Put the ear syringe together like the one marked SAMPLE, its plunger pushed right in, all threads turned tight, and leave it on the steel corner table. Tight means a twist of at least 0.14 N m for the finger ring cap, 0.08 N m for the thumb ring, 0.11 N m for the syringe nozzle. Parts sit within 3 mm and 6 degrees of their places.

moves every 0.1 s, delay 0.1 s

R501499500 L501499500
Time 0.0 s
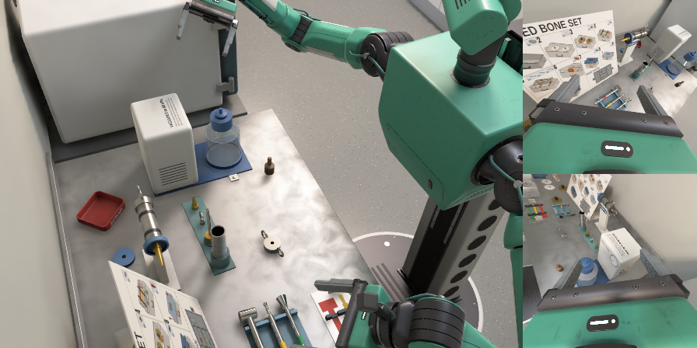C548 R464698531475548416406466508110e533738609 L519706351422551536538493592110e628742325

R501498500 L501498500
R502494500e500494500 L501494500e499496500
R502489500e500490500 L501490500e500491500
R502484500e500485500 L502485500e500485500
R501481500e500481500 L502481500e499482500
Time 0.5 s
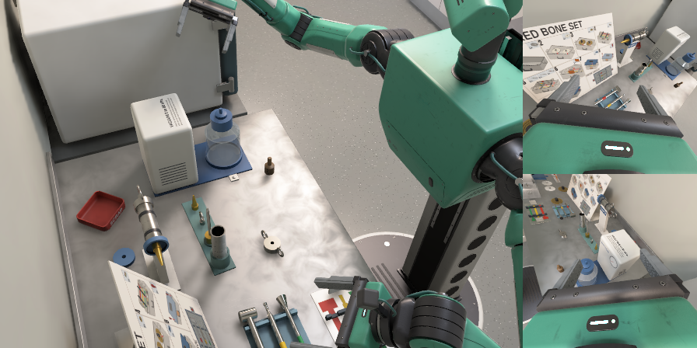C548 R464695531475548416406466508110e533736609 L519703351422551536538493592110e628739324

R501476500e499476501 L501476500e498478500
R501472501e498473501 L501472500e496476499
R502473501e498473501 L501473500e497477499
R502476500e499476501 L502476500e498479500
R502480500e500480500 L502481500e500481501
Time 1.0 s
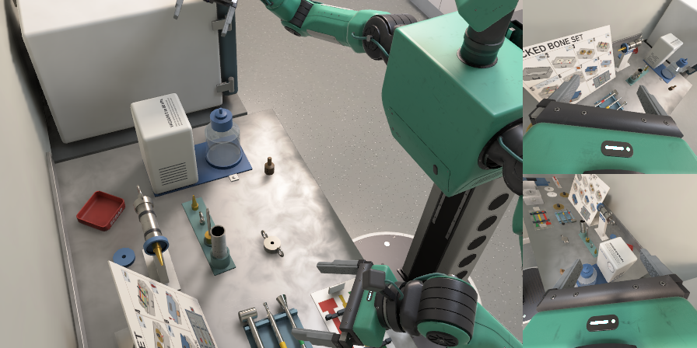C548 R464682531475549416406466508110e533724609 L519690351422551536538493592110e627728324

R501480500e500479500 L501480500e500480501
R501479500e500478500 L501478500e499479500
R501478500e499478500 L501478500e499479500
R502478500e499478500 L502478500e499480500
R502478500e500479500 L502479500e499480500
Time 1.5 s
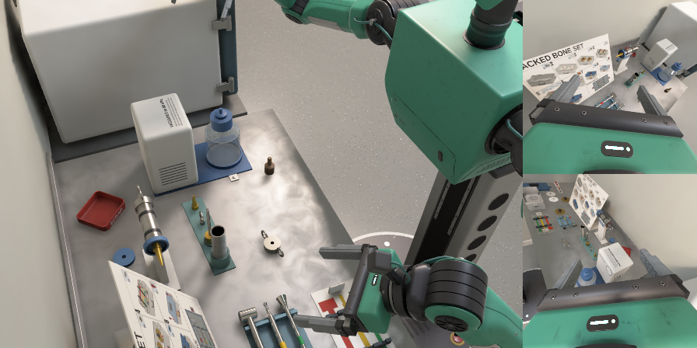C548 R464671531475549416406466508110e533713609 L519680351422551536538493592110e628717324

R502479500e500479500 L502479501e499480501
R501478500e500478500 L501478501e499479501
R501477500e499476500 L501477500e499478500
R501478500e499478500 L501478500e499479500
R502478500e499478500 L502478500e499480500
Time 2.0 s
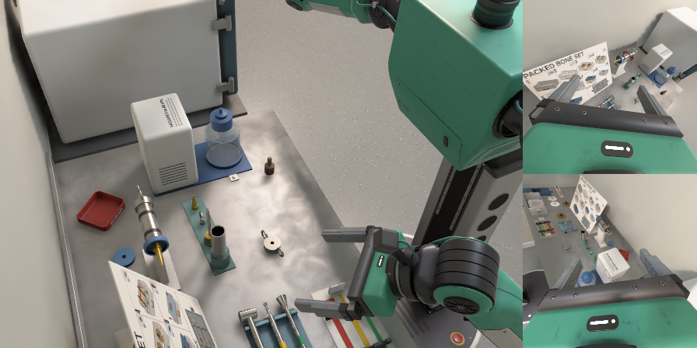C548 R464660531475549416406466508110e533701609 L519668351422551536538493592110e628706324

R502477500e500478500 L502478500e498480500
R502477500e500478500 L501478500e499479500
R502479500e500478500 L501479500e499479501
R501478501e500477500 L501477500e499478500
R501477501e500477500 L502477500e499479500
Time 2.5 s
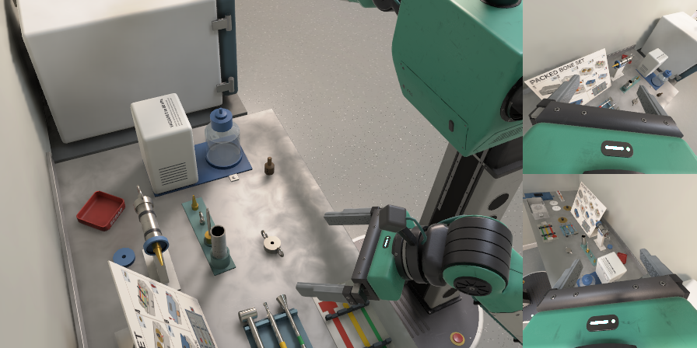C548 R464649531475549416406466508110e533690609 L519657351422551536538493592110e628695324

R501476500e499476500 L502477500e499478500
R502477500e499477500 L502478500e499479500
R502479500e500479500 L501479500e499480500
R502483500e501482499 L501483500e500482501
R502488500e501487499 L501488500e502486502
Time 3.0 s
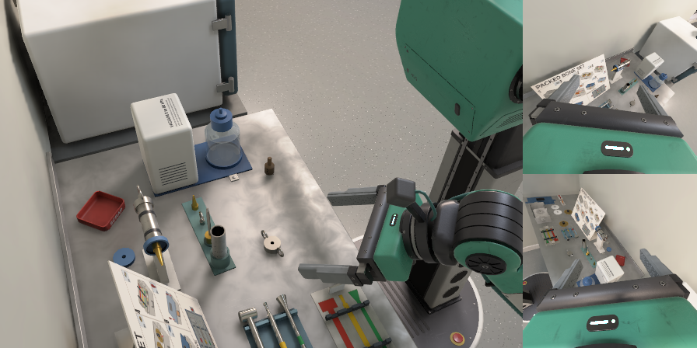C548 R464638531475549416406466508110e533679609 L519646351422551536538493592110e628683324

R502493500 L502493500
hold
hold
hold
hold
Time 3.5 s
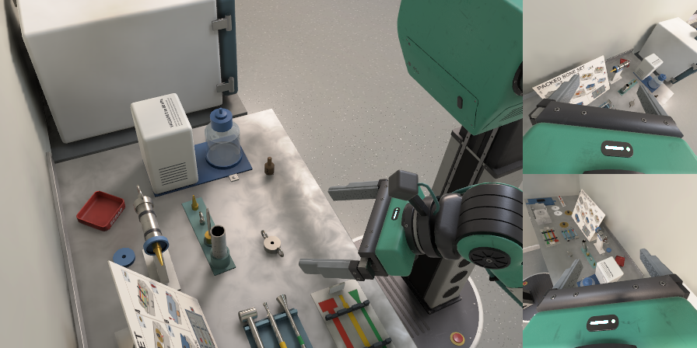C548 R464636531475549416406466508110e533676609 L519644351422551536538493592110e628680324

hold
R502503496501501500460 L502499501500500500466
R503508489502501499460 L501500501501500500500
R506515478505503498469 L499502502503500499500
R509520468508506497500 L498506504505499497500
R512521460512508497500 L495512509509498494500
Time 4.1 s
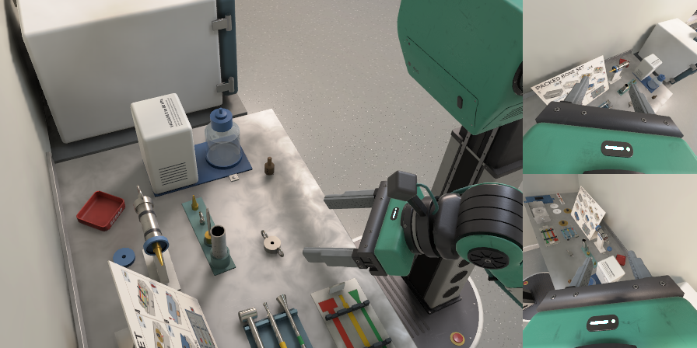C548 R465639527474552419406467509066e534675609 L518645352422551537538491592076e628680325

R514517457515509499500 L493517513512498492500
R513511466513508500500e495432514 L493515512512499493500
R510506481509507500500e496453507 L495512510510499494500
R507502488506505500500e487484494 L496510509509499495500
R508502486507505501500e472513479 L494514512512498493500
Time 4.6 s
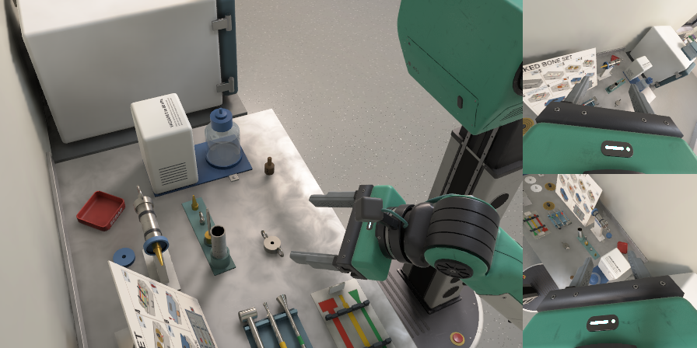C548 R470648508465569436407467515066e532650616 L515652357427552544533470590076e624683327

R508503481509506501500e458530464 L491520515516498490500
R508504476510508502500e453529456 L488524517519498488500
R509507471511509502500 L485532522525497483500
R512511467511509501500 L482541529531496478500
R513515465509508500500 L479546534534496473500
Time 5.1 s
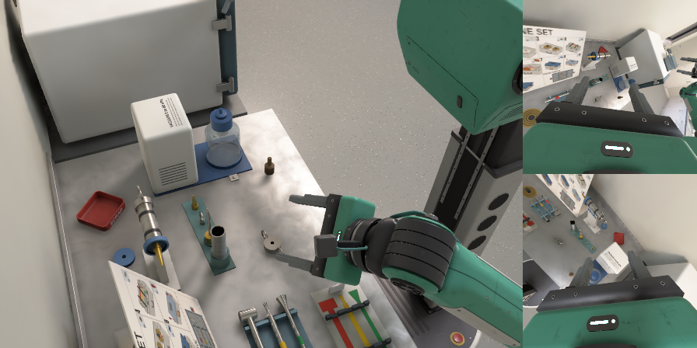C548 R473650498457577453410462521066e513660599 L509664366436551557520439576076e619690331

R511519465507507499500e468506454 L477547536534496471500e472527526
R509524466504506498500e477502464 L476546538530497469500e469524527
R508528468502506498500e483507467 L475546539527497467500
R507532468500505497500e488516468 L474545540524498466500
R506535467499504496500 L474544539521499466500
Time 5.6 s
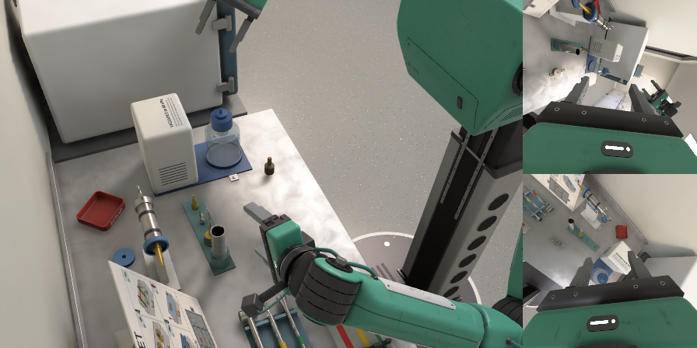C548 R478661479453582468412461528066e497663577 L497689384456540580472409530076e606703344

R505540465497503495500 L474543538519499466500
R505545462495503494500 L475541537516499466500
R505550461493503493500 L478537534514500469500
R505552461492503492500 L481532529512500473500
R504554462492502492500 L484527524510500478500
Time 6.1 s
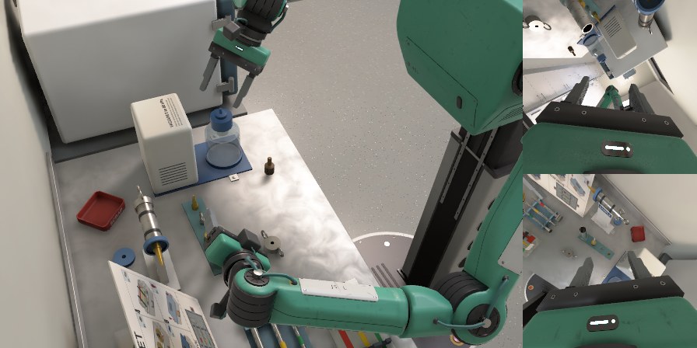C548 R480684460459585466411472536066e496677563 L483711404478531592422437503076e587706358

R503555462492502492500 L487522520508501481500
R502556463492503492500 L490517516506501484500
R501556464493503492500 L492515513505501487500
R499557466495503493500 L494511510504500490500
R498557469496503494500 L496508508503500493500
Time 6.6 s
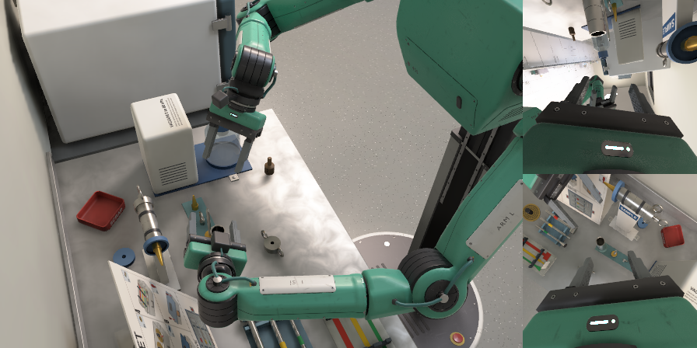C548 R480713440470585456410491543066e503695553 L476723414489523597406467497076e575704368

R497552475497503495500 L498504505502500495500
R497544481499503497500 L499502503501500497500
R497531487500503498500
R498519493 L501500501500500500500
R498509497
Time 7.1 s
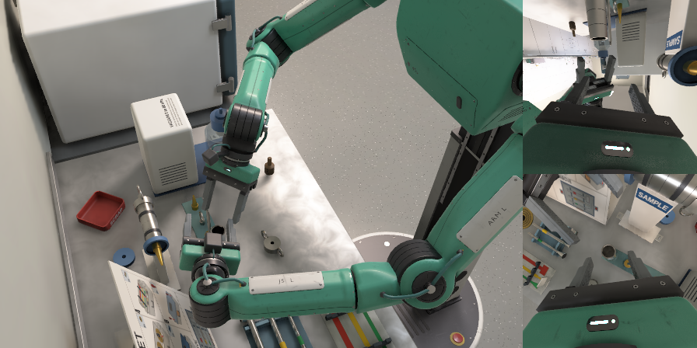C548 R479738427475586455412499548066e509705543 L474726417491520598403476496076e571704372

hold
hold
hold
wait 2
R502497501 L502498500
hold
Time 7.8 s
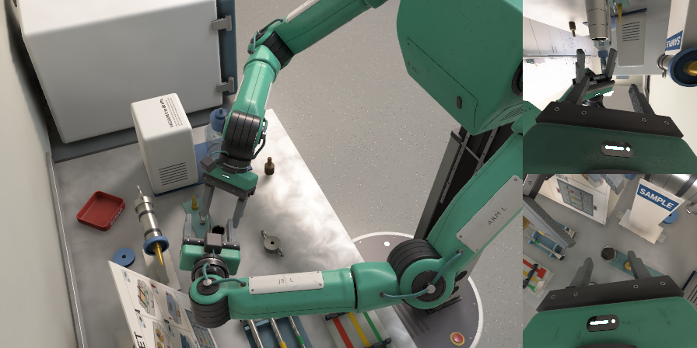C548 R478741427475586455412500548066e509706543 L474726417491520598403476496076e571704372

hold
hold
R501502498 L502499500
R501505495
R501510493
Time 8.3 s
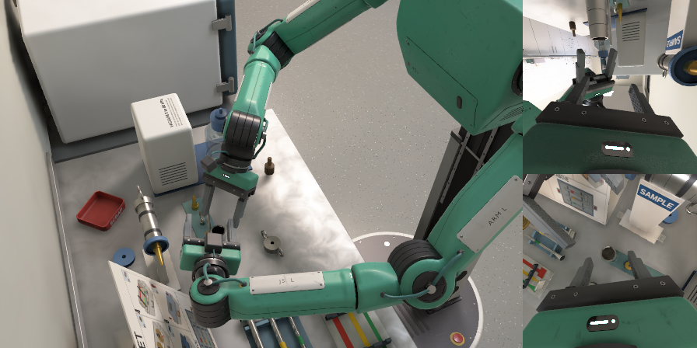C548 R478741426475586455412500548066e509706543 L474726417491520598403476496076e572704371

R499515492
R498519493
R497519494
R498515495
R499510497
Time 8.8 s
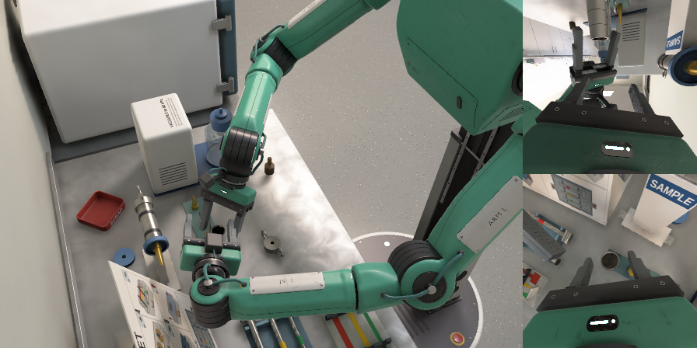C548 R477750422475586455412500548066e511709539 L475726417491520598403476496076e572704371

hold
hold
hold
R501499500500500500460
R501499500500500500460
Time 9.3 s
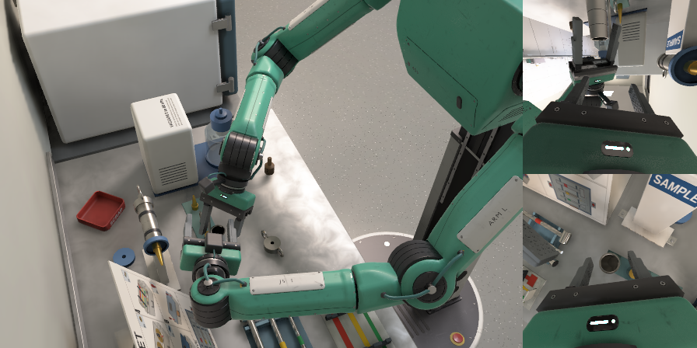C548 R477752422475586455412500548064e512709538 L475726417491520598403476496076e572704371

R501499500500500500460
R501499500500500500467
hold
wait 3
R501496501
R501492501
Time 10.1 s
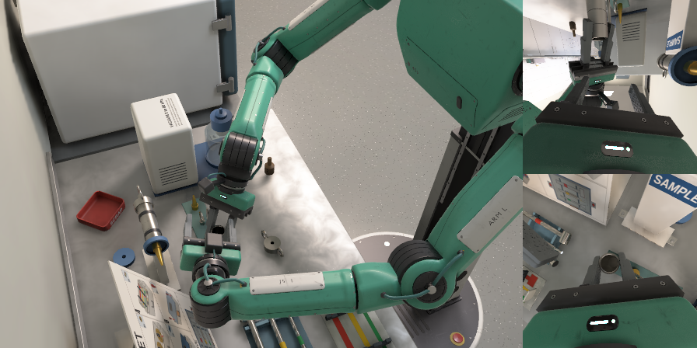C548 R477752422475586455412500548033e511709538 L475726417491520598403476496076e572704371

R501484500
R501478500
R501470500500498500500
R501465502500494501500
R501464507499481505500
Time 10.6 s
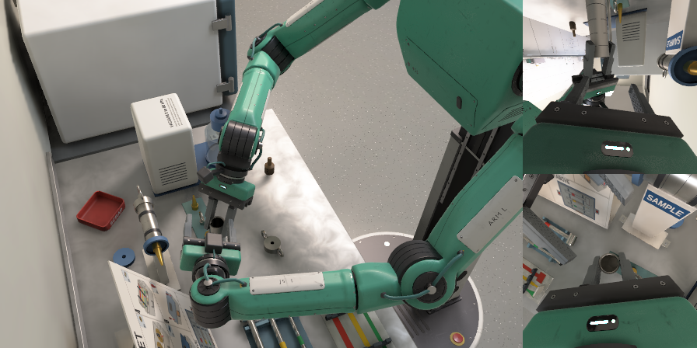C548 R477742422476586455411500546033e509707538 L475726417491520598403476496076e572704371

R502466513497468509500
R500468516496462512500
R498470515495462513500
R497475509494467512500
R498480501494474511500
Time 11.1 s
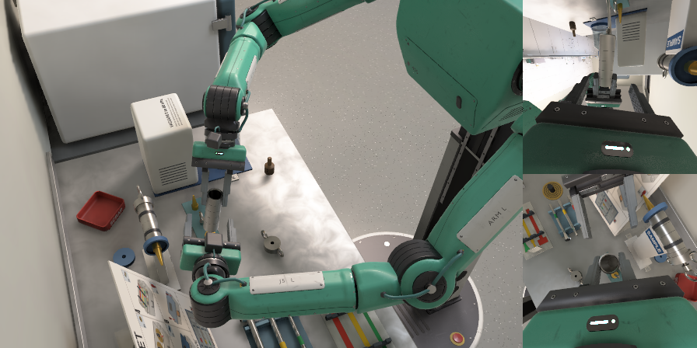C548 R476726428491580440402483492033e502695550 L474726417491520598403476496076e572704371

R500486494496482508500
R501492492497489505500
R502496494498495503500
hold
hold
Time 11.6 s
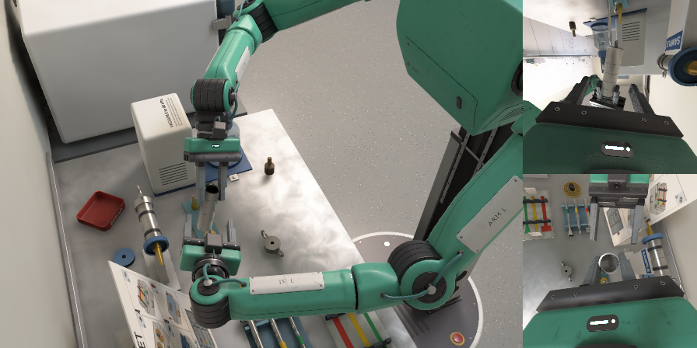C548 R475721425498575434409472471033e500691552 L474726417491520598403476496076e572704371

hold
L501500502501500500480
L500501505
L500503510
L499504514501500499500
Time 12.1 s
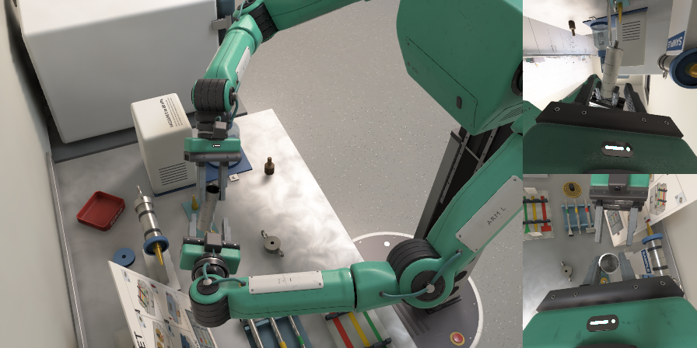C548 R475721426498575434409472471033e500691552 L474727418491519598403476496056e571704372

L499504518
L499504520501500500500
L500503519
L500503517e494502513
L500501513e495501512
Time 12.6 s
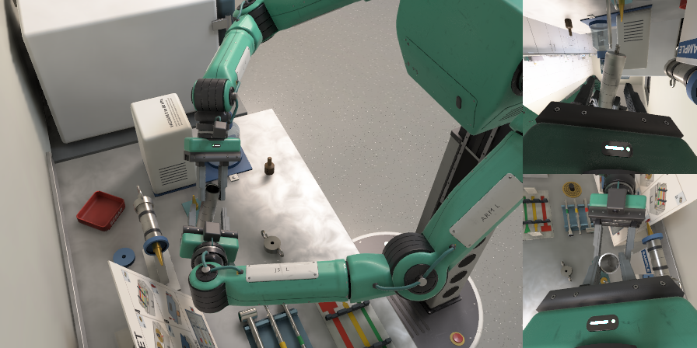C548 R475721426498575434409472471033e500691552 L473729427491518598403477496056e570706377

L501501509e495500508
hold
hold
hold
hold
L502499500500500500460
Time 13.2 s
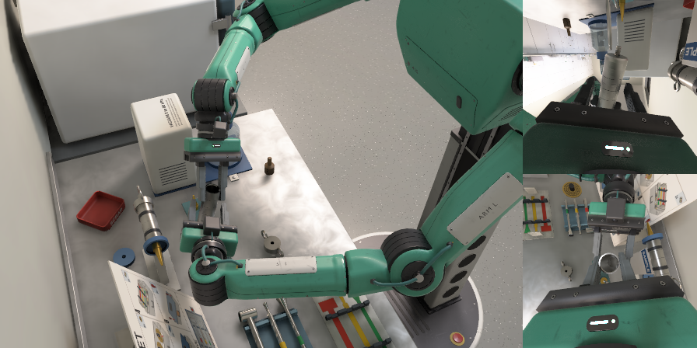C548 R475721426498575434409472471033e500691552 L473730431491518598403477496056e570707379

L502499501500500500460
L502499500500500500460
R501498500500500500500 L502498500500500500490
L501498500500500500490
L501499500500500500490
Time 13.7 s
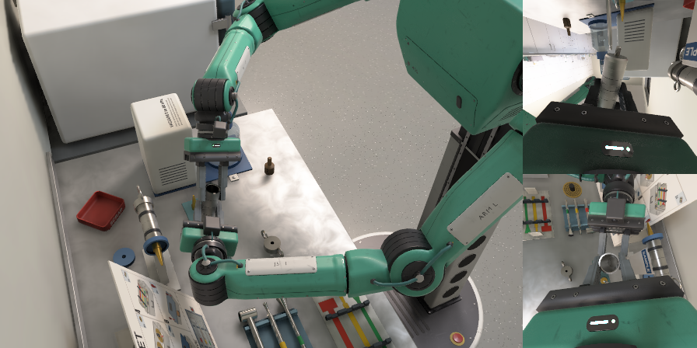C548 R475721426498575434409472471033e500691552 L473730431491518598403477496033e570707379

L502499500
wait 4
B500499502
B499497509
B498493520
B498488532
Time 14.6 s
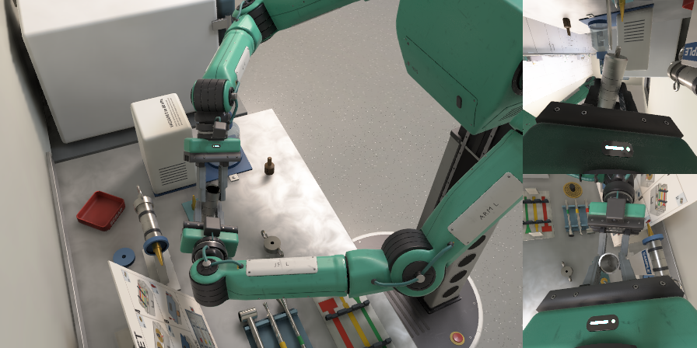C548 R476721425499575434409472470033e499691551 L473730430490518598403477495033e571707379

B497484542
L501499501 B497481550
B496479559
B496476567
B495473572
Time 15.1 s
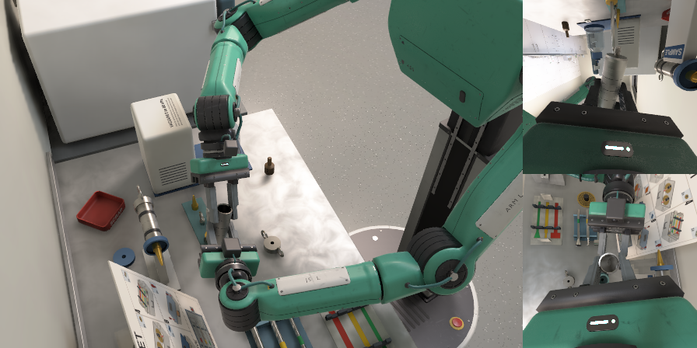C548 R484721410509575435415472456033e487691539 L481730415475518595405477479033e585707380

B495471577
B496470581
B496470583
B495470583
B495470581
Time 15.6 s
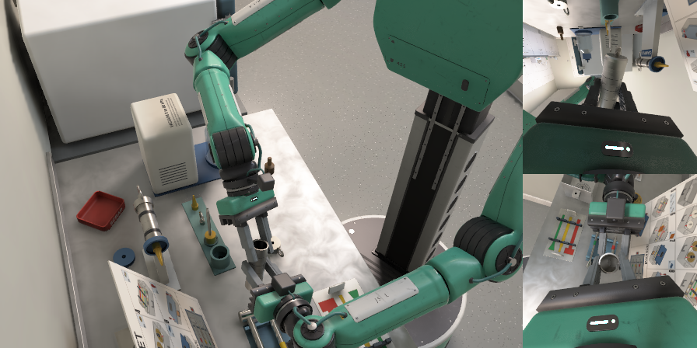C548 R504721388527575440431472434033e471691512 L500730391449518584415477453033e609707388

B496471579
B496472575
B496475569
B496477562
B496480555
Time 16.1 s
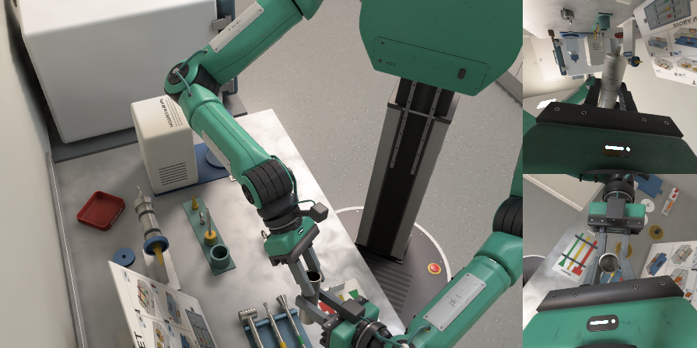C548 R529721373543575450451472417033e463691483 L524730375428518567431477432033e630707401

B497484546
B497487536
B498491525
B499495514
hold
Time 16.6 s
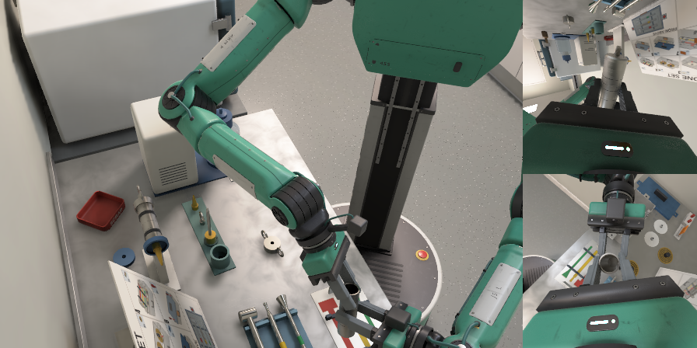C548 R545721367550575457465472411033e462691466 L539730368419518555442477422033e640707411

hold
hold
hold
R501499502500500500529
R501499501
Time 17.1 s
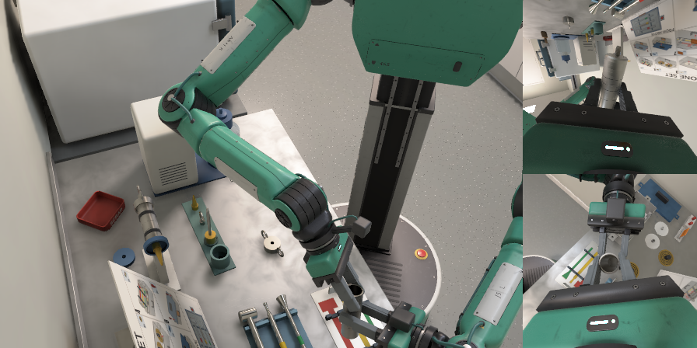C548 R546721367550575457466472410033e462691465 L540730368418518554443477421033e641707412

hold
hold
hold
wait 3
R501500502
hold
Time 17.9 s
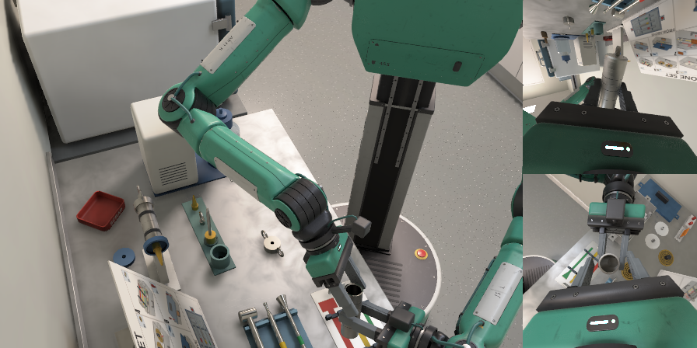C548 R546721367550575457466472410062e462691465 L540730368418518554443477421033e641707412

hold
hold
R499495503
R497491505
R492485509
R488480512
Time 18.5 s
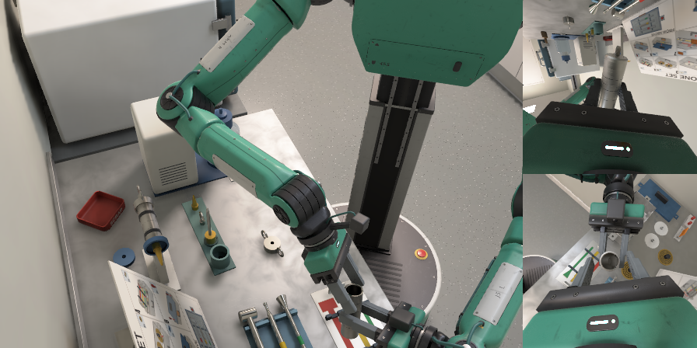C548 R545719368550575457466472410062e461690466 L540730368418518554443477421033e641707412

R481473517500501500500
R474468522501503501500 L500498502499500501500
R463471530503506503500 L500498503496499502500
R453478536504508506500 L499497505494498503500
R447486539504509508500 L499497507491497504500
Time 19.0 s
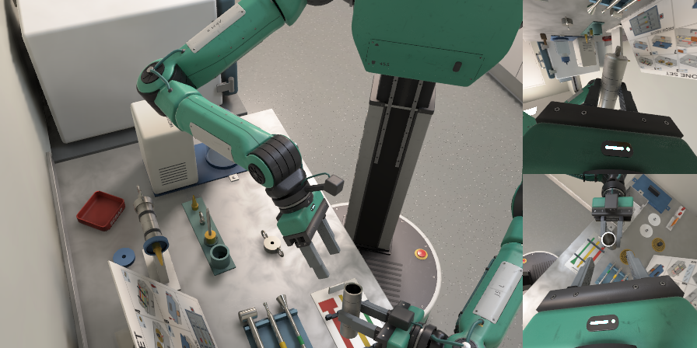C548 R530706380545578456461473412062e451682475 L540730368417519553444473422033e641707412

R445491540504509510500 L498497508489497505500
R444495540504508511500 L497496508486497506500
R444498539503508511500 L496495509483496506500
R443500539503508511500 L496495510480496507500
R444501539503508511500 L496494512478496508500
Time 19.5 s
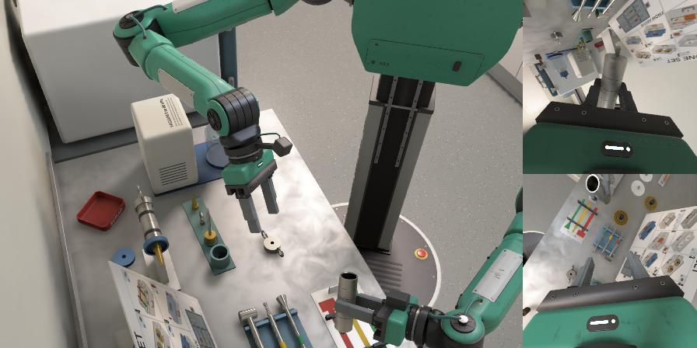C548 R501703400524586456452471417062e437668499 L537728372412523543452450428033e647713417

R443502540503508511500 L494492514473495509500
R444503539502508510500 L493491515469494510500e512518523
R444504538501508508500 L493491517464493510500e511519527
R445506537500508505500 L491490519460492510500
R445507536499508503500 L490489521458491510500
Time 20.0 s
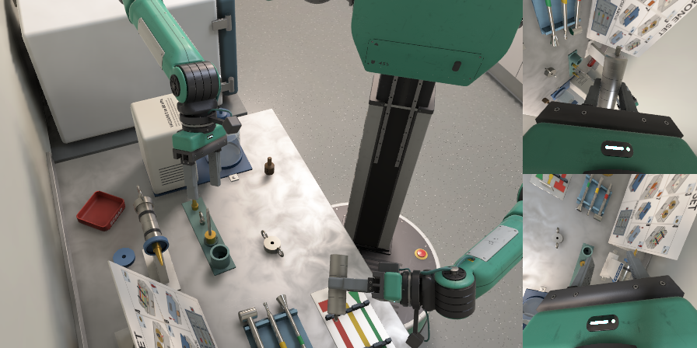C548 R470705420503590457446465423062e432648527 L534725379405525519469412464033e654721428

R446509535499508501500 L490490522458491510500
R447511533498508498500 L490491523458490509500
R449514531497508494500e511468527 L489492524459489509500
R452516529496507491500 L489492523462489508500e497516536
R455516526496507490500 L490494522466490507500
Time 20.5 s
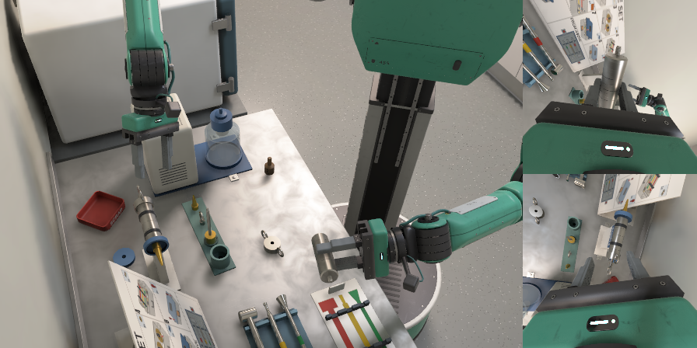C548 R443711437501588453434465433062e437625547 L528720391402511486485407533033e659730445

R461516522496506489500 L493495518473491506500
R467515517496505489500 L495495514479492504500
R471517515496505488500 L497496511482493503500
R472521513497505487500 L497496511483494503500
R473530509497505485500 L497496511484494502500
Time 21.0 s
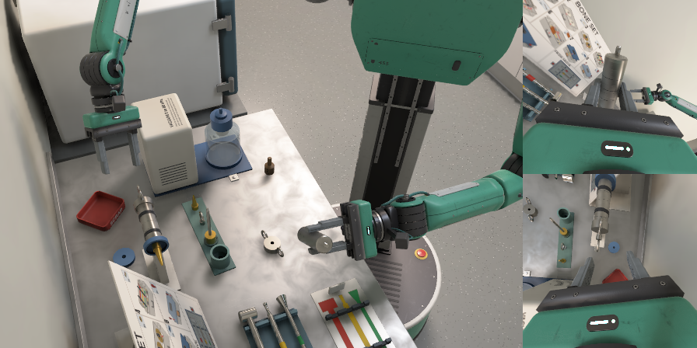C548 R423721448514583446421476443062e440623552 L524718399405494470484428567033e658734456

R475540503496505484500 L497496510485494502500
R480550494496506486500 L497496509488495502500
R487556485498506488500 L499497506491496501500
R498558477499505490500 L500497504494498500500
R505555473499504493500 L501497503496499500500
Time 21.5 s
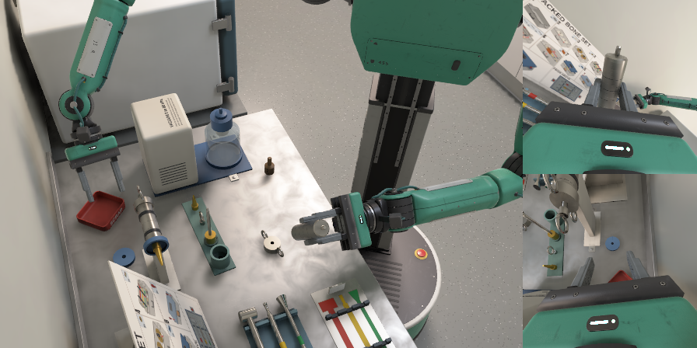C548 R412746445529575440413495452062e434639540 L522717403408484464478444580033e659734456

R510548474499504496500 L502498502498499501500
R511538477500503498500 L502498502
R509526484 L501498502499500500500
R506515490500501500500
R503506496
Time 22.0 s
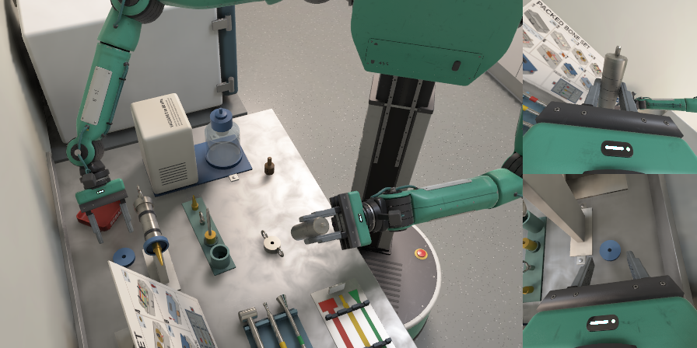C548 R416767433531573438410500456062e433657522 L522716403408483464478446581033e659734456

hold
hold
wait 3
R502498500
hold
hold
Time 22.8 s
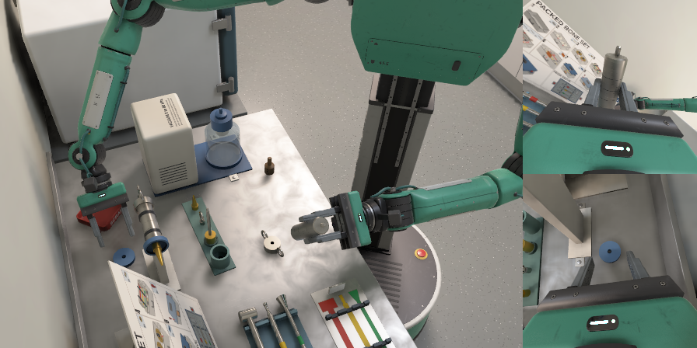C548 R416768432530572438410500456062e433659521 L522716403408483464478446581033e659734456

hold
R502500499
R504502496
R507507492
R508511489
R508514488
R507514489
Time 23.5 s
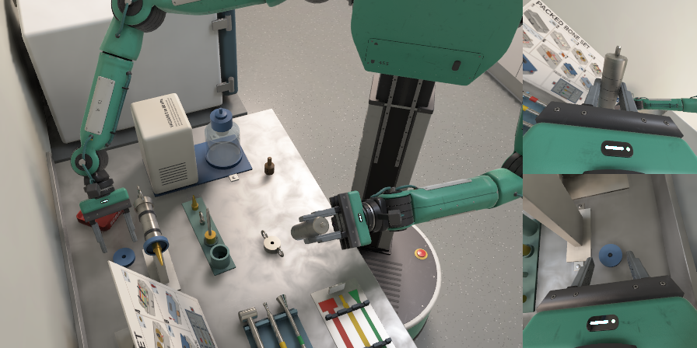C548 R418771429530572438410500456062e434662518 L522716403408483464478446581033e659734456

R505511492
R504506495
R502502498
hold
hold
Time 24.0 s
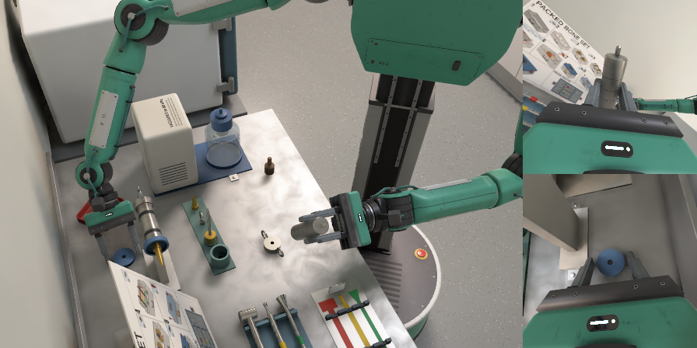C548 R420776425530573438410500456062e435667514 L522716403408483464478446581033e659734456

hold
R501498501500500500460
R501498501500500500460
R502498501500500500460
R502498501500500500490
R501498501500500500490
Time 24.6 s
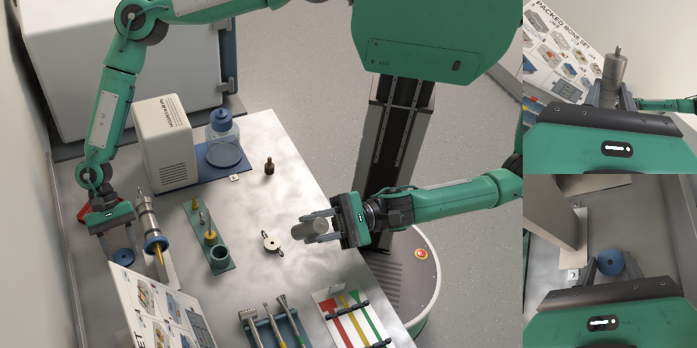C548 R420776425530573438410500456051e435667514 L522716403408483464478446581033e659734456

R501498500500500500490
R501499500
hold
hold
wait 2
R501495503
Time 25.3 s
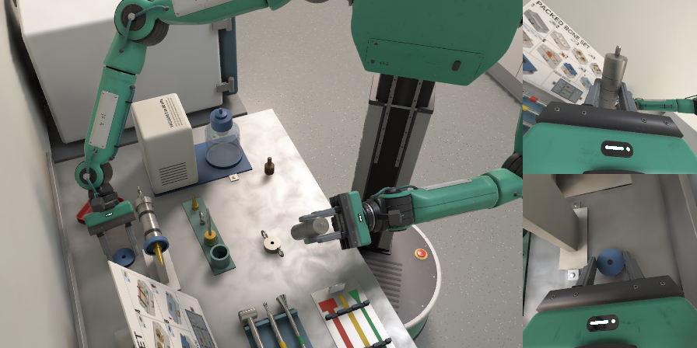C548 R420776425531573438410500456051e435667514 L522716403408483464478446581033e659734456

R500492505
R498486507
R496480510
R495473513
R494468516
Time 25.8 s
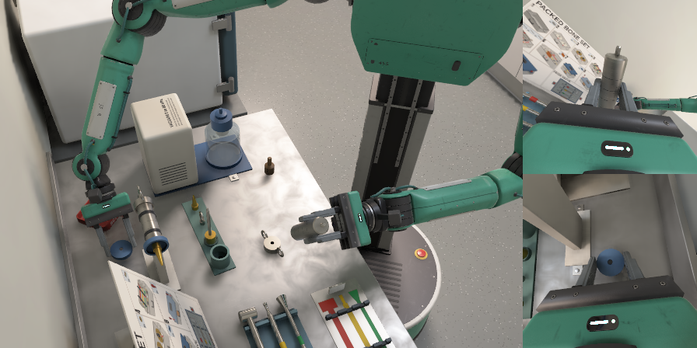C548 R418770428530573438410500456051e434663517 L522716403408483464478446581033e659734456

R495460516500501498500
R496453514501503495500
R498444512502505492500
R500438510502505489500
R503435508503506486500
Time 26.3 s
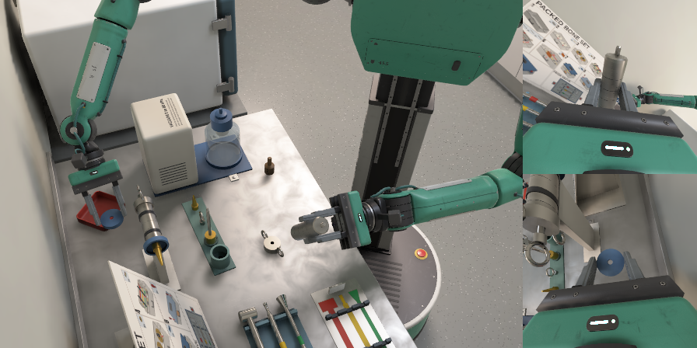C548 R416747435533571438408508461051e433648530 L522716403408483464478446581033e659734456

R506435506504507484500
R511435504505508482500
R516436500506509479500
R525439494508511473500e503493513
R535446488511512468500e501499505
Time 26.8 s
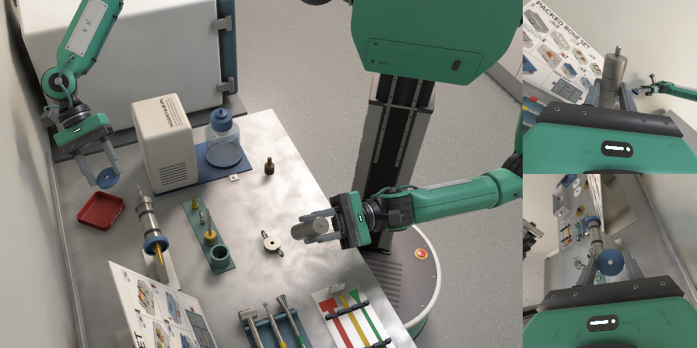C548 R420714437546564439412541477051e435636543 L522716403408483464478446581033e659734456

R546460480513512464500e498505495
R553475474515512463500
R557485470517511462500
R558488471519510462500
R559489473522508463500
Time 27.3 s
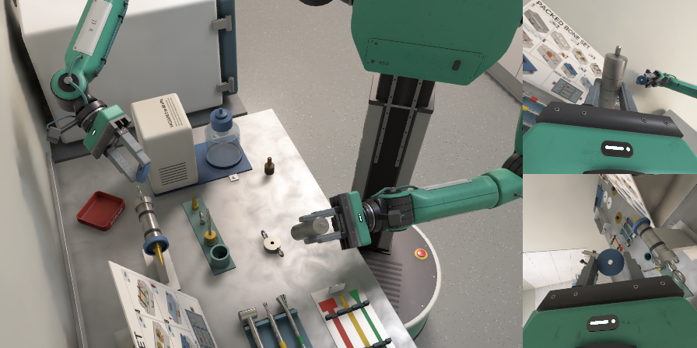C548 R445698424568543441454588511051e434638541 L522716403408483464478446581033e659734456

R559490475523507464500
R559490475525505465500
R559490476526504465500
R558491477527502466500
R559492478529501466500e499516466
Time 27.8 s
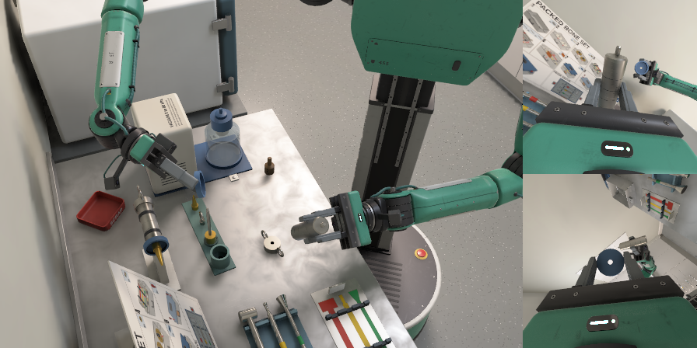C548 R475693410583518447516583553051e432646528 L522716403408483464478446581033e659734456

R559492479530499467500
R559492479530497468500
R558497482530495469500
R557500484530493469500
R556505486529491470500
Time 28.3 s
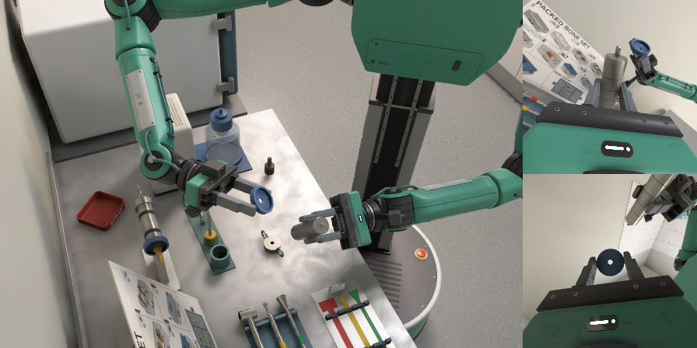C548 R505691399589493455546524586051e433655509 L522716403408483464478446581033e659734456

R555509489528490471500
R549513494525491475500
R539515498520492480500
R526513501512494487500e512518480
R516510503507496492500e508510486
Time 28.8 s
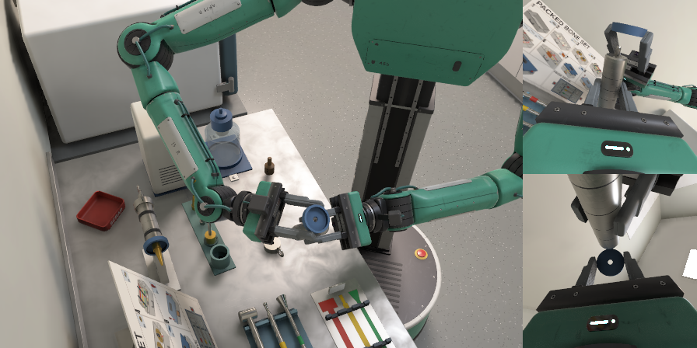C548 R529697394588471462528466590051e440670491 L522716403408483464478446581033e659735456

R507504502
R503501501
hold
hold
R503499501
R505499501
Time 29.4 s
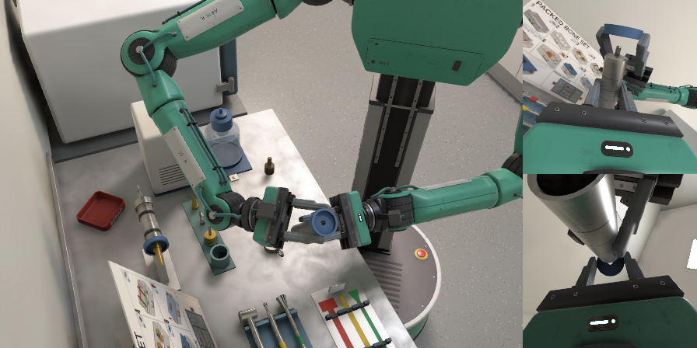C548 R532699395587468462525462589051e442673487 L522716403408483464478446581033e659734456

R506500502499500499500
R506501502
R505503503
R502505504499500500500
R500506505
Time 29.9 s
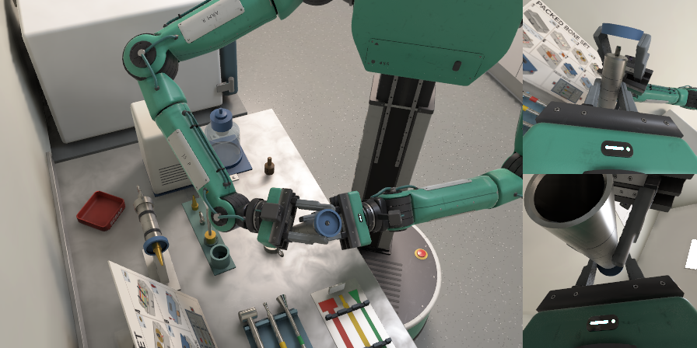C548 R534700395587467462524462589051e442674487 L522716403408483464478446581033e659734456

R499506505
R499506505
R498506504
R499505504
R500503503
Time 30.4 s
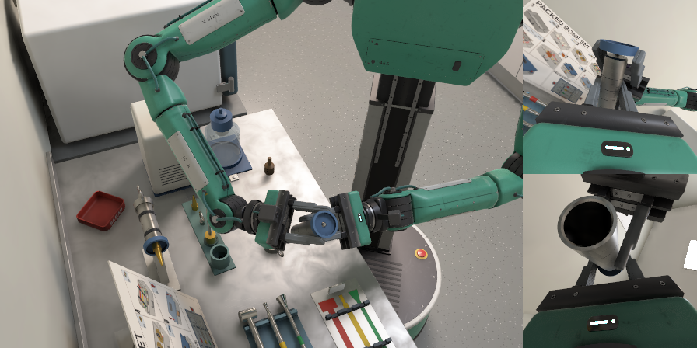C548 R532704397587467463524463590051e443676488 L522716403408483464478446581033e659734456

R501501502
R501500501
hold
hold
R501499501500500500517
hold
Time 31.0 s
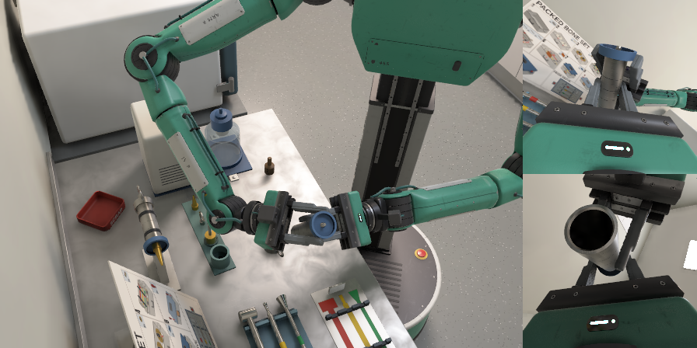C548 R532705397587467463524463590051e443676488 L522716403408483464478446581033e659734456

hold
hold
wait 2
R498497501
R493495502
R485491502
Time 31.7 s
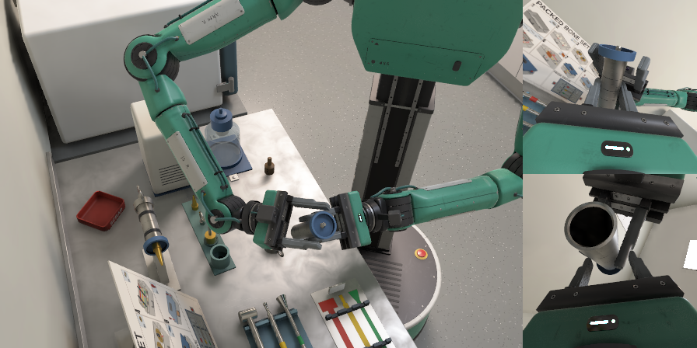C548 R531704397587467463524463590068e442676488 L522716403408483464478446581033e659734456

R478488503
R470485504
R466485505499500503500
R469495507492503514500 L501500502499500500500
R476507510485506526500 L500501503499500499500
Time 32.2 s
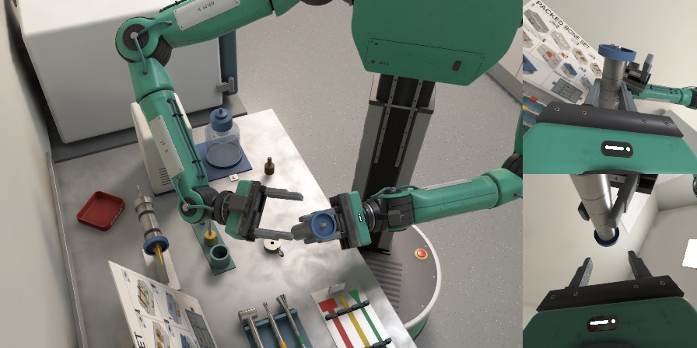C548 R516698399588470463526465590068e438669494 L522716403408483464478446581033e659734456

R481514512482506534500 L499503504499501497500
R483515513483504536500 L497503505498501496500
R484515513483501537500 L496505506497502495500
R485515512484498537500 L494508507497502494500
R485515512486496537500 L493511508497503493500
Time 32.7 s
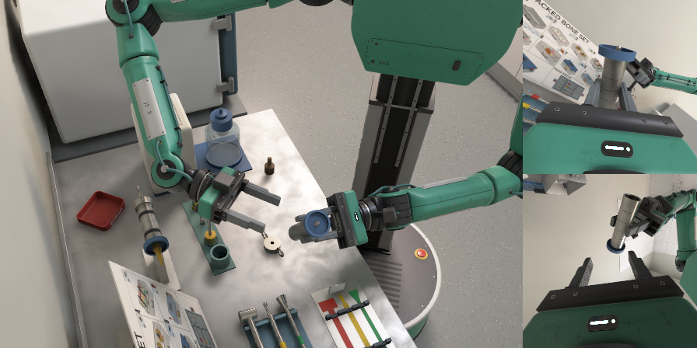C548 R506706405590514460538516591068e433657507 L520719406407488466476451584033e657735459

R486514512487494536500e496476511 L492512510496504493500
R486513513488492535500 L490514511495506492500
R486513514489490534500 L489516513494507491500
R485515517489487533500 L487518515492509490500
R482516521489483533500 L484522518491511489500
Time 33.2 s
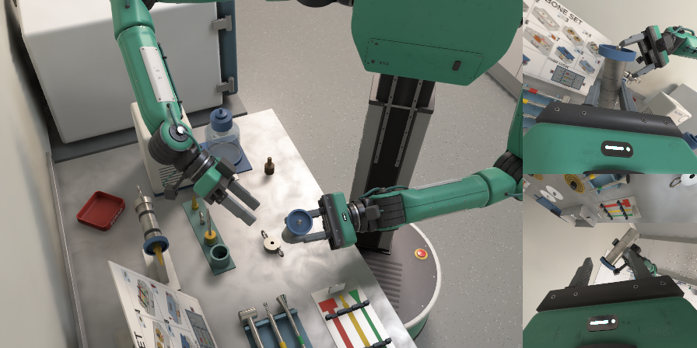C548 R498714412573558463504551586068e431646514 L514727411403499476478462590033e654735458

R478518526490479533500 L481526521490514487500e494485458
R475519531490476533500 L480529524489515486500e489483457
R472521537490471532500 L479531526488516484500e483482462
R470523542491468529500 L478531528488516484500
R468525548492465525500 L479528527488516485500
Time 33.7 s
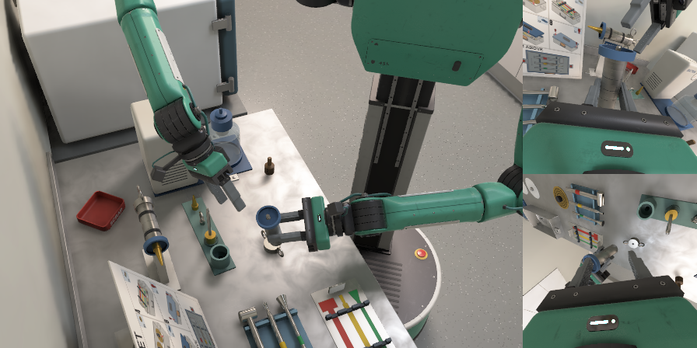C548 R485724427544586474440550562068e431642522 L503742423402522500496484599033e650728440

R466527552493463522500 L482526524490515488500
R467529553495461520500 L486520520492514491500
R468532552497460519500 L490516516494512493500
R471536548499459518500 L493511512496509496500
R473540542500460518500 L495508509498507497500
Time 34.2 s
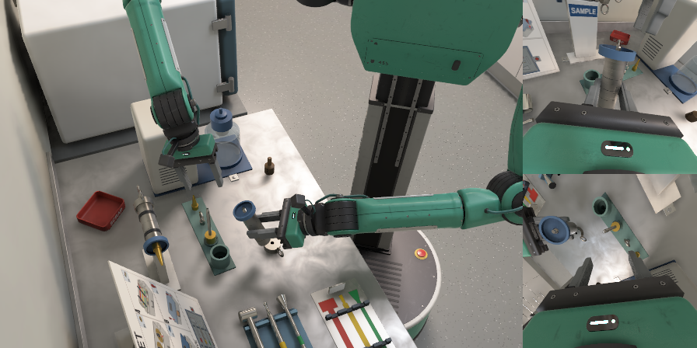C548 R467740453522597488403523500068e434641538 L494754434410540518519498598033e637719427

R480541532502464516500 L497504506499504499500e489492492
R487538521504471514500 L499501503499502500500e493495494
R494528510503480511500 L501501502499501500500e496498498
R497518504502488507500 Le497499500
R500508502501495503500
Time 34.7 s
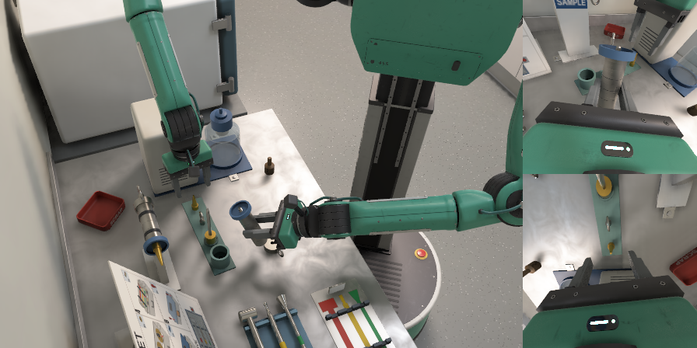C548 R459759465502600499413501451068e433643534 L493757436412542523525500597033e633716424

hold
hold
L501498501
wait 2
L501498500
hold
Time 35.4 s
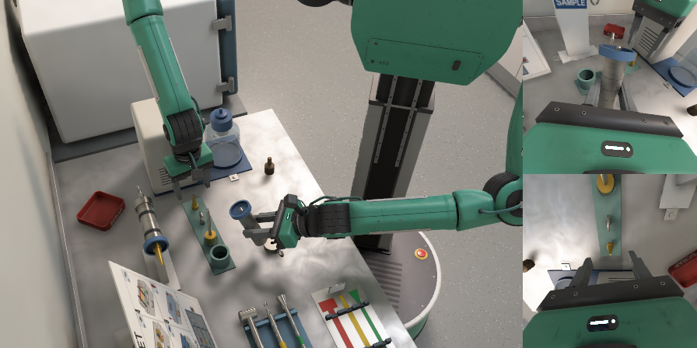C548 R459761466501600499414500448068e433644532 L493757436412542523525500597033e633716424

hold
L502498501
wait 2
R501501501500500501466
R501504500
R501510500
R501514500
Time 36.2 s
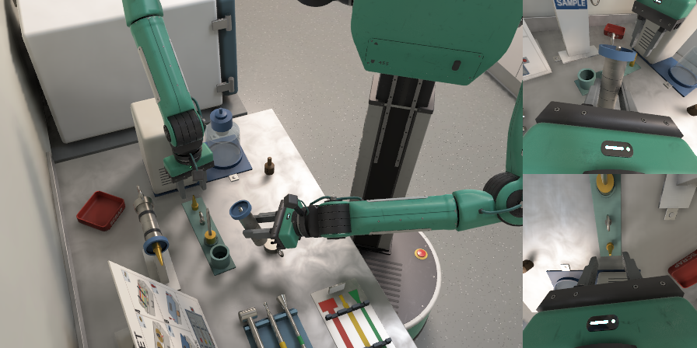C548 R459762466500600499414500448036e433644531 L493756436412542523525500597033e633716424

R501518500
R501520500
R501520501e499508483
R501517501e499505484
R501512500
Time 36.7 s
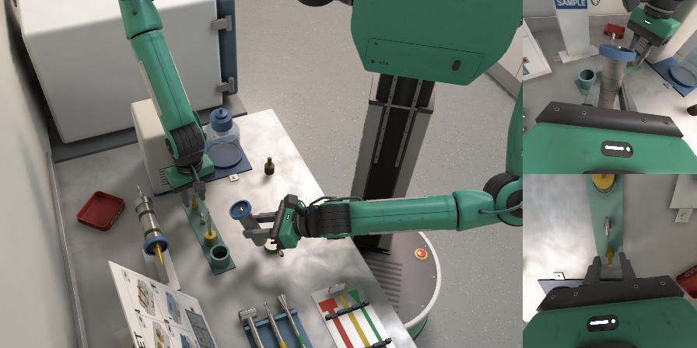C548 R459772465500600500414500449034e432648524 L493757436412542523525500597033e633716424

R501507501
R501503501
R501500501
hold
hold
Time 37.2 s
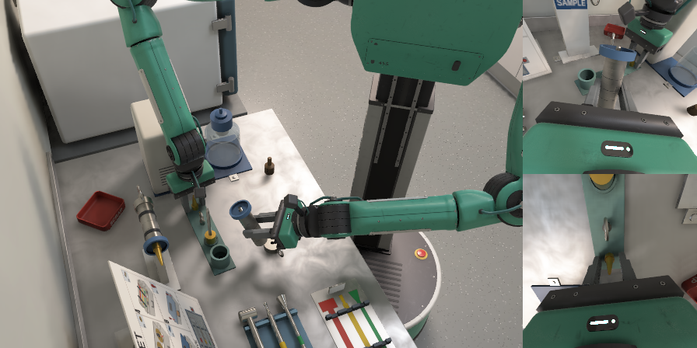C548 R458776465500600499414500449034e432650521 L493756436412542523525500597033e633716424

R501498501500500500466
hold
hold
hold
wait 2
R502496500
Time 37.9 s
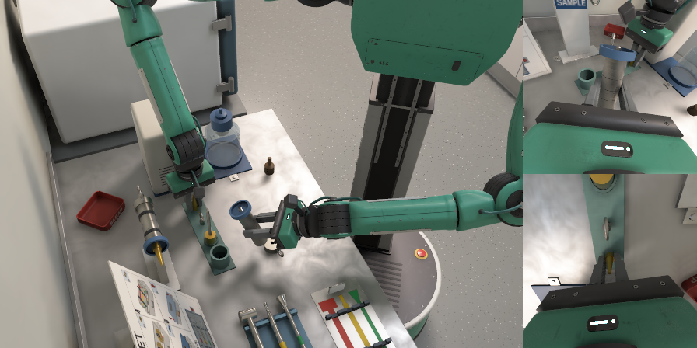C548 R458776465500600499414500449017e432649521 L493757436412542523525500597033e633716424

R502492501
R501485501
R502477500500497500500
R505463496498484499500
R509451492496470498500
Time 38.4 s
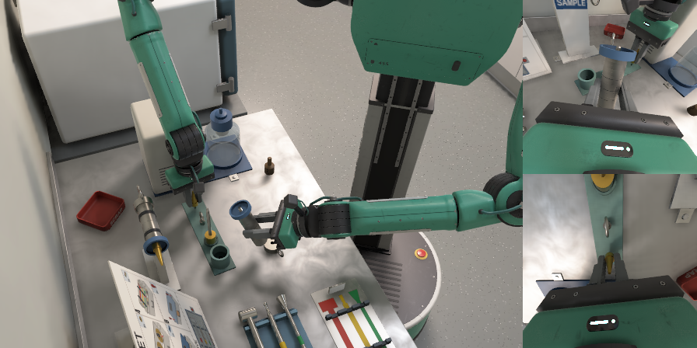C548 R458770465500600499415500447017e432647525 L493757436412542523525500597033e633716424

R514450486494461500500
R518457481492457502500
R521464476492455503500
R522468474492456502500
R523470475493456499500
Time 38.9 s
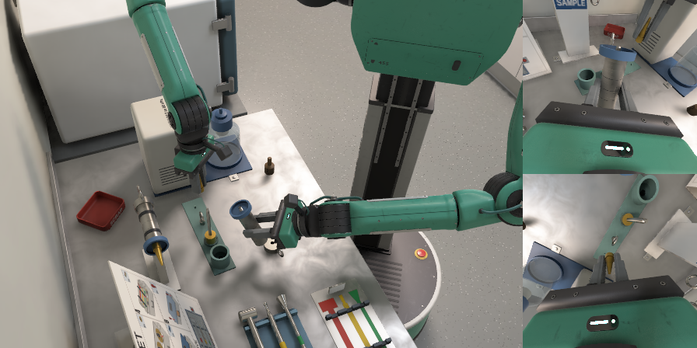C548 R465748457503599489467491406017e433642535 L493756436412542523525500597033e633716424

R523471477494456496500
R522473479495457494500
R522475480494458492500
R522481481493460490500
R521487483491461490500e497500481
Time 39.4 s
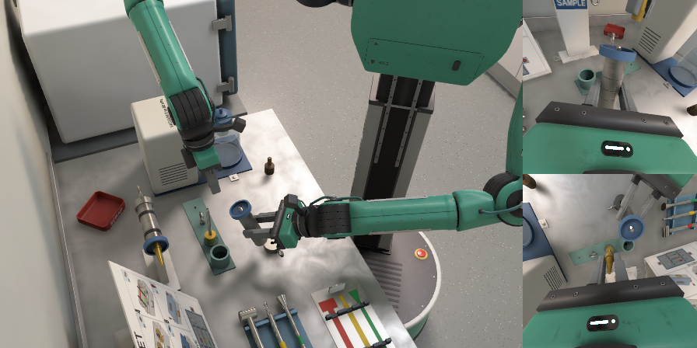C548 R476733445521597487540479411017e432642531 L493756436412542523525500597033e633716424

R519495487490466492500e498501480
R516502491490473494500e498500483
R513507496493481497500e499503487
R508507498495488498500e499502491
R505505500497494499500
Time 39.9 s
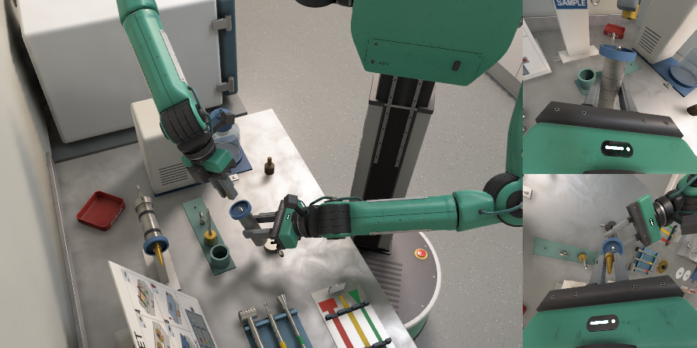C548 R485732438540591489576460449017e431642523 L493757436412542523525500597033e633716424

hold
hold
hold
R502499500
R502499500500500501500
R503500499
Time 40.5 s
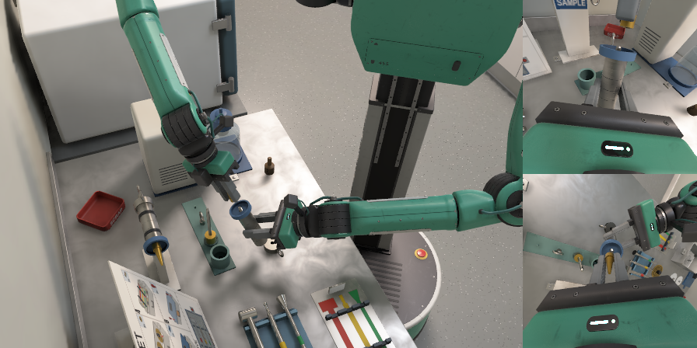C548 R486734438542590489578458454017e431643522 L493757436412542523525500597033e633716424

R504500498500501501500
R504502498
R504503498499500501500
R504505499
R505506500
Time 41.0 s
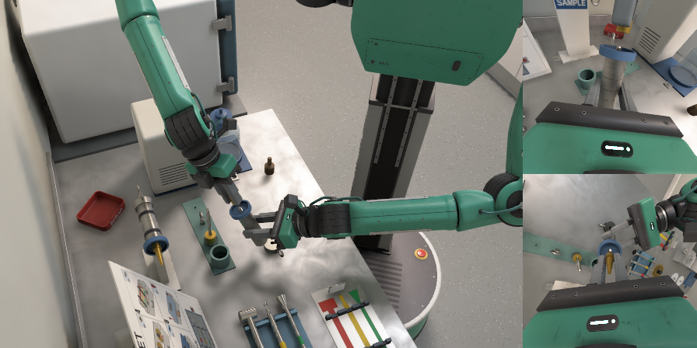C548 R487735436540591489579459453017e431643520 L493757436412542523525500597033e633716424

R505506500
R504506500
R504506500
R504505500
R504503500
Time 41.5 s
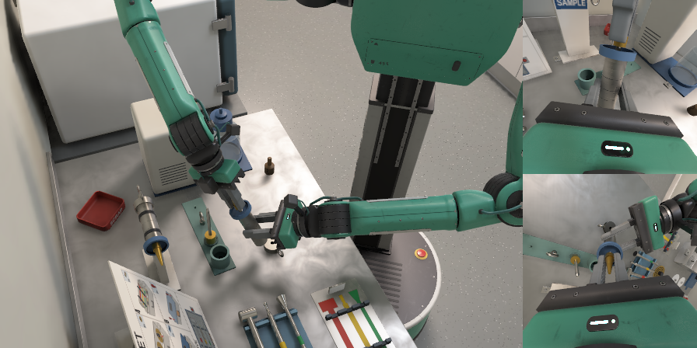C548 R488739436540591488579459454017e431644517 L493757436412542523525500597033e633716424

R503501500
R502500501
hold
hold
R502499501509520498500
R502499501518540495500
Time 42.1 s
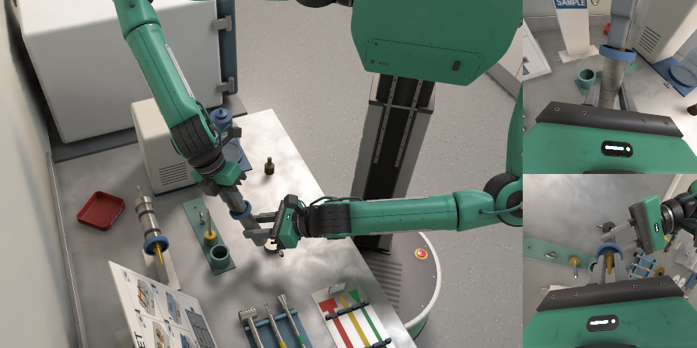C548 R489740436540591488579459454017e431645516 L493757436412542523525500597033e633716424

R502500501522549494500
R502500501522549493500
R502499501522550493500e500499497
R502499501522550493500
R502499500522550494500
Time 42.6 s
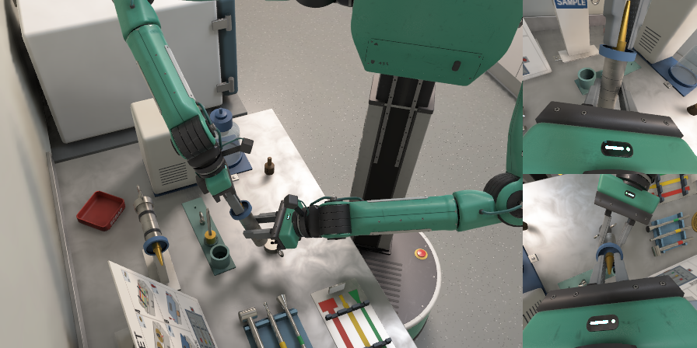C548 R489740436540591489513483402017e431645516 L493757436412542523525500597033e633716424

R502499500522550494500
R502499500522550494500
R502499500521550493500e500498497
R502499500521550493500
R502499500521550494500
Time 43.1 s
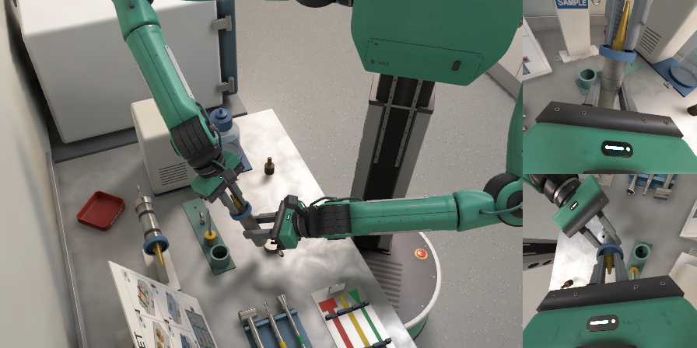C548 R489740436541591490432523431017e431645516 L493757436412542522525500597033e633716424

R502499500522550494500
R501499500522550494500
R501499500522550494500
R501500500522550494500e500499497
R501500499522551494500
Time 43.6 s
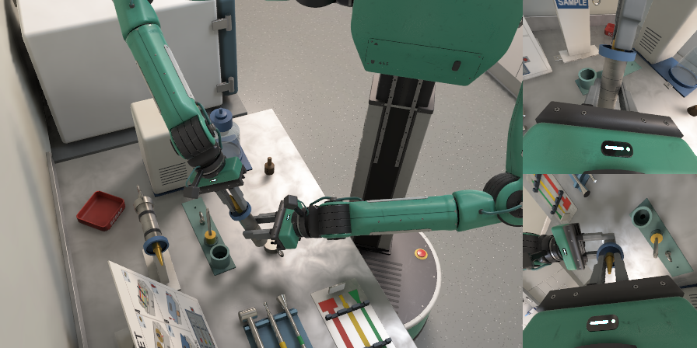C548 R489740436541591489412542521017e431645516 L493757435412542522525500597033e633716424

R501499499522550494500
R501499500522550494500
R501499500521550494500e500498497
R501500500521550495500
R501499499522550495500
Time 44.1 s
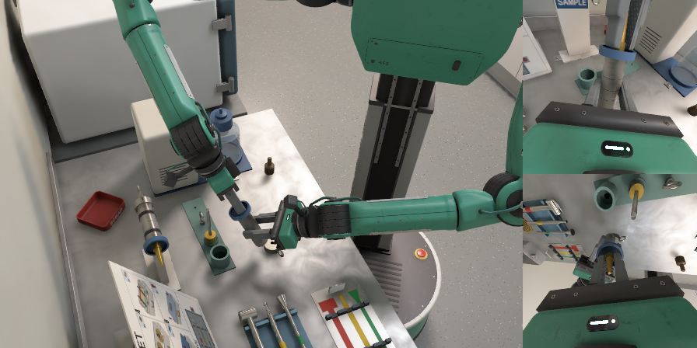C548 R489740436542590489472524593017e431644516 L493757436412542523525500597033e633716424

R501499500522550494500
R501500500522550494500
R501500500521550494500
R501500500520546495500e500499496
R501499500513530497500
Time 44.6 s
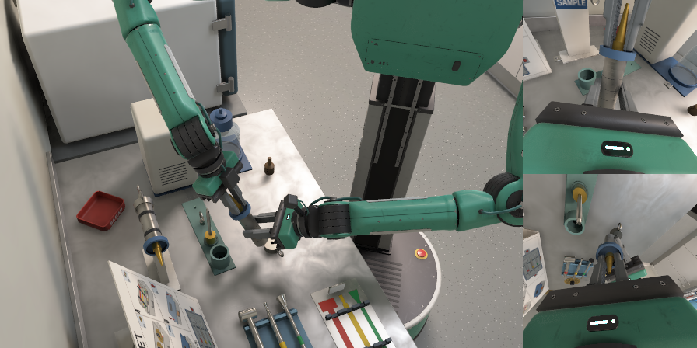C548 R489740436541591489558484580017e431644515 L493757436412542523525500597033e633716424

R501499500505512499500
hold
hold
R501499501499500501510
hold
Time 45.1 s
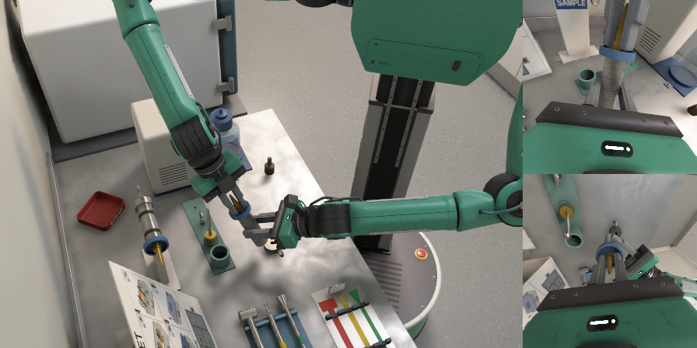C548 R489740436541591489576473560017e431644515 L493757436412542523525500597033e633716424

hold
hold
R502499501498497500500
R502499501491481502500
R501499501483463505500
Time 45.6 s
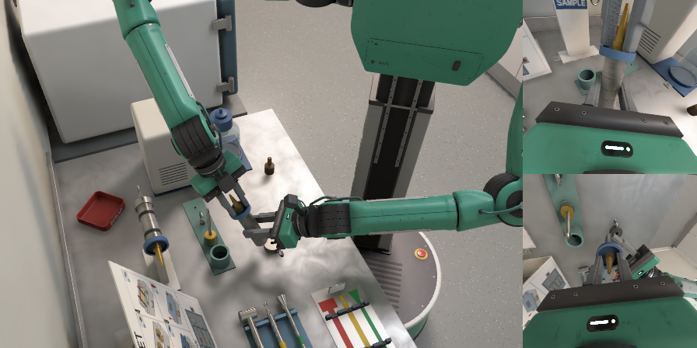C548 R489740436540591488575475561027e431644515 L493757436412542523525500597033e633716424

R501499501479453506500
R501499501478451507500e500499497
R502499501478451507500
R502498501478451507500
R502499502478451506500
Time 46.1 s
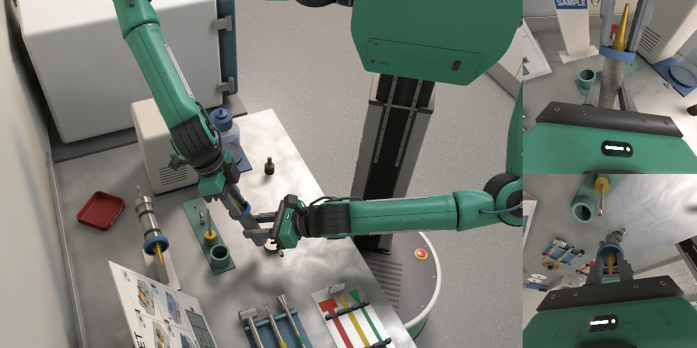C548 R489740436541591488509509599027e431644515 L493757436412542523525500597033e633716424

R501499501478451506500
R501499501478451507500
R501498501478451507500e500500498
R502498501478451506500
R502499501478451506500
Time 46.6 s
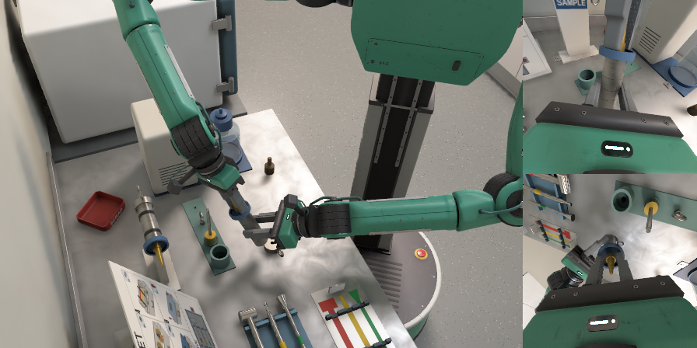C548 R489740436541591489429539559027e431644516 L493757436412542523525500597033e633716424

R501499501478451506500
R501499501478451506500e500500498
R501499501478451506500
R501499501477451507500
R501499501478451507500
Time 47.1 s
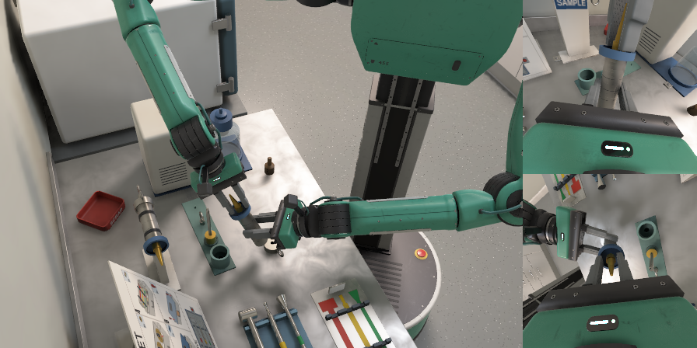C548 R489740436541591489413536467027e431645516 L493756436412542523525500597033e633716424

R502498501478451506500e500500498
R502498501478451506500
R501498501478451506500
R501499502478451507500
R501499502478451507500e500499498
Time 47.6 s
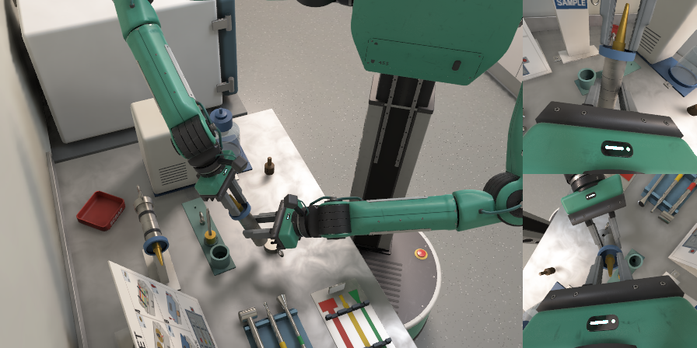C548 R489740436541591489472501404027e431645516 L493757436412542523525500597033e633716424

R502499501478451506500
R502499500480454506500
R501499501487471504500
R501499501495489502500
R501499501499498500500
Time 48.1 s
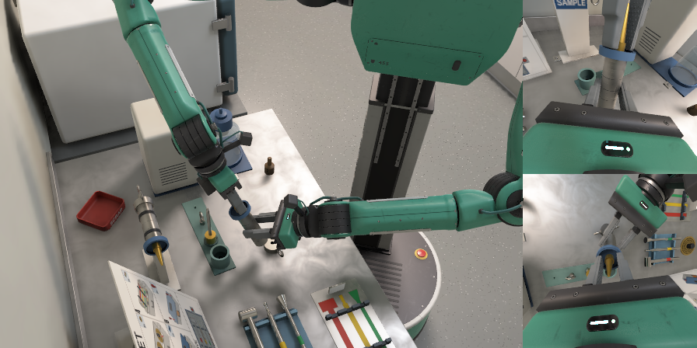C548 R489740436540591489548469418027e431645516 L493757436412542523525500597033e633716424

hold
hold
R501498501500500500473
hold
hold
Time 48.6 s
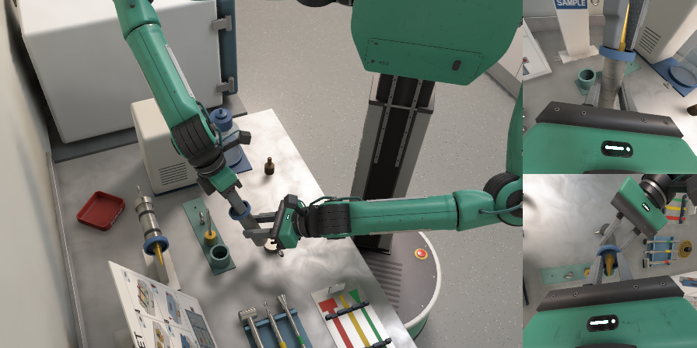C548 R489740436540591489549468419025e431645517 L493757436412542523525500597033e633716424

R502499500
R502499500501504500500
R502499500509520498500
R501499501517538495500
R501499501520547494500e500498497
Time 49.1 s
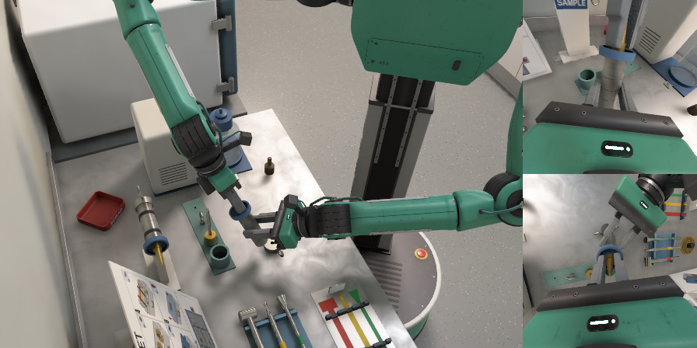C548 R489740436540591489539472412017e431645516 L493757436412542523525500597033e633716424

R501499501521549494500
R502499501522549494500
R502499501522549494500 L502498501501500500500
R502499501521549494500
R501499501521549494500 L501498500
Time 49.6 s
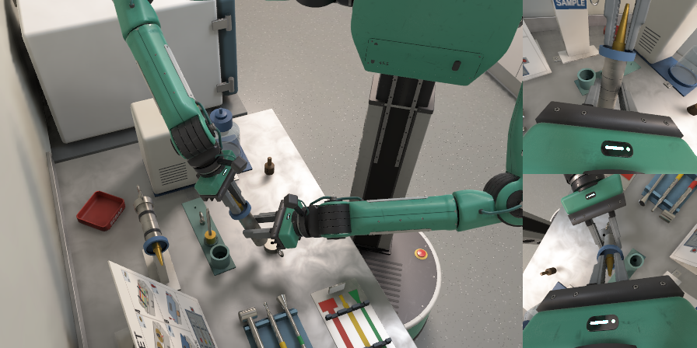C548 R489740436541591490456510411017e431645516 L493757436412542523526500597033e633716424

R501499501522549494500e500498496
R502499501522549494500
R502499501522549495500
R502499501522549495500
R502499502522549494500
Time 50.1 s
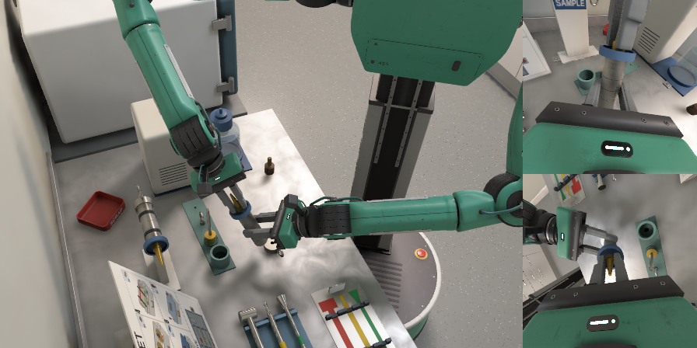C548 R489740436541591489409540486017e431644516 L493756436412542523526500597033e633716424

R502499502522549494500
R502499501522549494500
R502499501522549494500e500499497
R502499501522549494500
R503499501521549494500
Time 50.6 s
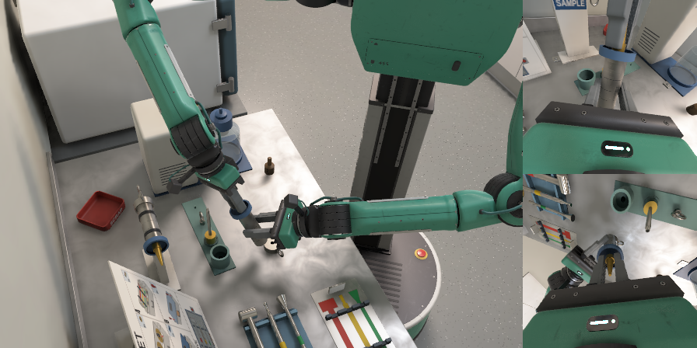C548 R489740436541591489443535574017e431644516 L493756436412542523526500597033e633716424

R503499501522549494500e499498498
R502499501522549493500
R502499501522549493500
R502499501521549493500
R502499501521549494500
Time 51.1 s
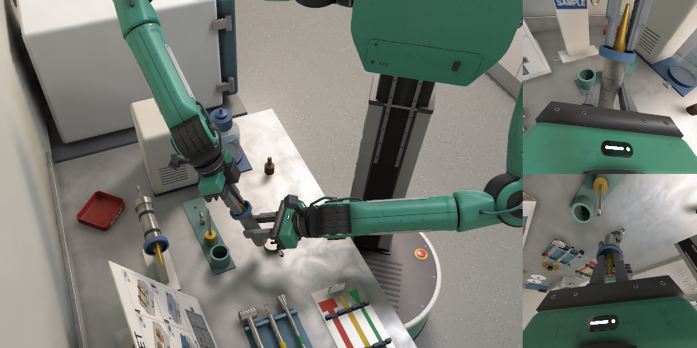C548 R489740436540591489527500596017e431644516 L493756436412542523525500597033e633716424

R502499501520546494500e500498496
R502499501513530496500
hold
hold
R502499501500500500500
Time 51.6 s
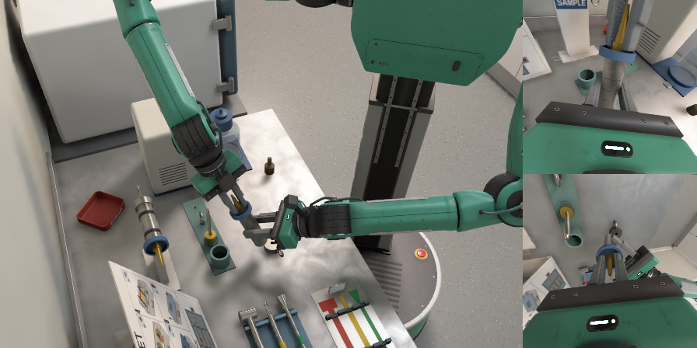C548 R489740436540591488576475560017e431643516 L493756436412542523525500597033e633716424

hold
hold
R502499500500500500510
hold
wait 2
R501499501498497500500
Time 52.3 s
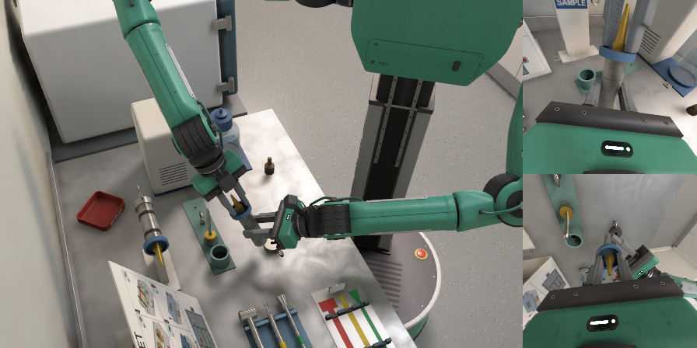C548 R489740436540591488576474560027e431643515 L493756436412542523525500597033e633716424

R501499501491480502500
R501498501483462505500
R502498501479453506500
R502499501478452507500
R501499501478452507500
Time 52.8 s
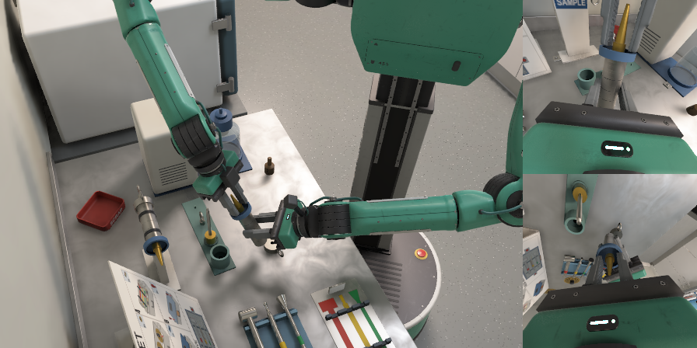C548 R489740436541591488542493590027e431644516 L493756436412542523525500597033e633716424

R501499501478451506500e500499497
R501499501478451506500
R502498500478451507500
R502499501478451507500
R501499501478451506500
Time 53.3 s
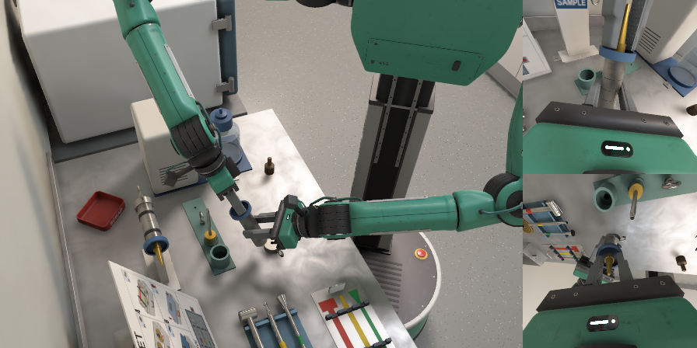C548 R489740436541591488457530585027e431644516 L493757436412542523525500597033e633716424

R501499501478451506500
R501498501478451506500e500499497
R502498501478451507500
R501499501478452507500
R501499501478451506500
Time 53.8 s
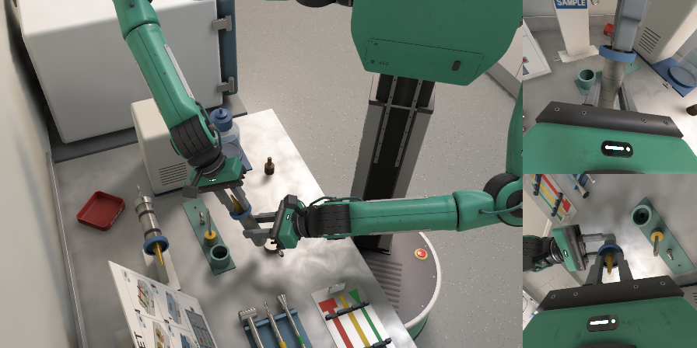C548 R489740436541591489409542505027e431644516 L493756436412542523525500597033e633716424

R501499501478451506500
R501499501478451506500e500499497
R502499501478451506500
R502498501478451506500
R502499502478451507500
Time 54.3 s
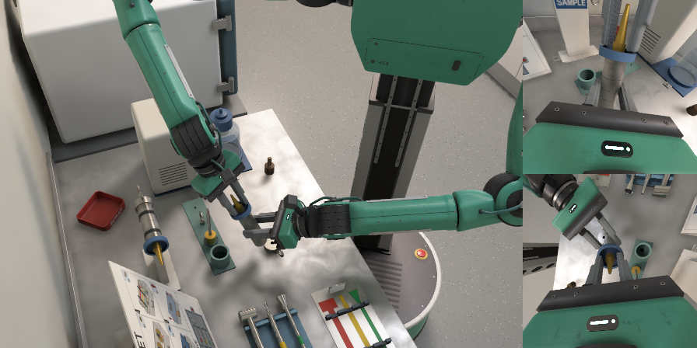C548 R489740436541591489441517421027e431644516 L493756436412542523525500597033e633716424

R501499501478452507500
R501499501478451506500
R501499501478451506500e500499497
R501499500479454506500
R501498500487470504500
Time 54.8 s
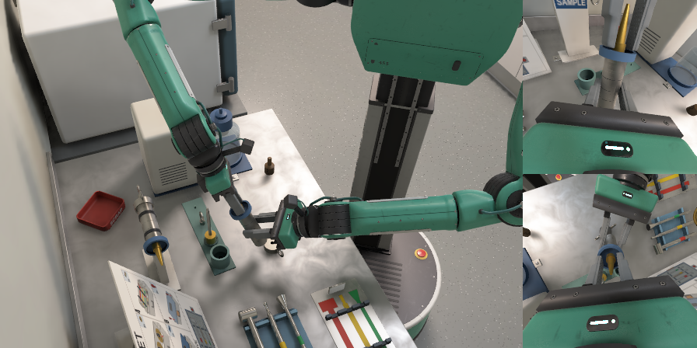C548 R489740436540591489525478406027e431645516 L493757436412542523525500597033e633716424

R501499501495488502500
hold
hold
R501499501500501500473
hold
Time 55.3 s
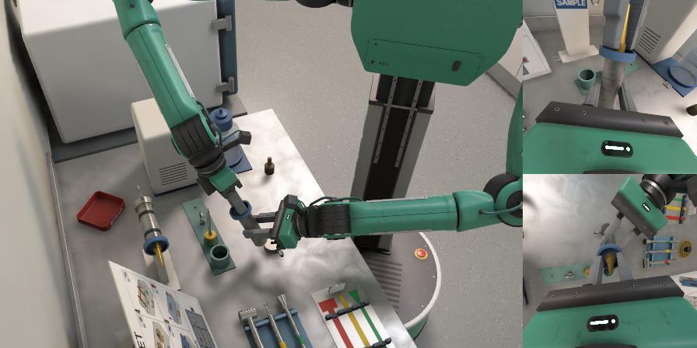C548 R489740436540591489549468419027e431645516 L493756436412542523525500597033e633716424

hold
hold
R502498501502503500500
R502499501509519498500
R502499501517537495500
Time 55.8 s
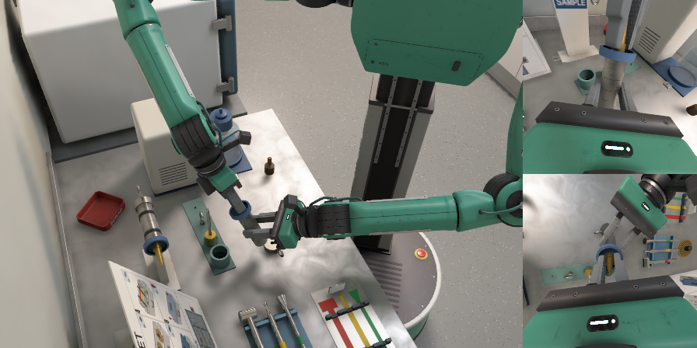C548 R489740436540591489547469418017e431645516 L493756436412542523525500597033e633716424

R501499501521547494500
R501499501522549494500
R502499502522549494500e500498496
R502499502522549494500
R502498501522549494500
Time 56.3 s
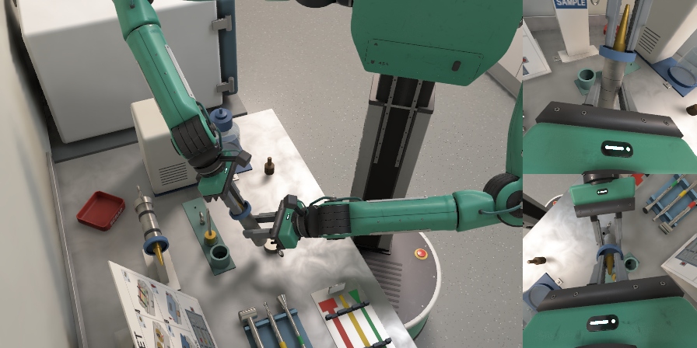C548 R489740436540591489472501404017e431645516 L493757436412542523525500597033e633716424

R502499501522549493500
R502499501521549493500
R502499501521549494500
R502498501522549494500e500498496
R502498501522549493500
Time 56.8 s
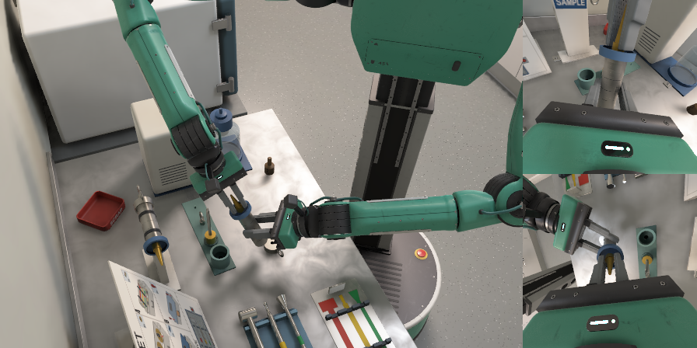C548 R489740436541591489412535468017e431645516 L493757436412542523526500597033e633716424

R502499501522549493500
R502499501522549493500
R502499501522549494500
R502499501521549494500e500498497
R502499501521549494500
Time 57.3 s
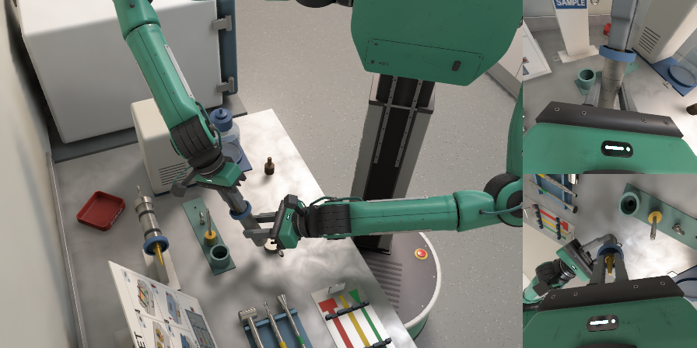C548 R489740436541591489430539560017e431645516 L493756436412542523526500597033e633716424

R502498501522549494500
R502499501522549493500
R502499501521549493500
R502499501521549493500
R502499501522549494500e500499496
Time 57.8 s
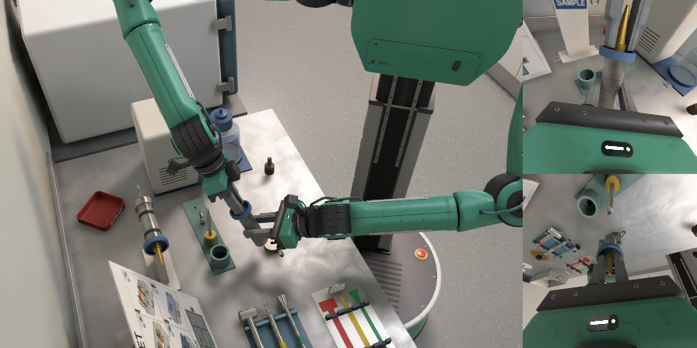C548 R489740436541591488509509599017e431644516 L493756436412542523526500597033e633716424

R502499501522550494500
R502499500520546494500
R501499501512529496500
hold
R501499501501502500500
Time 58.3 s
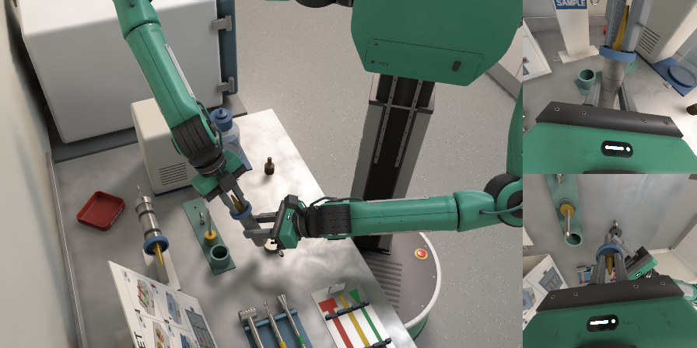C548 R489740436540591488575475561017e431644516 L493756436412542523525500597033e633716424

hold
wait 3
R502499501
hold
hold
R502499501500500500510
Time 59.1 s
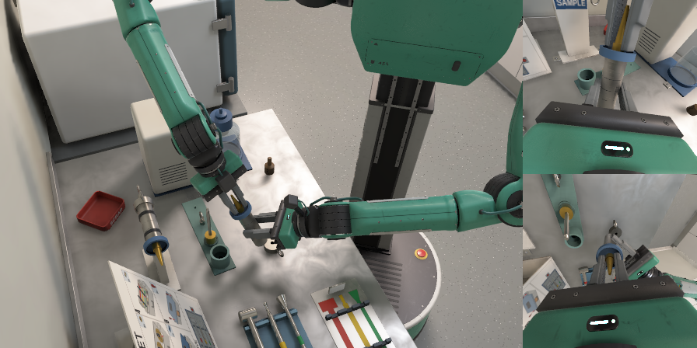C548 R489740436540591488576474560017e431644516 L493756436412542523525500597033e633716424

hold
hold
hold
R501499501495490502500
R501499501486471504500
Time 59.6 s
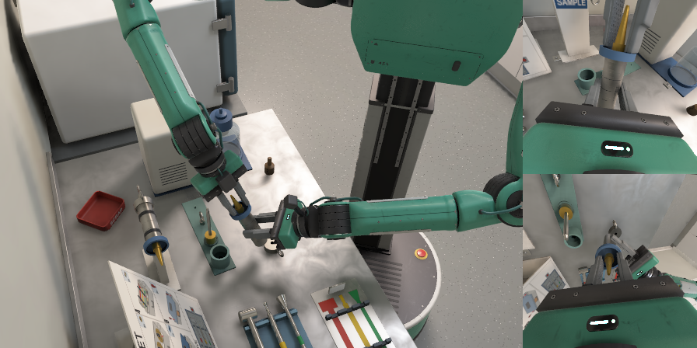C548 R490740436540591488575474561027e431644516 L493757436412542523525500597033e633716424

R501499501480457506500e500498497
R501499501478452506500
R502498500478451507500
R501499501478451507500
R501499501478451507500
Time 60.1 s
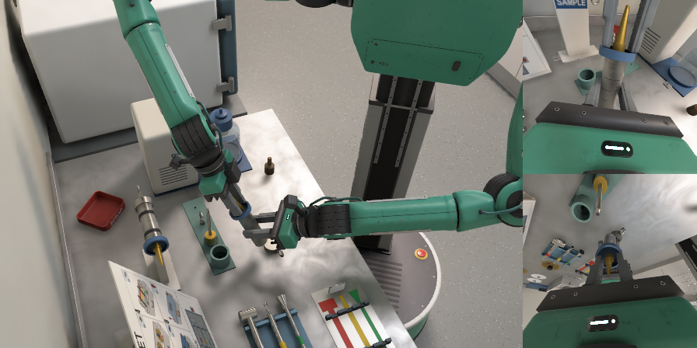C548 R490740436541591488509509599027e431644516 L493757436412542523525500597033e633716424

R501499502478451506500
R502499501478451506500
R501499501478451507500e500499497
R501499501478451507500
R502498500478451506500
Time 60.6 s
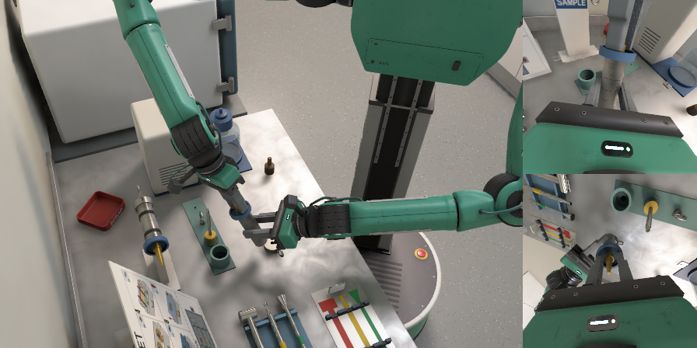C548 R489740436541591489430539559027e431644516 L493756436412542523525500597033e633716424

R502499501478451506500
R501499501478451507500
R501499501478451507500
R502498501478451506500e500499497
R502498501478451506500
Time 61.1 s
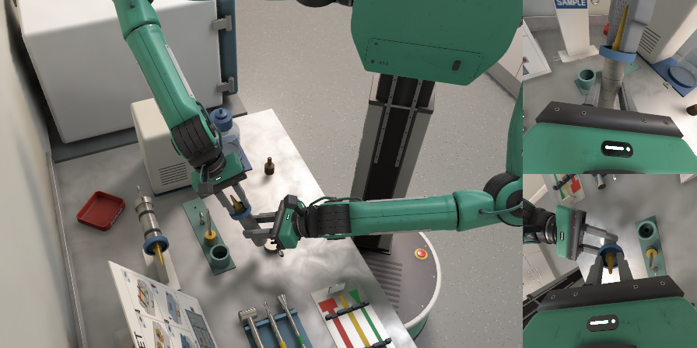C548 R490740436541591489412535467027e431645516 L493757436412542523525500597033e633716424

R501499501478451506500
R501499501478451506500
R501499501478452506500
R501499501478452507500e500499497
R501499501478451507500
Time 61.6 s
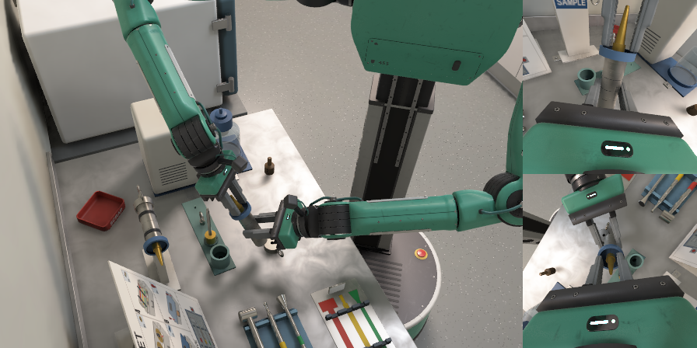C548 R490740436541591489472501404027e431645516 L493757436412542523525500597033e633716424

R501498500478451507500
R501499501478451506500
R501499501483461505500
R501499501491480503500
hold
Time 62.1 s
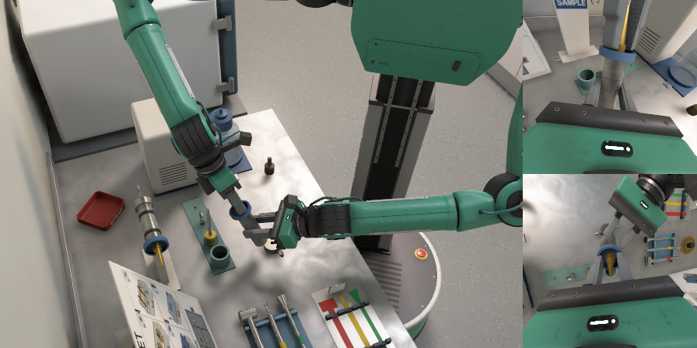C548 R489740436540591489548469418027e431645517 L493756436412542523525500597033e633716424

hold
R502499501500500500473
hold
hold
hold
R501499501502504500500
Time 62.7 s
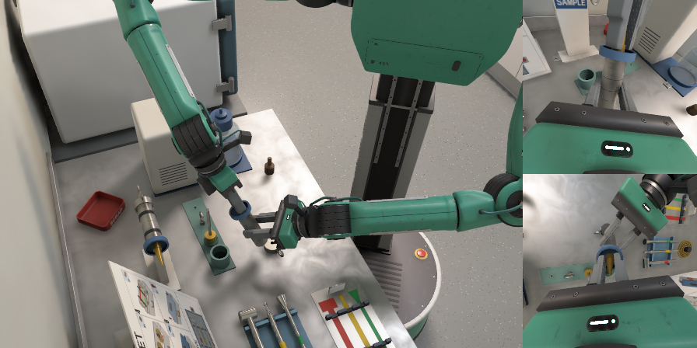C548 R489740436540591489549468419017e431645517 L493757436412542523525500597033e633716424

R501499501509521497500
R501499501517539495500e500498496
R502499501522548494500
R502498501523550494500
R502499501522550494500
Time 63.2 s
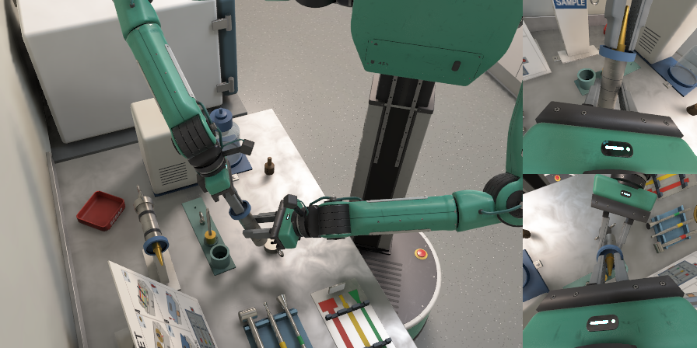C548 R489740436540591489505486401017e431645516 L493757436412542523525500597033e633716424

R502499502522551493500
R501499502522551493500
R501499501522551494500e500498497
R502499501523551494500
R502499501523551494500
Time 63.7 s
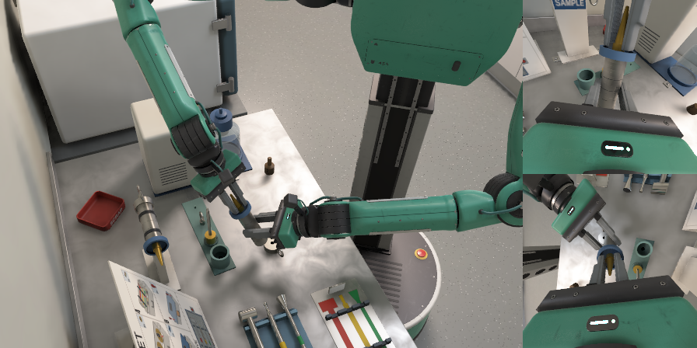C548 R489740436541591489426526438017e431645516 L493756436412542523526501597033e633716423

R502499501522550494500
R502499501522550494500
R502499502522550494500e500498497
R502499502523551494500
R502499501523551493500
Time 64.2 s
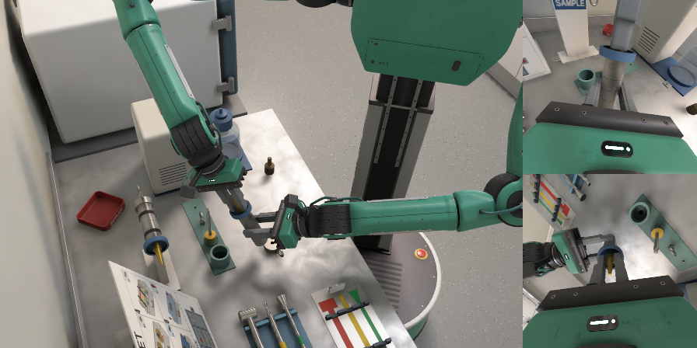C548 R489740436541591489415542532017e431644516 L493756436412542523526500597033e633716424

R502499501522550493500
R502499501522550494500
R502499501522550494500
R503499501520545494500e500499496
R502499501518541494500
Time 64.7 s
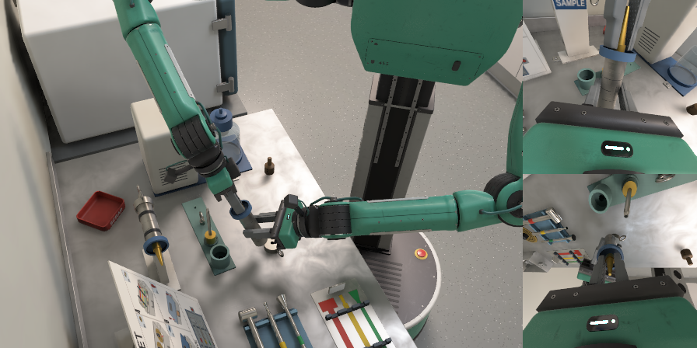C548 R489740436541591488483520596017e431644516 L493756436412542523526500597033e633716424

R502498501516536495500
R502498501515533496500
R502499501513529496500
R502499501510524497500
R502499501506514498500
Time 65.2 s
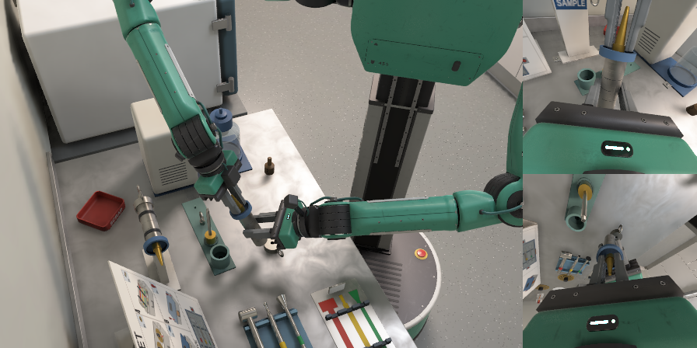C548 R489740436540591488546491588017e431644516 L493756436412542523525500597033e633716424

hold
hold
R502499501500501500513
hold
hold
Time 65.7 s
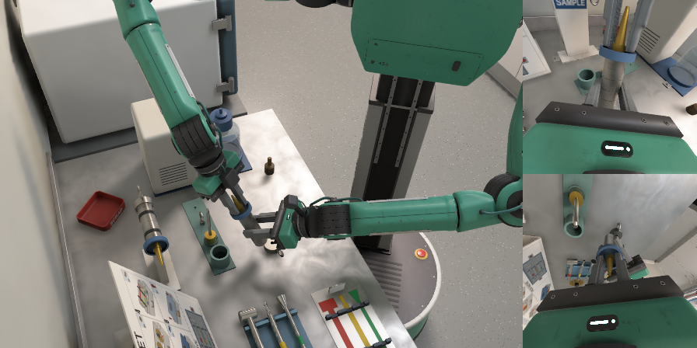C548 R489740436540591488556486581030e431644516 L493756436412542523526500597033e633716423

hold
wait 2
R500495501
R498491502
R495484503
R492478503
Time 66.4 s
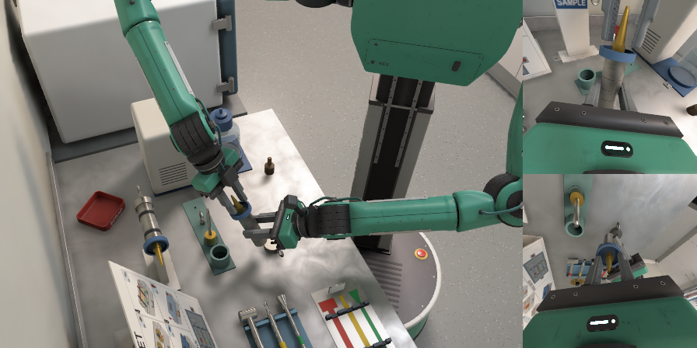C548 R489738437540591488557486581030e431644517 L493756436412542523525500597033e633716424

R489470504500499501500
R487468505499497504500 L502499501500500499500
R487478505496490514500 L506500498500499495500
R489490503493483523500 L511502494500498488500
R493501501494481526500e498497486 L518502486500497479500
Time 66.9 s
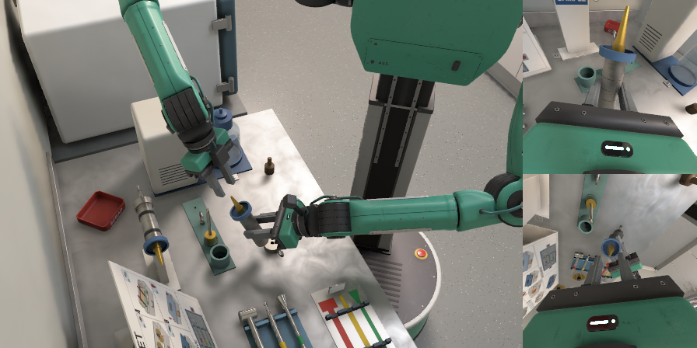C548 R482726439529595488550496587030e432641526 L494757435414546522524498597033e633716423

R496508500495483525500e498498479 L524501481501495472500
R497510501497485521500 L528500477500493468500
R497509502499487518500 L530501478499492467500
R497508503501488517500 L536503479498490468500
R497510504502487517500 L542508480496488469500
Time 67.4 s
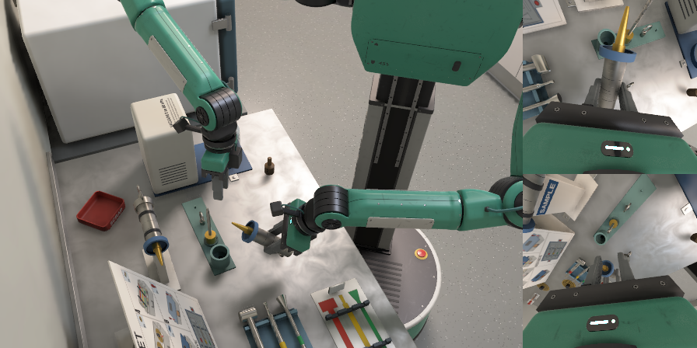C548 R479730438495599485521515597030e431641518 L507759425447583515510489599033e630706414

R496513505504484520500 L544518483495488470500
R494514505506482523500 L541524486494488472500
R492515504507483522500e505505460 L528524492495491479500
R492514503507485520500e506508464 L514518496497495488500
R494510502506489515500e505511475 L505510500499498494500
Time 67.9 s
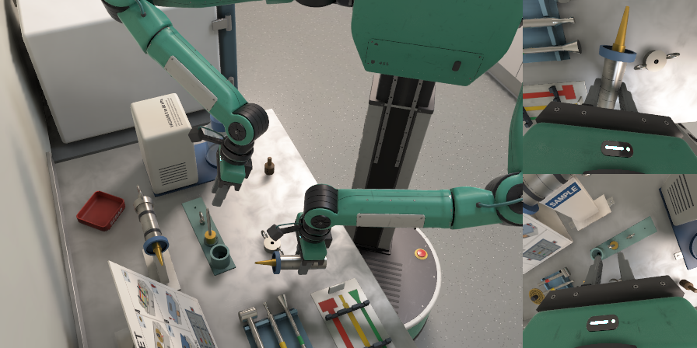C548 R475737440463592488487507599030e432643502 L524769417488599500488498599033e624700410

R498506502504494509500e503513488 L503504501499499498500
R500502502501497504500e501506496
hold
hold
hold
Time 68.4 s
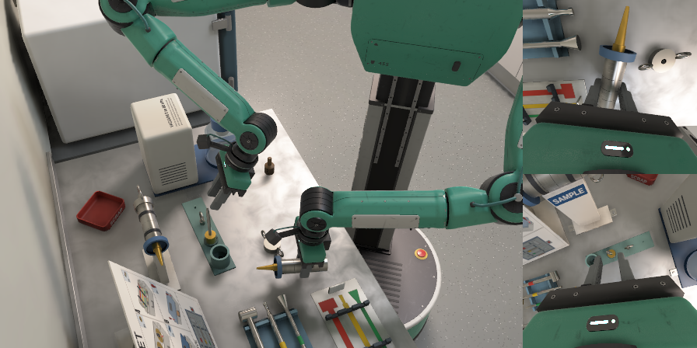C548 R474740441454588488478501597030e433647496 L525772417492600499487500599033e622700411

hold
L500498501500500500500
hold
L501500501
L502502501
L502503501
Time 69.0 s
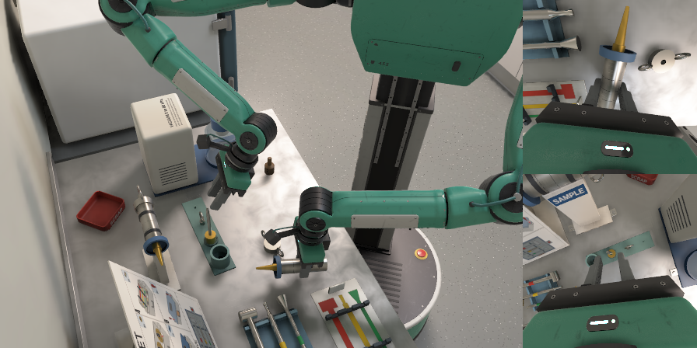C548 R474740441454588489478501598030e433647496 L525772417492600499487500599033e621700412

L501503501
L501504501
L501504501
L501504500
L501504500
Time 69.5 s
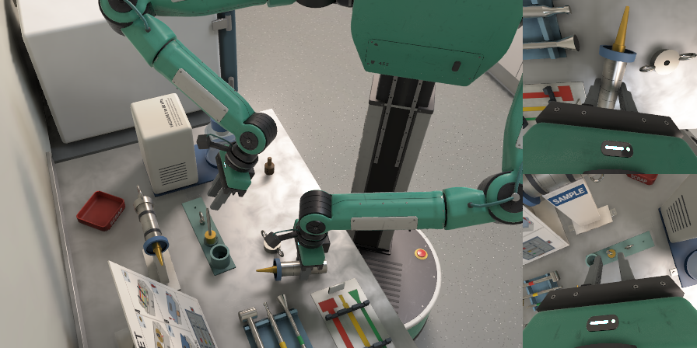C548 R474740441454588489478501598030e433647496 L525774417492600499487500599033e621701412

L502504501
L502504501
L501504501
L501498501
hold
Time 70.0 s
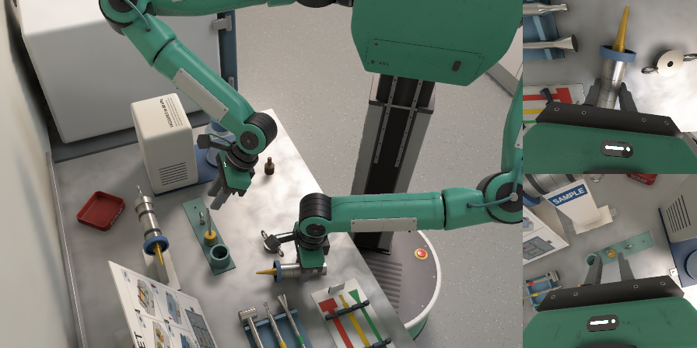C548 R474740441454588489478501598030e433647496 L525776417492600499487500599033e621702413

hold
hold
hold
hold
hold
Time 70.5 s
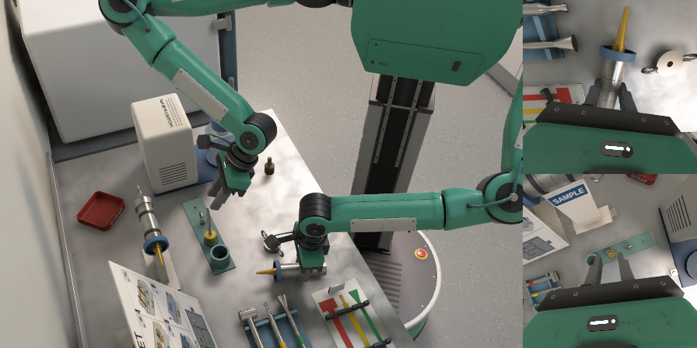C548 R474740441454588489478501598030e433647496 L525776417492600499487500599033e621702413

hold
R500501500
R499503499
R497508498
R495512497
R494516498
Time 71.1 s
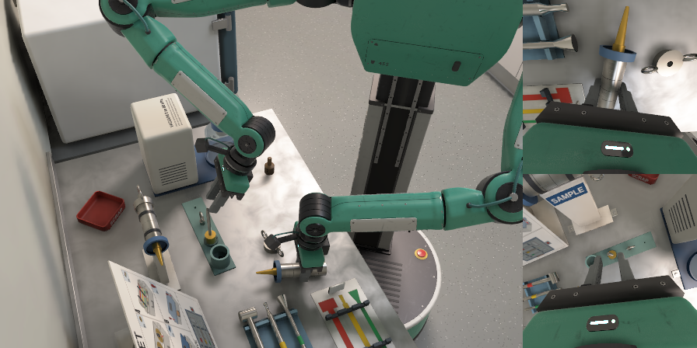C548 R472743440454588489478501598030e434648496 L525776417492600499487500599033e621702413

R494518499
R495518499
R496517499
R497512499
R498507500
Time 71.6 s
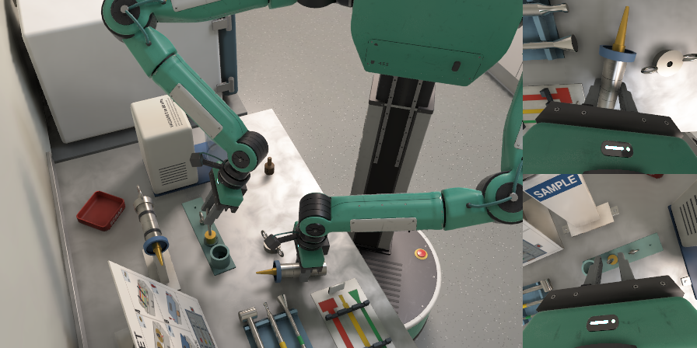C548 R469752438454588489478501598030e434651494 L525776417492600499487500599033e621702413

hold
hold
hold
R501499501500500500470 L502499500500500500519
hold
hold
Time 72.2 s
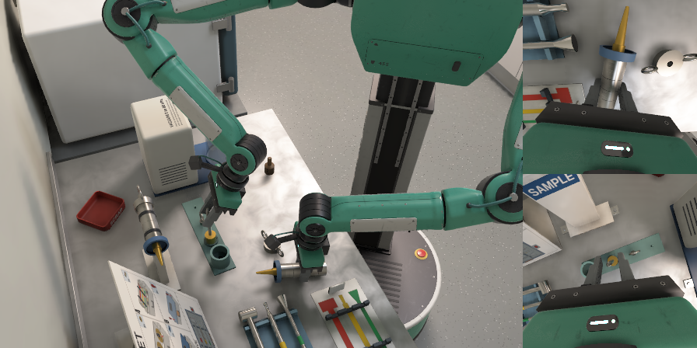C548 R468754438454588489478501598024e434652494 L525776417492600499487500599041e621702413

L501499501
hold
hold
hold
hold
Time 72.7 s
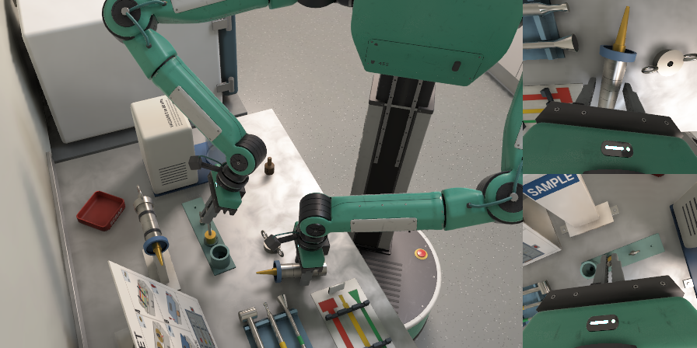C548 R468754438454588489478501598007e434652494 L525776417492600499487500599052e621702413

R502496500e500496497 L501496501
R502493500 L501491501
R501487501 L501482501
R501481501500499500500 L501475501500500501500
R504473499500495498500 L500470501501502505500
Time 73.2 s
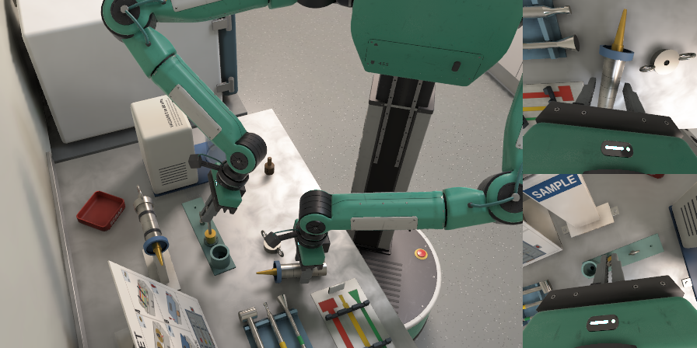C548 R468751438454588489478501598007e434650494 L525773417492600499487500599052e621700412

R506468496500489496500 L498469500503504511500
R514472486500479492500 L495476498505508520500
R521481476499470489500e497486514 L491484495506510528500
R527491469497466489500 L490490493506511532500
R530497467495465491500 L490492492505511534500
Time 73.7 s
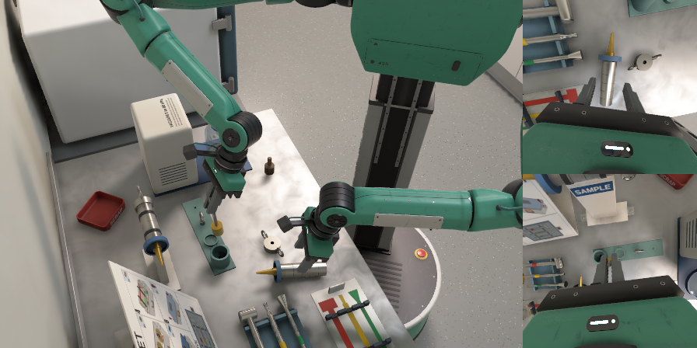C548 R473739433469592478452505587007e432644503 L522760416466594507498491600052e634700408

R532501469492464493500 L491493492504511535500
R534500472490463494500 L492493491503510535500
R534499477489465496500 L494492492501508532500
R533498481488468498500 L496493492500506529500
R532496485488473499500 L498493493499505526500
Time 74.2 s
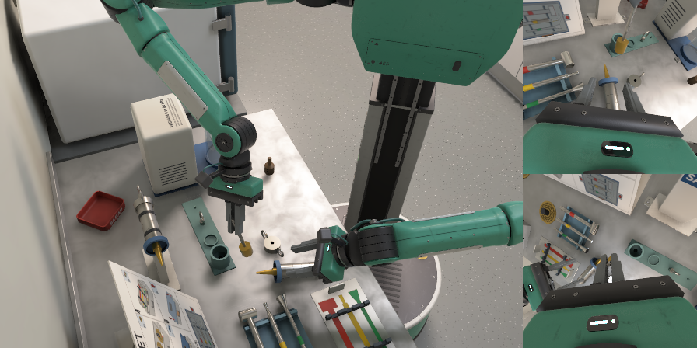C548 R489739417502590456411522540007e432644501 L517756411422558523522490597052e651710414

R531495487489477500500e502510493 L499493495499504523500
R526495491491483500500 L499493497499503518500
R519495495494490500500 L500495498500502512500
R511496498496495500500 L500496500500501506500
R505498500
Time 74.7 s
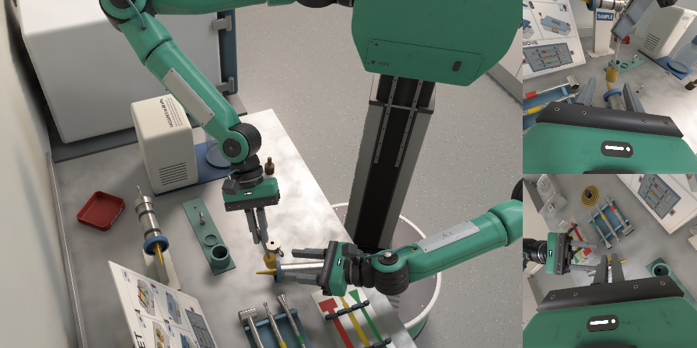C548 R502737410520581445403525501007e433647499 L516754408408528528529500596052e651721428

L501499501
hold
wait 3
L501499502
hold
hold
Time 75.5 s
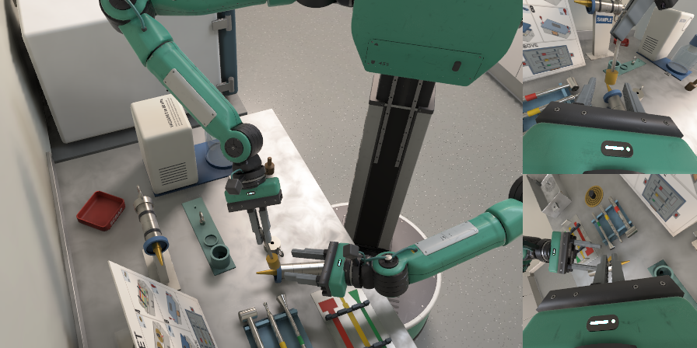C548 R503737410521580444403525499007e433648498 L516754408408527528529500596052e651722428

hold
L498500502499500500496
L495502503
L489504505
L484505507
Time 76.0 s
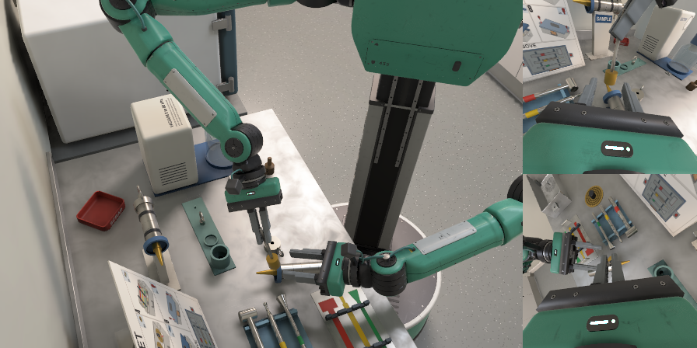C548 R503737410521580444403525499007e433648498 L515754409408527528529501596048e650722429

L481505508
L482505507499500500500
L486503505
L491502503
hold
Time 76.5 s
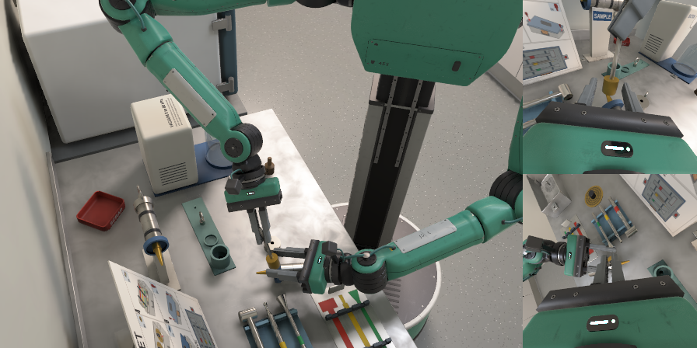C548 R503737410521580444403525499007e433648498 L506757412408527528530502596048e641722431

hold
hold
hold
L501499501500500501460
L501499501500500501460
L501498502500500500460
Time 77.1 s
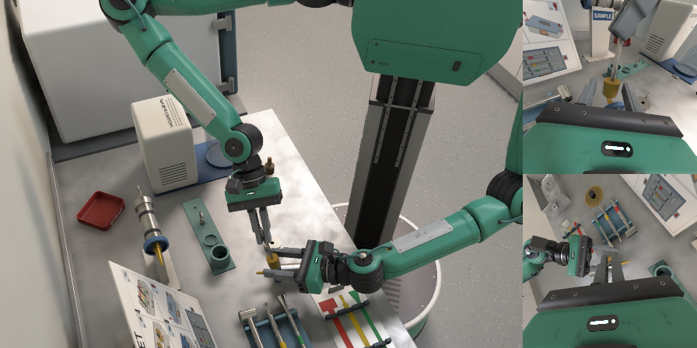C548 R503737410521580444403525499007e433648498 L505758412408527528529502596042e640723431

L501498501500500500474
hold
hold
R502499501501500500540
R502499501501500500540
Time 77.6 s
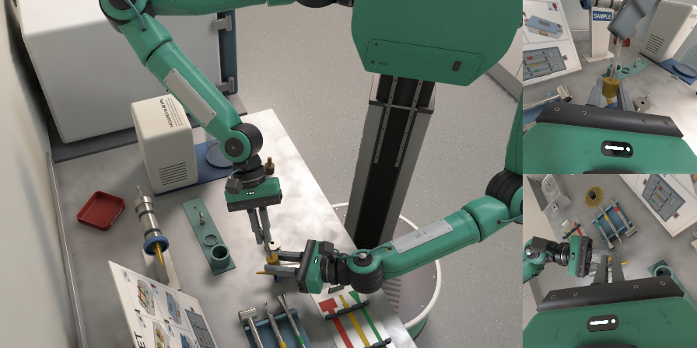C548 R503737410521580444403525499007e433648498 L505758412408527528530502596026e640723431

R501499501500500500540
R501500501500500500524
hold
hold
hold
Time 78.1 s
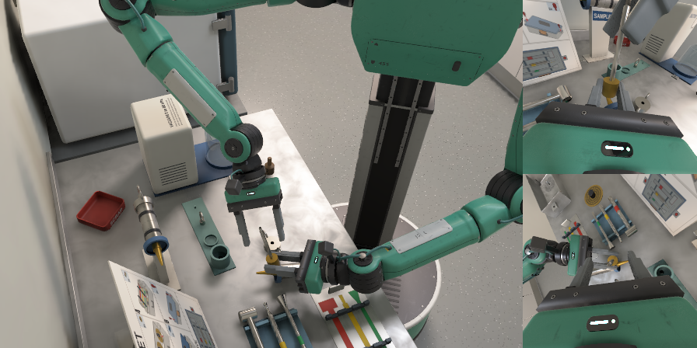C548 R503737410521581445403525500066e433648498 L505758412408527528530502596026e639723431

hold
R500496503
R499492505
R498486510
R497480514
R495473519499498501500
R494473523499495503500
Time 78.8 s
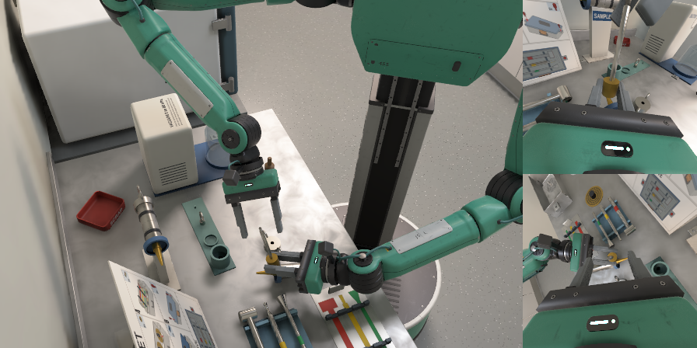C548 R502732414521581445403525500066e432645504 L505758412408527528530502596026e639723431

R496497526500486511500
R499526527501477519500
R504547527501471518500e501513492
R506554527501470513500e501520496
R509554530499469506500e502521499
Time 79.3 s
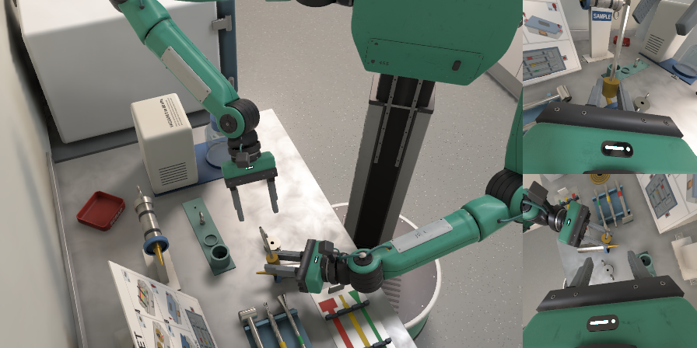C548 R500736426520585451405505470066e431645511 L505758412408527528529502596026e639723431

R510550531498469500500e502517499
R511545523498474498500e503515488
R511537511498481499500e504516481
R510527502498488500500e504515482
R507517499499494500500e503511488
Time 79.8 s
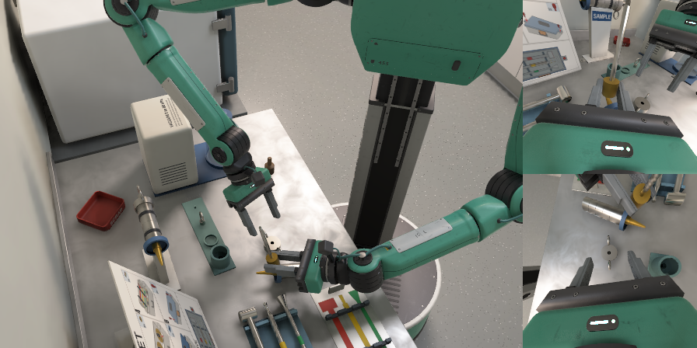C548 R505762438538585463429501429066e433655508 L505758412408527528529502596026e639723431

R504507500e502505492
R502501501e501502496
Re500500499
hold
hold
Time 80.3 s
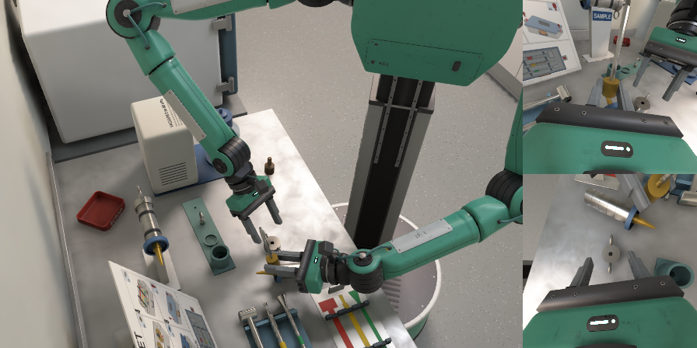C548 R507766438540584464433500426066e433658505 L505758412408527528530502596026e640723431

R502502500500499500500
R504504499
R506509497
R507514495
R507517495
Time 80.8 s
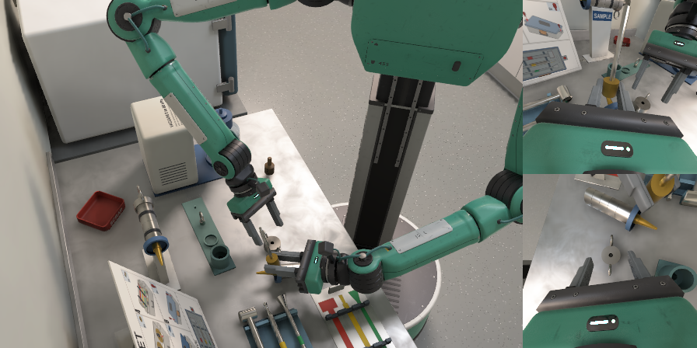C548 R507768437541584465434500425066e434659503 L505758412408527528529502596026e640723431

R506516496
R505512498
R503507499
R503503500
hold
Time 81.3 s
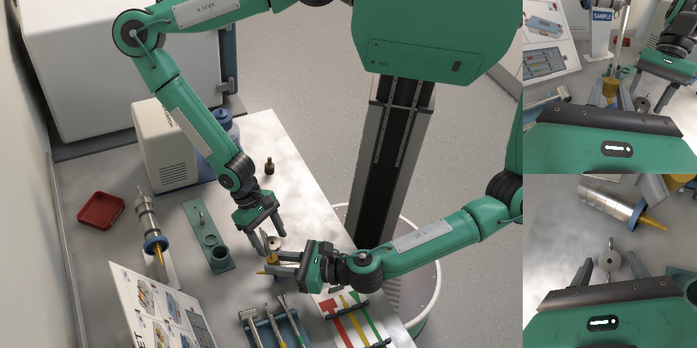C548 R510776435541584464434501425066e436666499 L505758412408527528530502596026e640723431

hold
hold
R501499501500499500460
R501499501500499500460
R501499500500500501460
R501499500500500501460
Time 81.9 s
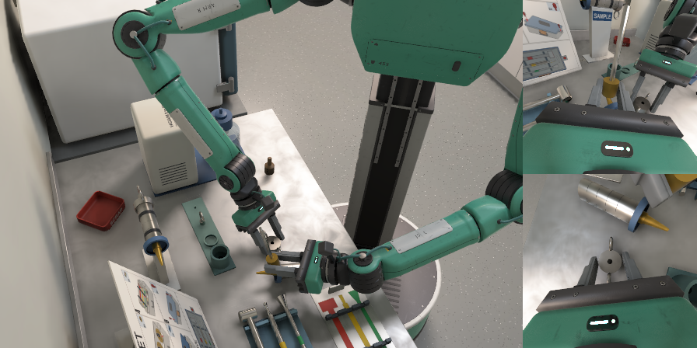C548 R510776435541584465434501425041e436666499 L505758412408527528529502596026e640723431

R501499501500500500500
hold
hold
hold
R502496501
R502491501
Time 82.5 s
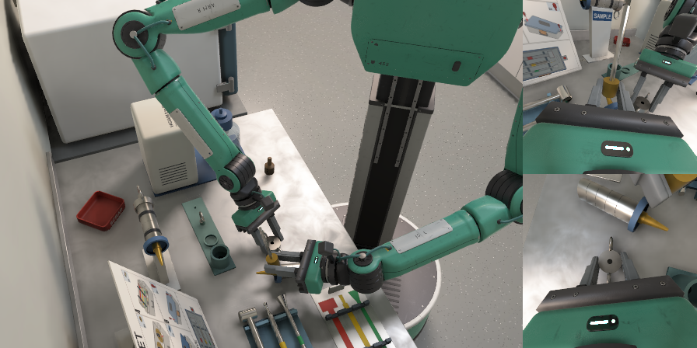C548 R510776434541584465434501425041e436666499 L505758412408527528530502596026e640723431

R501483501
R501474500500501500500
R500459499500505499500e493477512
R498444497500508498500
R493437495500512498500
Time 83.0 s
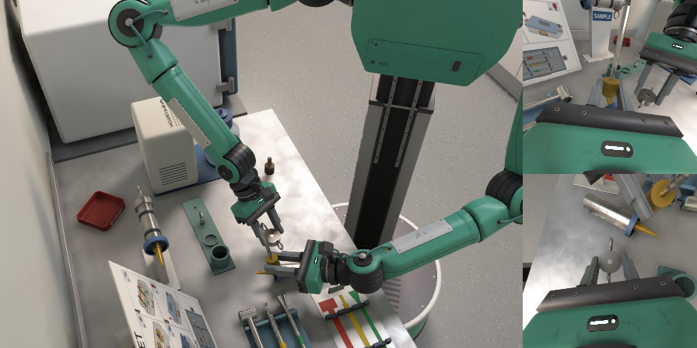C548 R509765434540584464432501427041e434659503 L505758412408527528530502596026e639723431

R489437494500514498500
R488437491499515494500
R489439489497515490500
R491447485496514486500
R493458483495512485500
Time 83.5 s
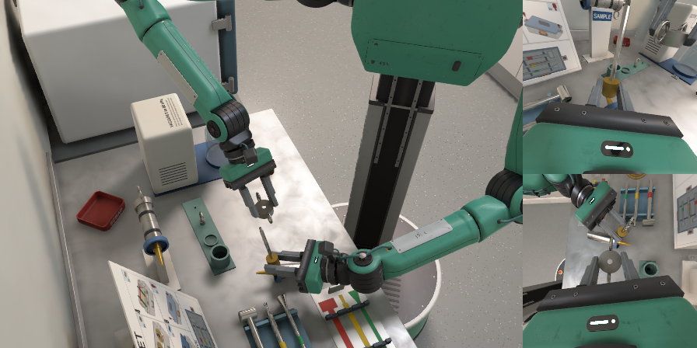C548 R503733430537580453416507445041e432646521 L505758412408527528530502596026e639723431

R496476483496509489500
R499491486498506494500
R501499491
R501500497500501499500
hold
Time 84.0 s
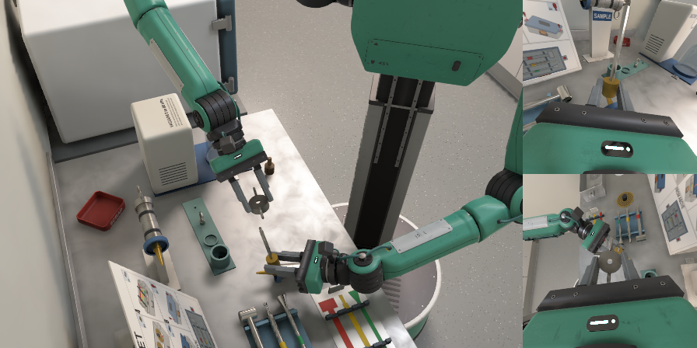C548 R501722422542571444412519457041e432644525 L505758412408527528529502596026e639723431

hold
hold
R502499501
hold
R502499498
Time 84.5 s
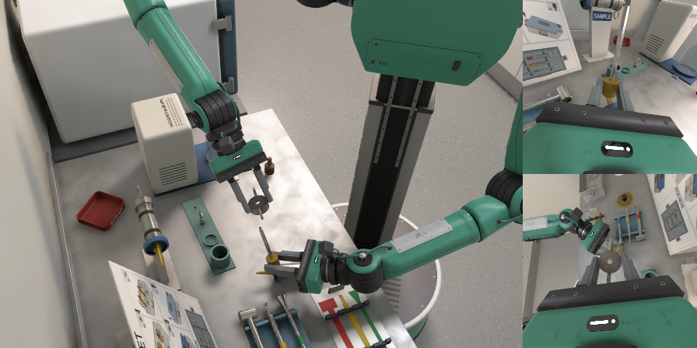C548 R501722422543571444412519458041e432644525 L505758412408527528530502596026e640723431

R501499495
R501499490499500500500
R501498485e499500483
R501499483
R500499483
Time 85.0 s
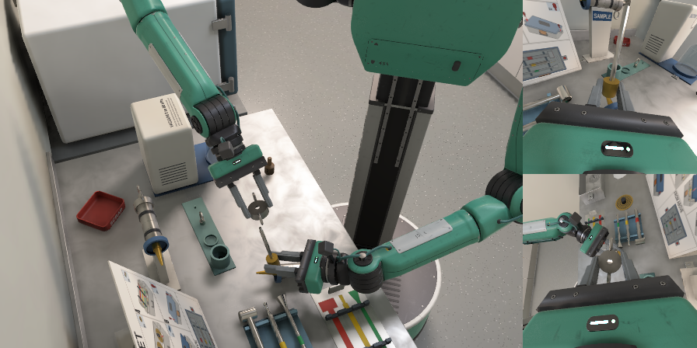C548 R501722418543571444412519457041e431645521 L505758412408527528529502596026e640723431

R501501489
R502503494
R503505498
R504506500
R504506500
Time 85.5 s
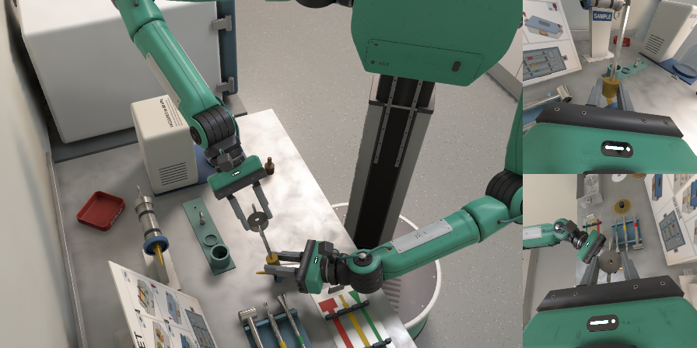C548 R501724412543571443412519457041e431646515 L505758412408527528530502596026e640723431

R504507500
R503507500
R504507500
R504507500
R504508500
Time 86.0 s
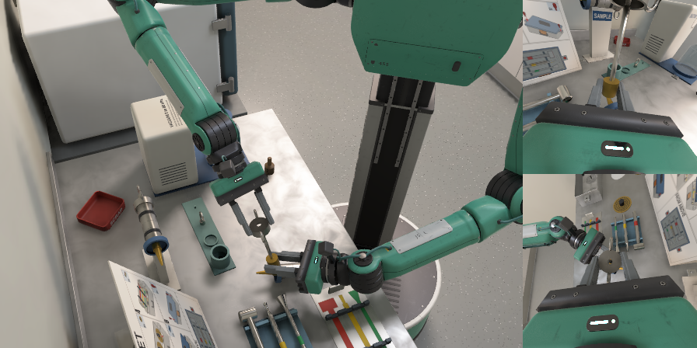C548 R502728412543571443412519457041e432647513 L505758412408527528529502596026e640723431

R504507500
R503504501
R502501501
hold
R502499501
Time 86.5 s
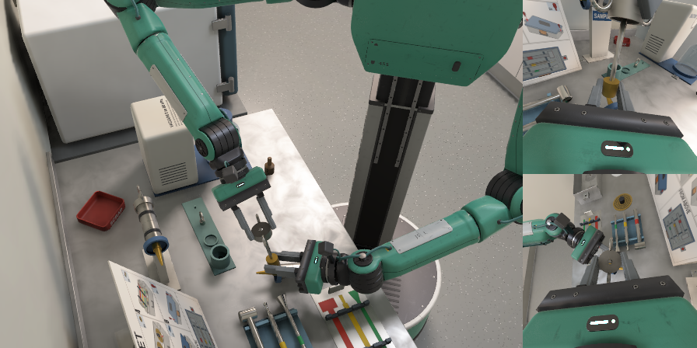C548 R503731412543571443412519457041e432649511 L505758412408527528530502596026e640723431

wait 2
R503502501
R504508500
R506516499
R508523498
R509528498
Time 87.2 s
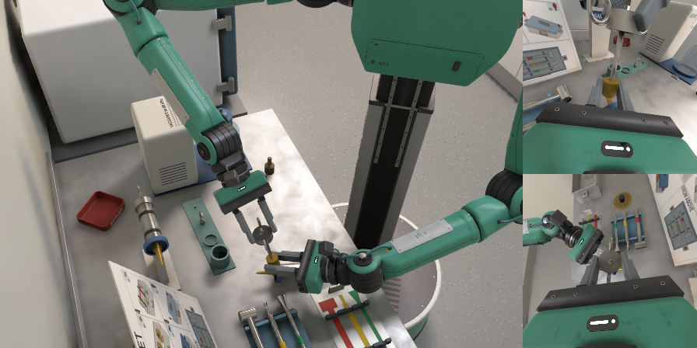C548 R504735411543571443412519457041e432651509 L505758412408527528529502596026e640723431

R509530498e505519484
R509527499
R508522499
R505515500
R504508500
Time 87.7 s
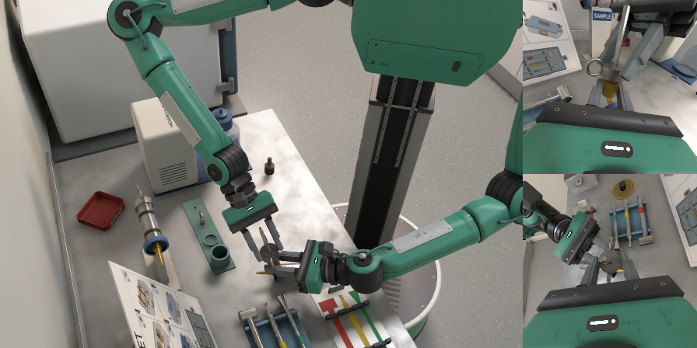C548 R507749410543570443412519457041e434661503 L505758412408527528530502596026e640723431

hold
hold
hold
R502499501500500500526
hold
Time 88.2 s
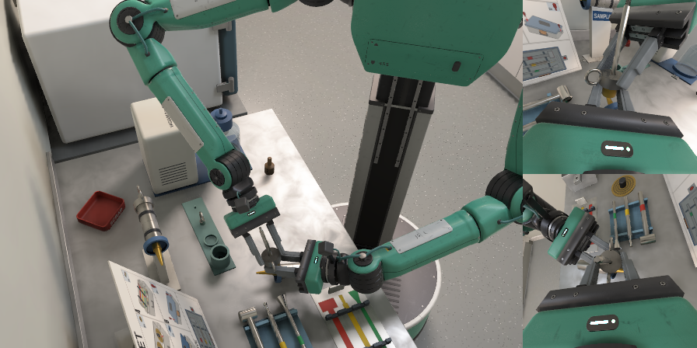C548 R508752409543570443412519457041e435663502 L505758412408527528529502596026e640723431

hold
hold
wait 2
R499496504
R497493507
R494486511
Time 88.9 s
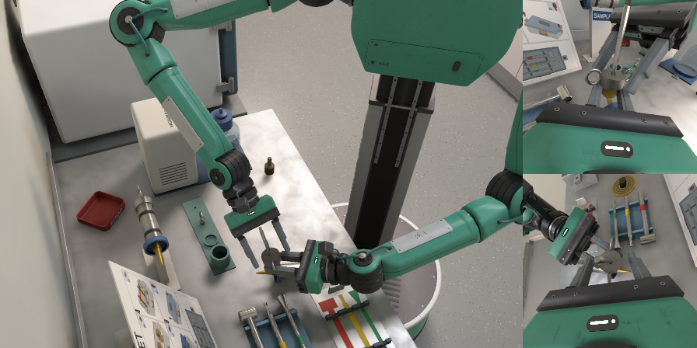C548 R508751410543570443412519457067e435663503 L505758412408527528530502596026e640723431

R491480515
R487474520
R483474525501500502500
R471483532507501510500e496472529
R460497538514501519500e497476527
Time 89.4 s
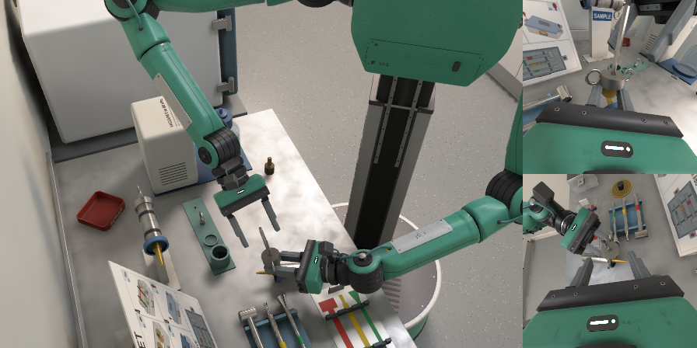C548 R501741418542571444411519458067e432652514 L505758412408527528530502596026e640723431

R453514540518501524500
R450527541519501524500
R450530543521500520500
R453529546523499514500
R462528542523498509500
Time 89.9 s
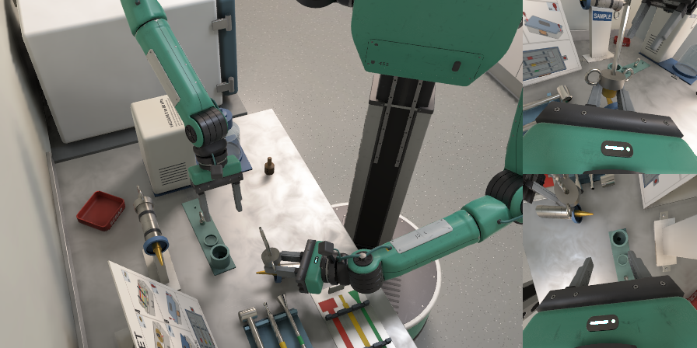C548 R477749439511594468408498461067e432646524 L505758412408527528529502596026e640723431

R473527533521498506500
R485523520515499505500
R493517510509500504500
R499509504504500503500
hold
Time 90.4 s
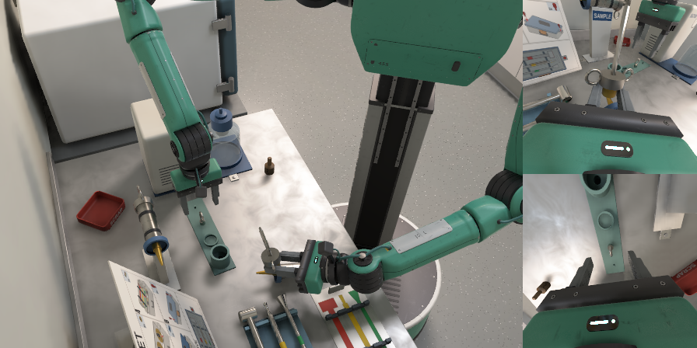C548 R464761453501600499409500459067e432648520 L505758412408527528529502596026e640723431

hold
hold
hold
hold
R500498500
R500498500
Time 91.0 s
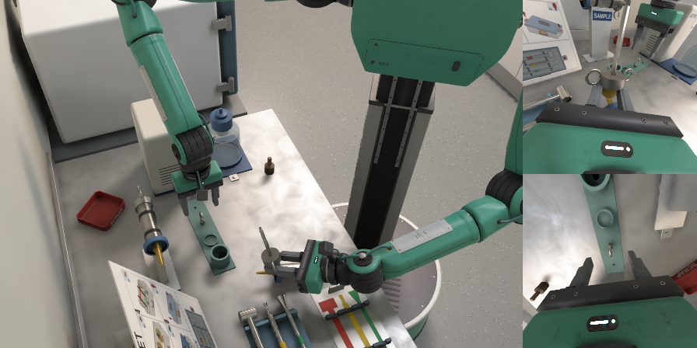C548 R464762453500600500409500459067e432648519 L505758412408527528530502596026e640723431

hold
hold
R502502500500500500464
R502505499
R502510500e500502489
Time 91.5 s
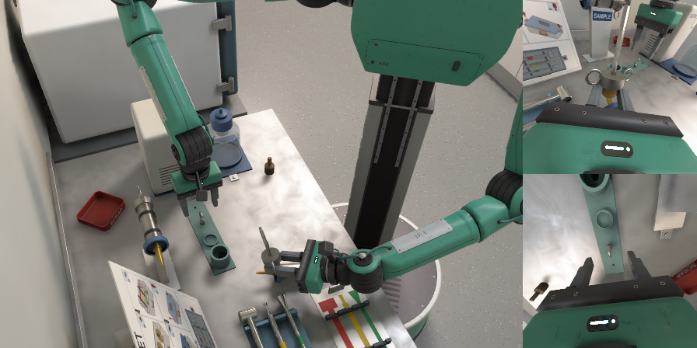C548 R464763453500600500409500459054e432649519 L505758412408527528530502596026e640723431

R502515500
R501518500
R501519501
R501514501
R502509501
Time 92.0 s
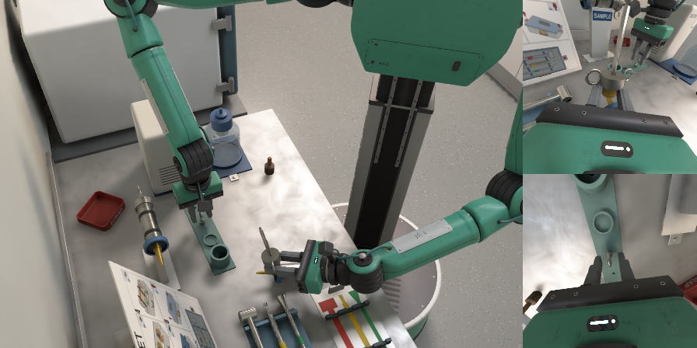C548 R464772453500600500409500459031e432651513 L505758412408527528529502596026e640723431

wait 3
R501499501
hold
R501499502
hold
hold
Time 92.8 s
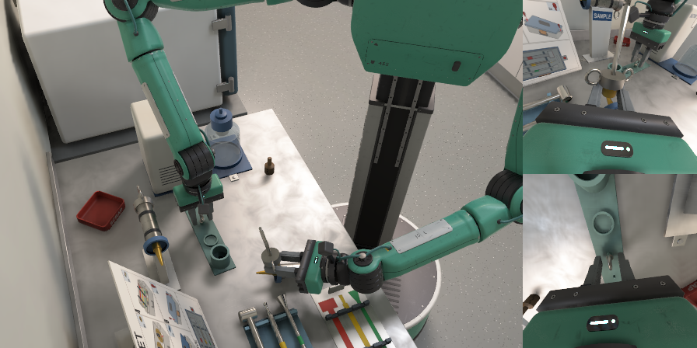C548 R464773453500600500409500459031e432653511 L505758412408527528530502596026e640723431

hold
R501499501500500500470
hold
hold
hold
hold
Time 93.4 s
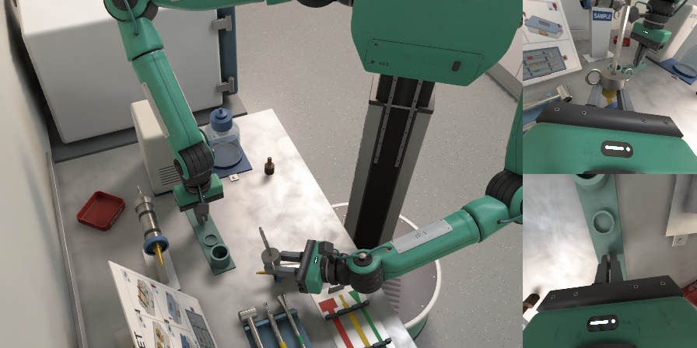C548 R464773453500600500409500459004e432653512 L505758412408527528530502596026e640723431

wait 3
R501496501
R501491501
R502484501500499500500
R503476499499497500500
R507462491496486500500
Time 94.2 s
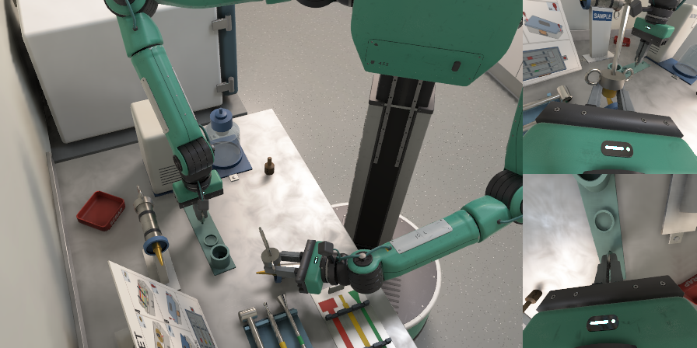C548 R464769453500600500409500458004e432651514 L505758412408527528530502596026e640723431

R511450483494474501500
R518449472491466505500
R524453463488463507500e500493492
R527457459489462508500e499493483
R529458459491464507500e500493476
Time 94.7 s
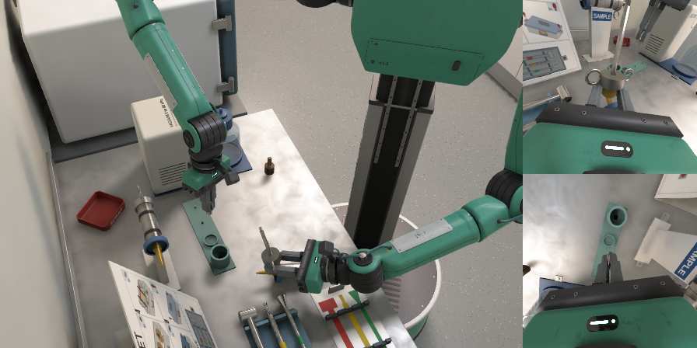C548 R472746440497599484443485419004e431646519 L505758412408527528529502596026e640723431

R532458463496467503500
R534456467500469498500
R536454471503469493500
R536457475505470490500
R533469480504472490500
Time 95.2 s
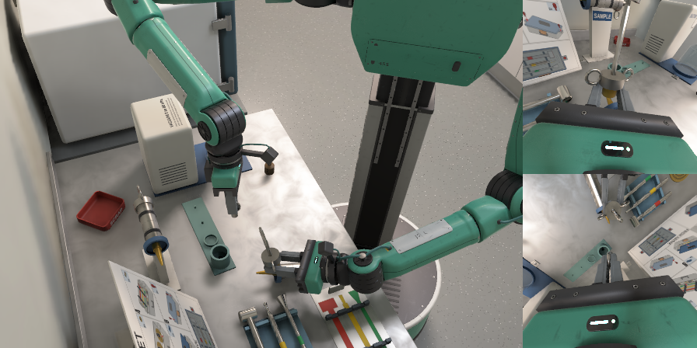C548 R488723421510598482497483402004e432641505 L505758412408527528530502596026e640723431

R528484484502475492500
R519498490500481494500
R511506496498488497500
R505505500498495499500
hold
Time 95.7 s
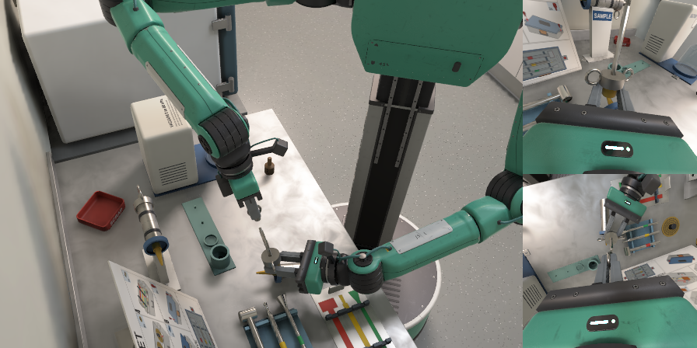C548 R499719415525596490529483406004e433640495 L505758412408527528530502596026e640723431

R501499501500500500500
hold
hold
hold
hold
R502499501
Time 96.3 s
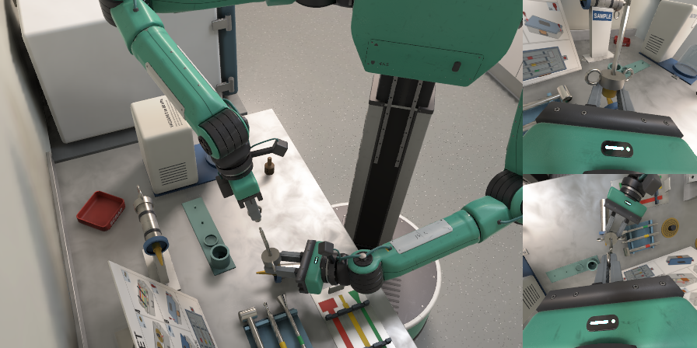C548 R499719415526596490530483406004e433640494 L505758412408527528529502596026e640723431

R502500500
R502501499
R502502498
R502503499
R503504500
R503506500
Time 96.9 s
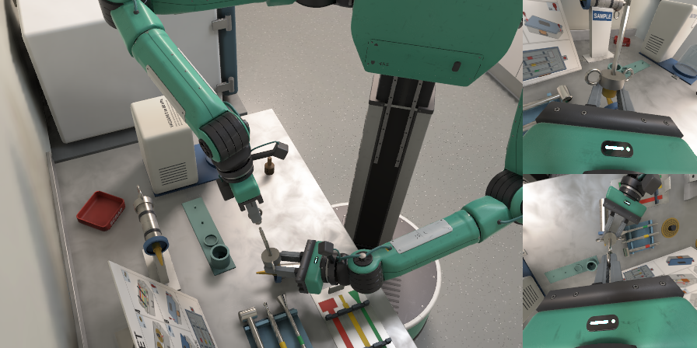C548 R499721414525596490530483406004e434641493 L505758412408527528529502596026e640723431

R504506500
R504506500e502500493
R503506500
R502504500
R502502501
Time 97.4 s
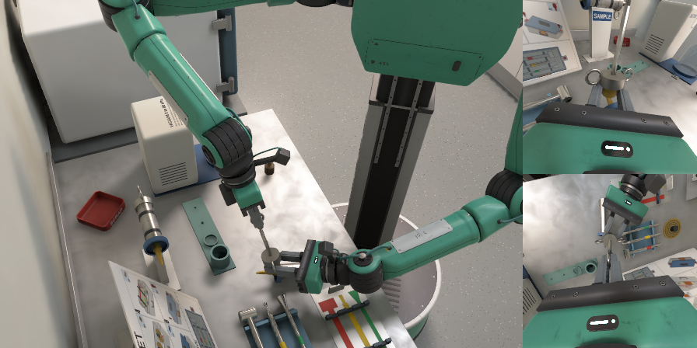C548 R500724414526596490530483406004e434641491 L505758412408527528530502596026e639722431

R502501501
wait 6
R502499501
hold
hold
hold
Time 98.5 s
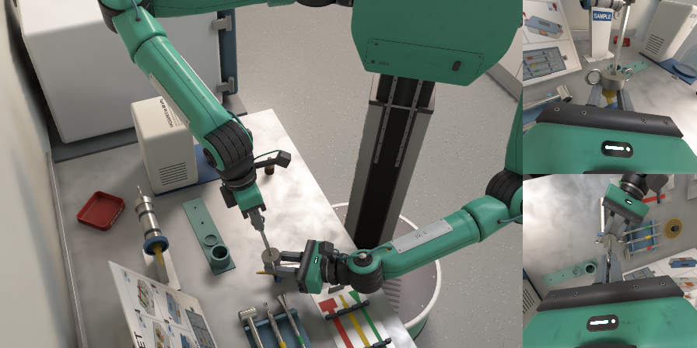C548 R500726413525596490529483406004e434642491 L505758412408527528530502596026e640723431

R501500501
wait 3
R502500501
hold
hold
R502501501
hold
R502501501
R502501501
hold
hold
R502501501506522498500
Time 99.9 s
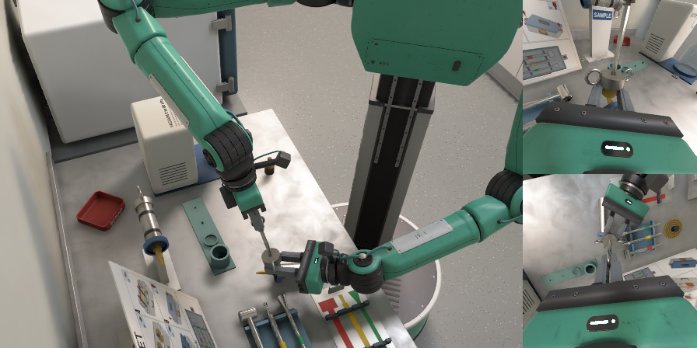C548 R500726413526596490529483406004e434642490 L505758412408527528529502596026e640722431

R502501501512544495500
R502501501514554494500e501500497 L501497501
R502501501515555495500
R502501501515555495500
R502501501515555494500
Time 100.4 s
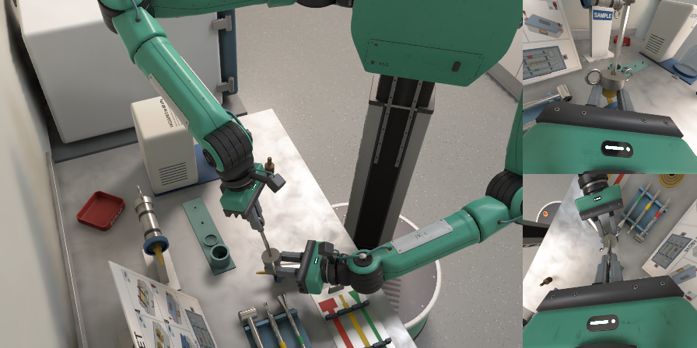C548 R500726413526596491453504412004e434642490 L505758412408527528529501596026e640723431

R502501501515555494500e501501497
R502500501515555495500
R502500501515556495500
R502501501515556494500e501500497
R501501501515555494500
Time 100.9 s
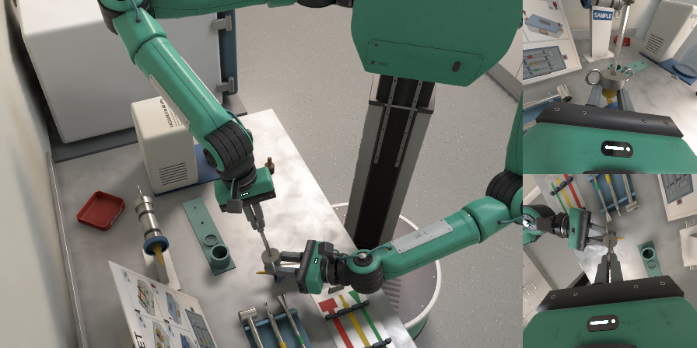C548 R500726413526596490403525494004e434643491 L505758412408527528529501596026e640723431

R501500501515555494500
R502500501515555494500
R502500501515555494500
R502500501516555494500e501498496
R502500501516555494500
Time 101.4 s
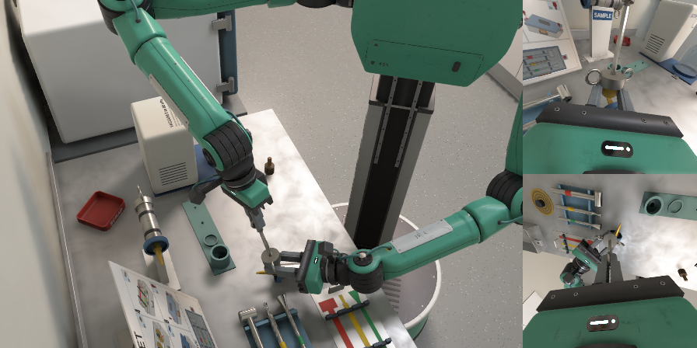C548 R500726413526596490446523581004e434643491 L505758412408527528529501596026e640723431

R502500500515555494500
R501500501515555494500
R501500501515555494500
R501500501514551495500e501501497
R502500501509532497500
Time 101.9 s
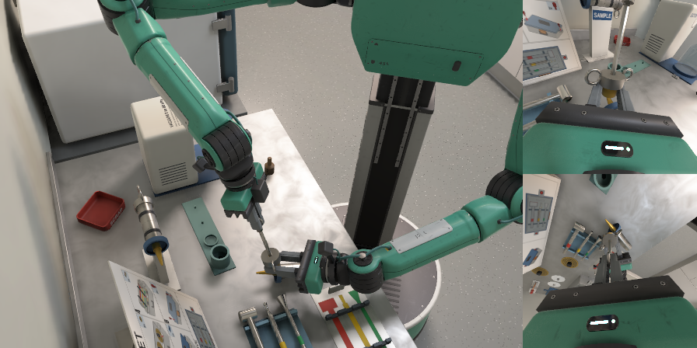C548 R500726413526596490541498591004e434643491 L505758412408527528530502596026e640722431

R502499501504513499500
hold
hold
R502500501500499500538
hold
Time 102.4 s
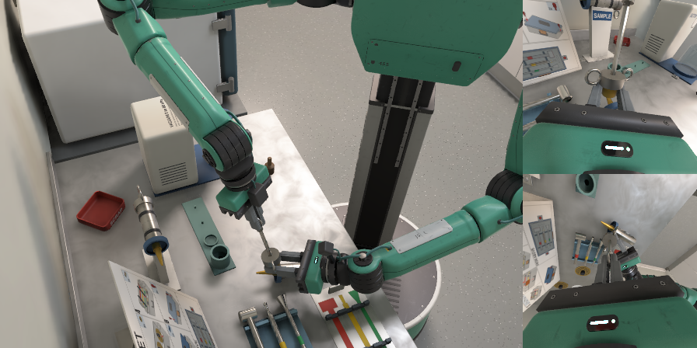C548 R500726413526596490559492581006e434643491 L505758412408527528530502596026e640723431

hold
hold
R501499501499497501500
R501499501494479503500
R501499501489459504500
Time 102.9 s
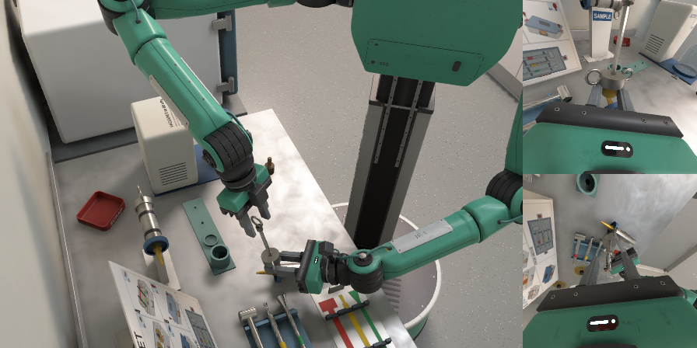C548 R500726413526596490555494584042e434643491 L505758412408527528530502596026e640723431

R501498501486448505500e501498497
R501498501485446506500
R502498501485446506500
R502499501485447506500
R501499501485447505500e501497497
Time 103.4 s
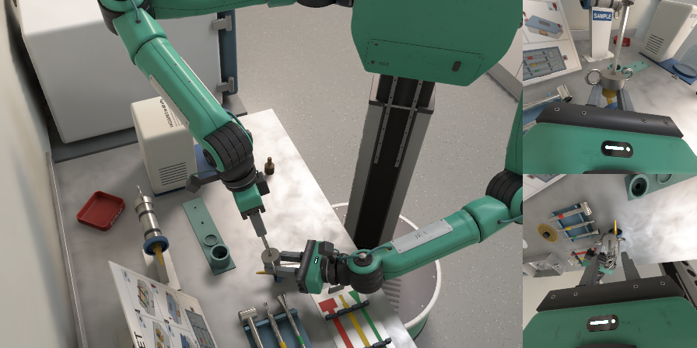C548 R500726413526596491465518592042e434643491 L505758412408527528530502596026e640723431

R501499501486447505500
R501499501486447506500
R502499501485446506500
R502499501485446506500
R501499501485446506500e501499497
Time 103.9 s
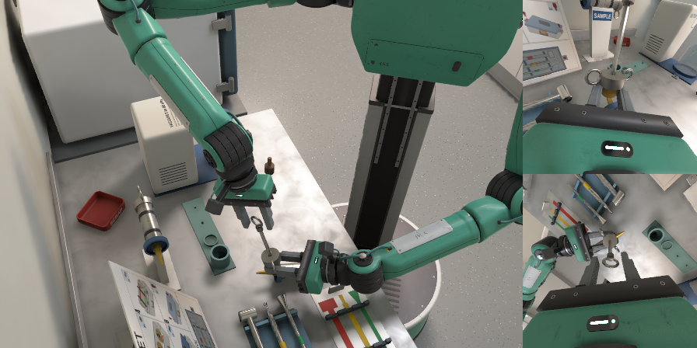C548 R500726413526596491405527517042e434643490 L505758412408527528530502596026e640723431

R501499501486446505500
R501498501486446505500
R502499501485447506500e500499499
R502499501485447506500
R502499501485446506500
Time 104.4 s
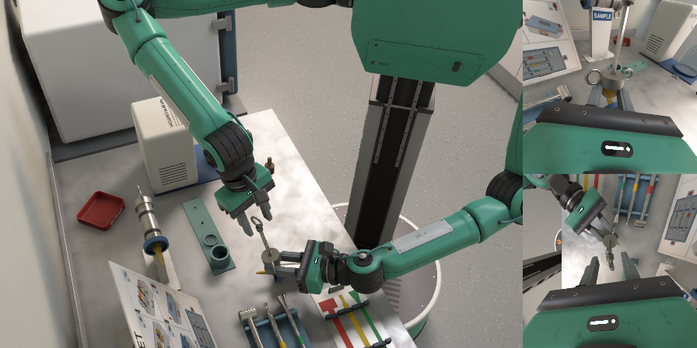C548 R500726413525596490433510426042e434642490 L505758412408527528530502596026e640723431

R501499501486446505500
R501499501486446505500e501499497
R501499501485447506500
R501499501485447506500
R501499502486446506500
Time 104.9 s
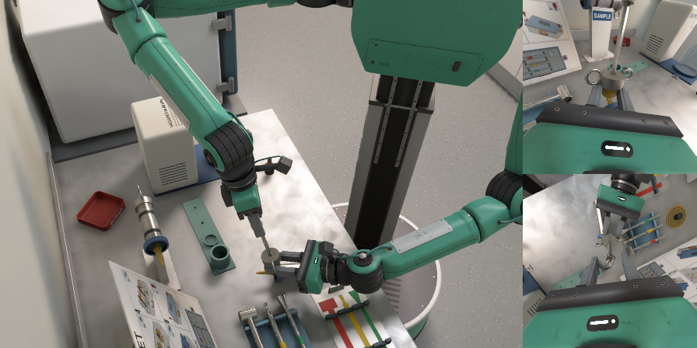C548 R500726413525596490523484404042e434642490 L505758412408527528530502596026e640723431

R501498501486446506500e501499497
R502499500486447505500
R502499500485447505500
R502499501485447506500e501499497
R501498502485446506500
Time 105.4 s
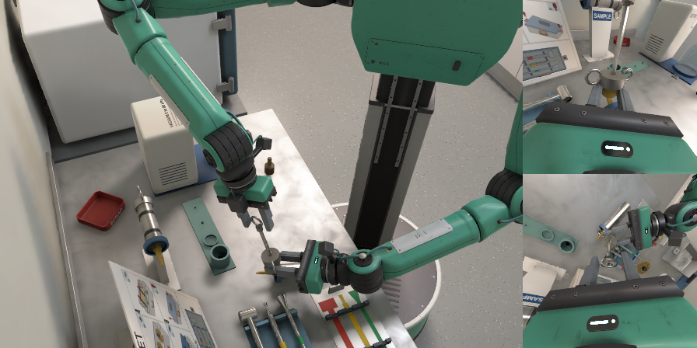C548 R500726413526596490591472471042e434643491 L505758412408527528530502596026e639722431

R501498501487449506500
R501499501492468504500
R502500501497488501500
R502499501499498500500
R501499501
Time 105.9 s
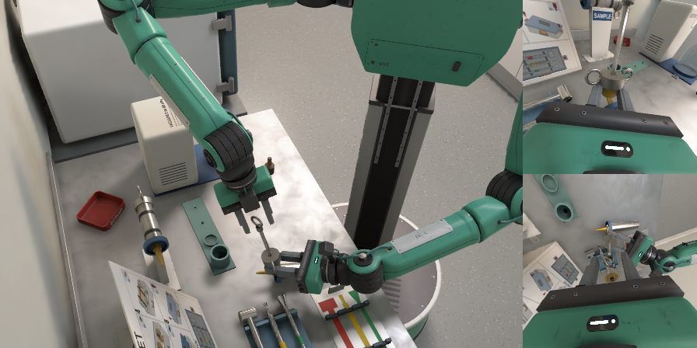C548 R500726413526596490593478530042e434642490 L505758412408527528530502596026e640723431

hold
R501499501500500500460
R501499501500500500460
R501499501500500500460
hold
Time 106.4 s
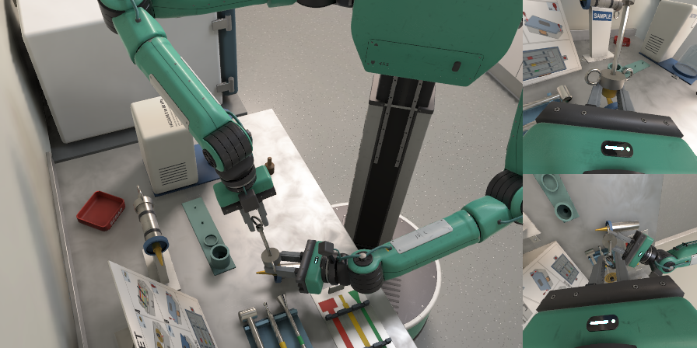C548 R500726413526596490593478530008e434642491 L505758412408527528530502596026e640723431

hold
R502498501
R502498501501504500500
R502499501506522498500e501497496
R502499501511541496500
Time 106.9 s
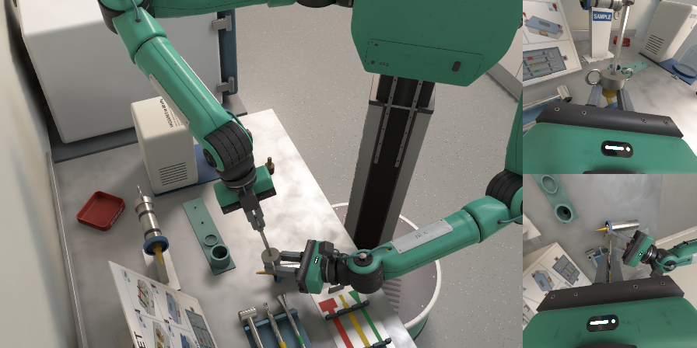C548 R500726414526596490594477525004e434642491 L505758412408527528530502596026e640723431

R501499501514551495500
R501499501514553495500
R501499501514554495500e500500499
R501499501514554495500
R501499501514553495500
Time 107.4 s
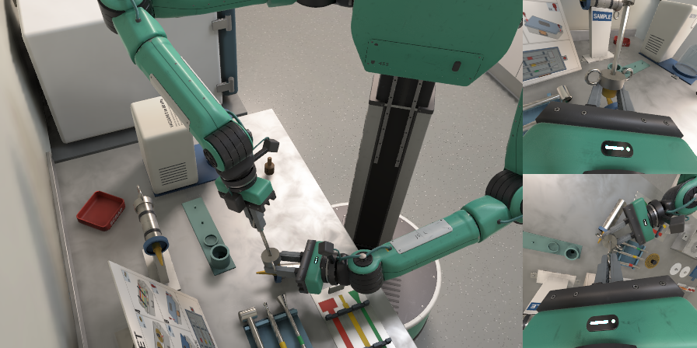C548 R500726414526596490572474435004e434642491 L505758412408527528530502595026e640723431

R501499501515553495500e500500498
R501499501515554495500
R501499501514554495500
R502499501514554495500e500500499
R501499501515554495500
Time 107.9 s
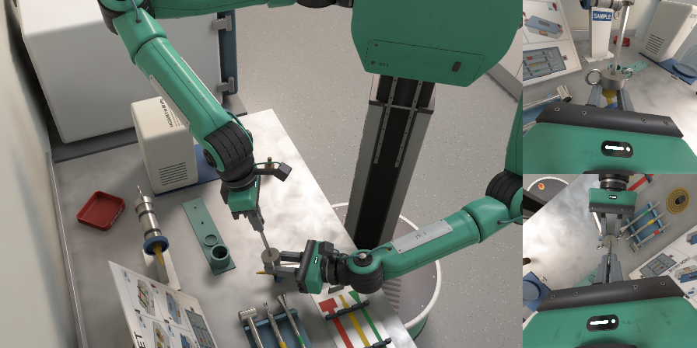C548 R500726413526596490484494402004e434643491 L505758412408527528530502595026e640723431

R501499501515553495500
R501499501515553495500e501501497
R501499501515554495500
R501499501515554495500e500498498
R502499502515553495500
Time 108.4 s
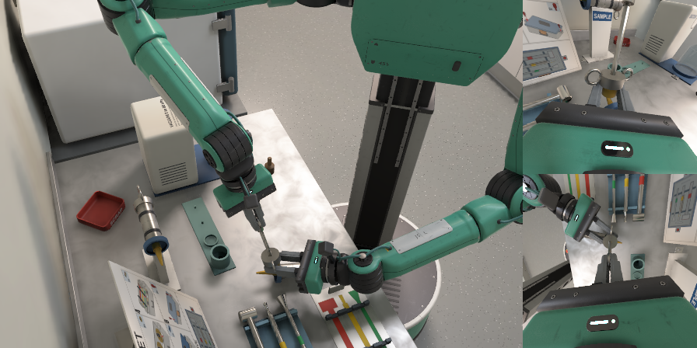C548 R500726413526596490411520460004e434643491 L505758412408527528530501596026e639723431

R502499502515553495500
R502499502515554495500
R501499501515554494500e501499497
R501499501515553494500
R502499501515553494500
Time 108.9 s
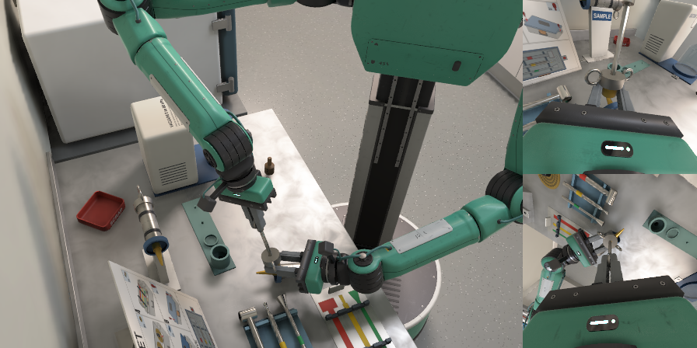C548 R500726413526596490421527555004e434643491 L505758412408527528530502596026e640723431

R502499502515553495500
R502499502515553494500e501500497
R501498501515554494500
R502498501515554494500
R502499501515553494500e501500497
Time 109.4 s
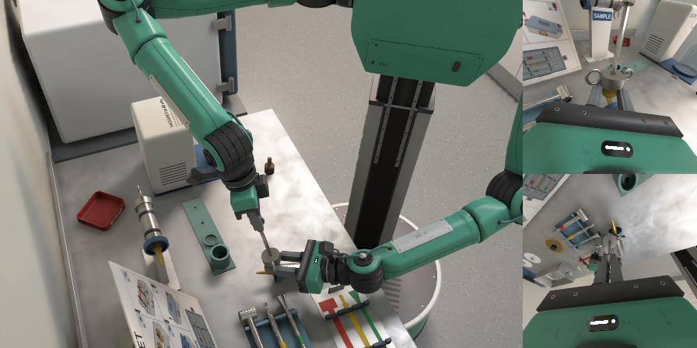C548 R500726413526596490505509599004e434643491 L505758412408527528530502596026e640723431

R502499501514550494500
R501499501509532496500
R501499501504513499500
hold
R502498501500500500500
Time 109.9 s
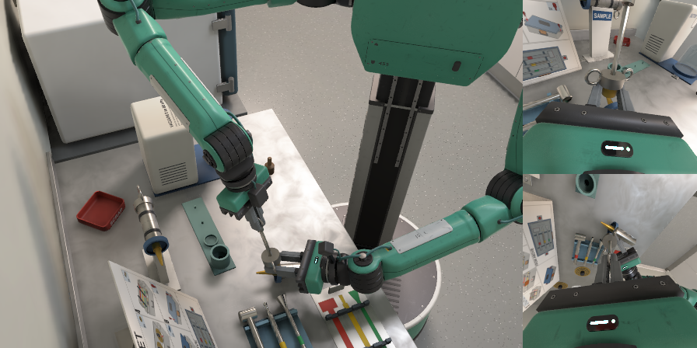C548 R500727413526596490559493581004e434643491 L505758412408527528529502596026e640723431

R502499501500500500538
hold
hold
hold
R501499501499496500500
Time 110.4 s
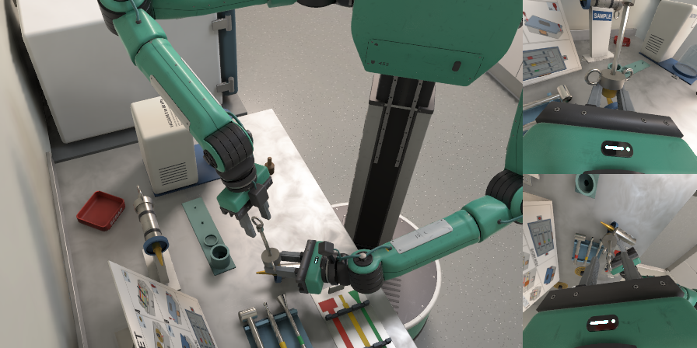C548 R501727413526596490559492581042e434643491 L505758412408527528529502596026e640723431

R501499501494478502500
R501498501489459504500
R502498501486449506500e500498498
R502499501485447506500
R502499501485446506500
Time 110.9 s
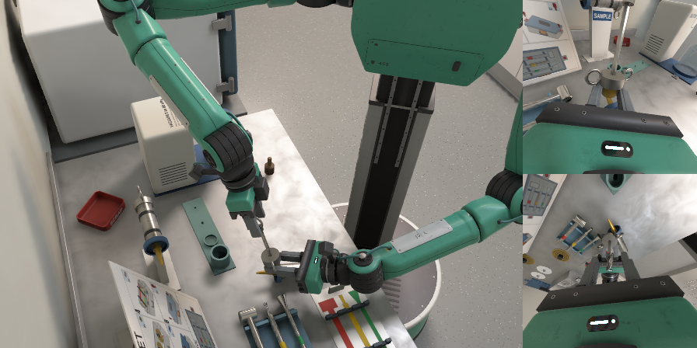C548 R500726413526596490504509600042e434643491 L505758412408527528530502596026e640723431

R501499501486446506500e500498498
R501499501485446505500
R501499501485447505500
R501499501486447506500
R501498501486447506500e501498496
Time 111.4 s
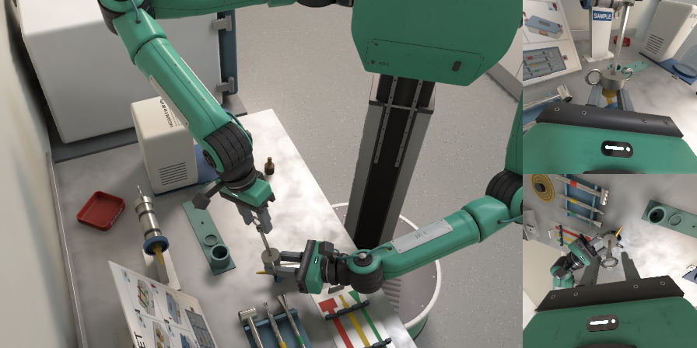C548 R500727414526596490421527555042e434643491 L505758412408527528530502596026e640723431

R502499501485446506500
R502499501485446505500
R501499501485446505500e501500498
R501499501485446506500
R501499501485446506500
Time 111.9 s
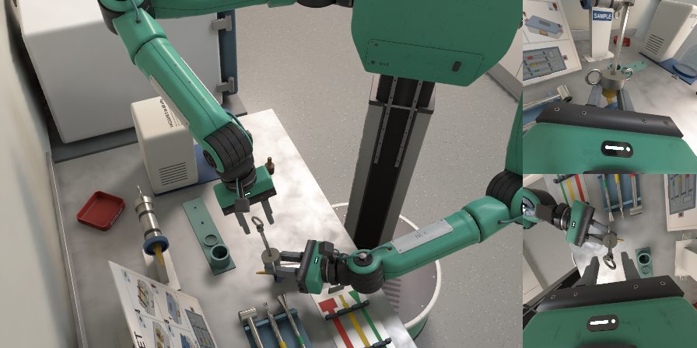C548 R500727414526596491411520458042e434643491 L505758412408527528530502596026e640723431

R502499501486447506500
R501498501486447506500e501499497
R502499501486446506500
R501499501485446505500
R501499501485446505500e501500498
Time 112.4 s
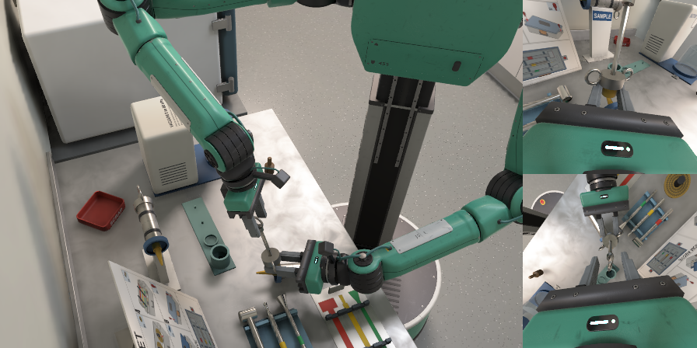C548 R501727414525596491485494401042e434642490 L505758412408527528530502596026e640723431

R501499501485447506500
R502498500486447506500
R502499501486447506500e501500497
R501499501486446506500
R501499501485446506500
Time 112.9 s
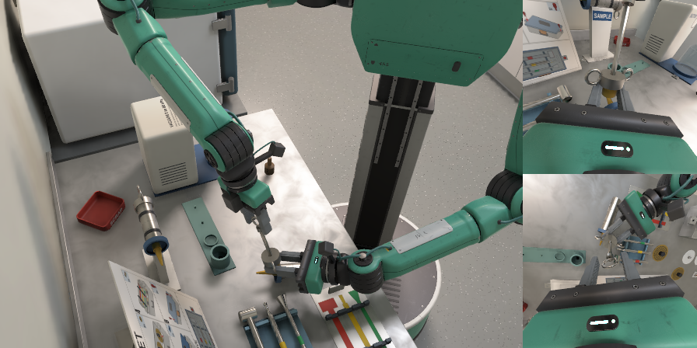C548 R501727414525596490572474436042e434642490 L505758412408527528530502596026e640723431

R501499501486446505500e500497498
R501498501486447505500
R502498500486450505500
R502499501491468504500
hold
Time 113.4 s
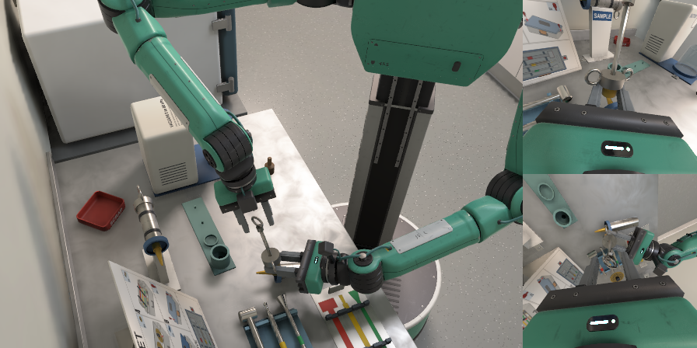C548 R501726413526596490594477526042e434642490 L505758412408527528530502596026e640723431

hold
R501499501500500500500
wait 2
R502499501500500500460
R502499501500500500460
R502499501500500500472
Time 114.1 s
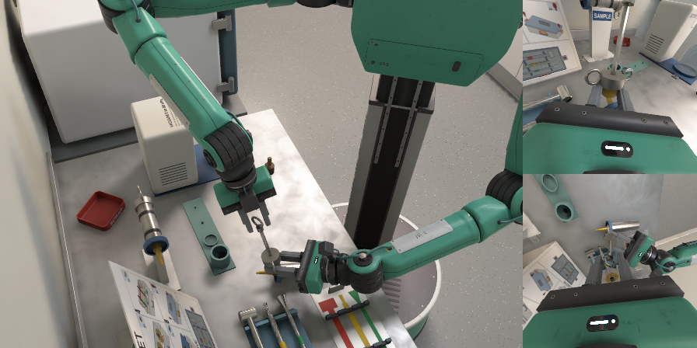C548 R500726413526596490593478530017e434642490 L505758412408527528530502596026e640723431

hold
R501499501501504500500
R501499501506522498500
R501499501511541496500e501499497
R501499501514551495500
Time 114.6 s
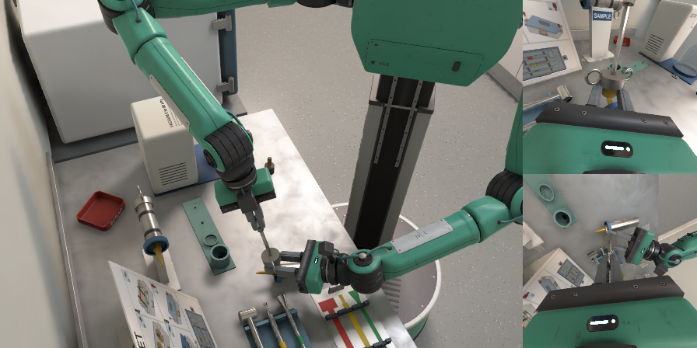C548 R500727413526596490596475509004e434642490 L505758412408527528530502596026e640723431

R502499501514553495500
R502499501514553495500
R501499501514554494500e500498499
R501499501514554494500
R501499501515554495500
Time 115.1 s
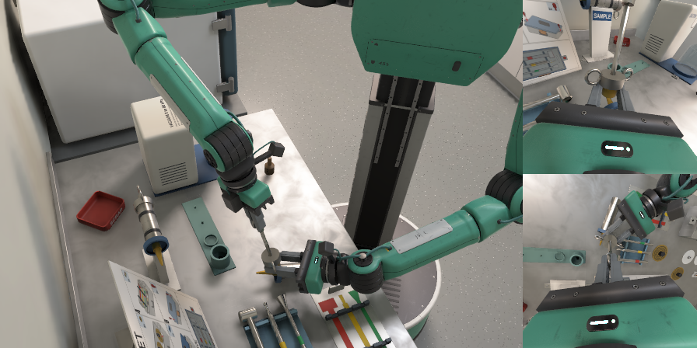C548 R500727413526596490558476422004e434642490 L505758412408527528530502596026e640723431

R502499501515553495500
R501499501514553495500
R501499501514554495500e501499497
R501499501515554495500
R502499501515553495500
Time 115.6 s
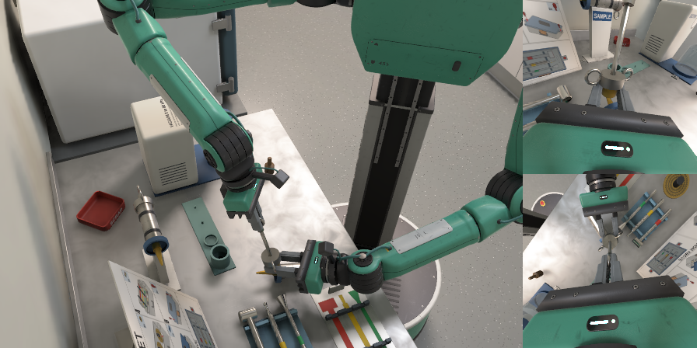C548 R500727413526596490465500406004e434642491 L505758412408527528530502596026e639723431

R502499501515553495500
R501499502515554495500e500500499
R501499502515554495500
R501499501515554495500
R502499501515553495500e501500496
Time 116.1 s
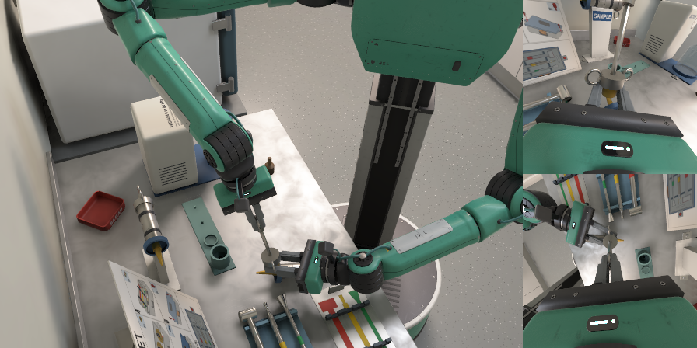C548 R500727413526596490405523478004e434643491 L505758412408527528530501596026e639722431

R501499501515553495500
R502499501515553495500
R501499501515554494500e500499499
R501499502515553494500
R501499502515553494500
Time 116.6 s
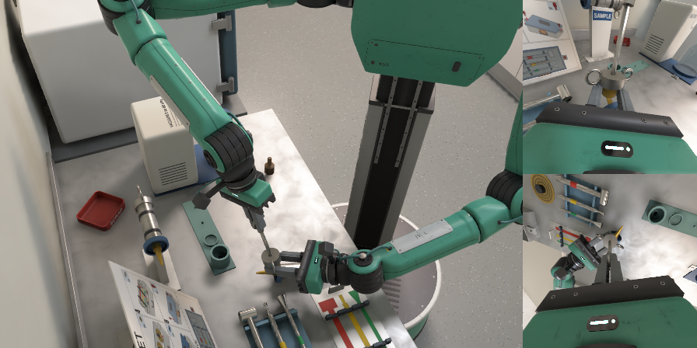C548 R500727413526596490434525570004e434643491 L505758412408527528529501596026e640723431

R502499501515554495500
R502499501515554495500e501499496
R502499501515553494500
R501499501515553494500
R501499501514550495500
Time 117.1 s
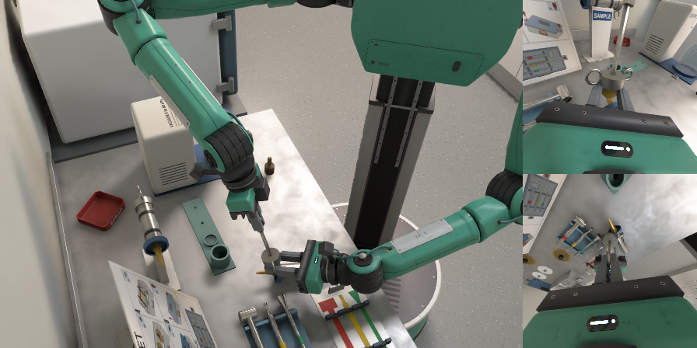C548 R501727413526596490524504597004e434643491 L505758412408527528530502596026e640723431

R501499501509532497500
R501499501503512499500
hold
R502499501500500500500
R502499501500500500538
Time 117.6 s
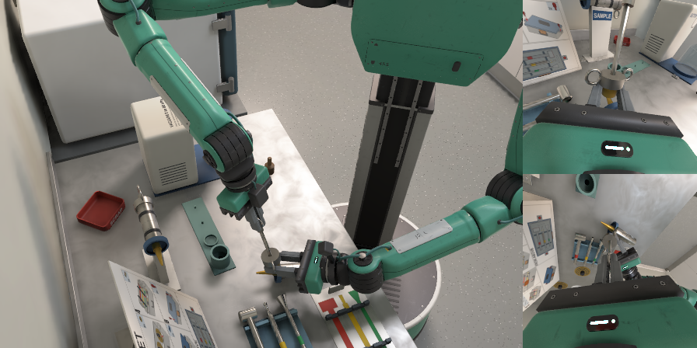C548 R500727413526596490558493581004e434644491 L505758412408527528530502596026e640723431

hold
hold
hold
R501498501499497500500
R501498501495480502500e501496496
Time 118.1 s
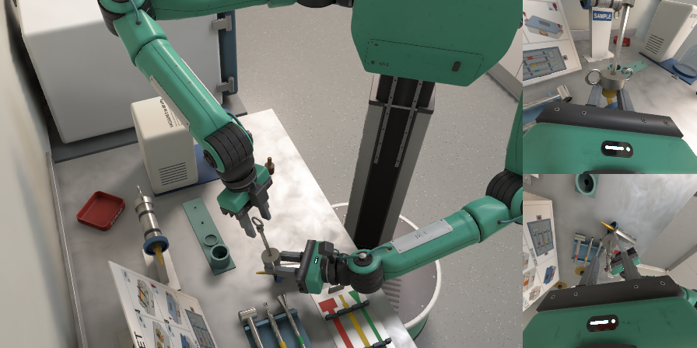C548 R501727413526596490558493581042e434644491 L505758412408527528529502596026e640723431

R501499501490462504500
R502499501487452505500
R502499501486450506500
R501499501486450506500e501499497
R501499501486450505500
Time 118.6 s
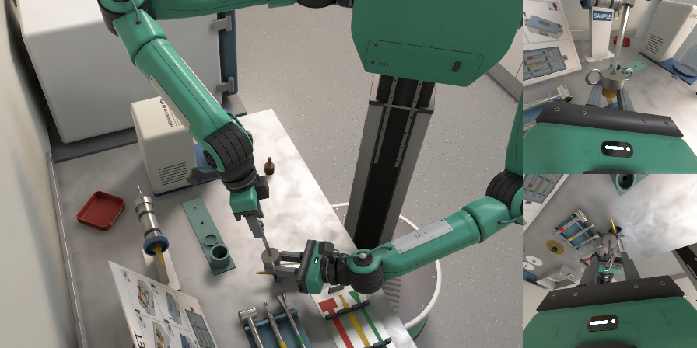C548 R501727413526596490490513599042e434643491 L505758412408527528530502596026e640723431

R501499501486450505500
R502499502487450506500
R502499501487450506500e501497495
R502499500486449505500
R501499501486449505500
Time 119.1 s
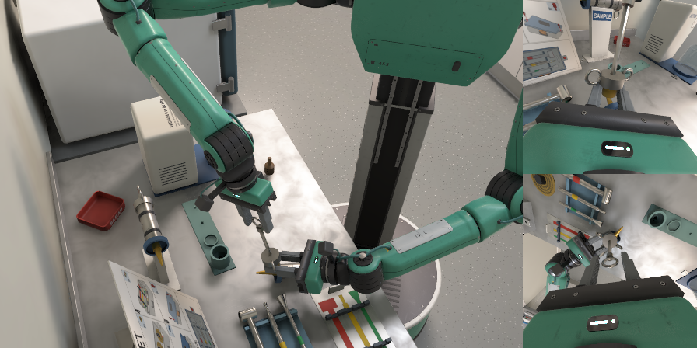C548 R501727413526596491416527547042e434643490 L505758412408527528529502596026e640723431

R501499502487453505500
R501498501492470503500
R501498501497489501500
hold
hold
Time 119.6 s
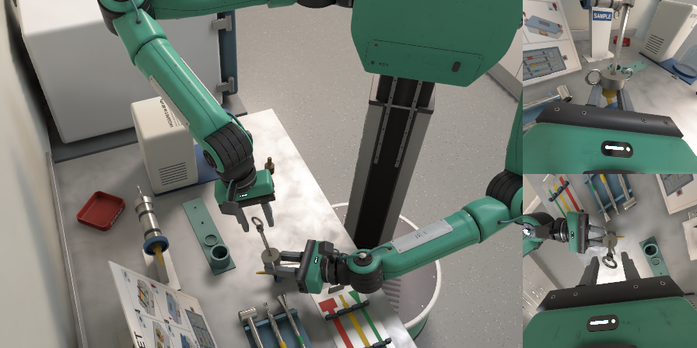C548 R500727414526596491403525493042e434643490 L505758412408527528530502596026e640723431

R502499501500500500460
R502499501500500500460
R501499501500500500472
hold
hold
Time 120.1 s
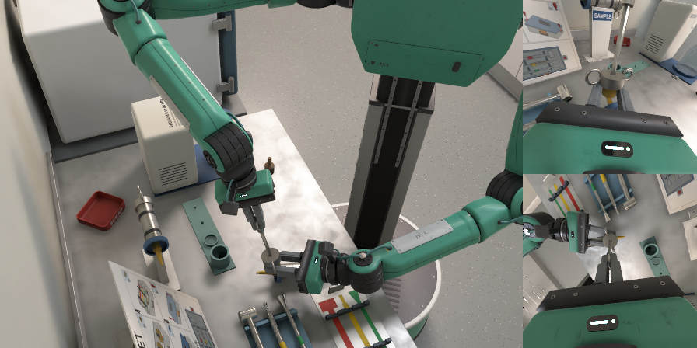C548 R500727414526596491404525493004e434643491 L505758412408527528529501596026e640723431

hold
R502499500502508500500
R502499500506523498500e500498498
R501499501509535497500
R501499501510538496500
R501499501510539496500
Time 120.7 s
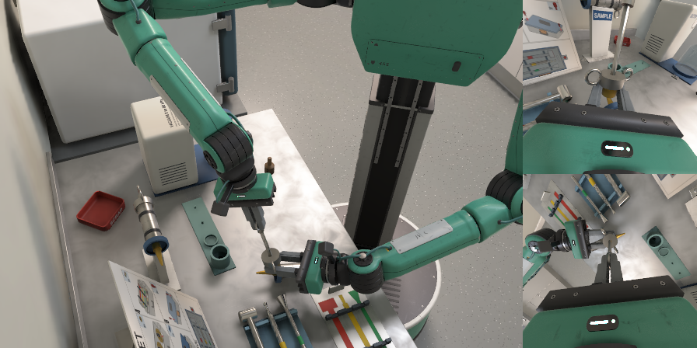C548 R501727413526596491406527522004e434643490 L505758412408527528529501596026e640723431

R501499501511540496500e501499497
R501499501510539497500
R501499500510537497500
R501499501509533497500
R501499501508528498500
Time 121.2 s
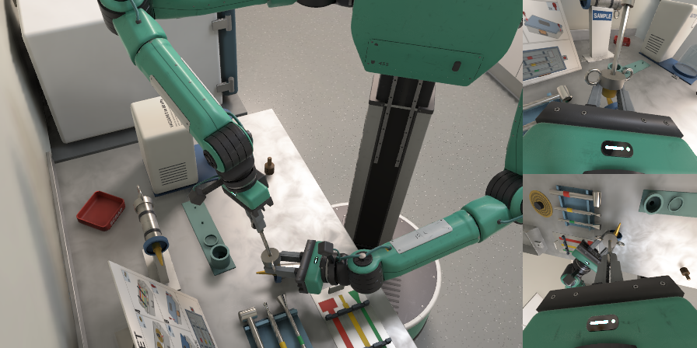C548 R501727413526596490446523581004e434643491 L505758412408527528530501596026e639722431

R501499501505521499500
hold
R501499501501503500500
hold
hold
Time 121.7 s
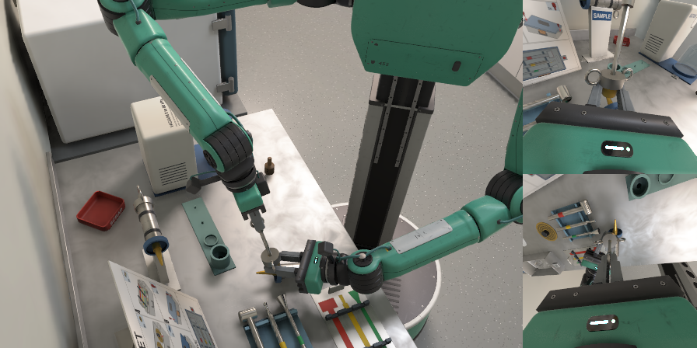C548 R501727414526596490473517595004e434644491 L505758412408527528530501595026e639722431

L502498500500499500532
hold
hold
hold
hold
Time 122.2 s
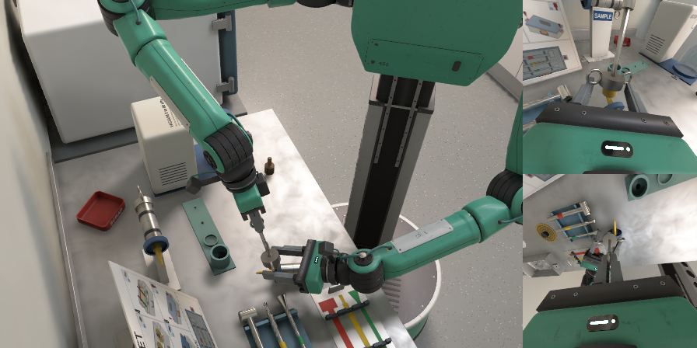C548 R500727414526596491473516595004e434644491 L505758412408527528529501596058e640722431

hold
L504499500
L509500499
L516500497
L523500495
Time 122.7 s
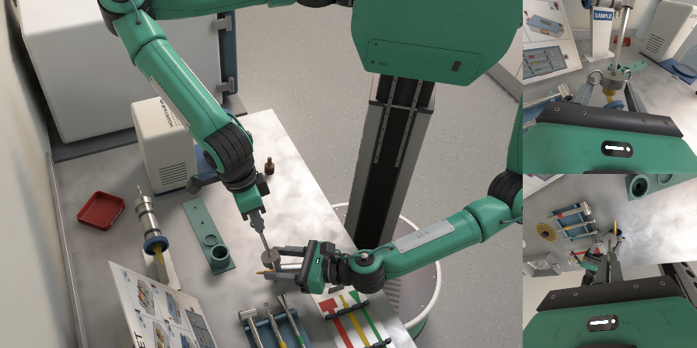C548 R500727414526596491473516595004e434644491 L506758412408527528529501596058e641723431

L530501492
R502497501499499500500 L534502491500500499500
R502492501498494501500 L530501493500499489500
R503483502497487503500 L523499497501498479500
R503469504495475505500e500486499 L512497501501496476500e510466457
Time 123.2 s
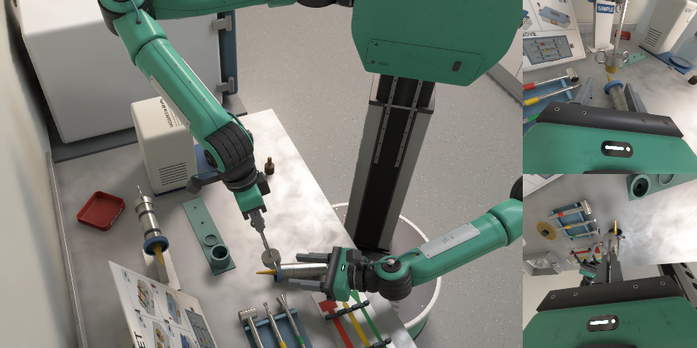C548 R501726414526596490470517594004e434643491 L520759408409533527529499596058e654721427

R504457506493464507500e500482500 L504499505501496478500e497471466
R504450506493458508500e500481499 L498498507501496483500e489477475
R505449507493456508500e501482497 L498498506500496486500e487482482
R505449506494455508500e501482497 L500499506500497487500
R506450506494456507500e503483495 L500499506500497487500
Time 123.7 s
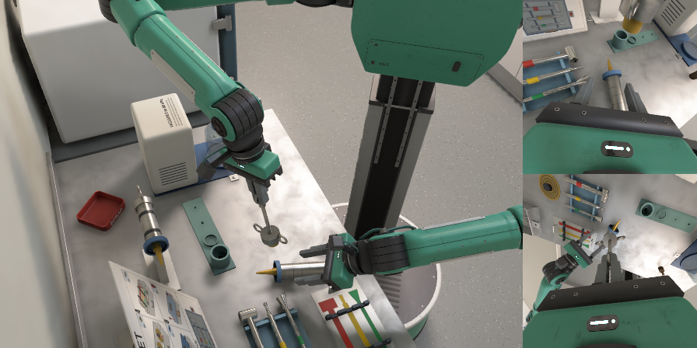C548 R502705416518598494419519556004e434635491 L522759409425562522520490597058e654707411

R507451505494456507500e502483496 L501499506499496485500
R508452505494456506500e503483495 L501499508499495483500
R509453505494456506500e504485493 L502498509498494480500
R510454505493457506500e504484494 L504499510497492476500
R510460504494462506500 L505499510495491473500
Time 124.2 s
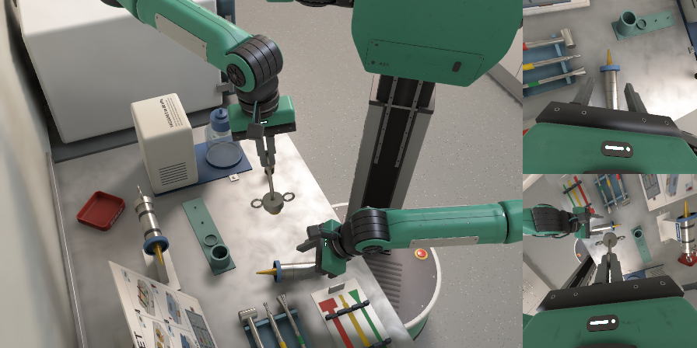C548 R505680418510599495403509479004e435626489 L522759413444581516510487599058e645701406

R508467504496469505500 L506501510494490472500
R505478503498479503500 L506504508494491475500
R503486502499488502500 L505506506495492480500
R502493501499495501500 L504506503497494486500
R503496501 L504505502498497491500
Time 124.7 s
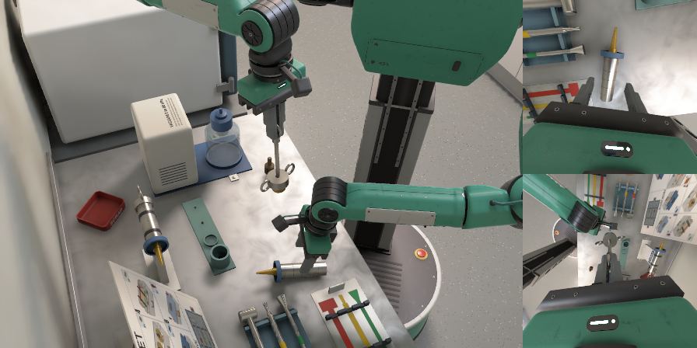C548 R507666419506600493424500435004e437621487 L524761417483599502490497599058e625693405

R503498501500499500500 L503502501499499496500
hold
hold
hold
L501502501499500500497
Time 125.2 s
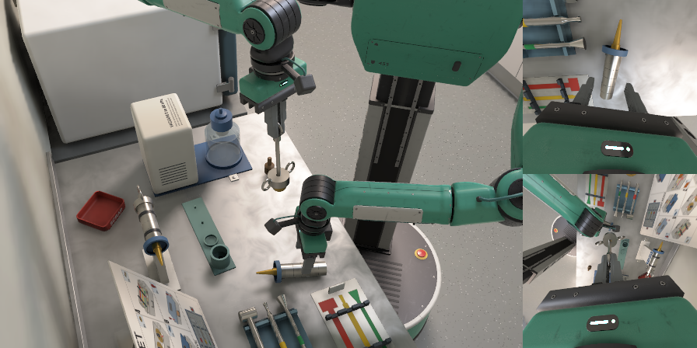C548 R508665419505600493425499433004e437620487 L525762417492600499487499599058e621693406

L501505501499500500497
L502510501
L502514501
L502518501
L501519501
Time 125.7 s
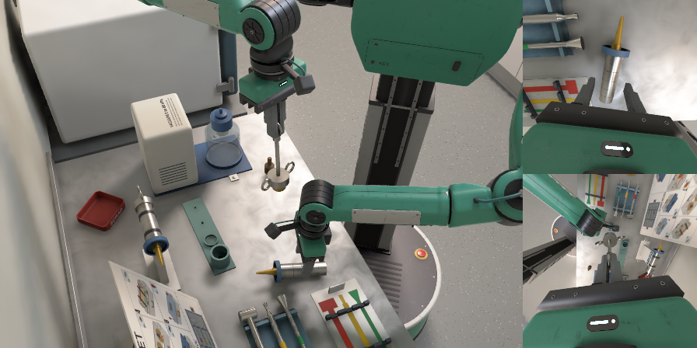C548 R508665419506600493425499434004e437620487 L525767417492600499487500599055e621694407

L501519501
L501517501
L502513501
L502508500
L501503500
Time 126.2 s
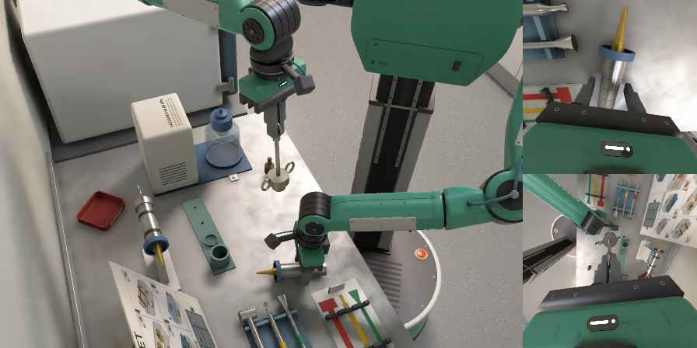C548 R508666419506600493425499434004e437620487 L525776417492600499487500599055e620698410

hold
hold
hold
L501499501500500500460
L501499501500500500460
L501499501500500500460
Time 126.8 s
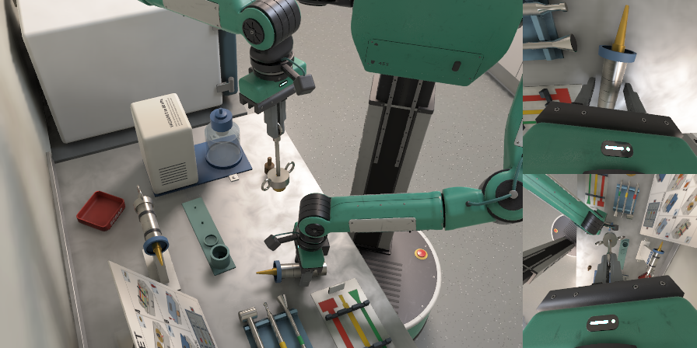C548 R508665419506600493425499434004e437620487 L525777417492600499487500599045e620698411

L501499501500500500490
L502499501500500500490
L502498501500500500490
hold
L501499500
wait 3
L501495501
L501491501
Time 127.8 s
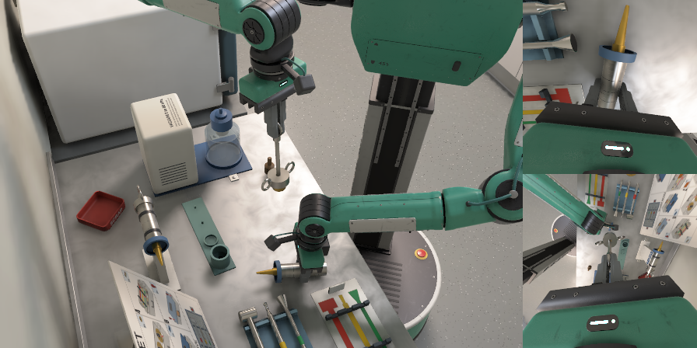C548 R508665419506600493425499434004e437620487 L525777417492600499487500599033e620698411

L501483501
L501476501501498501500
L500466502507488505500
L499460502515478509500
L498460499521471510500
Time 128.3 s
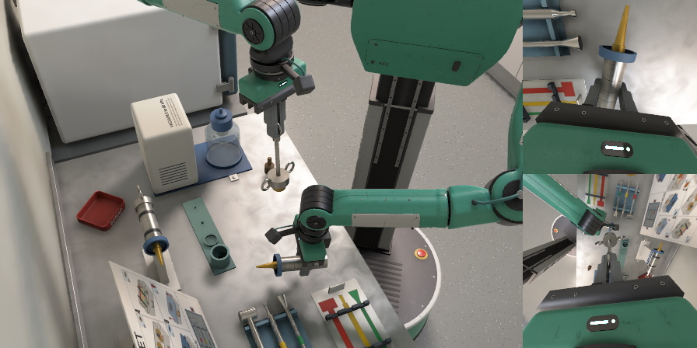C548 R507666419506600493425499434004e437620487 L525768417489599502480496598033e622696408

L498464497524469509500
L497469496526470507500
L496472495528471506500
L496474494529472504500
L498474493530473502500
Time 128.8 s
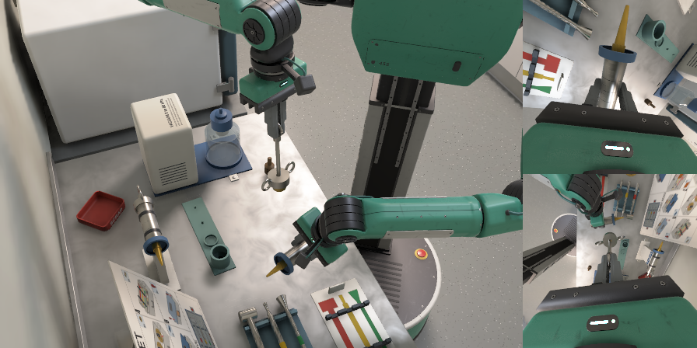C548 R508665419506600493425499434004e437620487 L523750415467589533438454563033e633701408

L498474493531475500500e503513511
L498475492533475498500
L498475493534477496500
L498476493534479495500
L498476493535481494500
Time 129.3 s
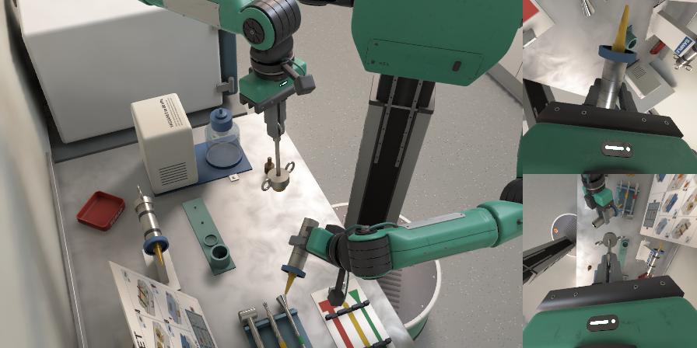C548 R508665419506600493425499434004e437620487 L521737410448563558421439496033e636707413

L498475493537483493500
L497474496537486493500
L495474500536489492500
L492475505532492492500
L491476508528495493500
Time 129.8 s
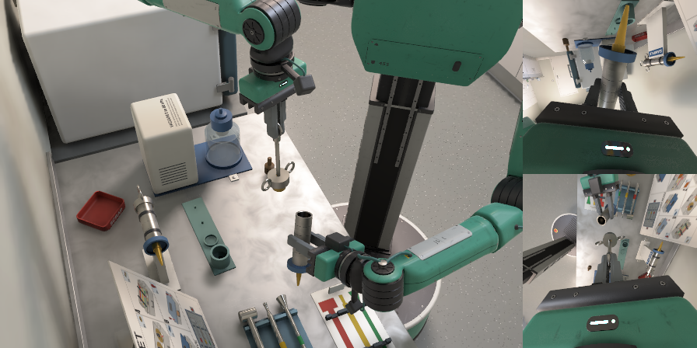C548 R508666419506600493425499434004e437620487 L519725407435528571424472442033e634710417

L493482509520497496500
L495488508512499498500e490504507
L498494504505500499500
hold
L502498501500500500500
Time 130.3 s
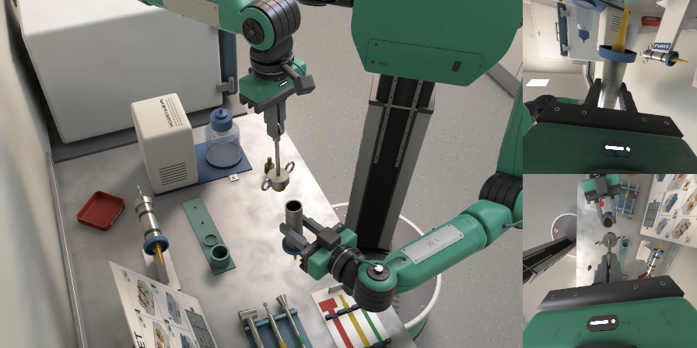C548 R508666420506600493425499434004e437621487 L515717410433510574426499433033e629712420

hold
hold
R504498499
R507498495
R510497490
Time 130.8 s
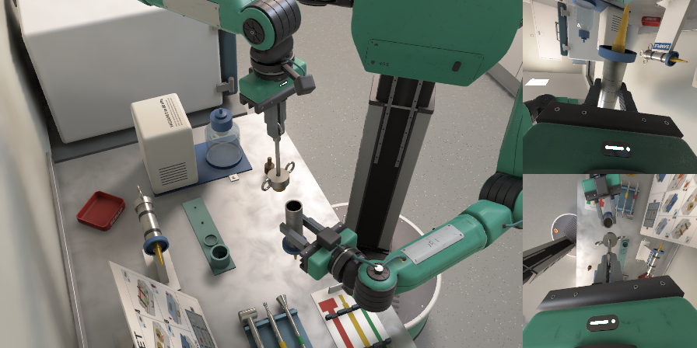C548 R508665419506600493425499434004e437620487 L515717410433510574426499433033e630712420

R513497487499500500500
R514498487
R513499489e507495485
R509501492500500499500
R505503496
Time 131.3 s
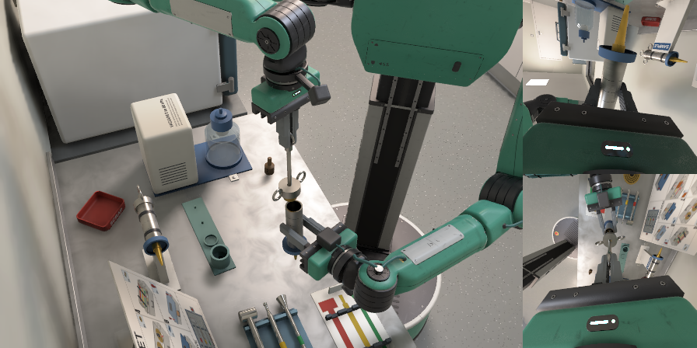C548 R513665413506600492425499434004e440618479 L515717410433510574426499433033e629712420

R503506500
R502507501
R503507500
R503508500
R503510500
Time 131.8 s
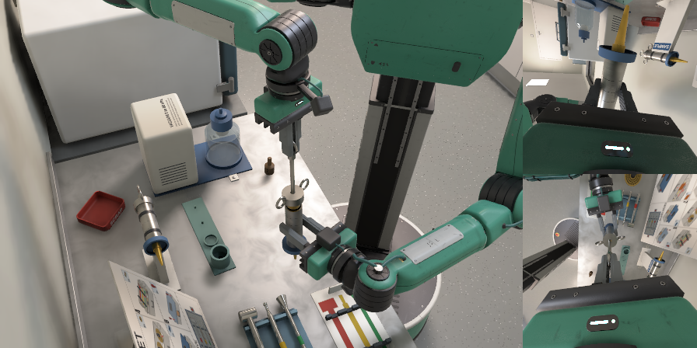C548 R514669411506600492425500434004e441620477 L515717410433510574426499433033e629713420

R503513500
R502516500
R503520500
R503524499
R504526499e501510494
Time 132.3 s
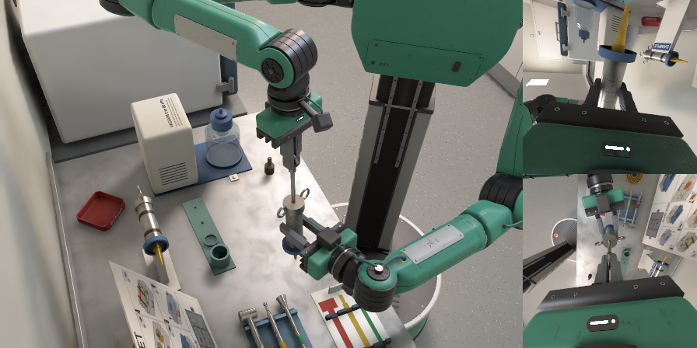C548 R515678410507599492425500434004e441623476 L515717410433510574426499433033e630713420

R504527498e502510493
R503526499e502509494
R503522499
R503516500
R502509501
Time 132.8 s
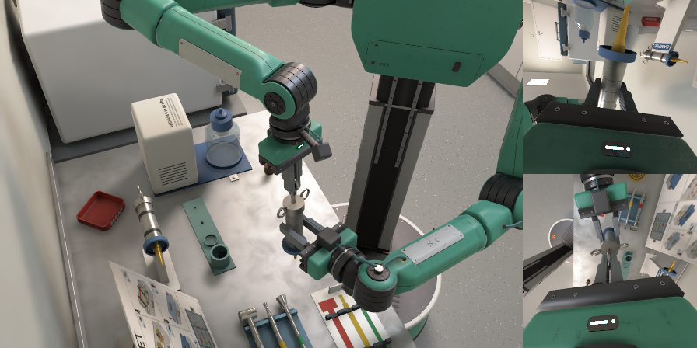C548 R516692409507599492425500434004e441628473 L515718410433510574426499433033e630713420

R502504501
hold
hold
hold
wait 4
R502498501501519499500
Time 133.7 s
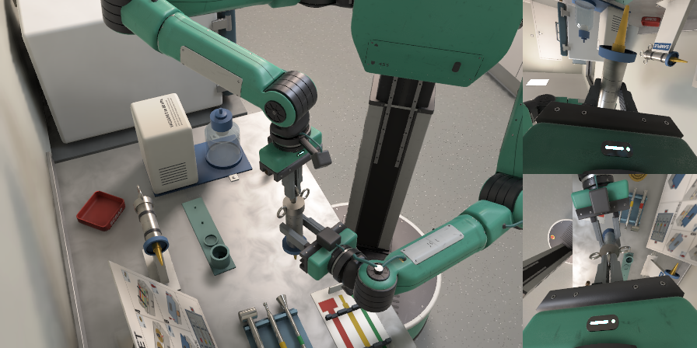C548 R516695409507599492425500434004e441630473 L515717410433510574426499433033e630713420

R502499501503538497500
R502499502503549496500e501499499
R502498502503552495500
R502498501504554495500
R502498501504554495500e500501499
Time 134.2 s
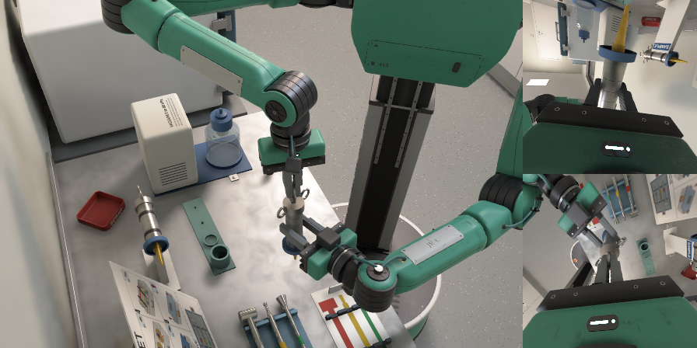C548 R516695409507599492401506491004e441629473 L515717410433510574426499433033e630713420

R502499501503548496500
R501499501503540496500
R501499502502529497500
R501498501501519499500e501496499
R502498501501510500500
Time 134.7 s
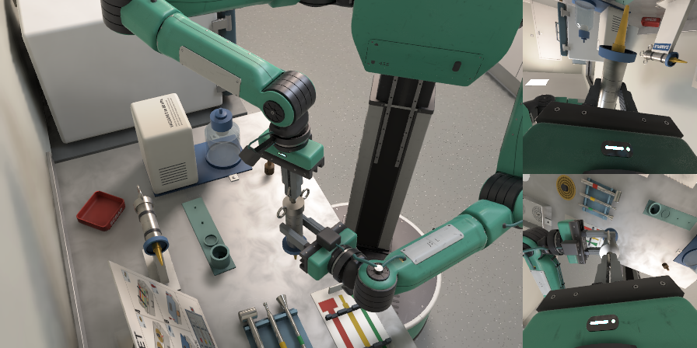C548 R516695409508599492424511564004e441630473 L515718410433510574426500433033e629712420

R502498501
hold
hold
R501499501500500500540
R501499501500500500540
R502499501500500500540
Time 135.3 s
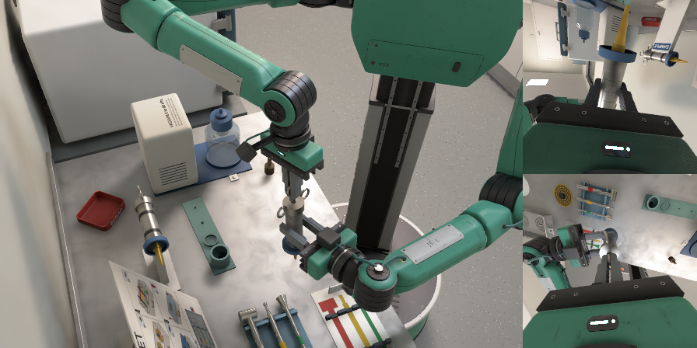C548 R516695409507599492430511571004e441629473 L515717410433510574426499433033e630713420

R502499501500500500540
R502499501500500500540
R501499501500500500540
R501499502500500500540
R501499502500500500534
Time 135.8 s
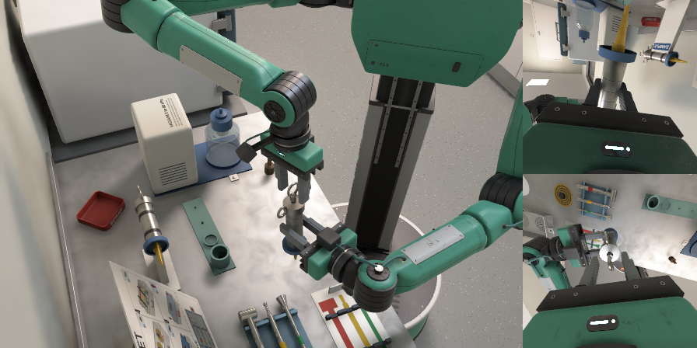C548 R516695409508599492430511571051e441629473 L515718410433510574426499433033e630713420

hold
R502498501
R501499501
R498505504499500501500
R495511508499500502500
R496515507
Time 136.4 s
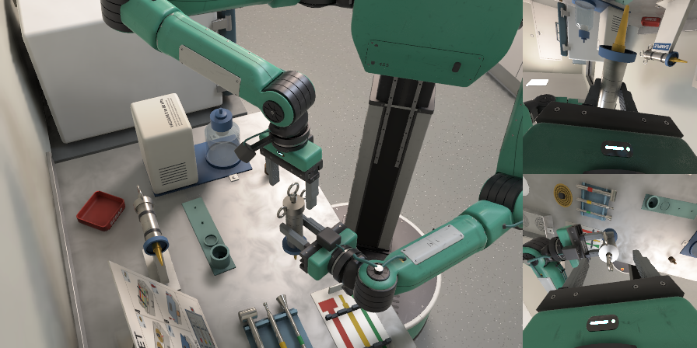C548 R516696409507599492430511571085e441630474 L515718410433510574426499433033e630713420

R499515502
R495510494500499500500
R488503489500498500500
R479500491500497501500
R472500498500496501500
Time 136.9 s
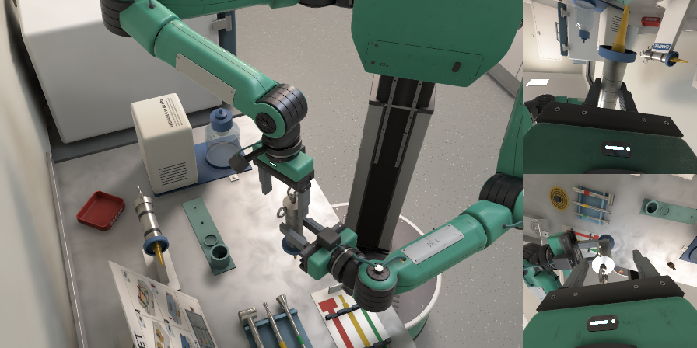C548 R512702408507599491429511570085e440633475 L515718410433510574426499433033e630713420

R471501509499495501500
R475502519499495500500
R487502527499496500500e491501528
R499502531500496501500
R512501530500495501500
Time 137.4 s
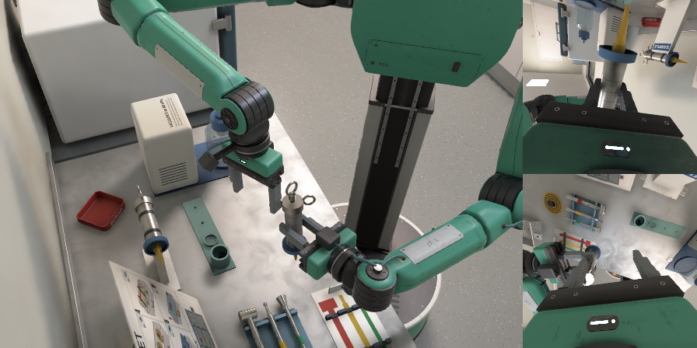C548 R499703414507599491424511564085e435634489 L515718411434510574425499433033e629712420

R520501526500495501500
R527499517500496501500
R530497508500496501500
R531496495500495500500
R528496483500495500500e513495464
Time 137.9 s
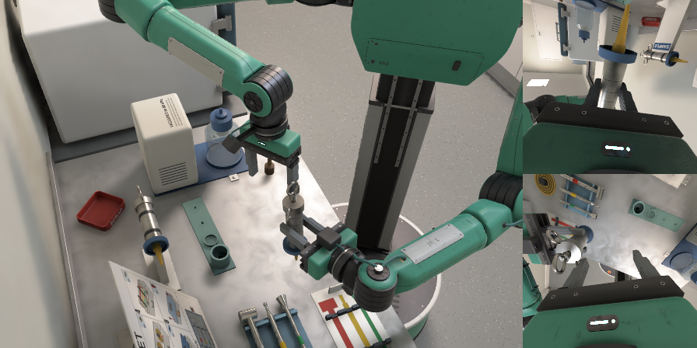C548 R509704424506599491419510558084e435634488 L515717410434510574426499433033e629712420

R518496474500495500500e513494467
R506496469500495500500e511496475
R494496468499496500500e507497485
R485498472499496500500
R476497478499496501500
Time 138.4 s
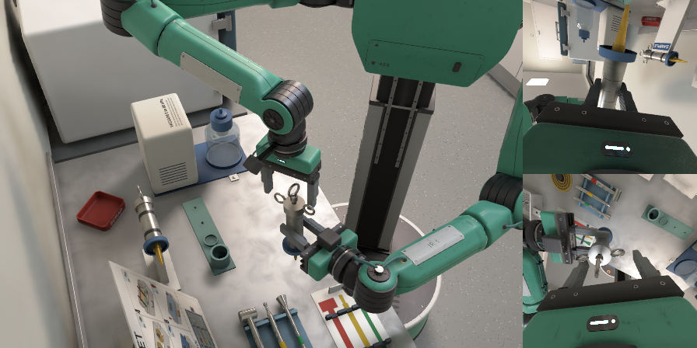C548 R515702411506599492414510550085e440632475 L515718410433509574426500433033e629713420

R471499487499496501500
R470501500499496501500
R472502512499496501500
R481502523499496501500
R491502529500495500500
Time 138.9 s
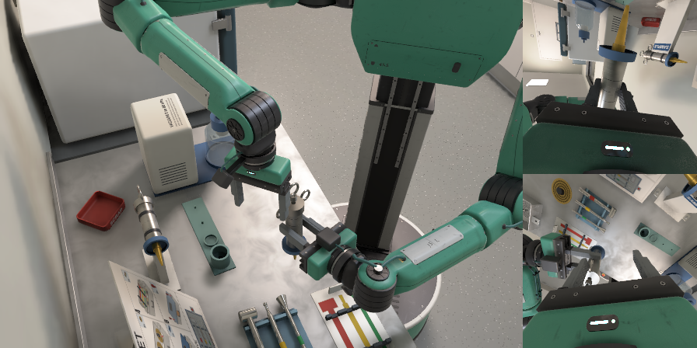C548 R500703406506599491410509543085e437633482 L515718410434510574426500433033e630713420

R503502531500495500500
R513501530500496501500
R522500524500496501500e501498499
R528498515500495501500e503496488
R532497502500495501500e507496475
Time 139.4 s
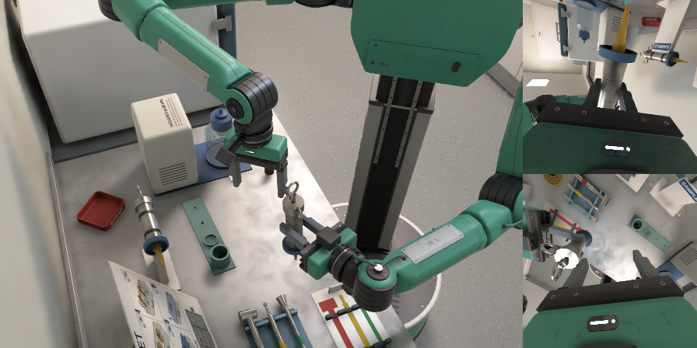C548 R502704420506599491407509536085e434635492 L515717410434510574425499433033e630713420

R531497491500495500500e511497467 Le498499500
R524496479500496500500
R514495471499496500500
R503497468500495500500
R494496468500495500500
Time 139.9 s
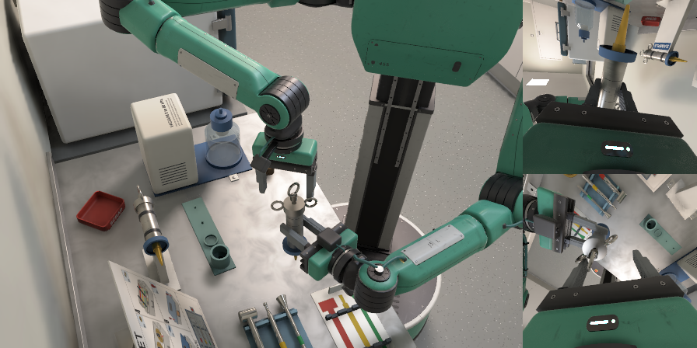C548 R514703414506599491405508529084e439633477 L515717410433509574426499433033e629712420

R484497472499496501500
R476499480499496501500
R470500493499496500500e493500515
R469501504499496500500
R476501516499496501500
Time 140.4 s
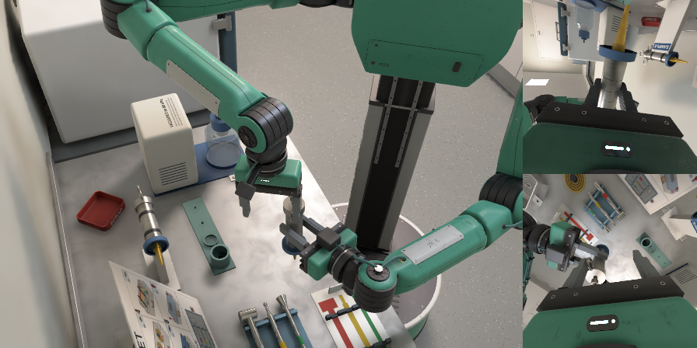C548 R504702401507599492402508520085e440633476 L515718410434510574426500433033e629713420

R485502525499496501500
R496502531499495501500
R504502532500495501500
R515501528500496501500
R524500522500496501500
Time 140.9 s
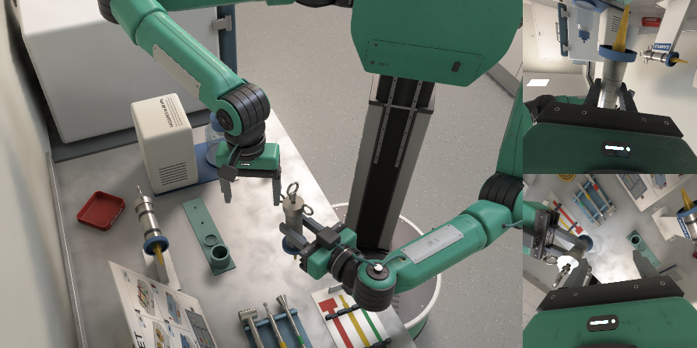C548 R497704413506599491401507512085e435634489 L515717411434510574425499433033e630713420

R531498510500495500500e506496482
R533496498500495500500
R529495485500495500500
R522496476500495500500
R512496469500496500500
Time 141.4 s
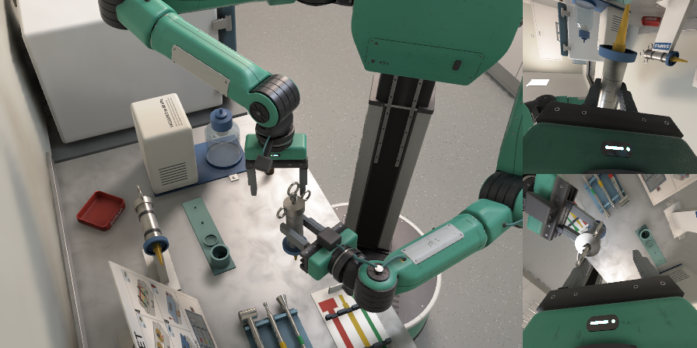C548 R511703416506599491400507504084e437633481 L515718410434510574426499433033e629712421

R504496467499496501500
R497496473499497501500
R495497483499497500500
R501500499e502498497
R509502513
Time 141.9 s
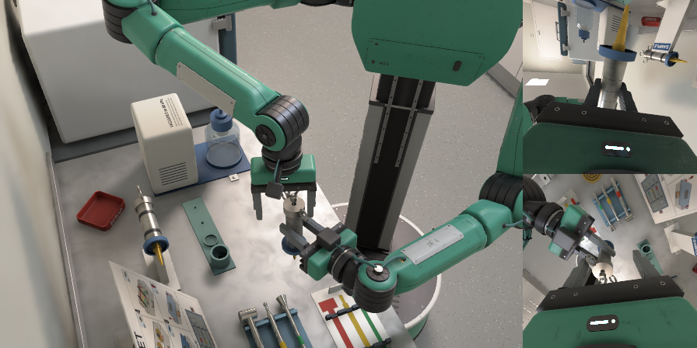C548 R512702401506599491400506497085e442633470 L515718410433510574426500433033e629712421

R514503520
R514503519
R510502512
hold
hold
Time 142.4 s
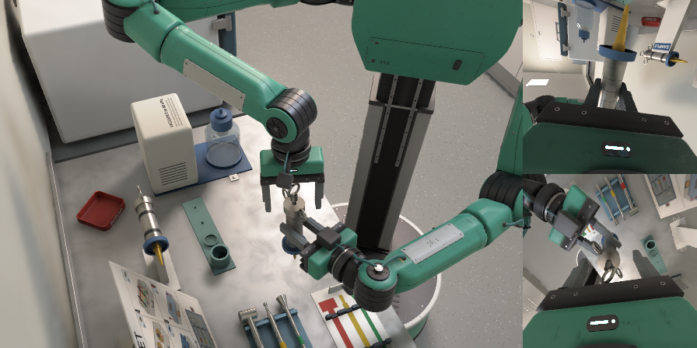C548 R517704408506599491400506497085e442633471 L515718410433510574426499433033e629712421

hold
R501498501500500500460
R501498502500500500460
R501499501500500500460
R502499501500500500460
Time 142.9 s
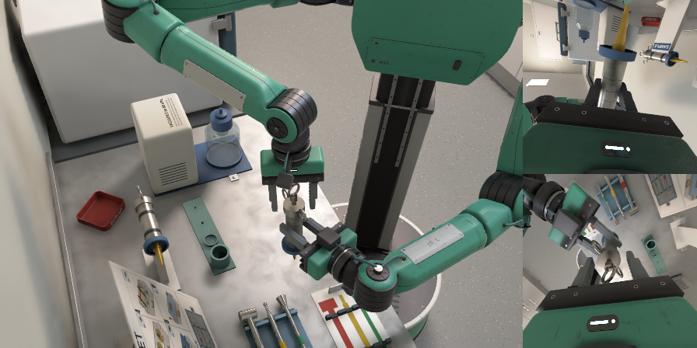C548 R517704408507599491400506497050e442633471 L515717410433510574426499433033e629712421

R501499500500500501490
R501499501500500501490
R501499501500503500490
R501499501501515499500
R501499501502527498500
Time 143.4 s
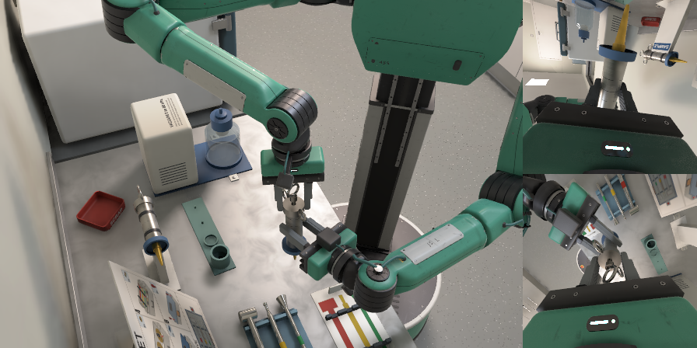C548 R517704408507599491400507498041e442633471 L515718410433510574426500433033e629712421

R501499501502534497500e501500499
R501499501503536497500
R501499500503538497500
R501499500503540497500
R501500501503539497500e501500498
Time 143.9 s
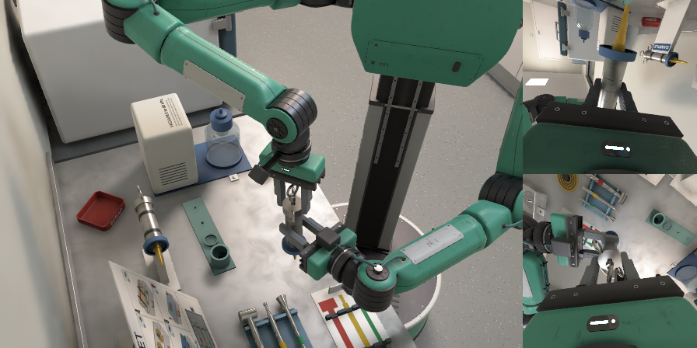C548 R517704408507599491416510553041e442634471 L515717410433510574426500433033e629712420

R501499501503537497500
R501499501503532498500
R501500501502527498500
R501499501501516499500
hold
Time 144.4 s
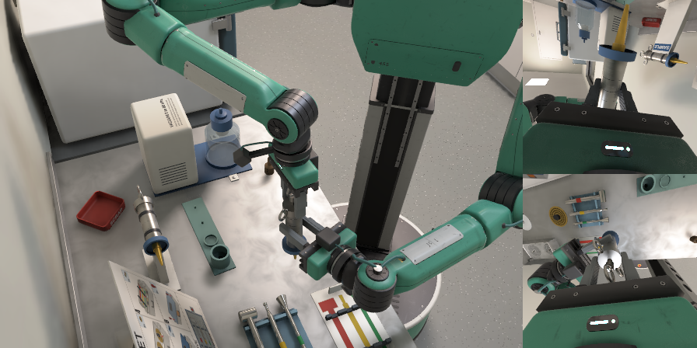C548 R517704408507599491462511592041e442634471 L515718410434510574425500433033e629712420

hold
R501499501500501500521
hold
hold
hold
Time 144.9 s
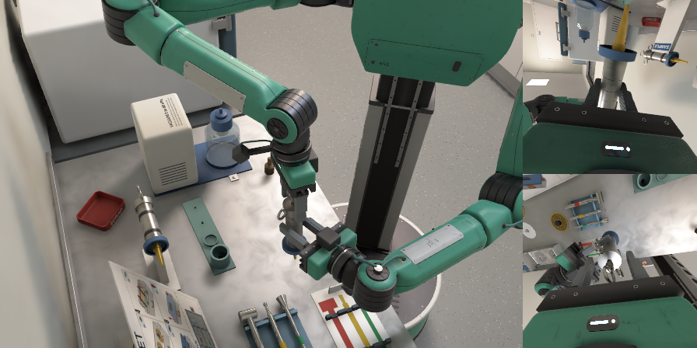C548 R517704408507599491468511594062e442634471 L515717410434510574426499433033e629712420

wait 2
R501495502
R501489502
R500480503
R500473504
R499465505e500483505
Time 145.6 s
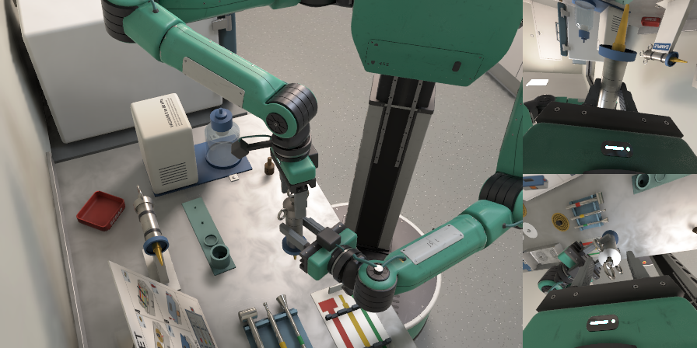C548 R517700408507599491468511594062e441633472 L515718410433510574426499433033e629712421

R499459504 L502499502
R496456501496500499500 L503504505496500498500
R494459498492500498500 L505510510491500495500
R491473495490500497500 L509521519482502489500
R490487492490500497500 L514531527475504484500
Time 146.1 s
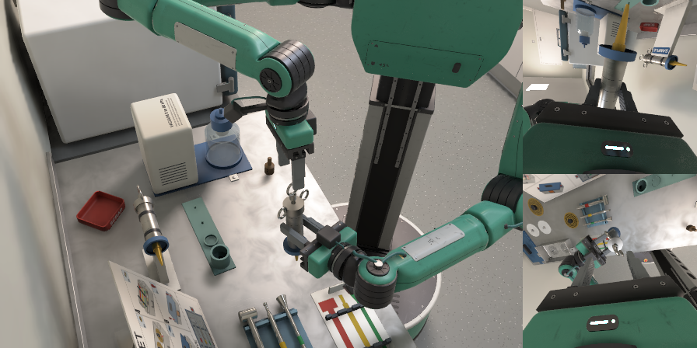C548 R514680409508599486468516593062e439625478 L515720412434517573426498433033e631713420

R492495491491500498500 L517534530472505482500
R494497492493500499500 L518534530472506482500
R494497493494500499500 L520533530472507481500
R494497493494501498500 L522535531472508481500e498487490
R493497493493501498500 L523537531472508481500
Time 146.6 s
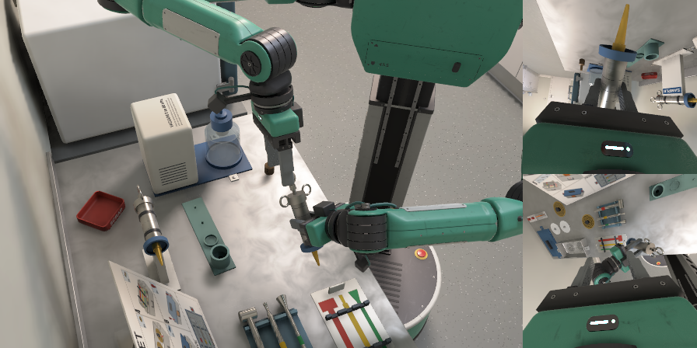C548 R509676404512595471469531590062e436627486 L523738427454568557418492444033e640708413

R492497493491500498500 L523540530473509481500
R488496489488500496500 L520545522475509481500
R486494485485500495500 L516547513477508482500
R489495489489500497500 L509537504480505487500
L505524499483502491500
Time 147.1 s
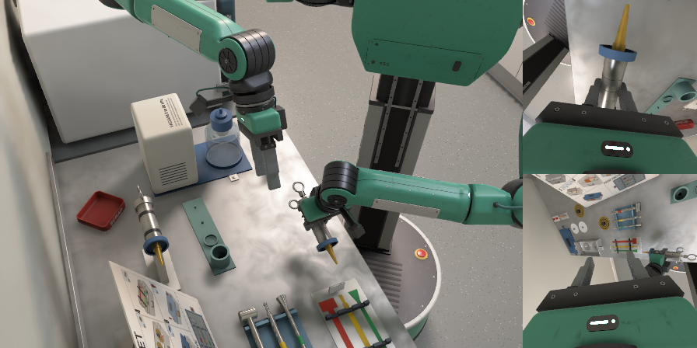C548 R503675398517587454472549583062e434631495 L534761440489597521408498460033e631704412

L504515497487500494500
R504498500 L504511497489500496500
L502507499492500497500
L501503500495500498500
hold
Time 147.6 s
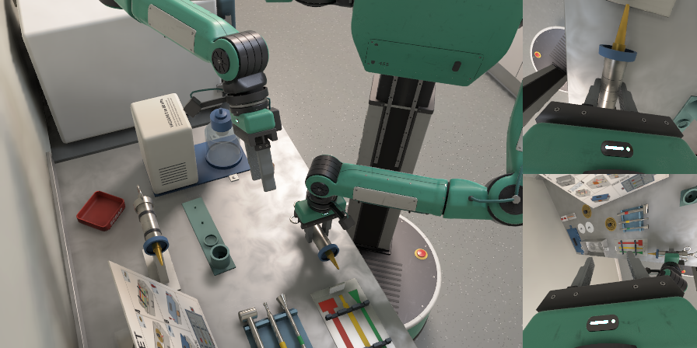C548 R502674397518585451472552581062e433631496 L535771439500600498407500462033e624704414

L501498501
hold
hold
L501499501
L501501501
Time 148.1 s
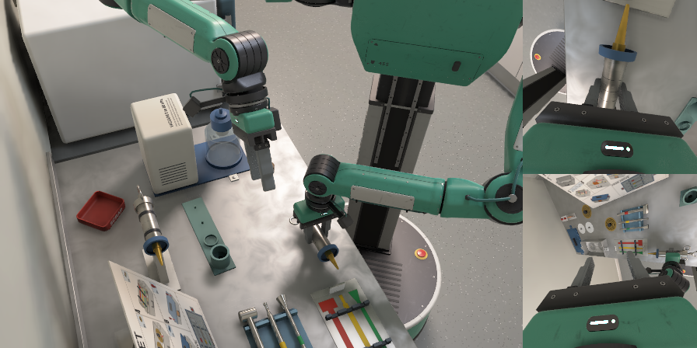C548 R502674397518585451472552581062e433631496 L535772439501600496407500462033e623704414

L501502501
L501502501
L501503501
L502503501499500500500
L502503501
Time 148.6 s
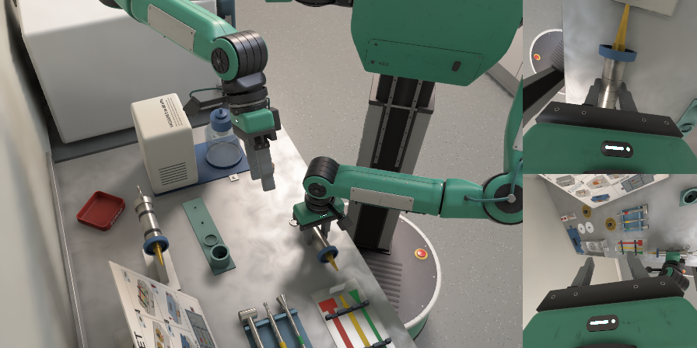C548 R502674397518585451472552581062e433631496 L535774439501600496407500462033e623704415

L501503501
L500503500500500500500
L501503500
L501503500
L501498501
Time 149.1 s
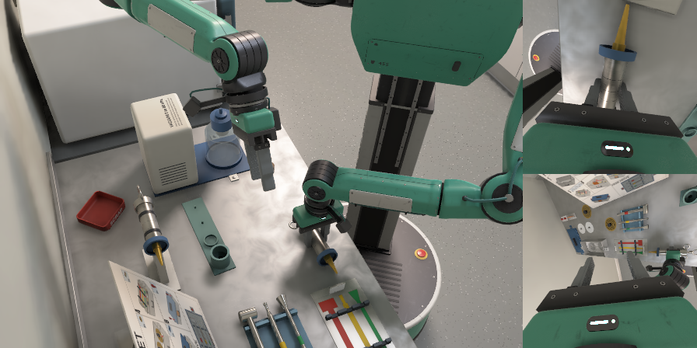C548 R502674397518585451472552581062e433631496 L535776439501600496407500462033e622705416

hold
L501498500
hold
hold
hold
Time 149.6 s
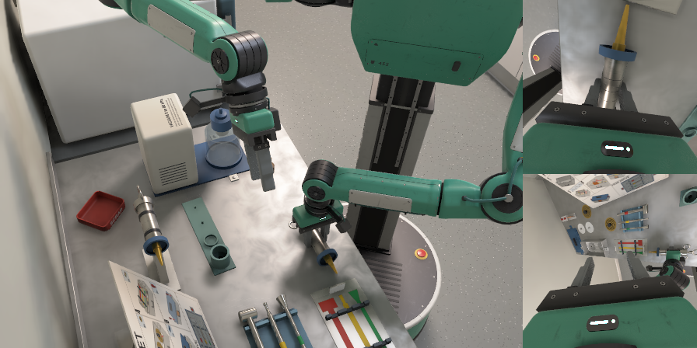C548 R502674397518585451472552581062e433631496 L535776439502600496407500462033e622705416

L502499501500500500517
hold
hold
hold
hold
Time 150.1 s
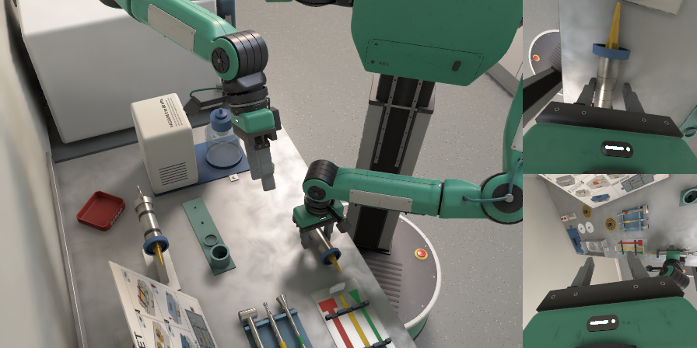C548 R502674397518585451472552581062e433631496 L535776439502600496407500462050e622705416

L501497500
L501493500
L501486501
L501480502
L502474502500500501500
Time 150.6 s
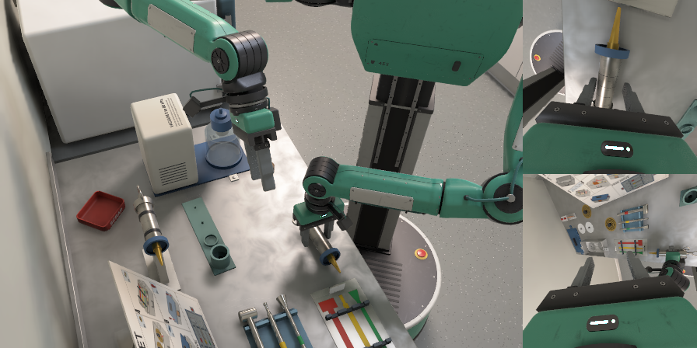C548 R502674397518585451472552581062e433631496 L535772439501600496407500462050e623704415

L504469502499500503500
L506467503498501508500
L510469505496501513500
L514470506494501518500
L517469507493501522500
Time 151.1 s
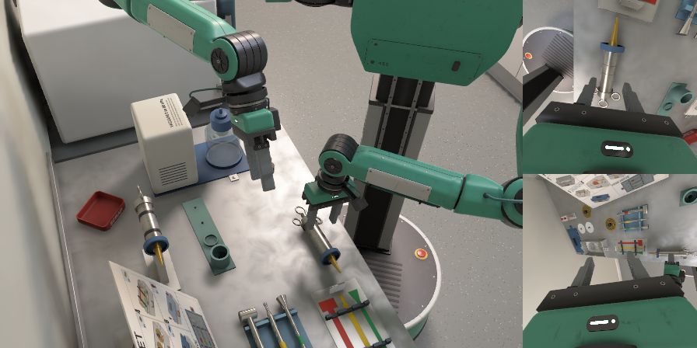C548 R502674397518585451472552581062e433631496 L537757440487599492408485463050e629701410

L517470508493501523500
L515474508494501520500
L511480506495501515500
L507487504497501510500e520499499
L504493502498501506500e511498498
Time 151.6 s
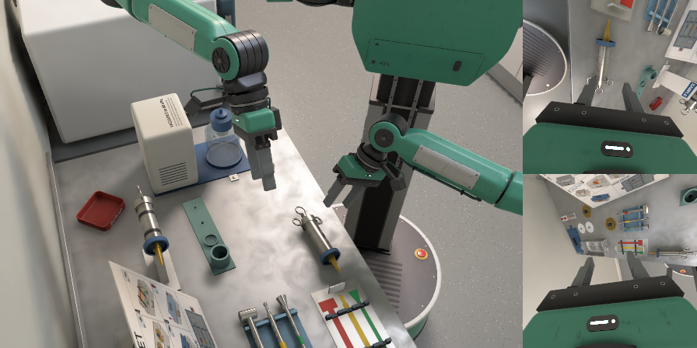C548 R502674397518585451472552581062e433631496 L545744443455588482419452468050e649703407

hold
L502499501
hold
hold
hold
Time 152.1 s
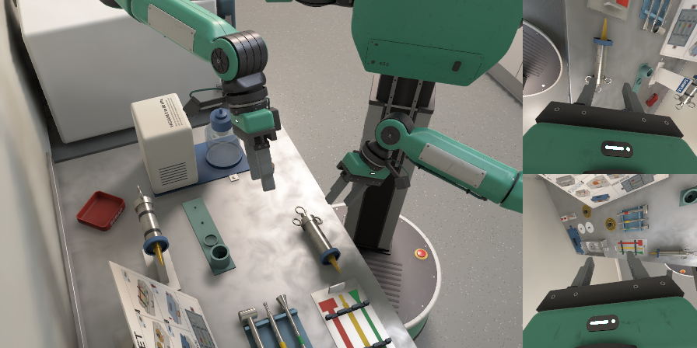C548 R502674397518585451472552581062e433631496 L545742443452586482420448469050e652702407

hold
hold
hold
hold
hold
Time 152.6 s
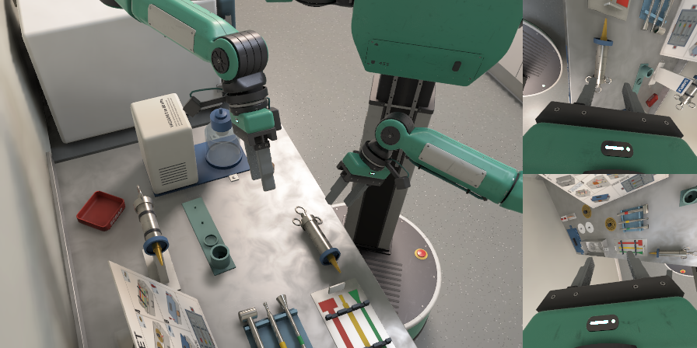C548 R502674397518585451472552581062e433631496 L545743443452586482420448469050e652702407

done
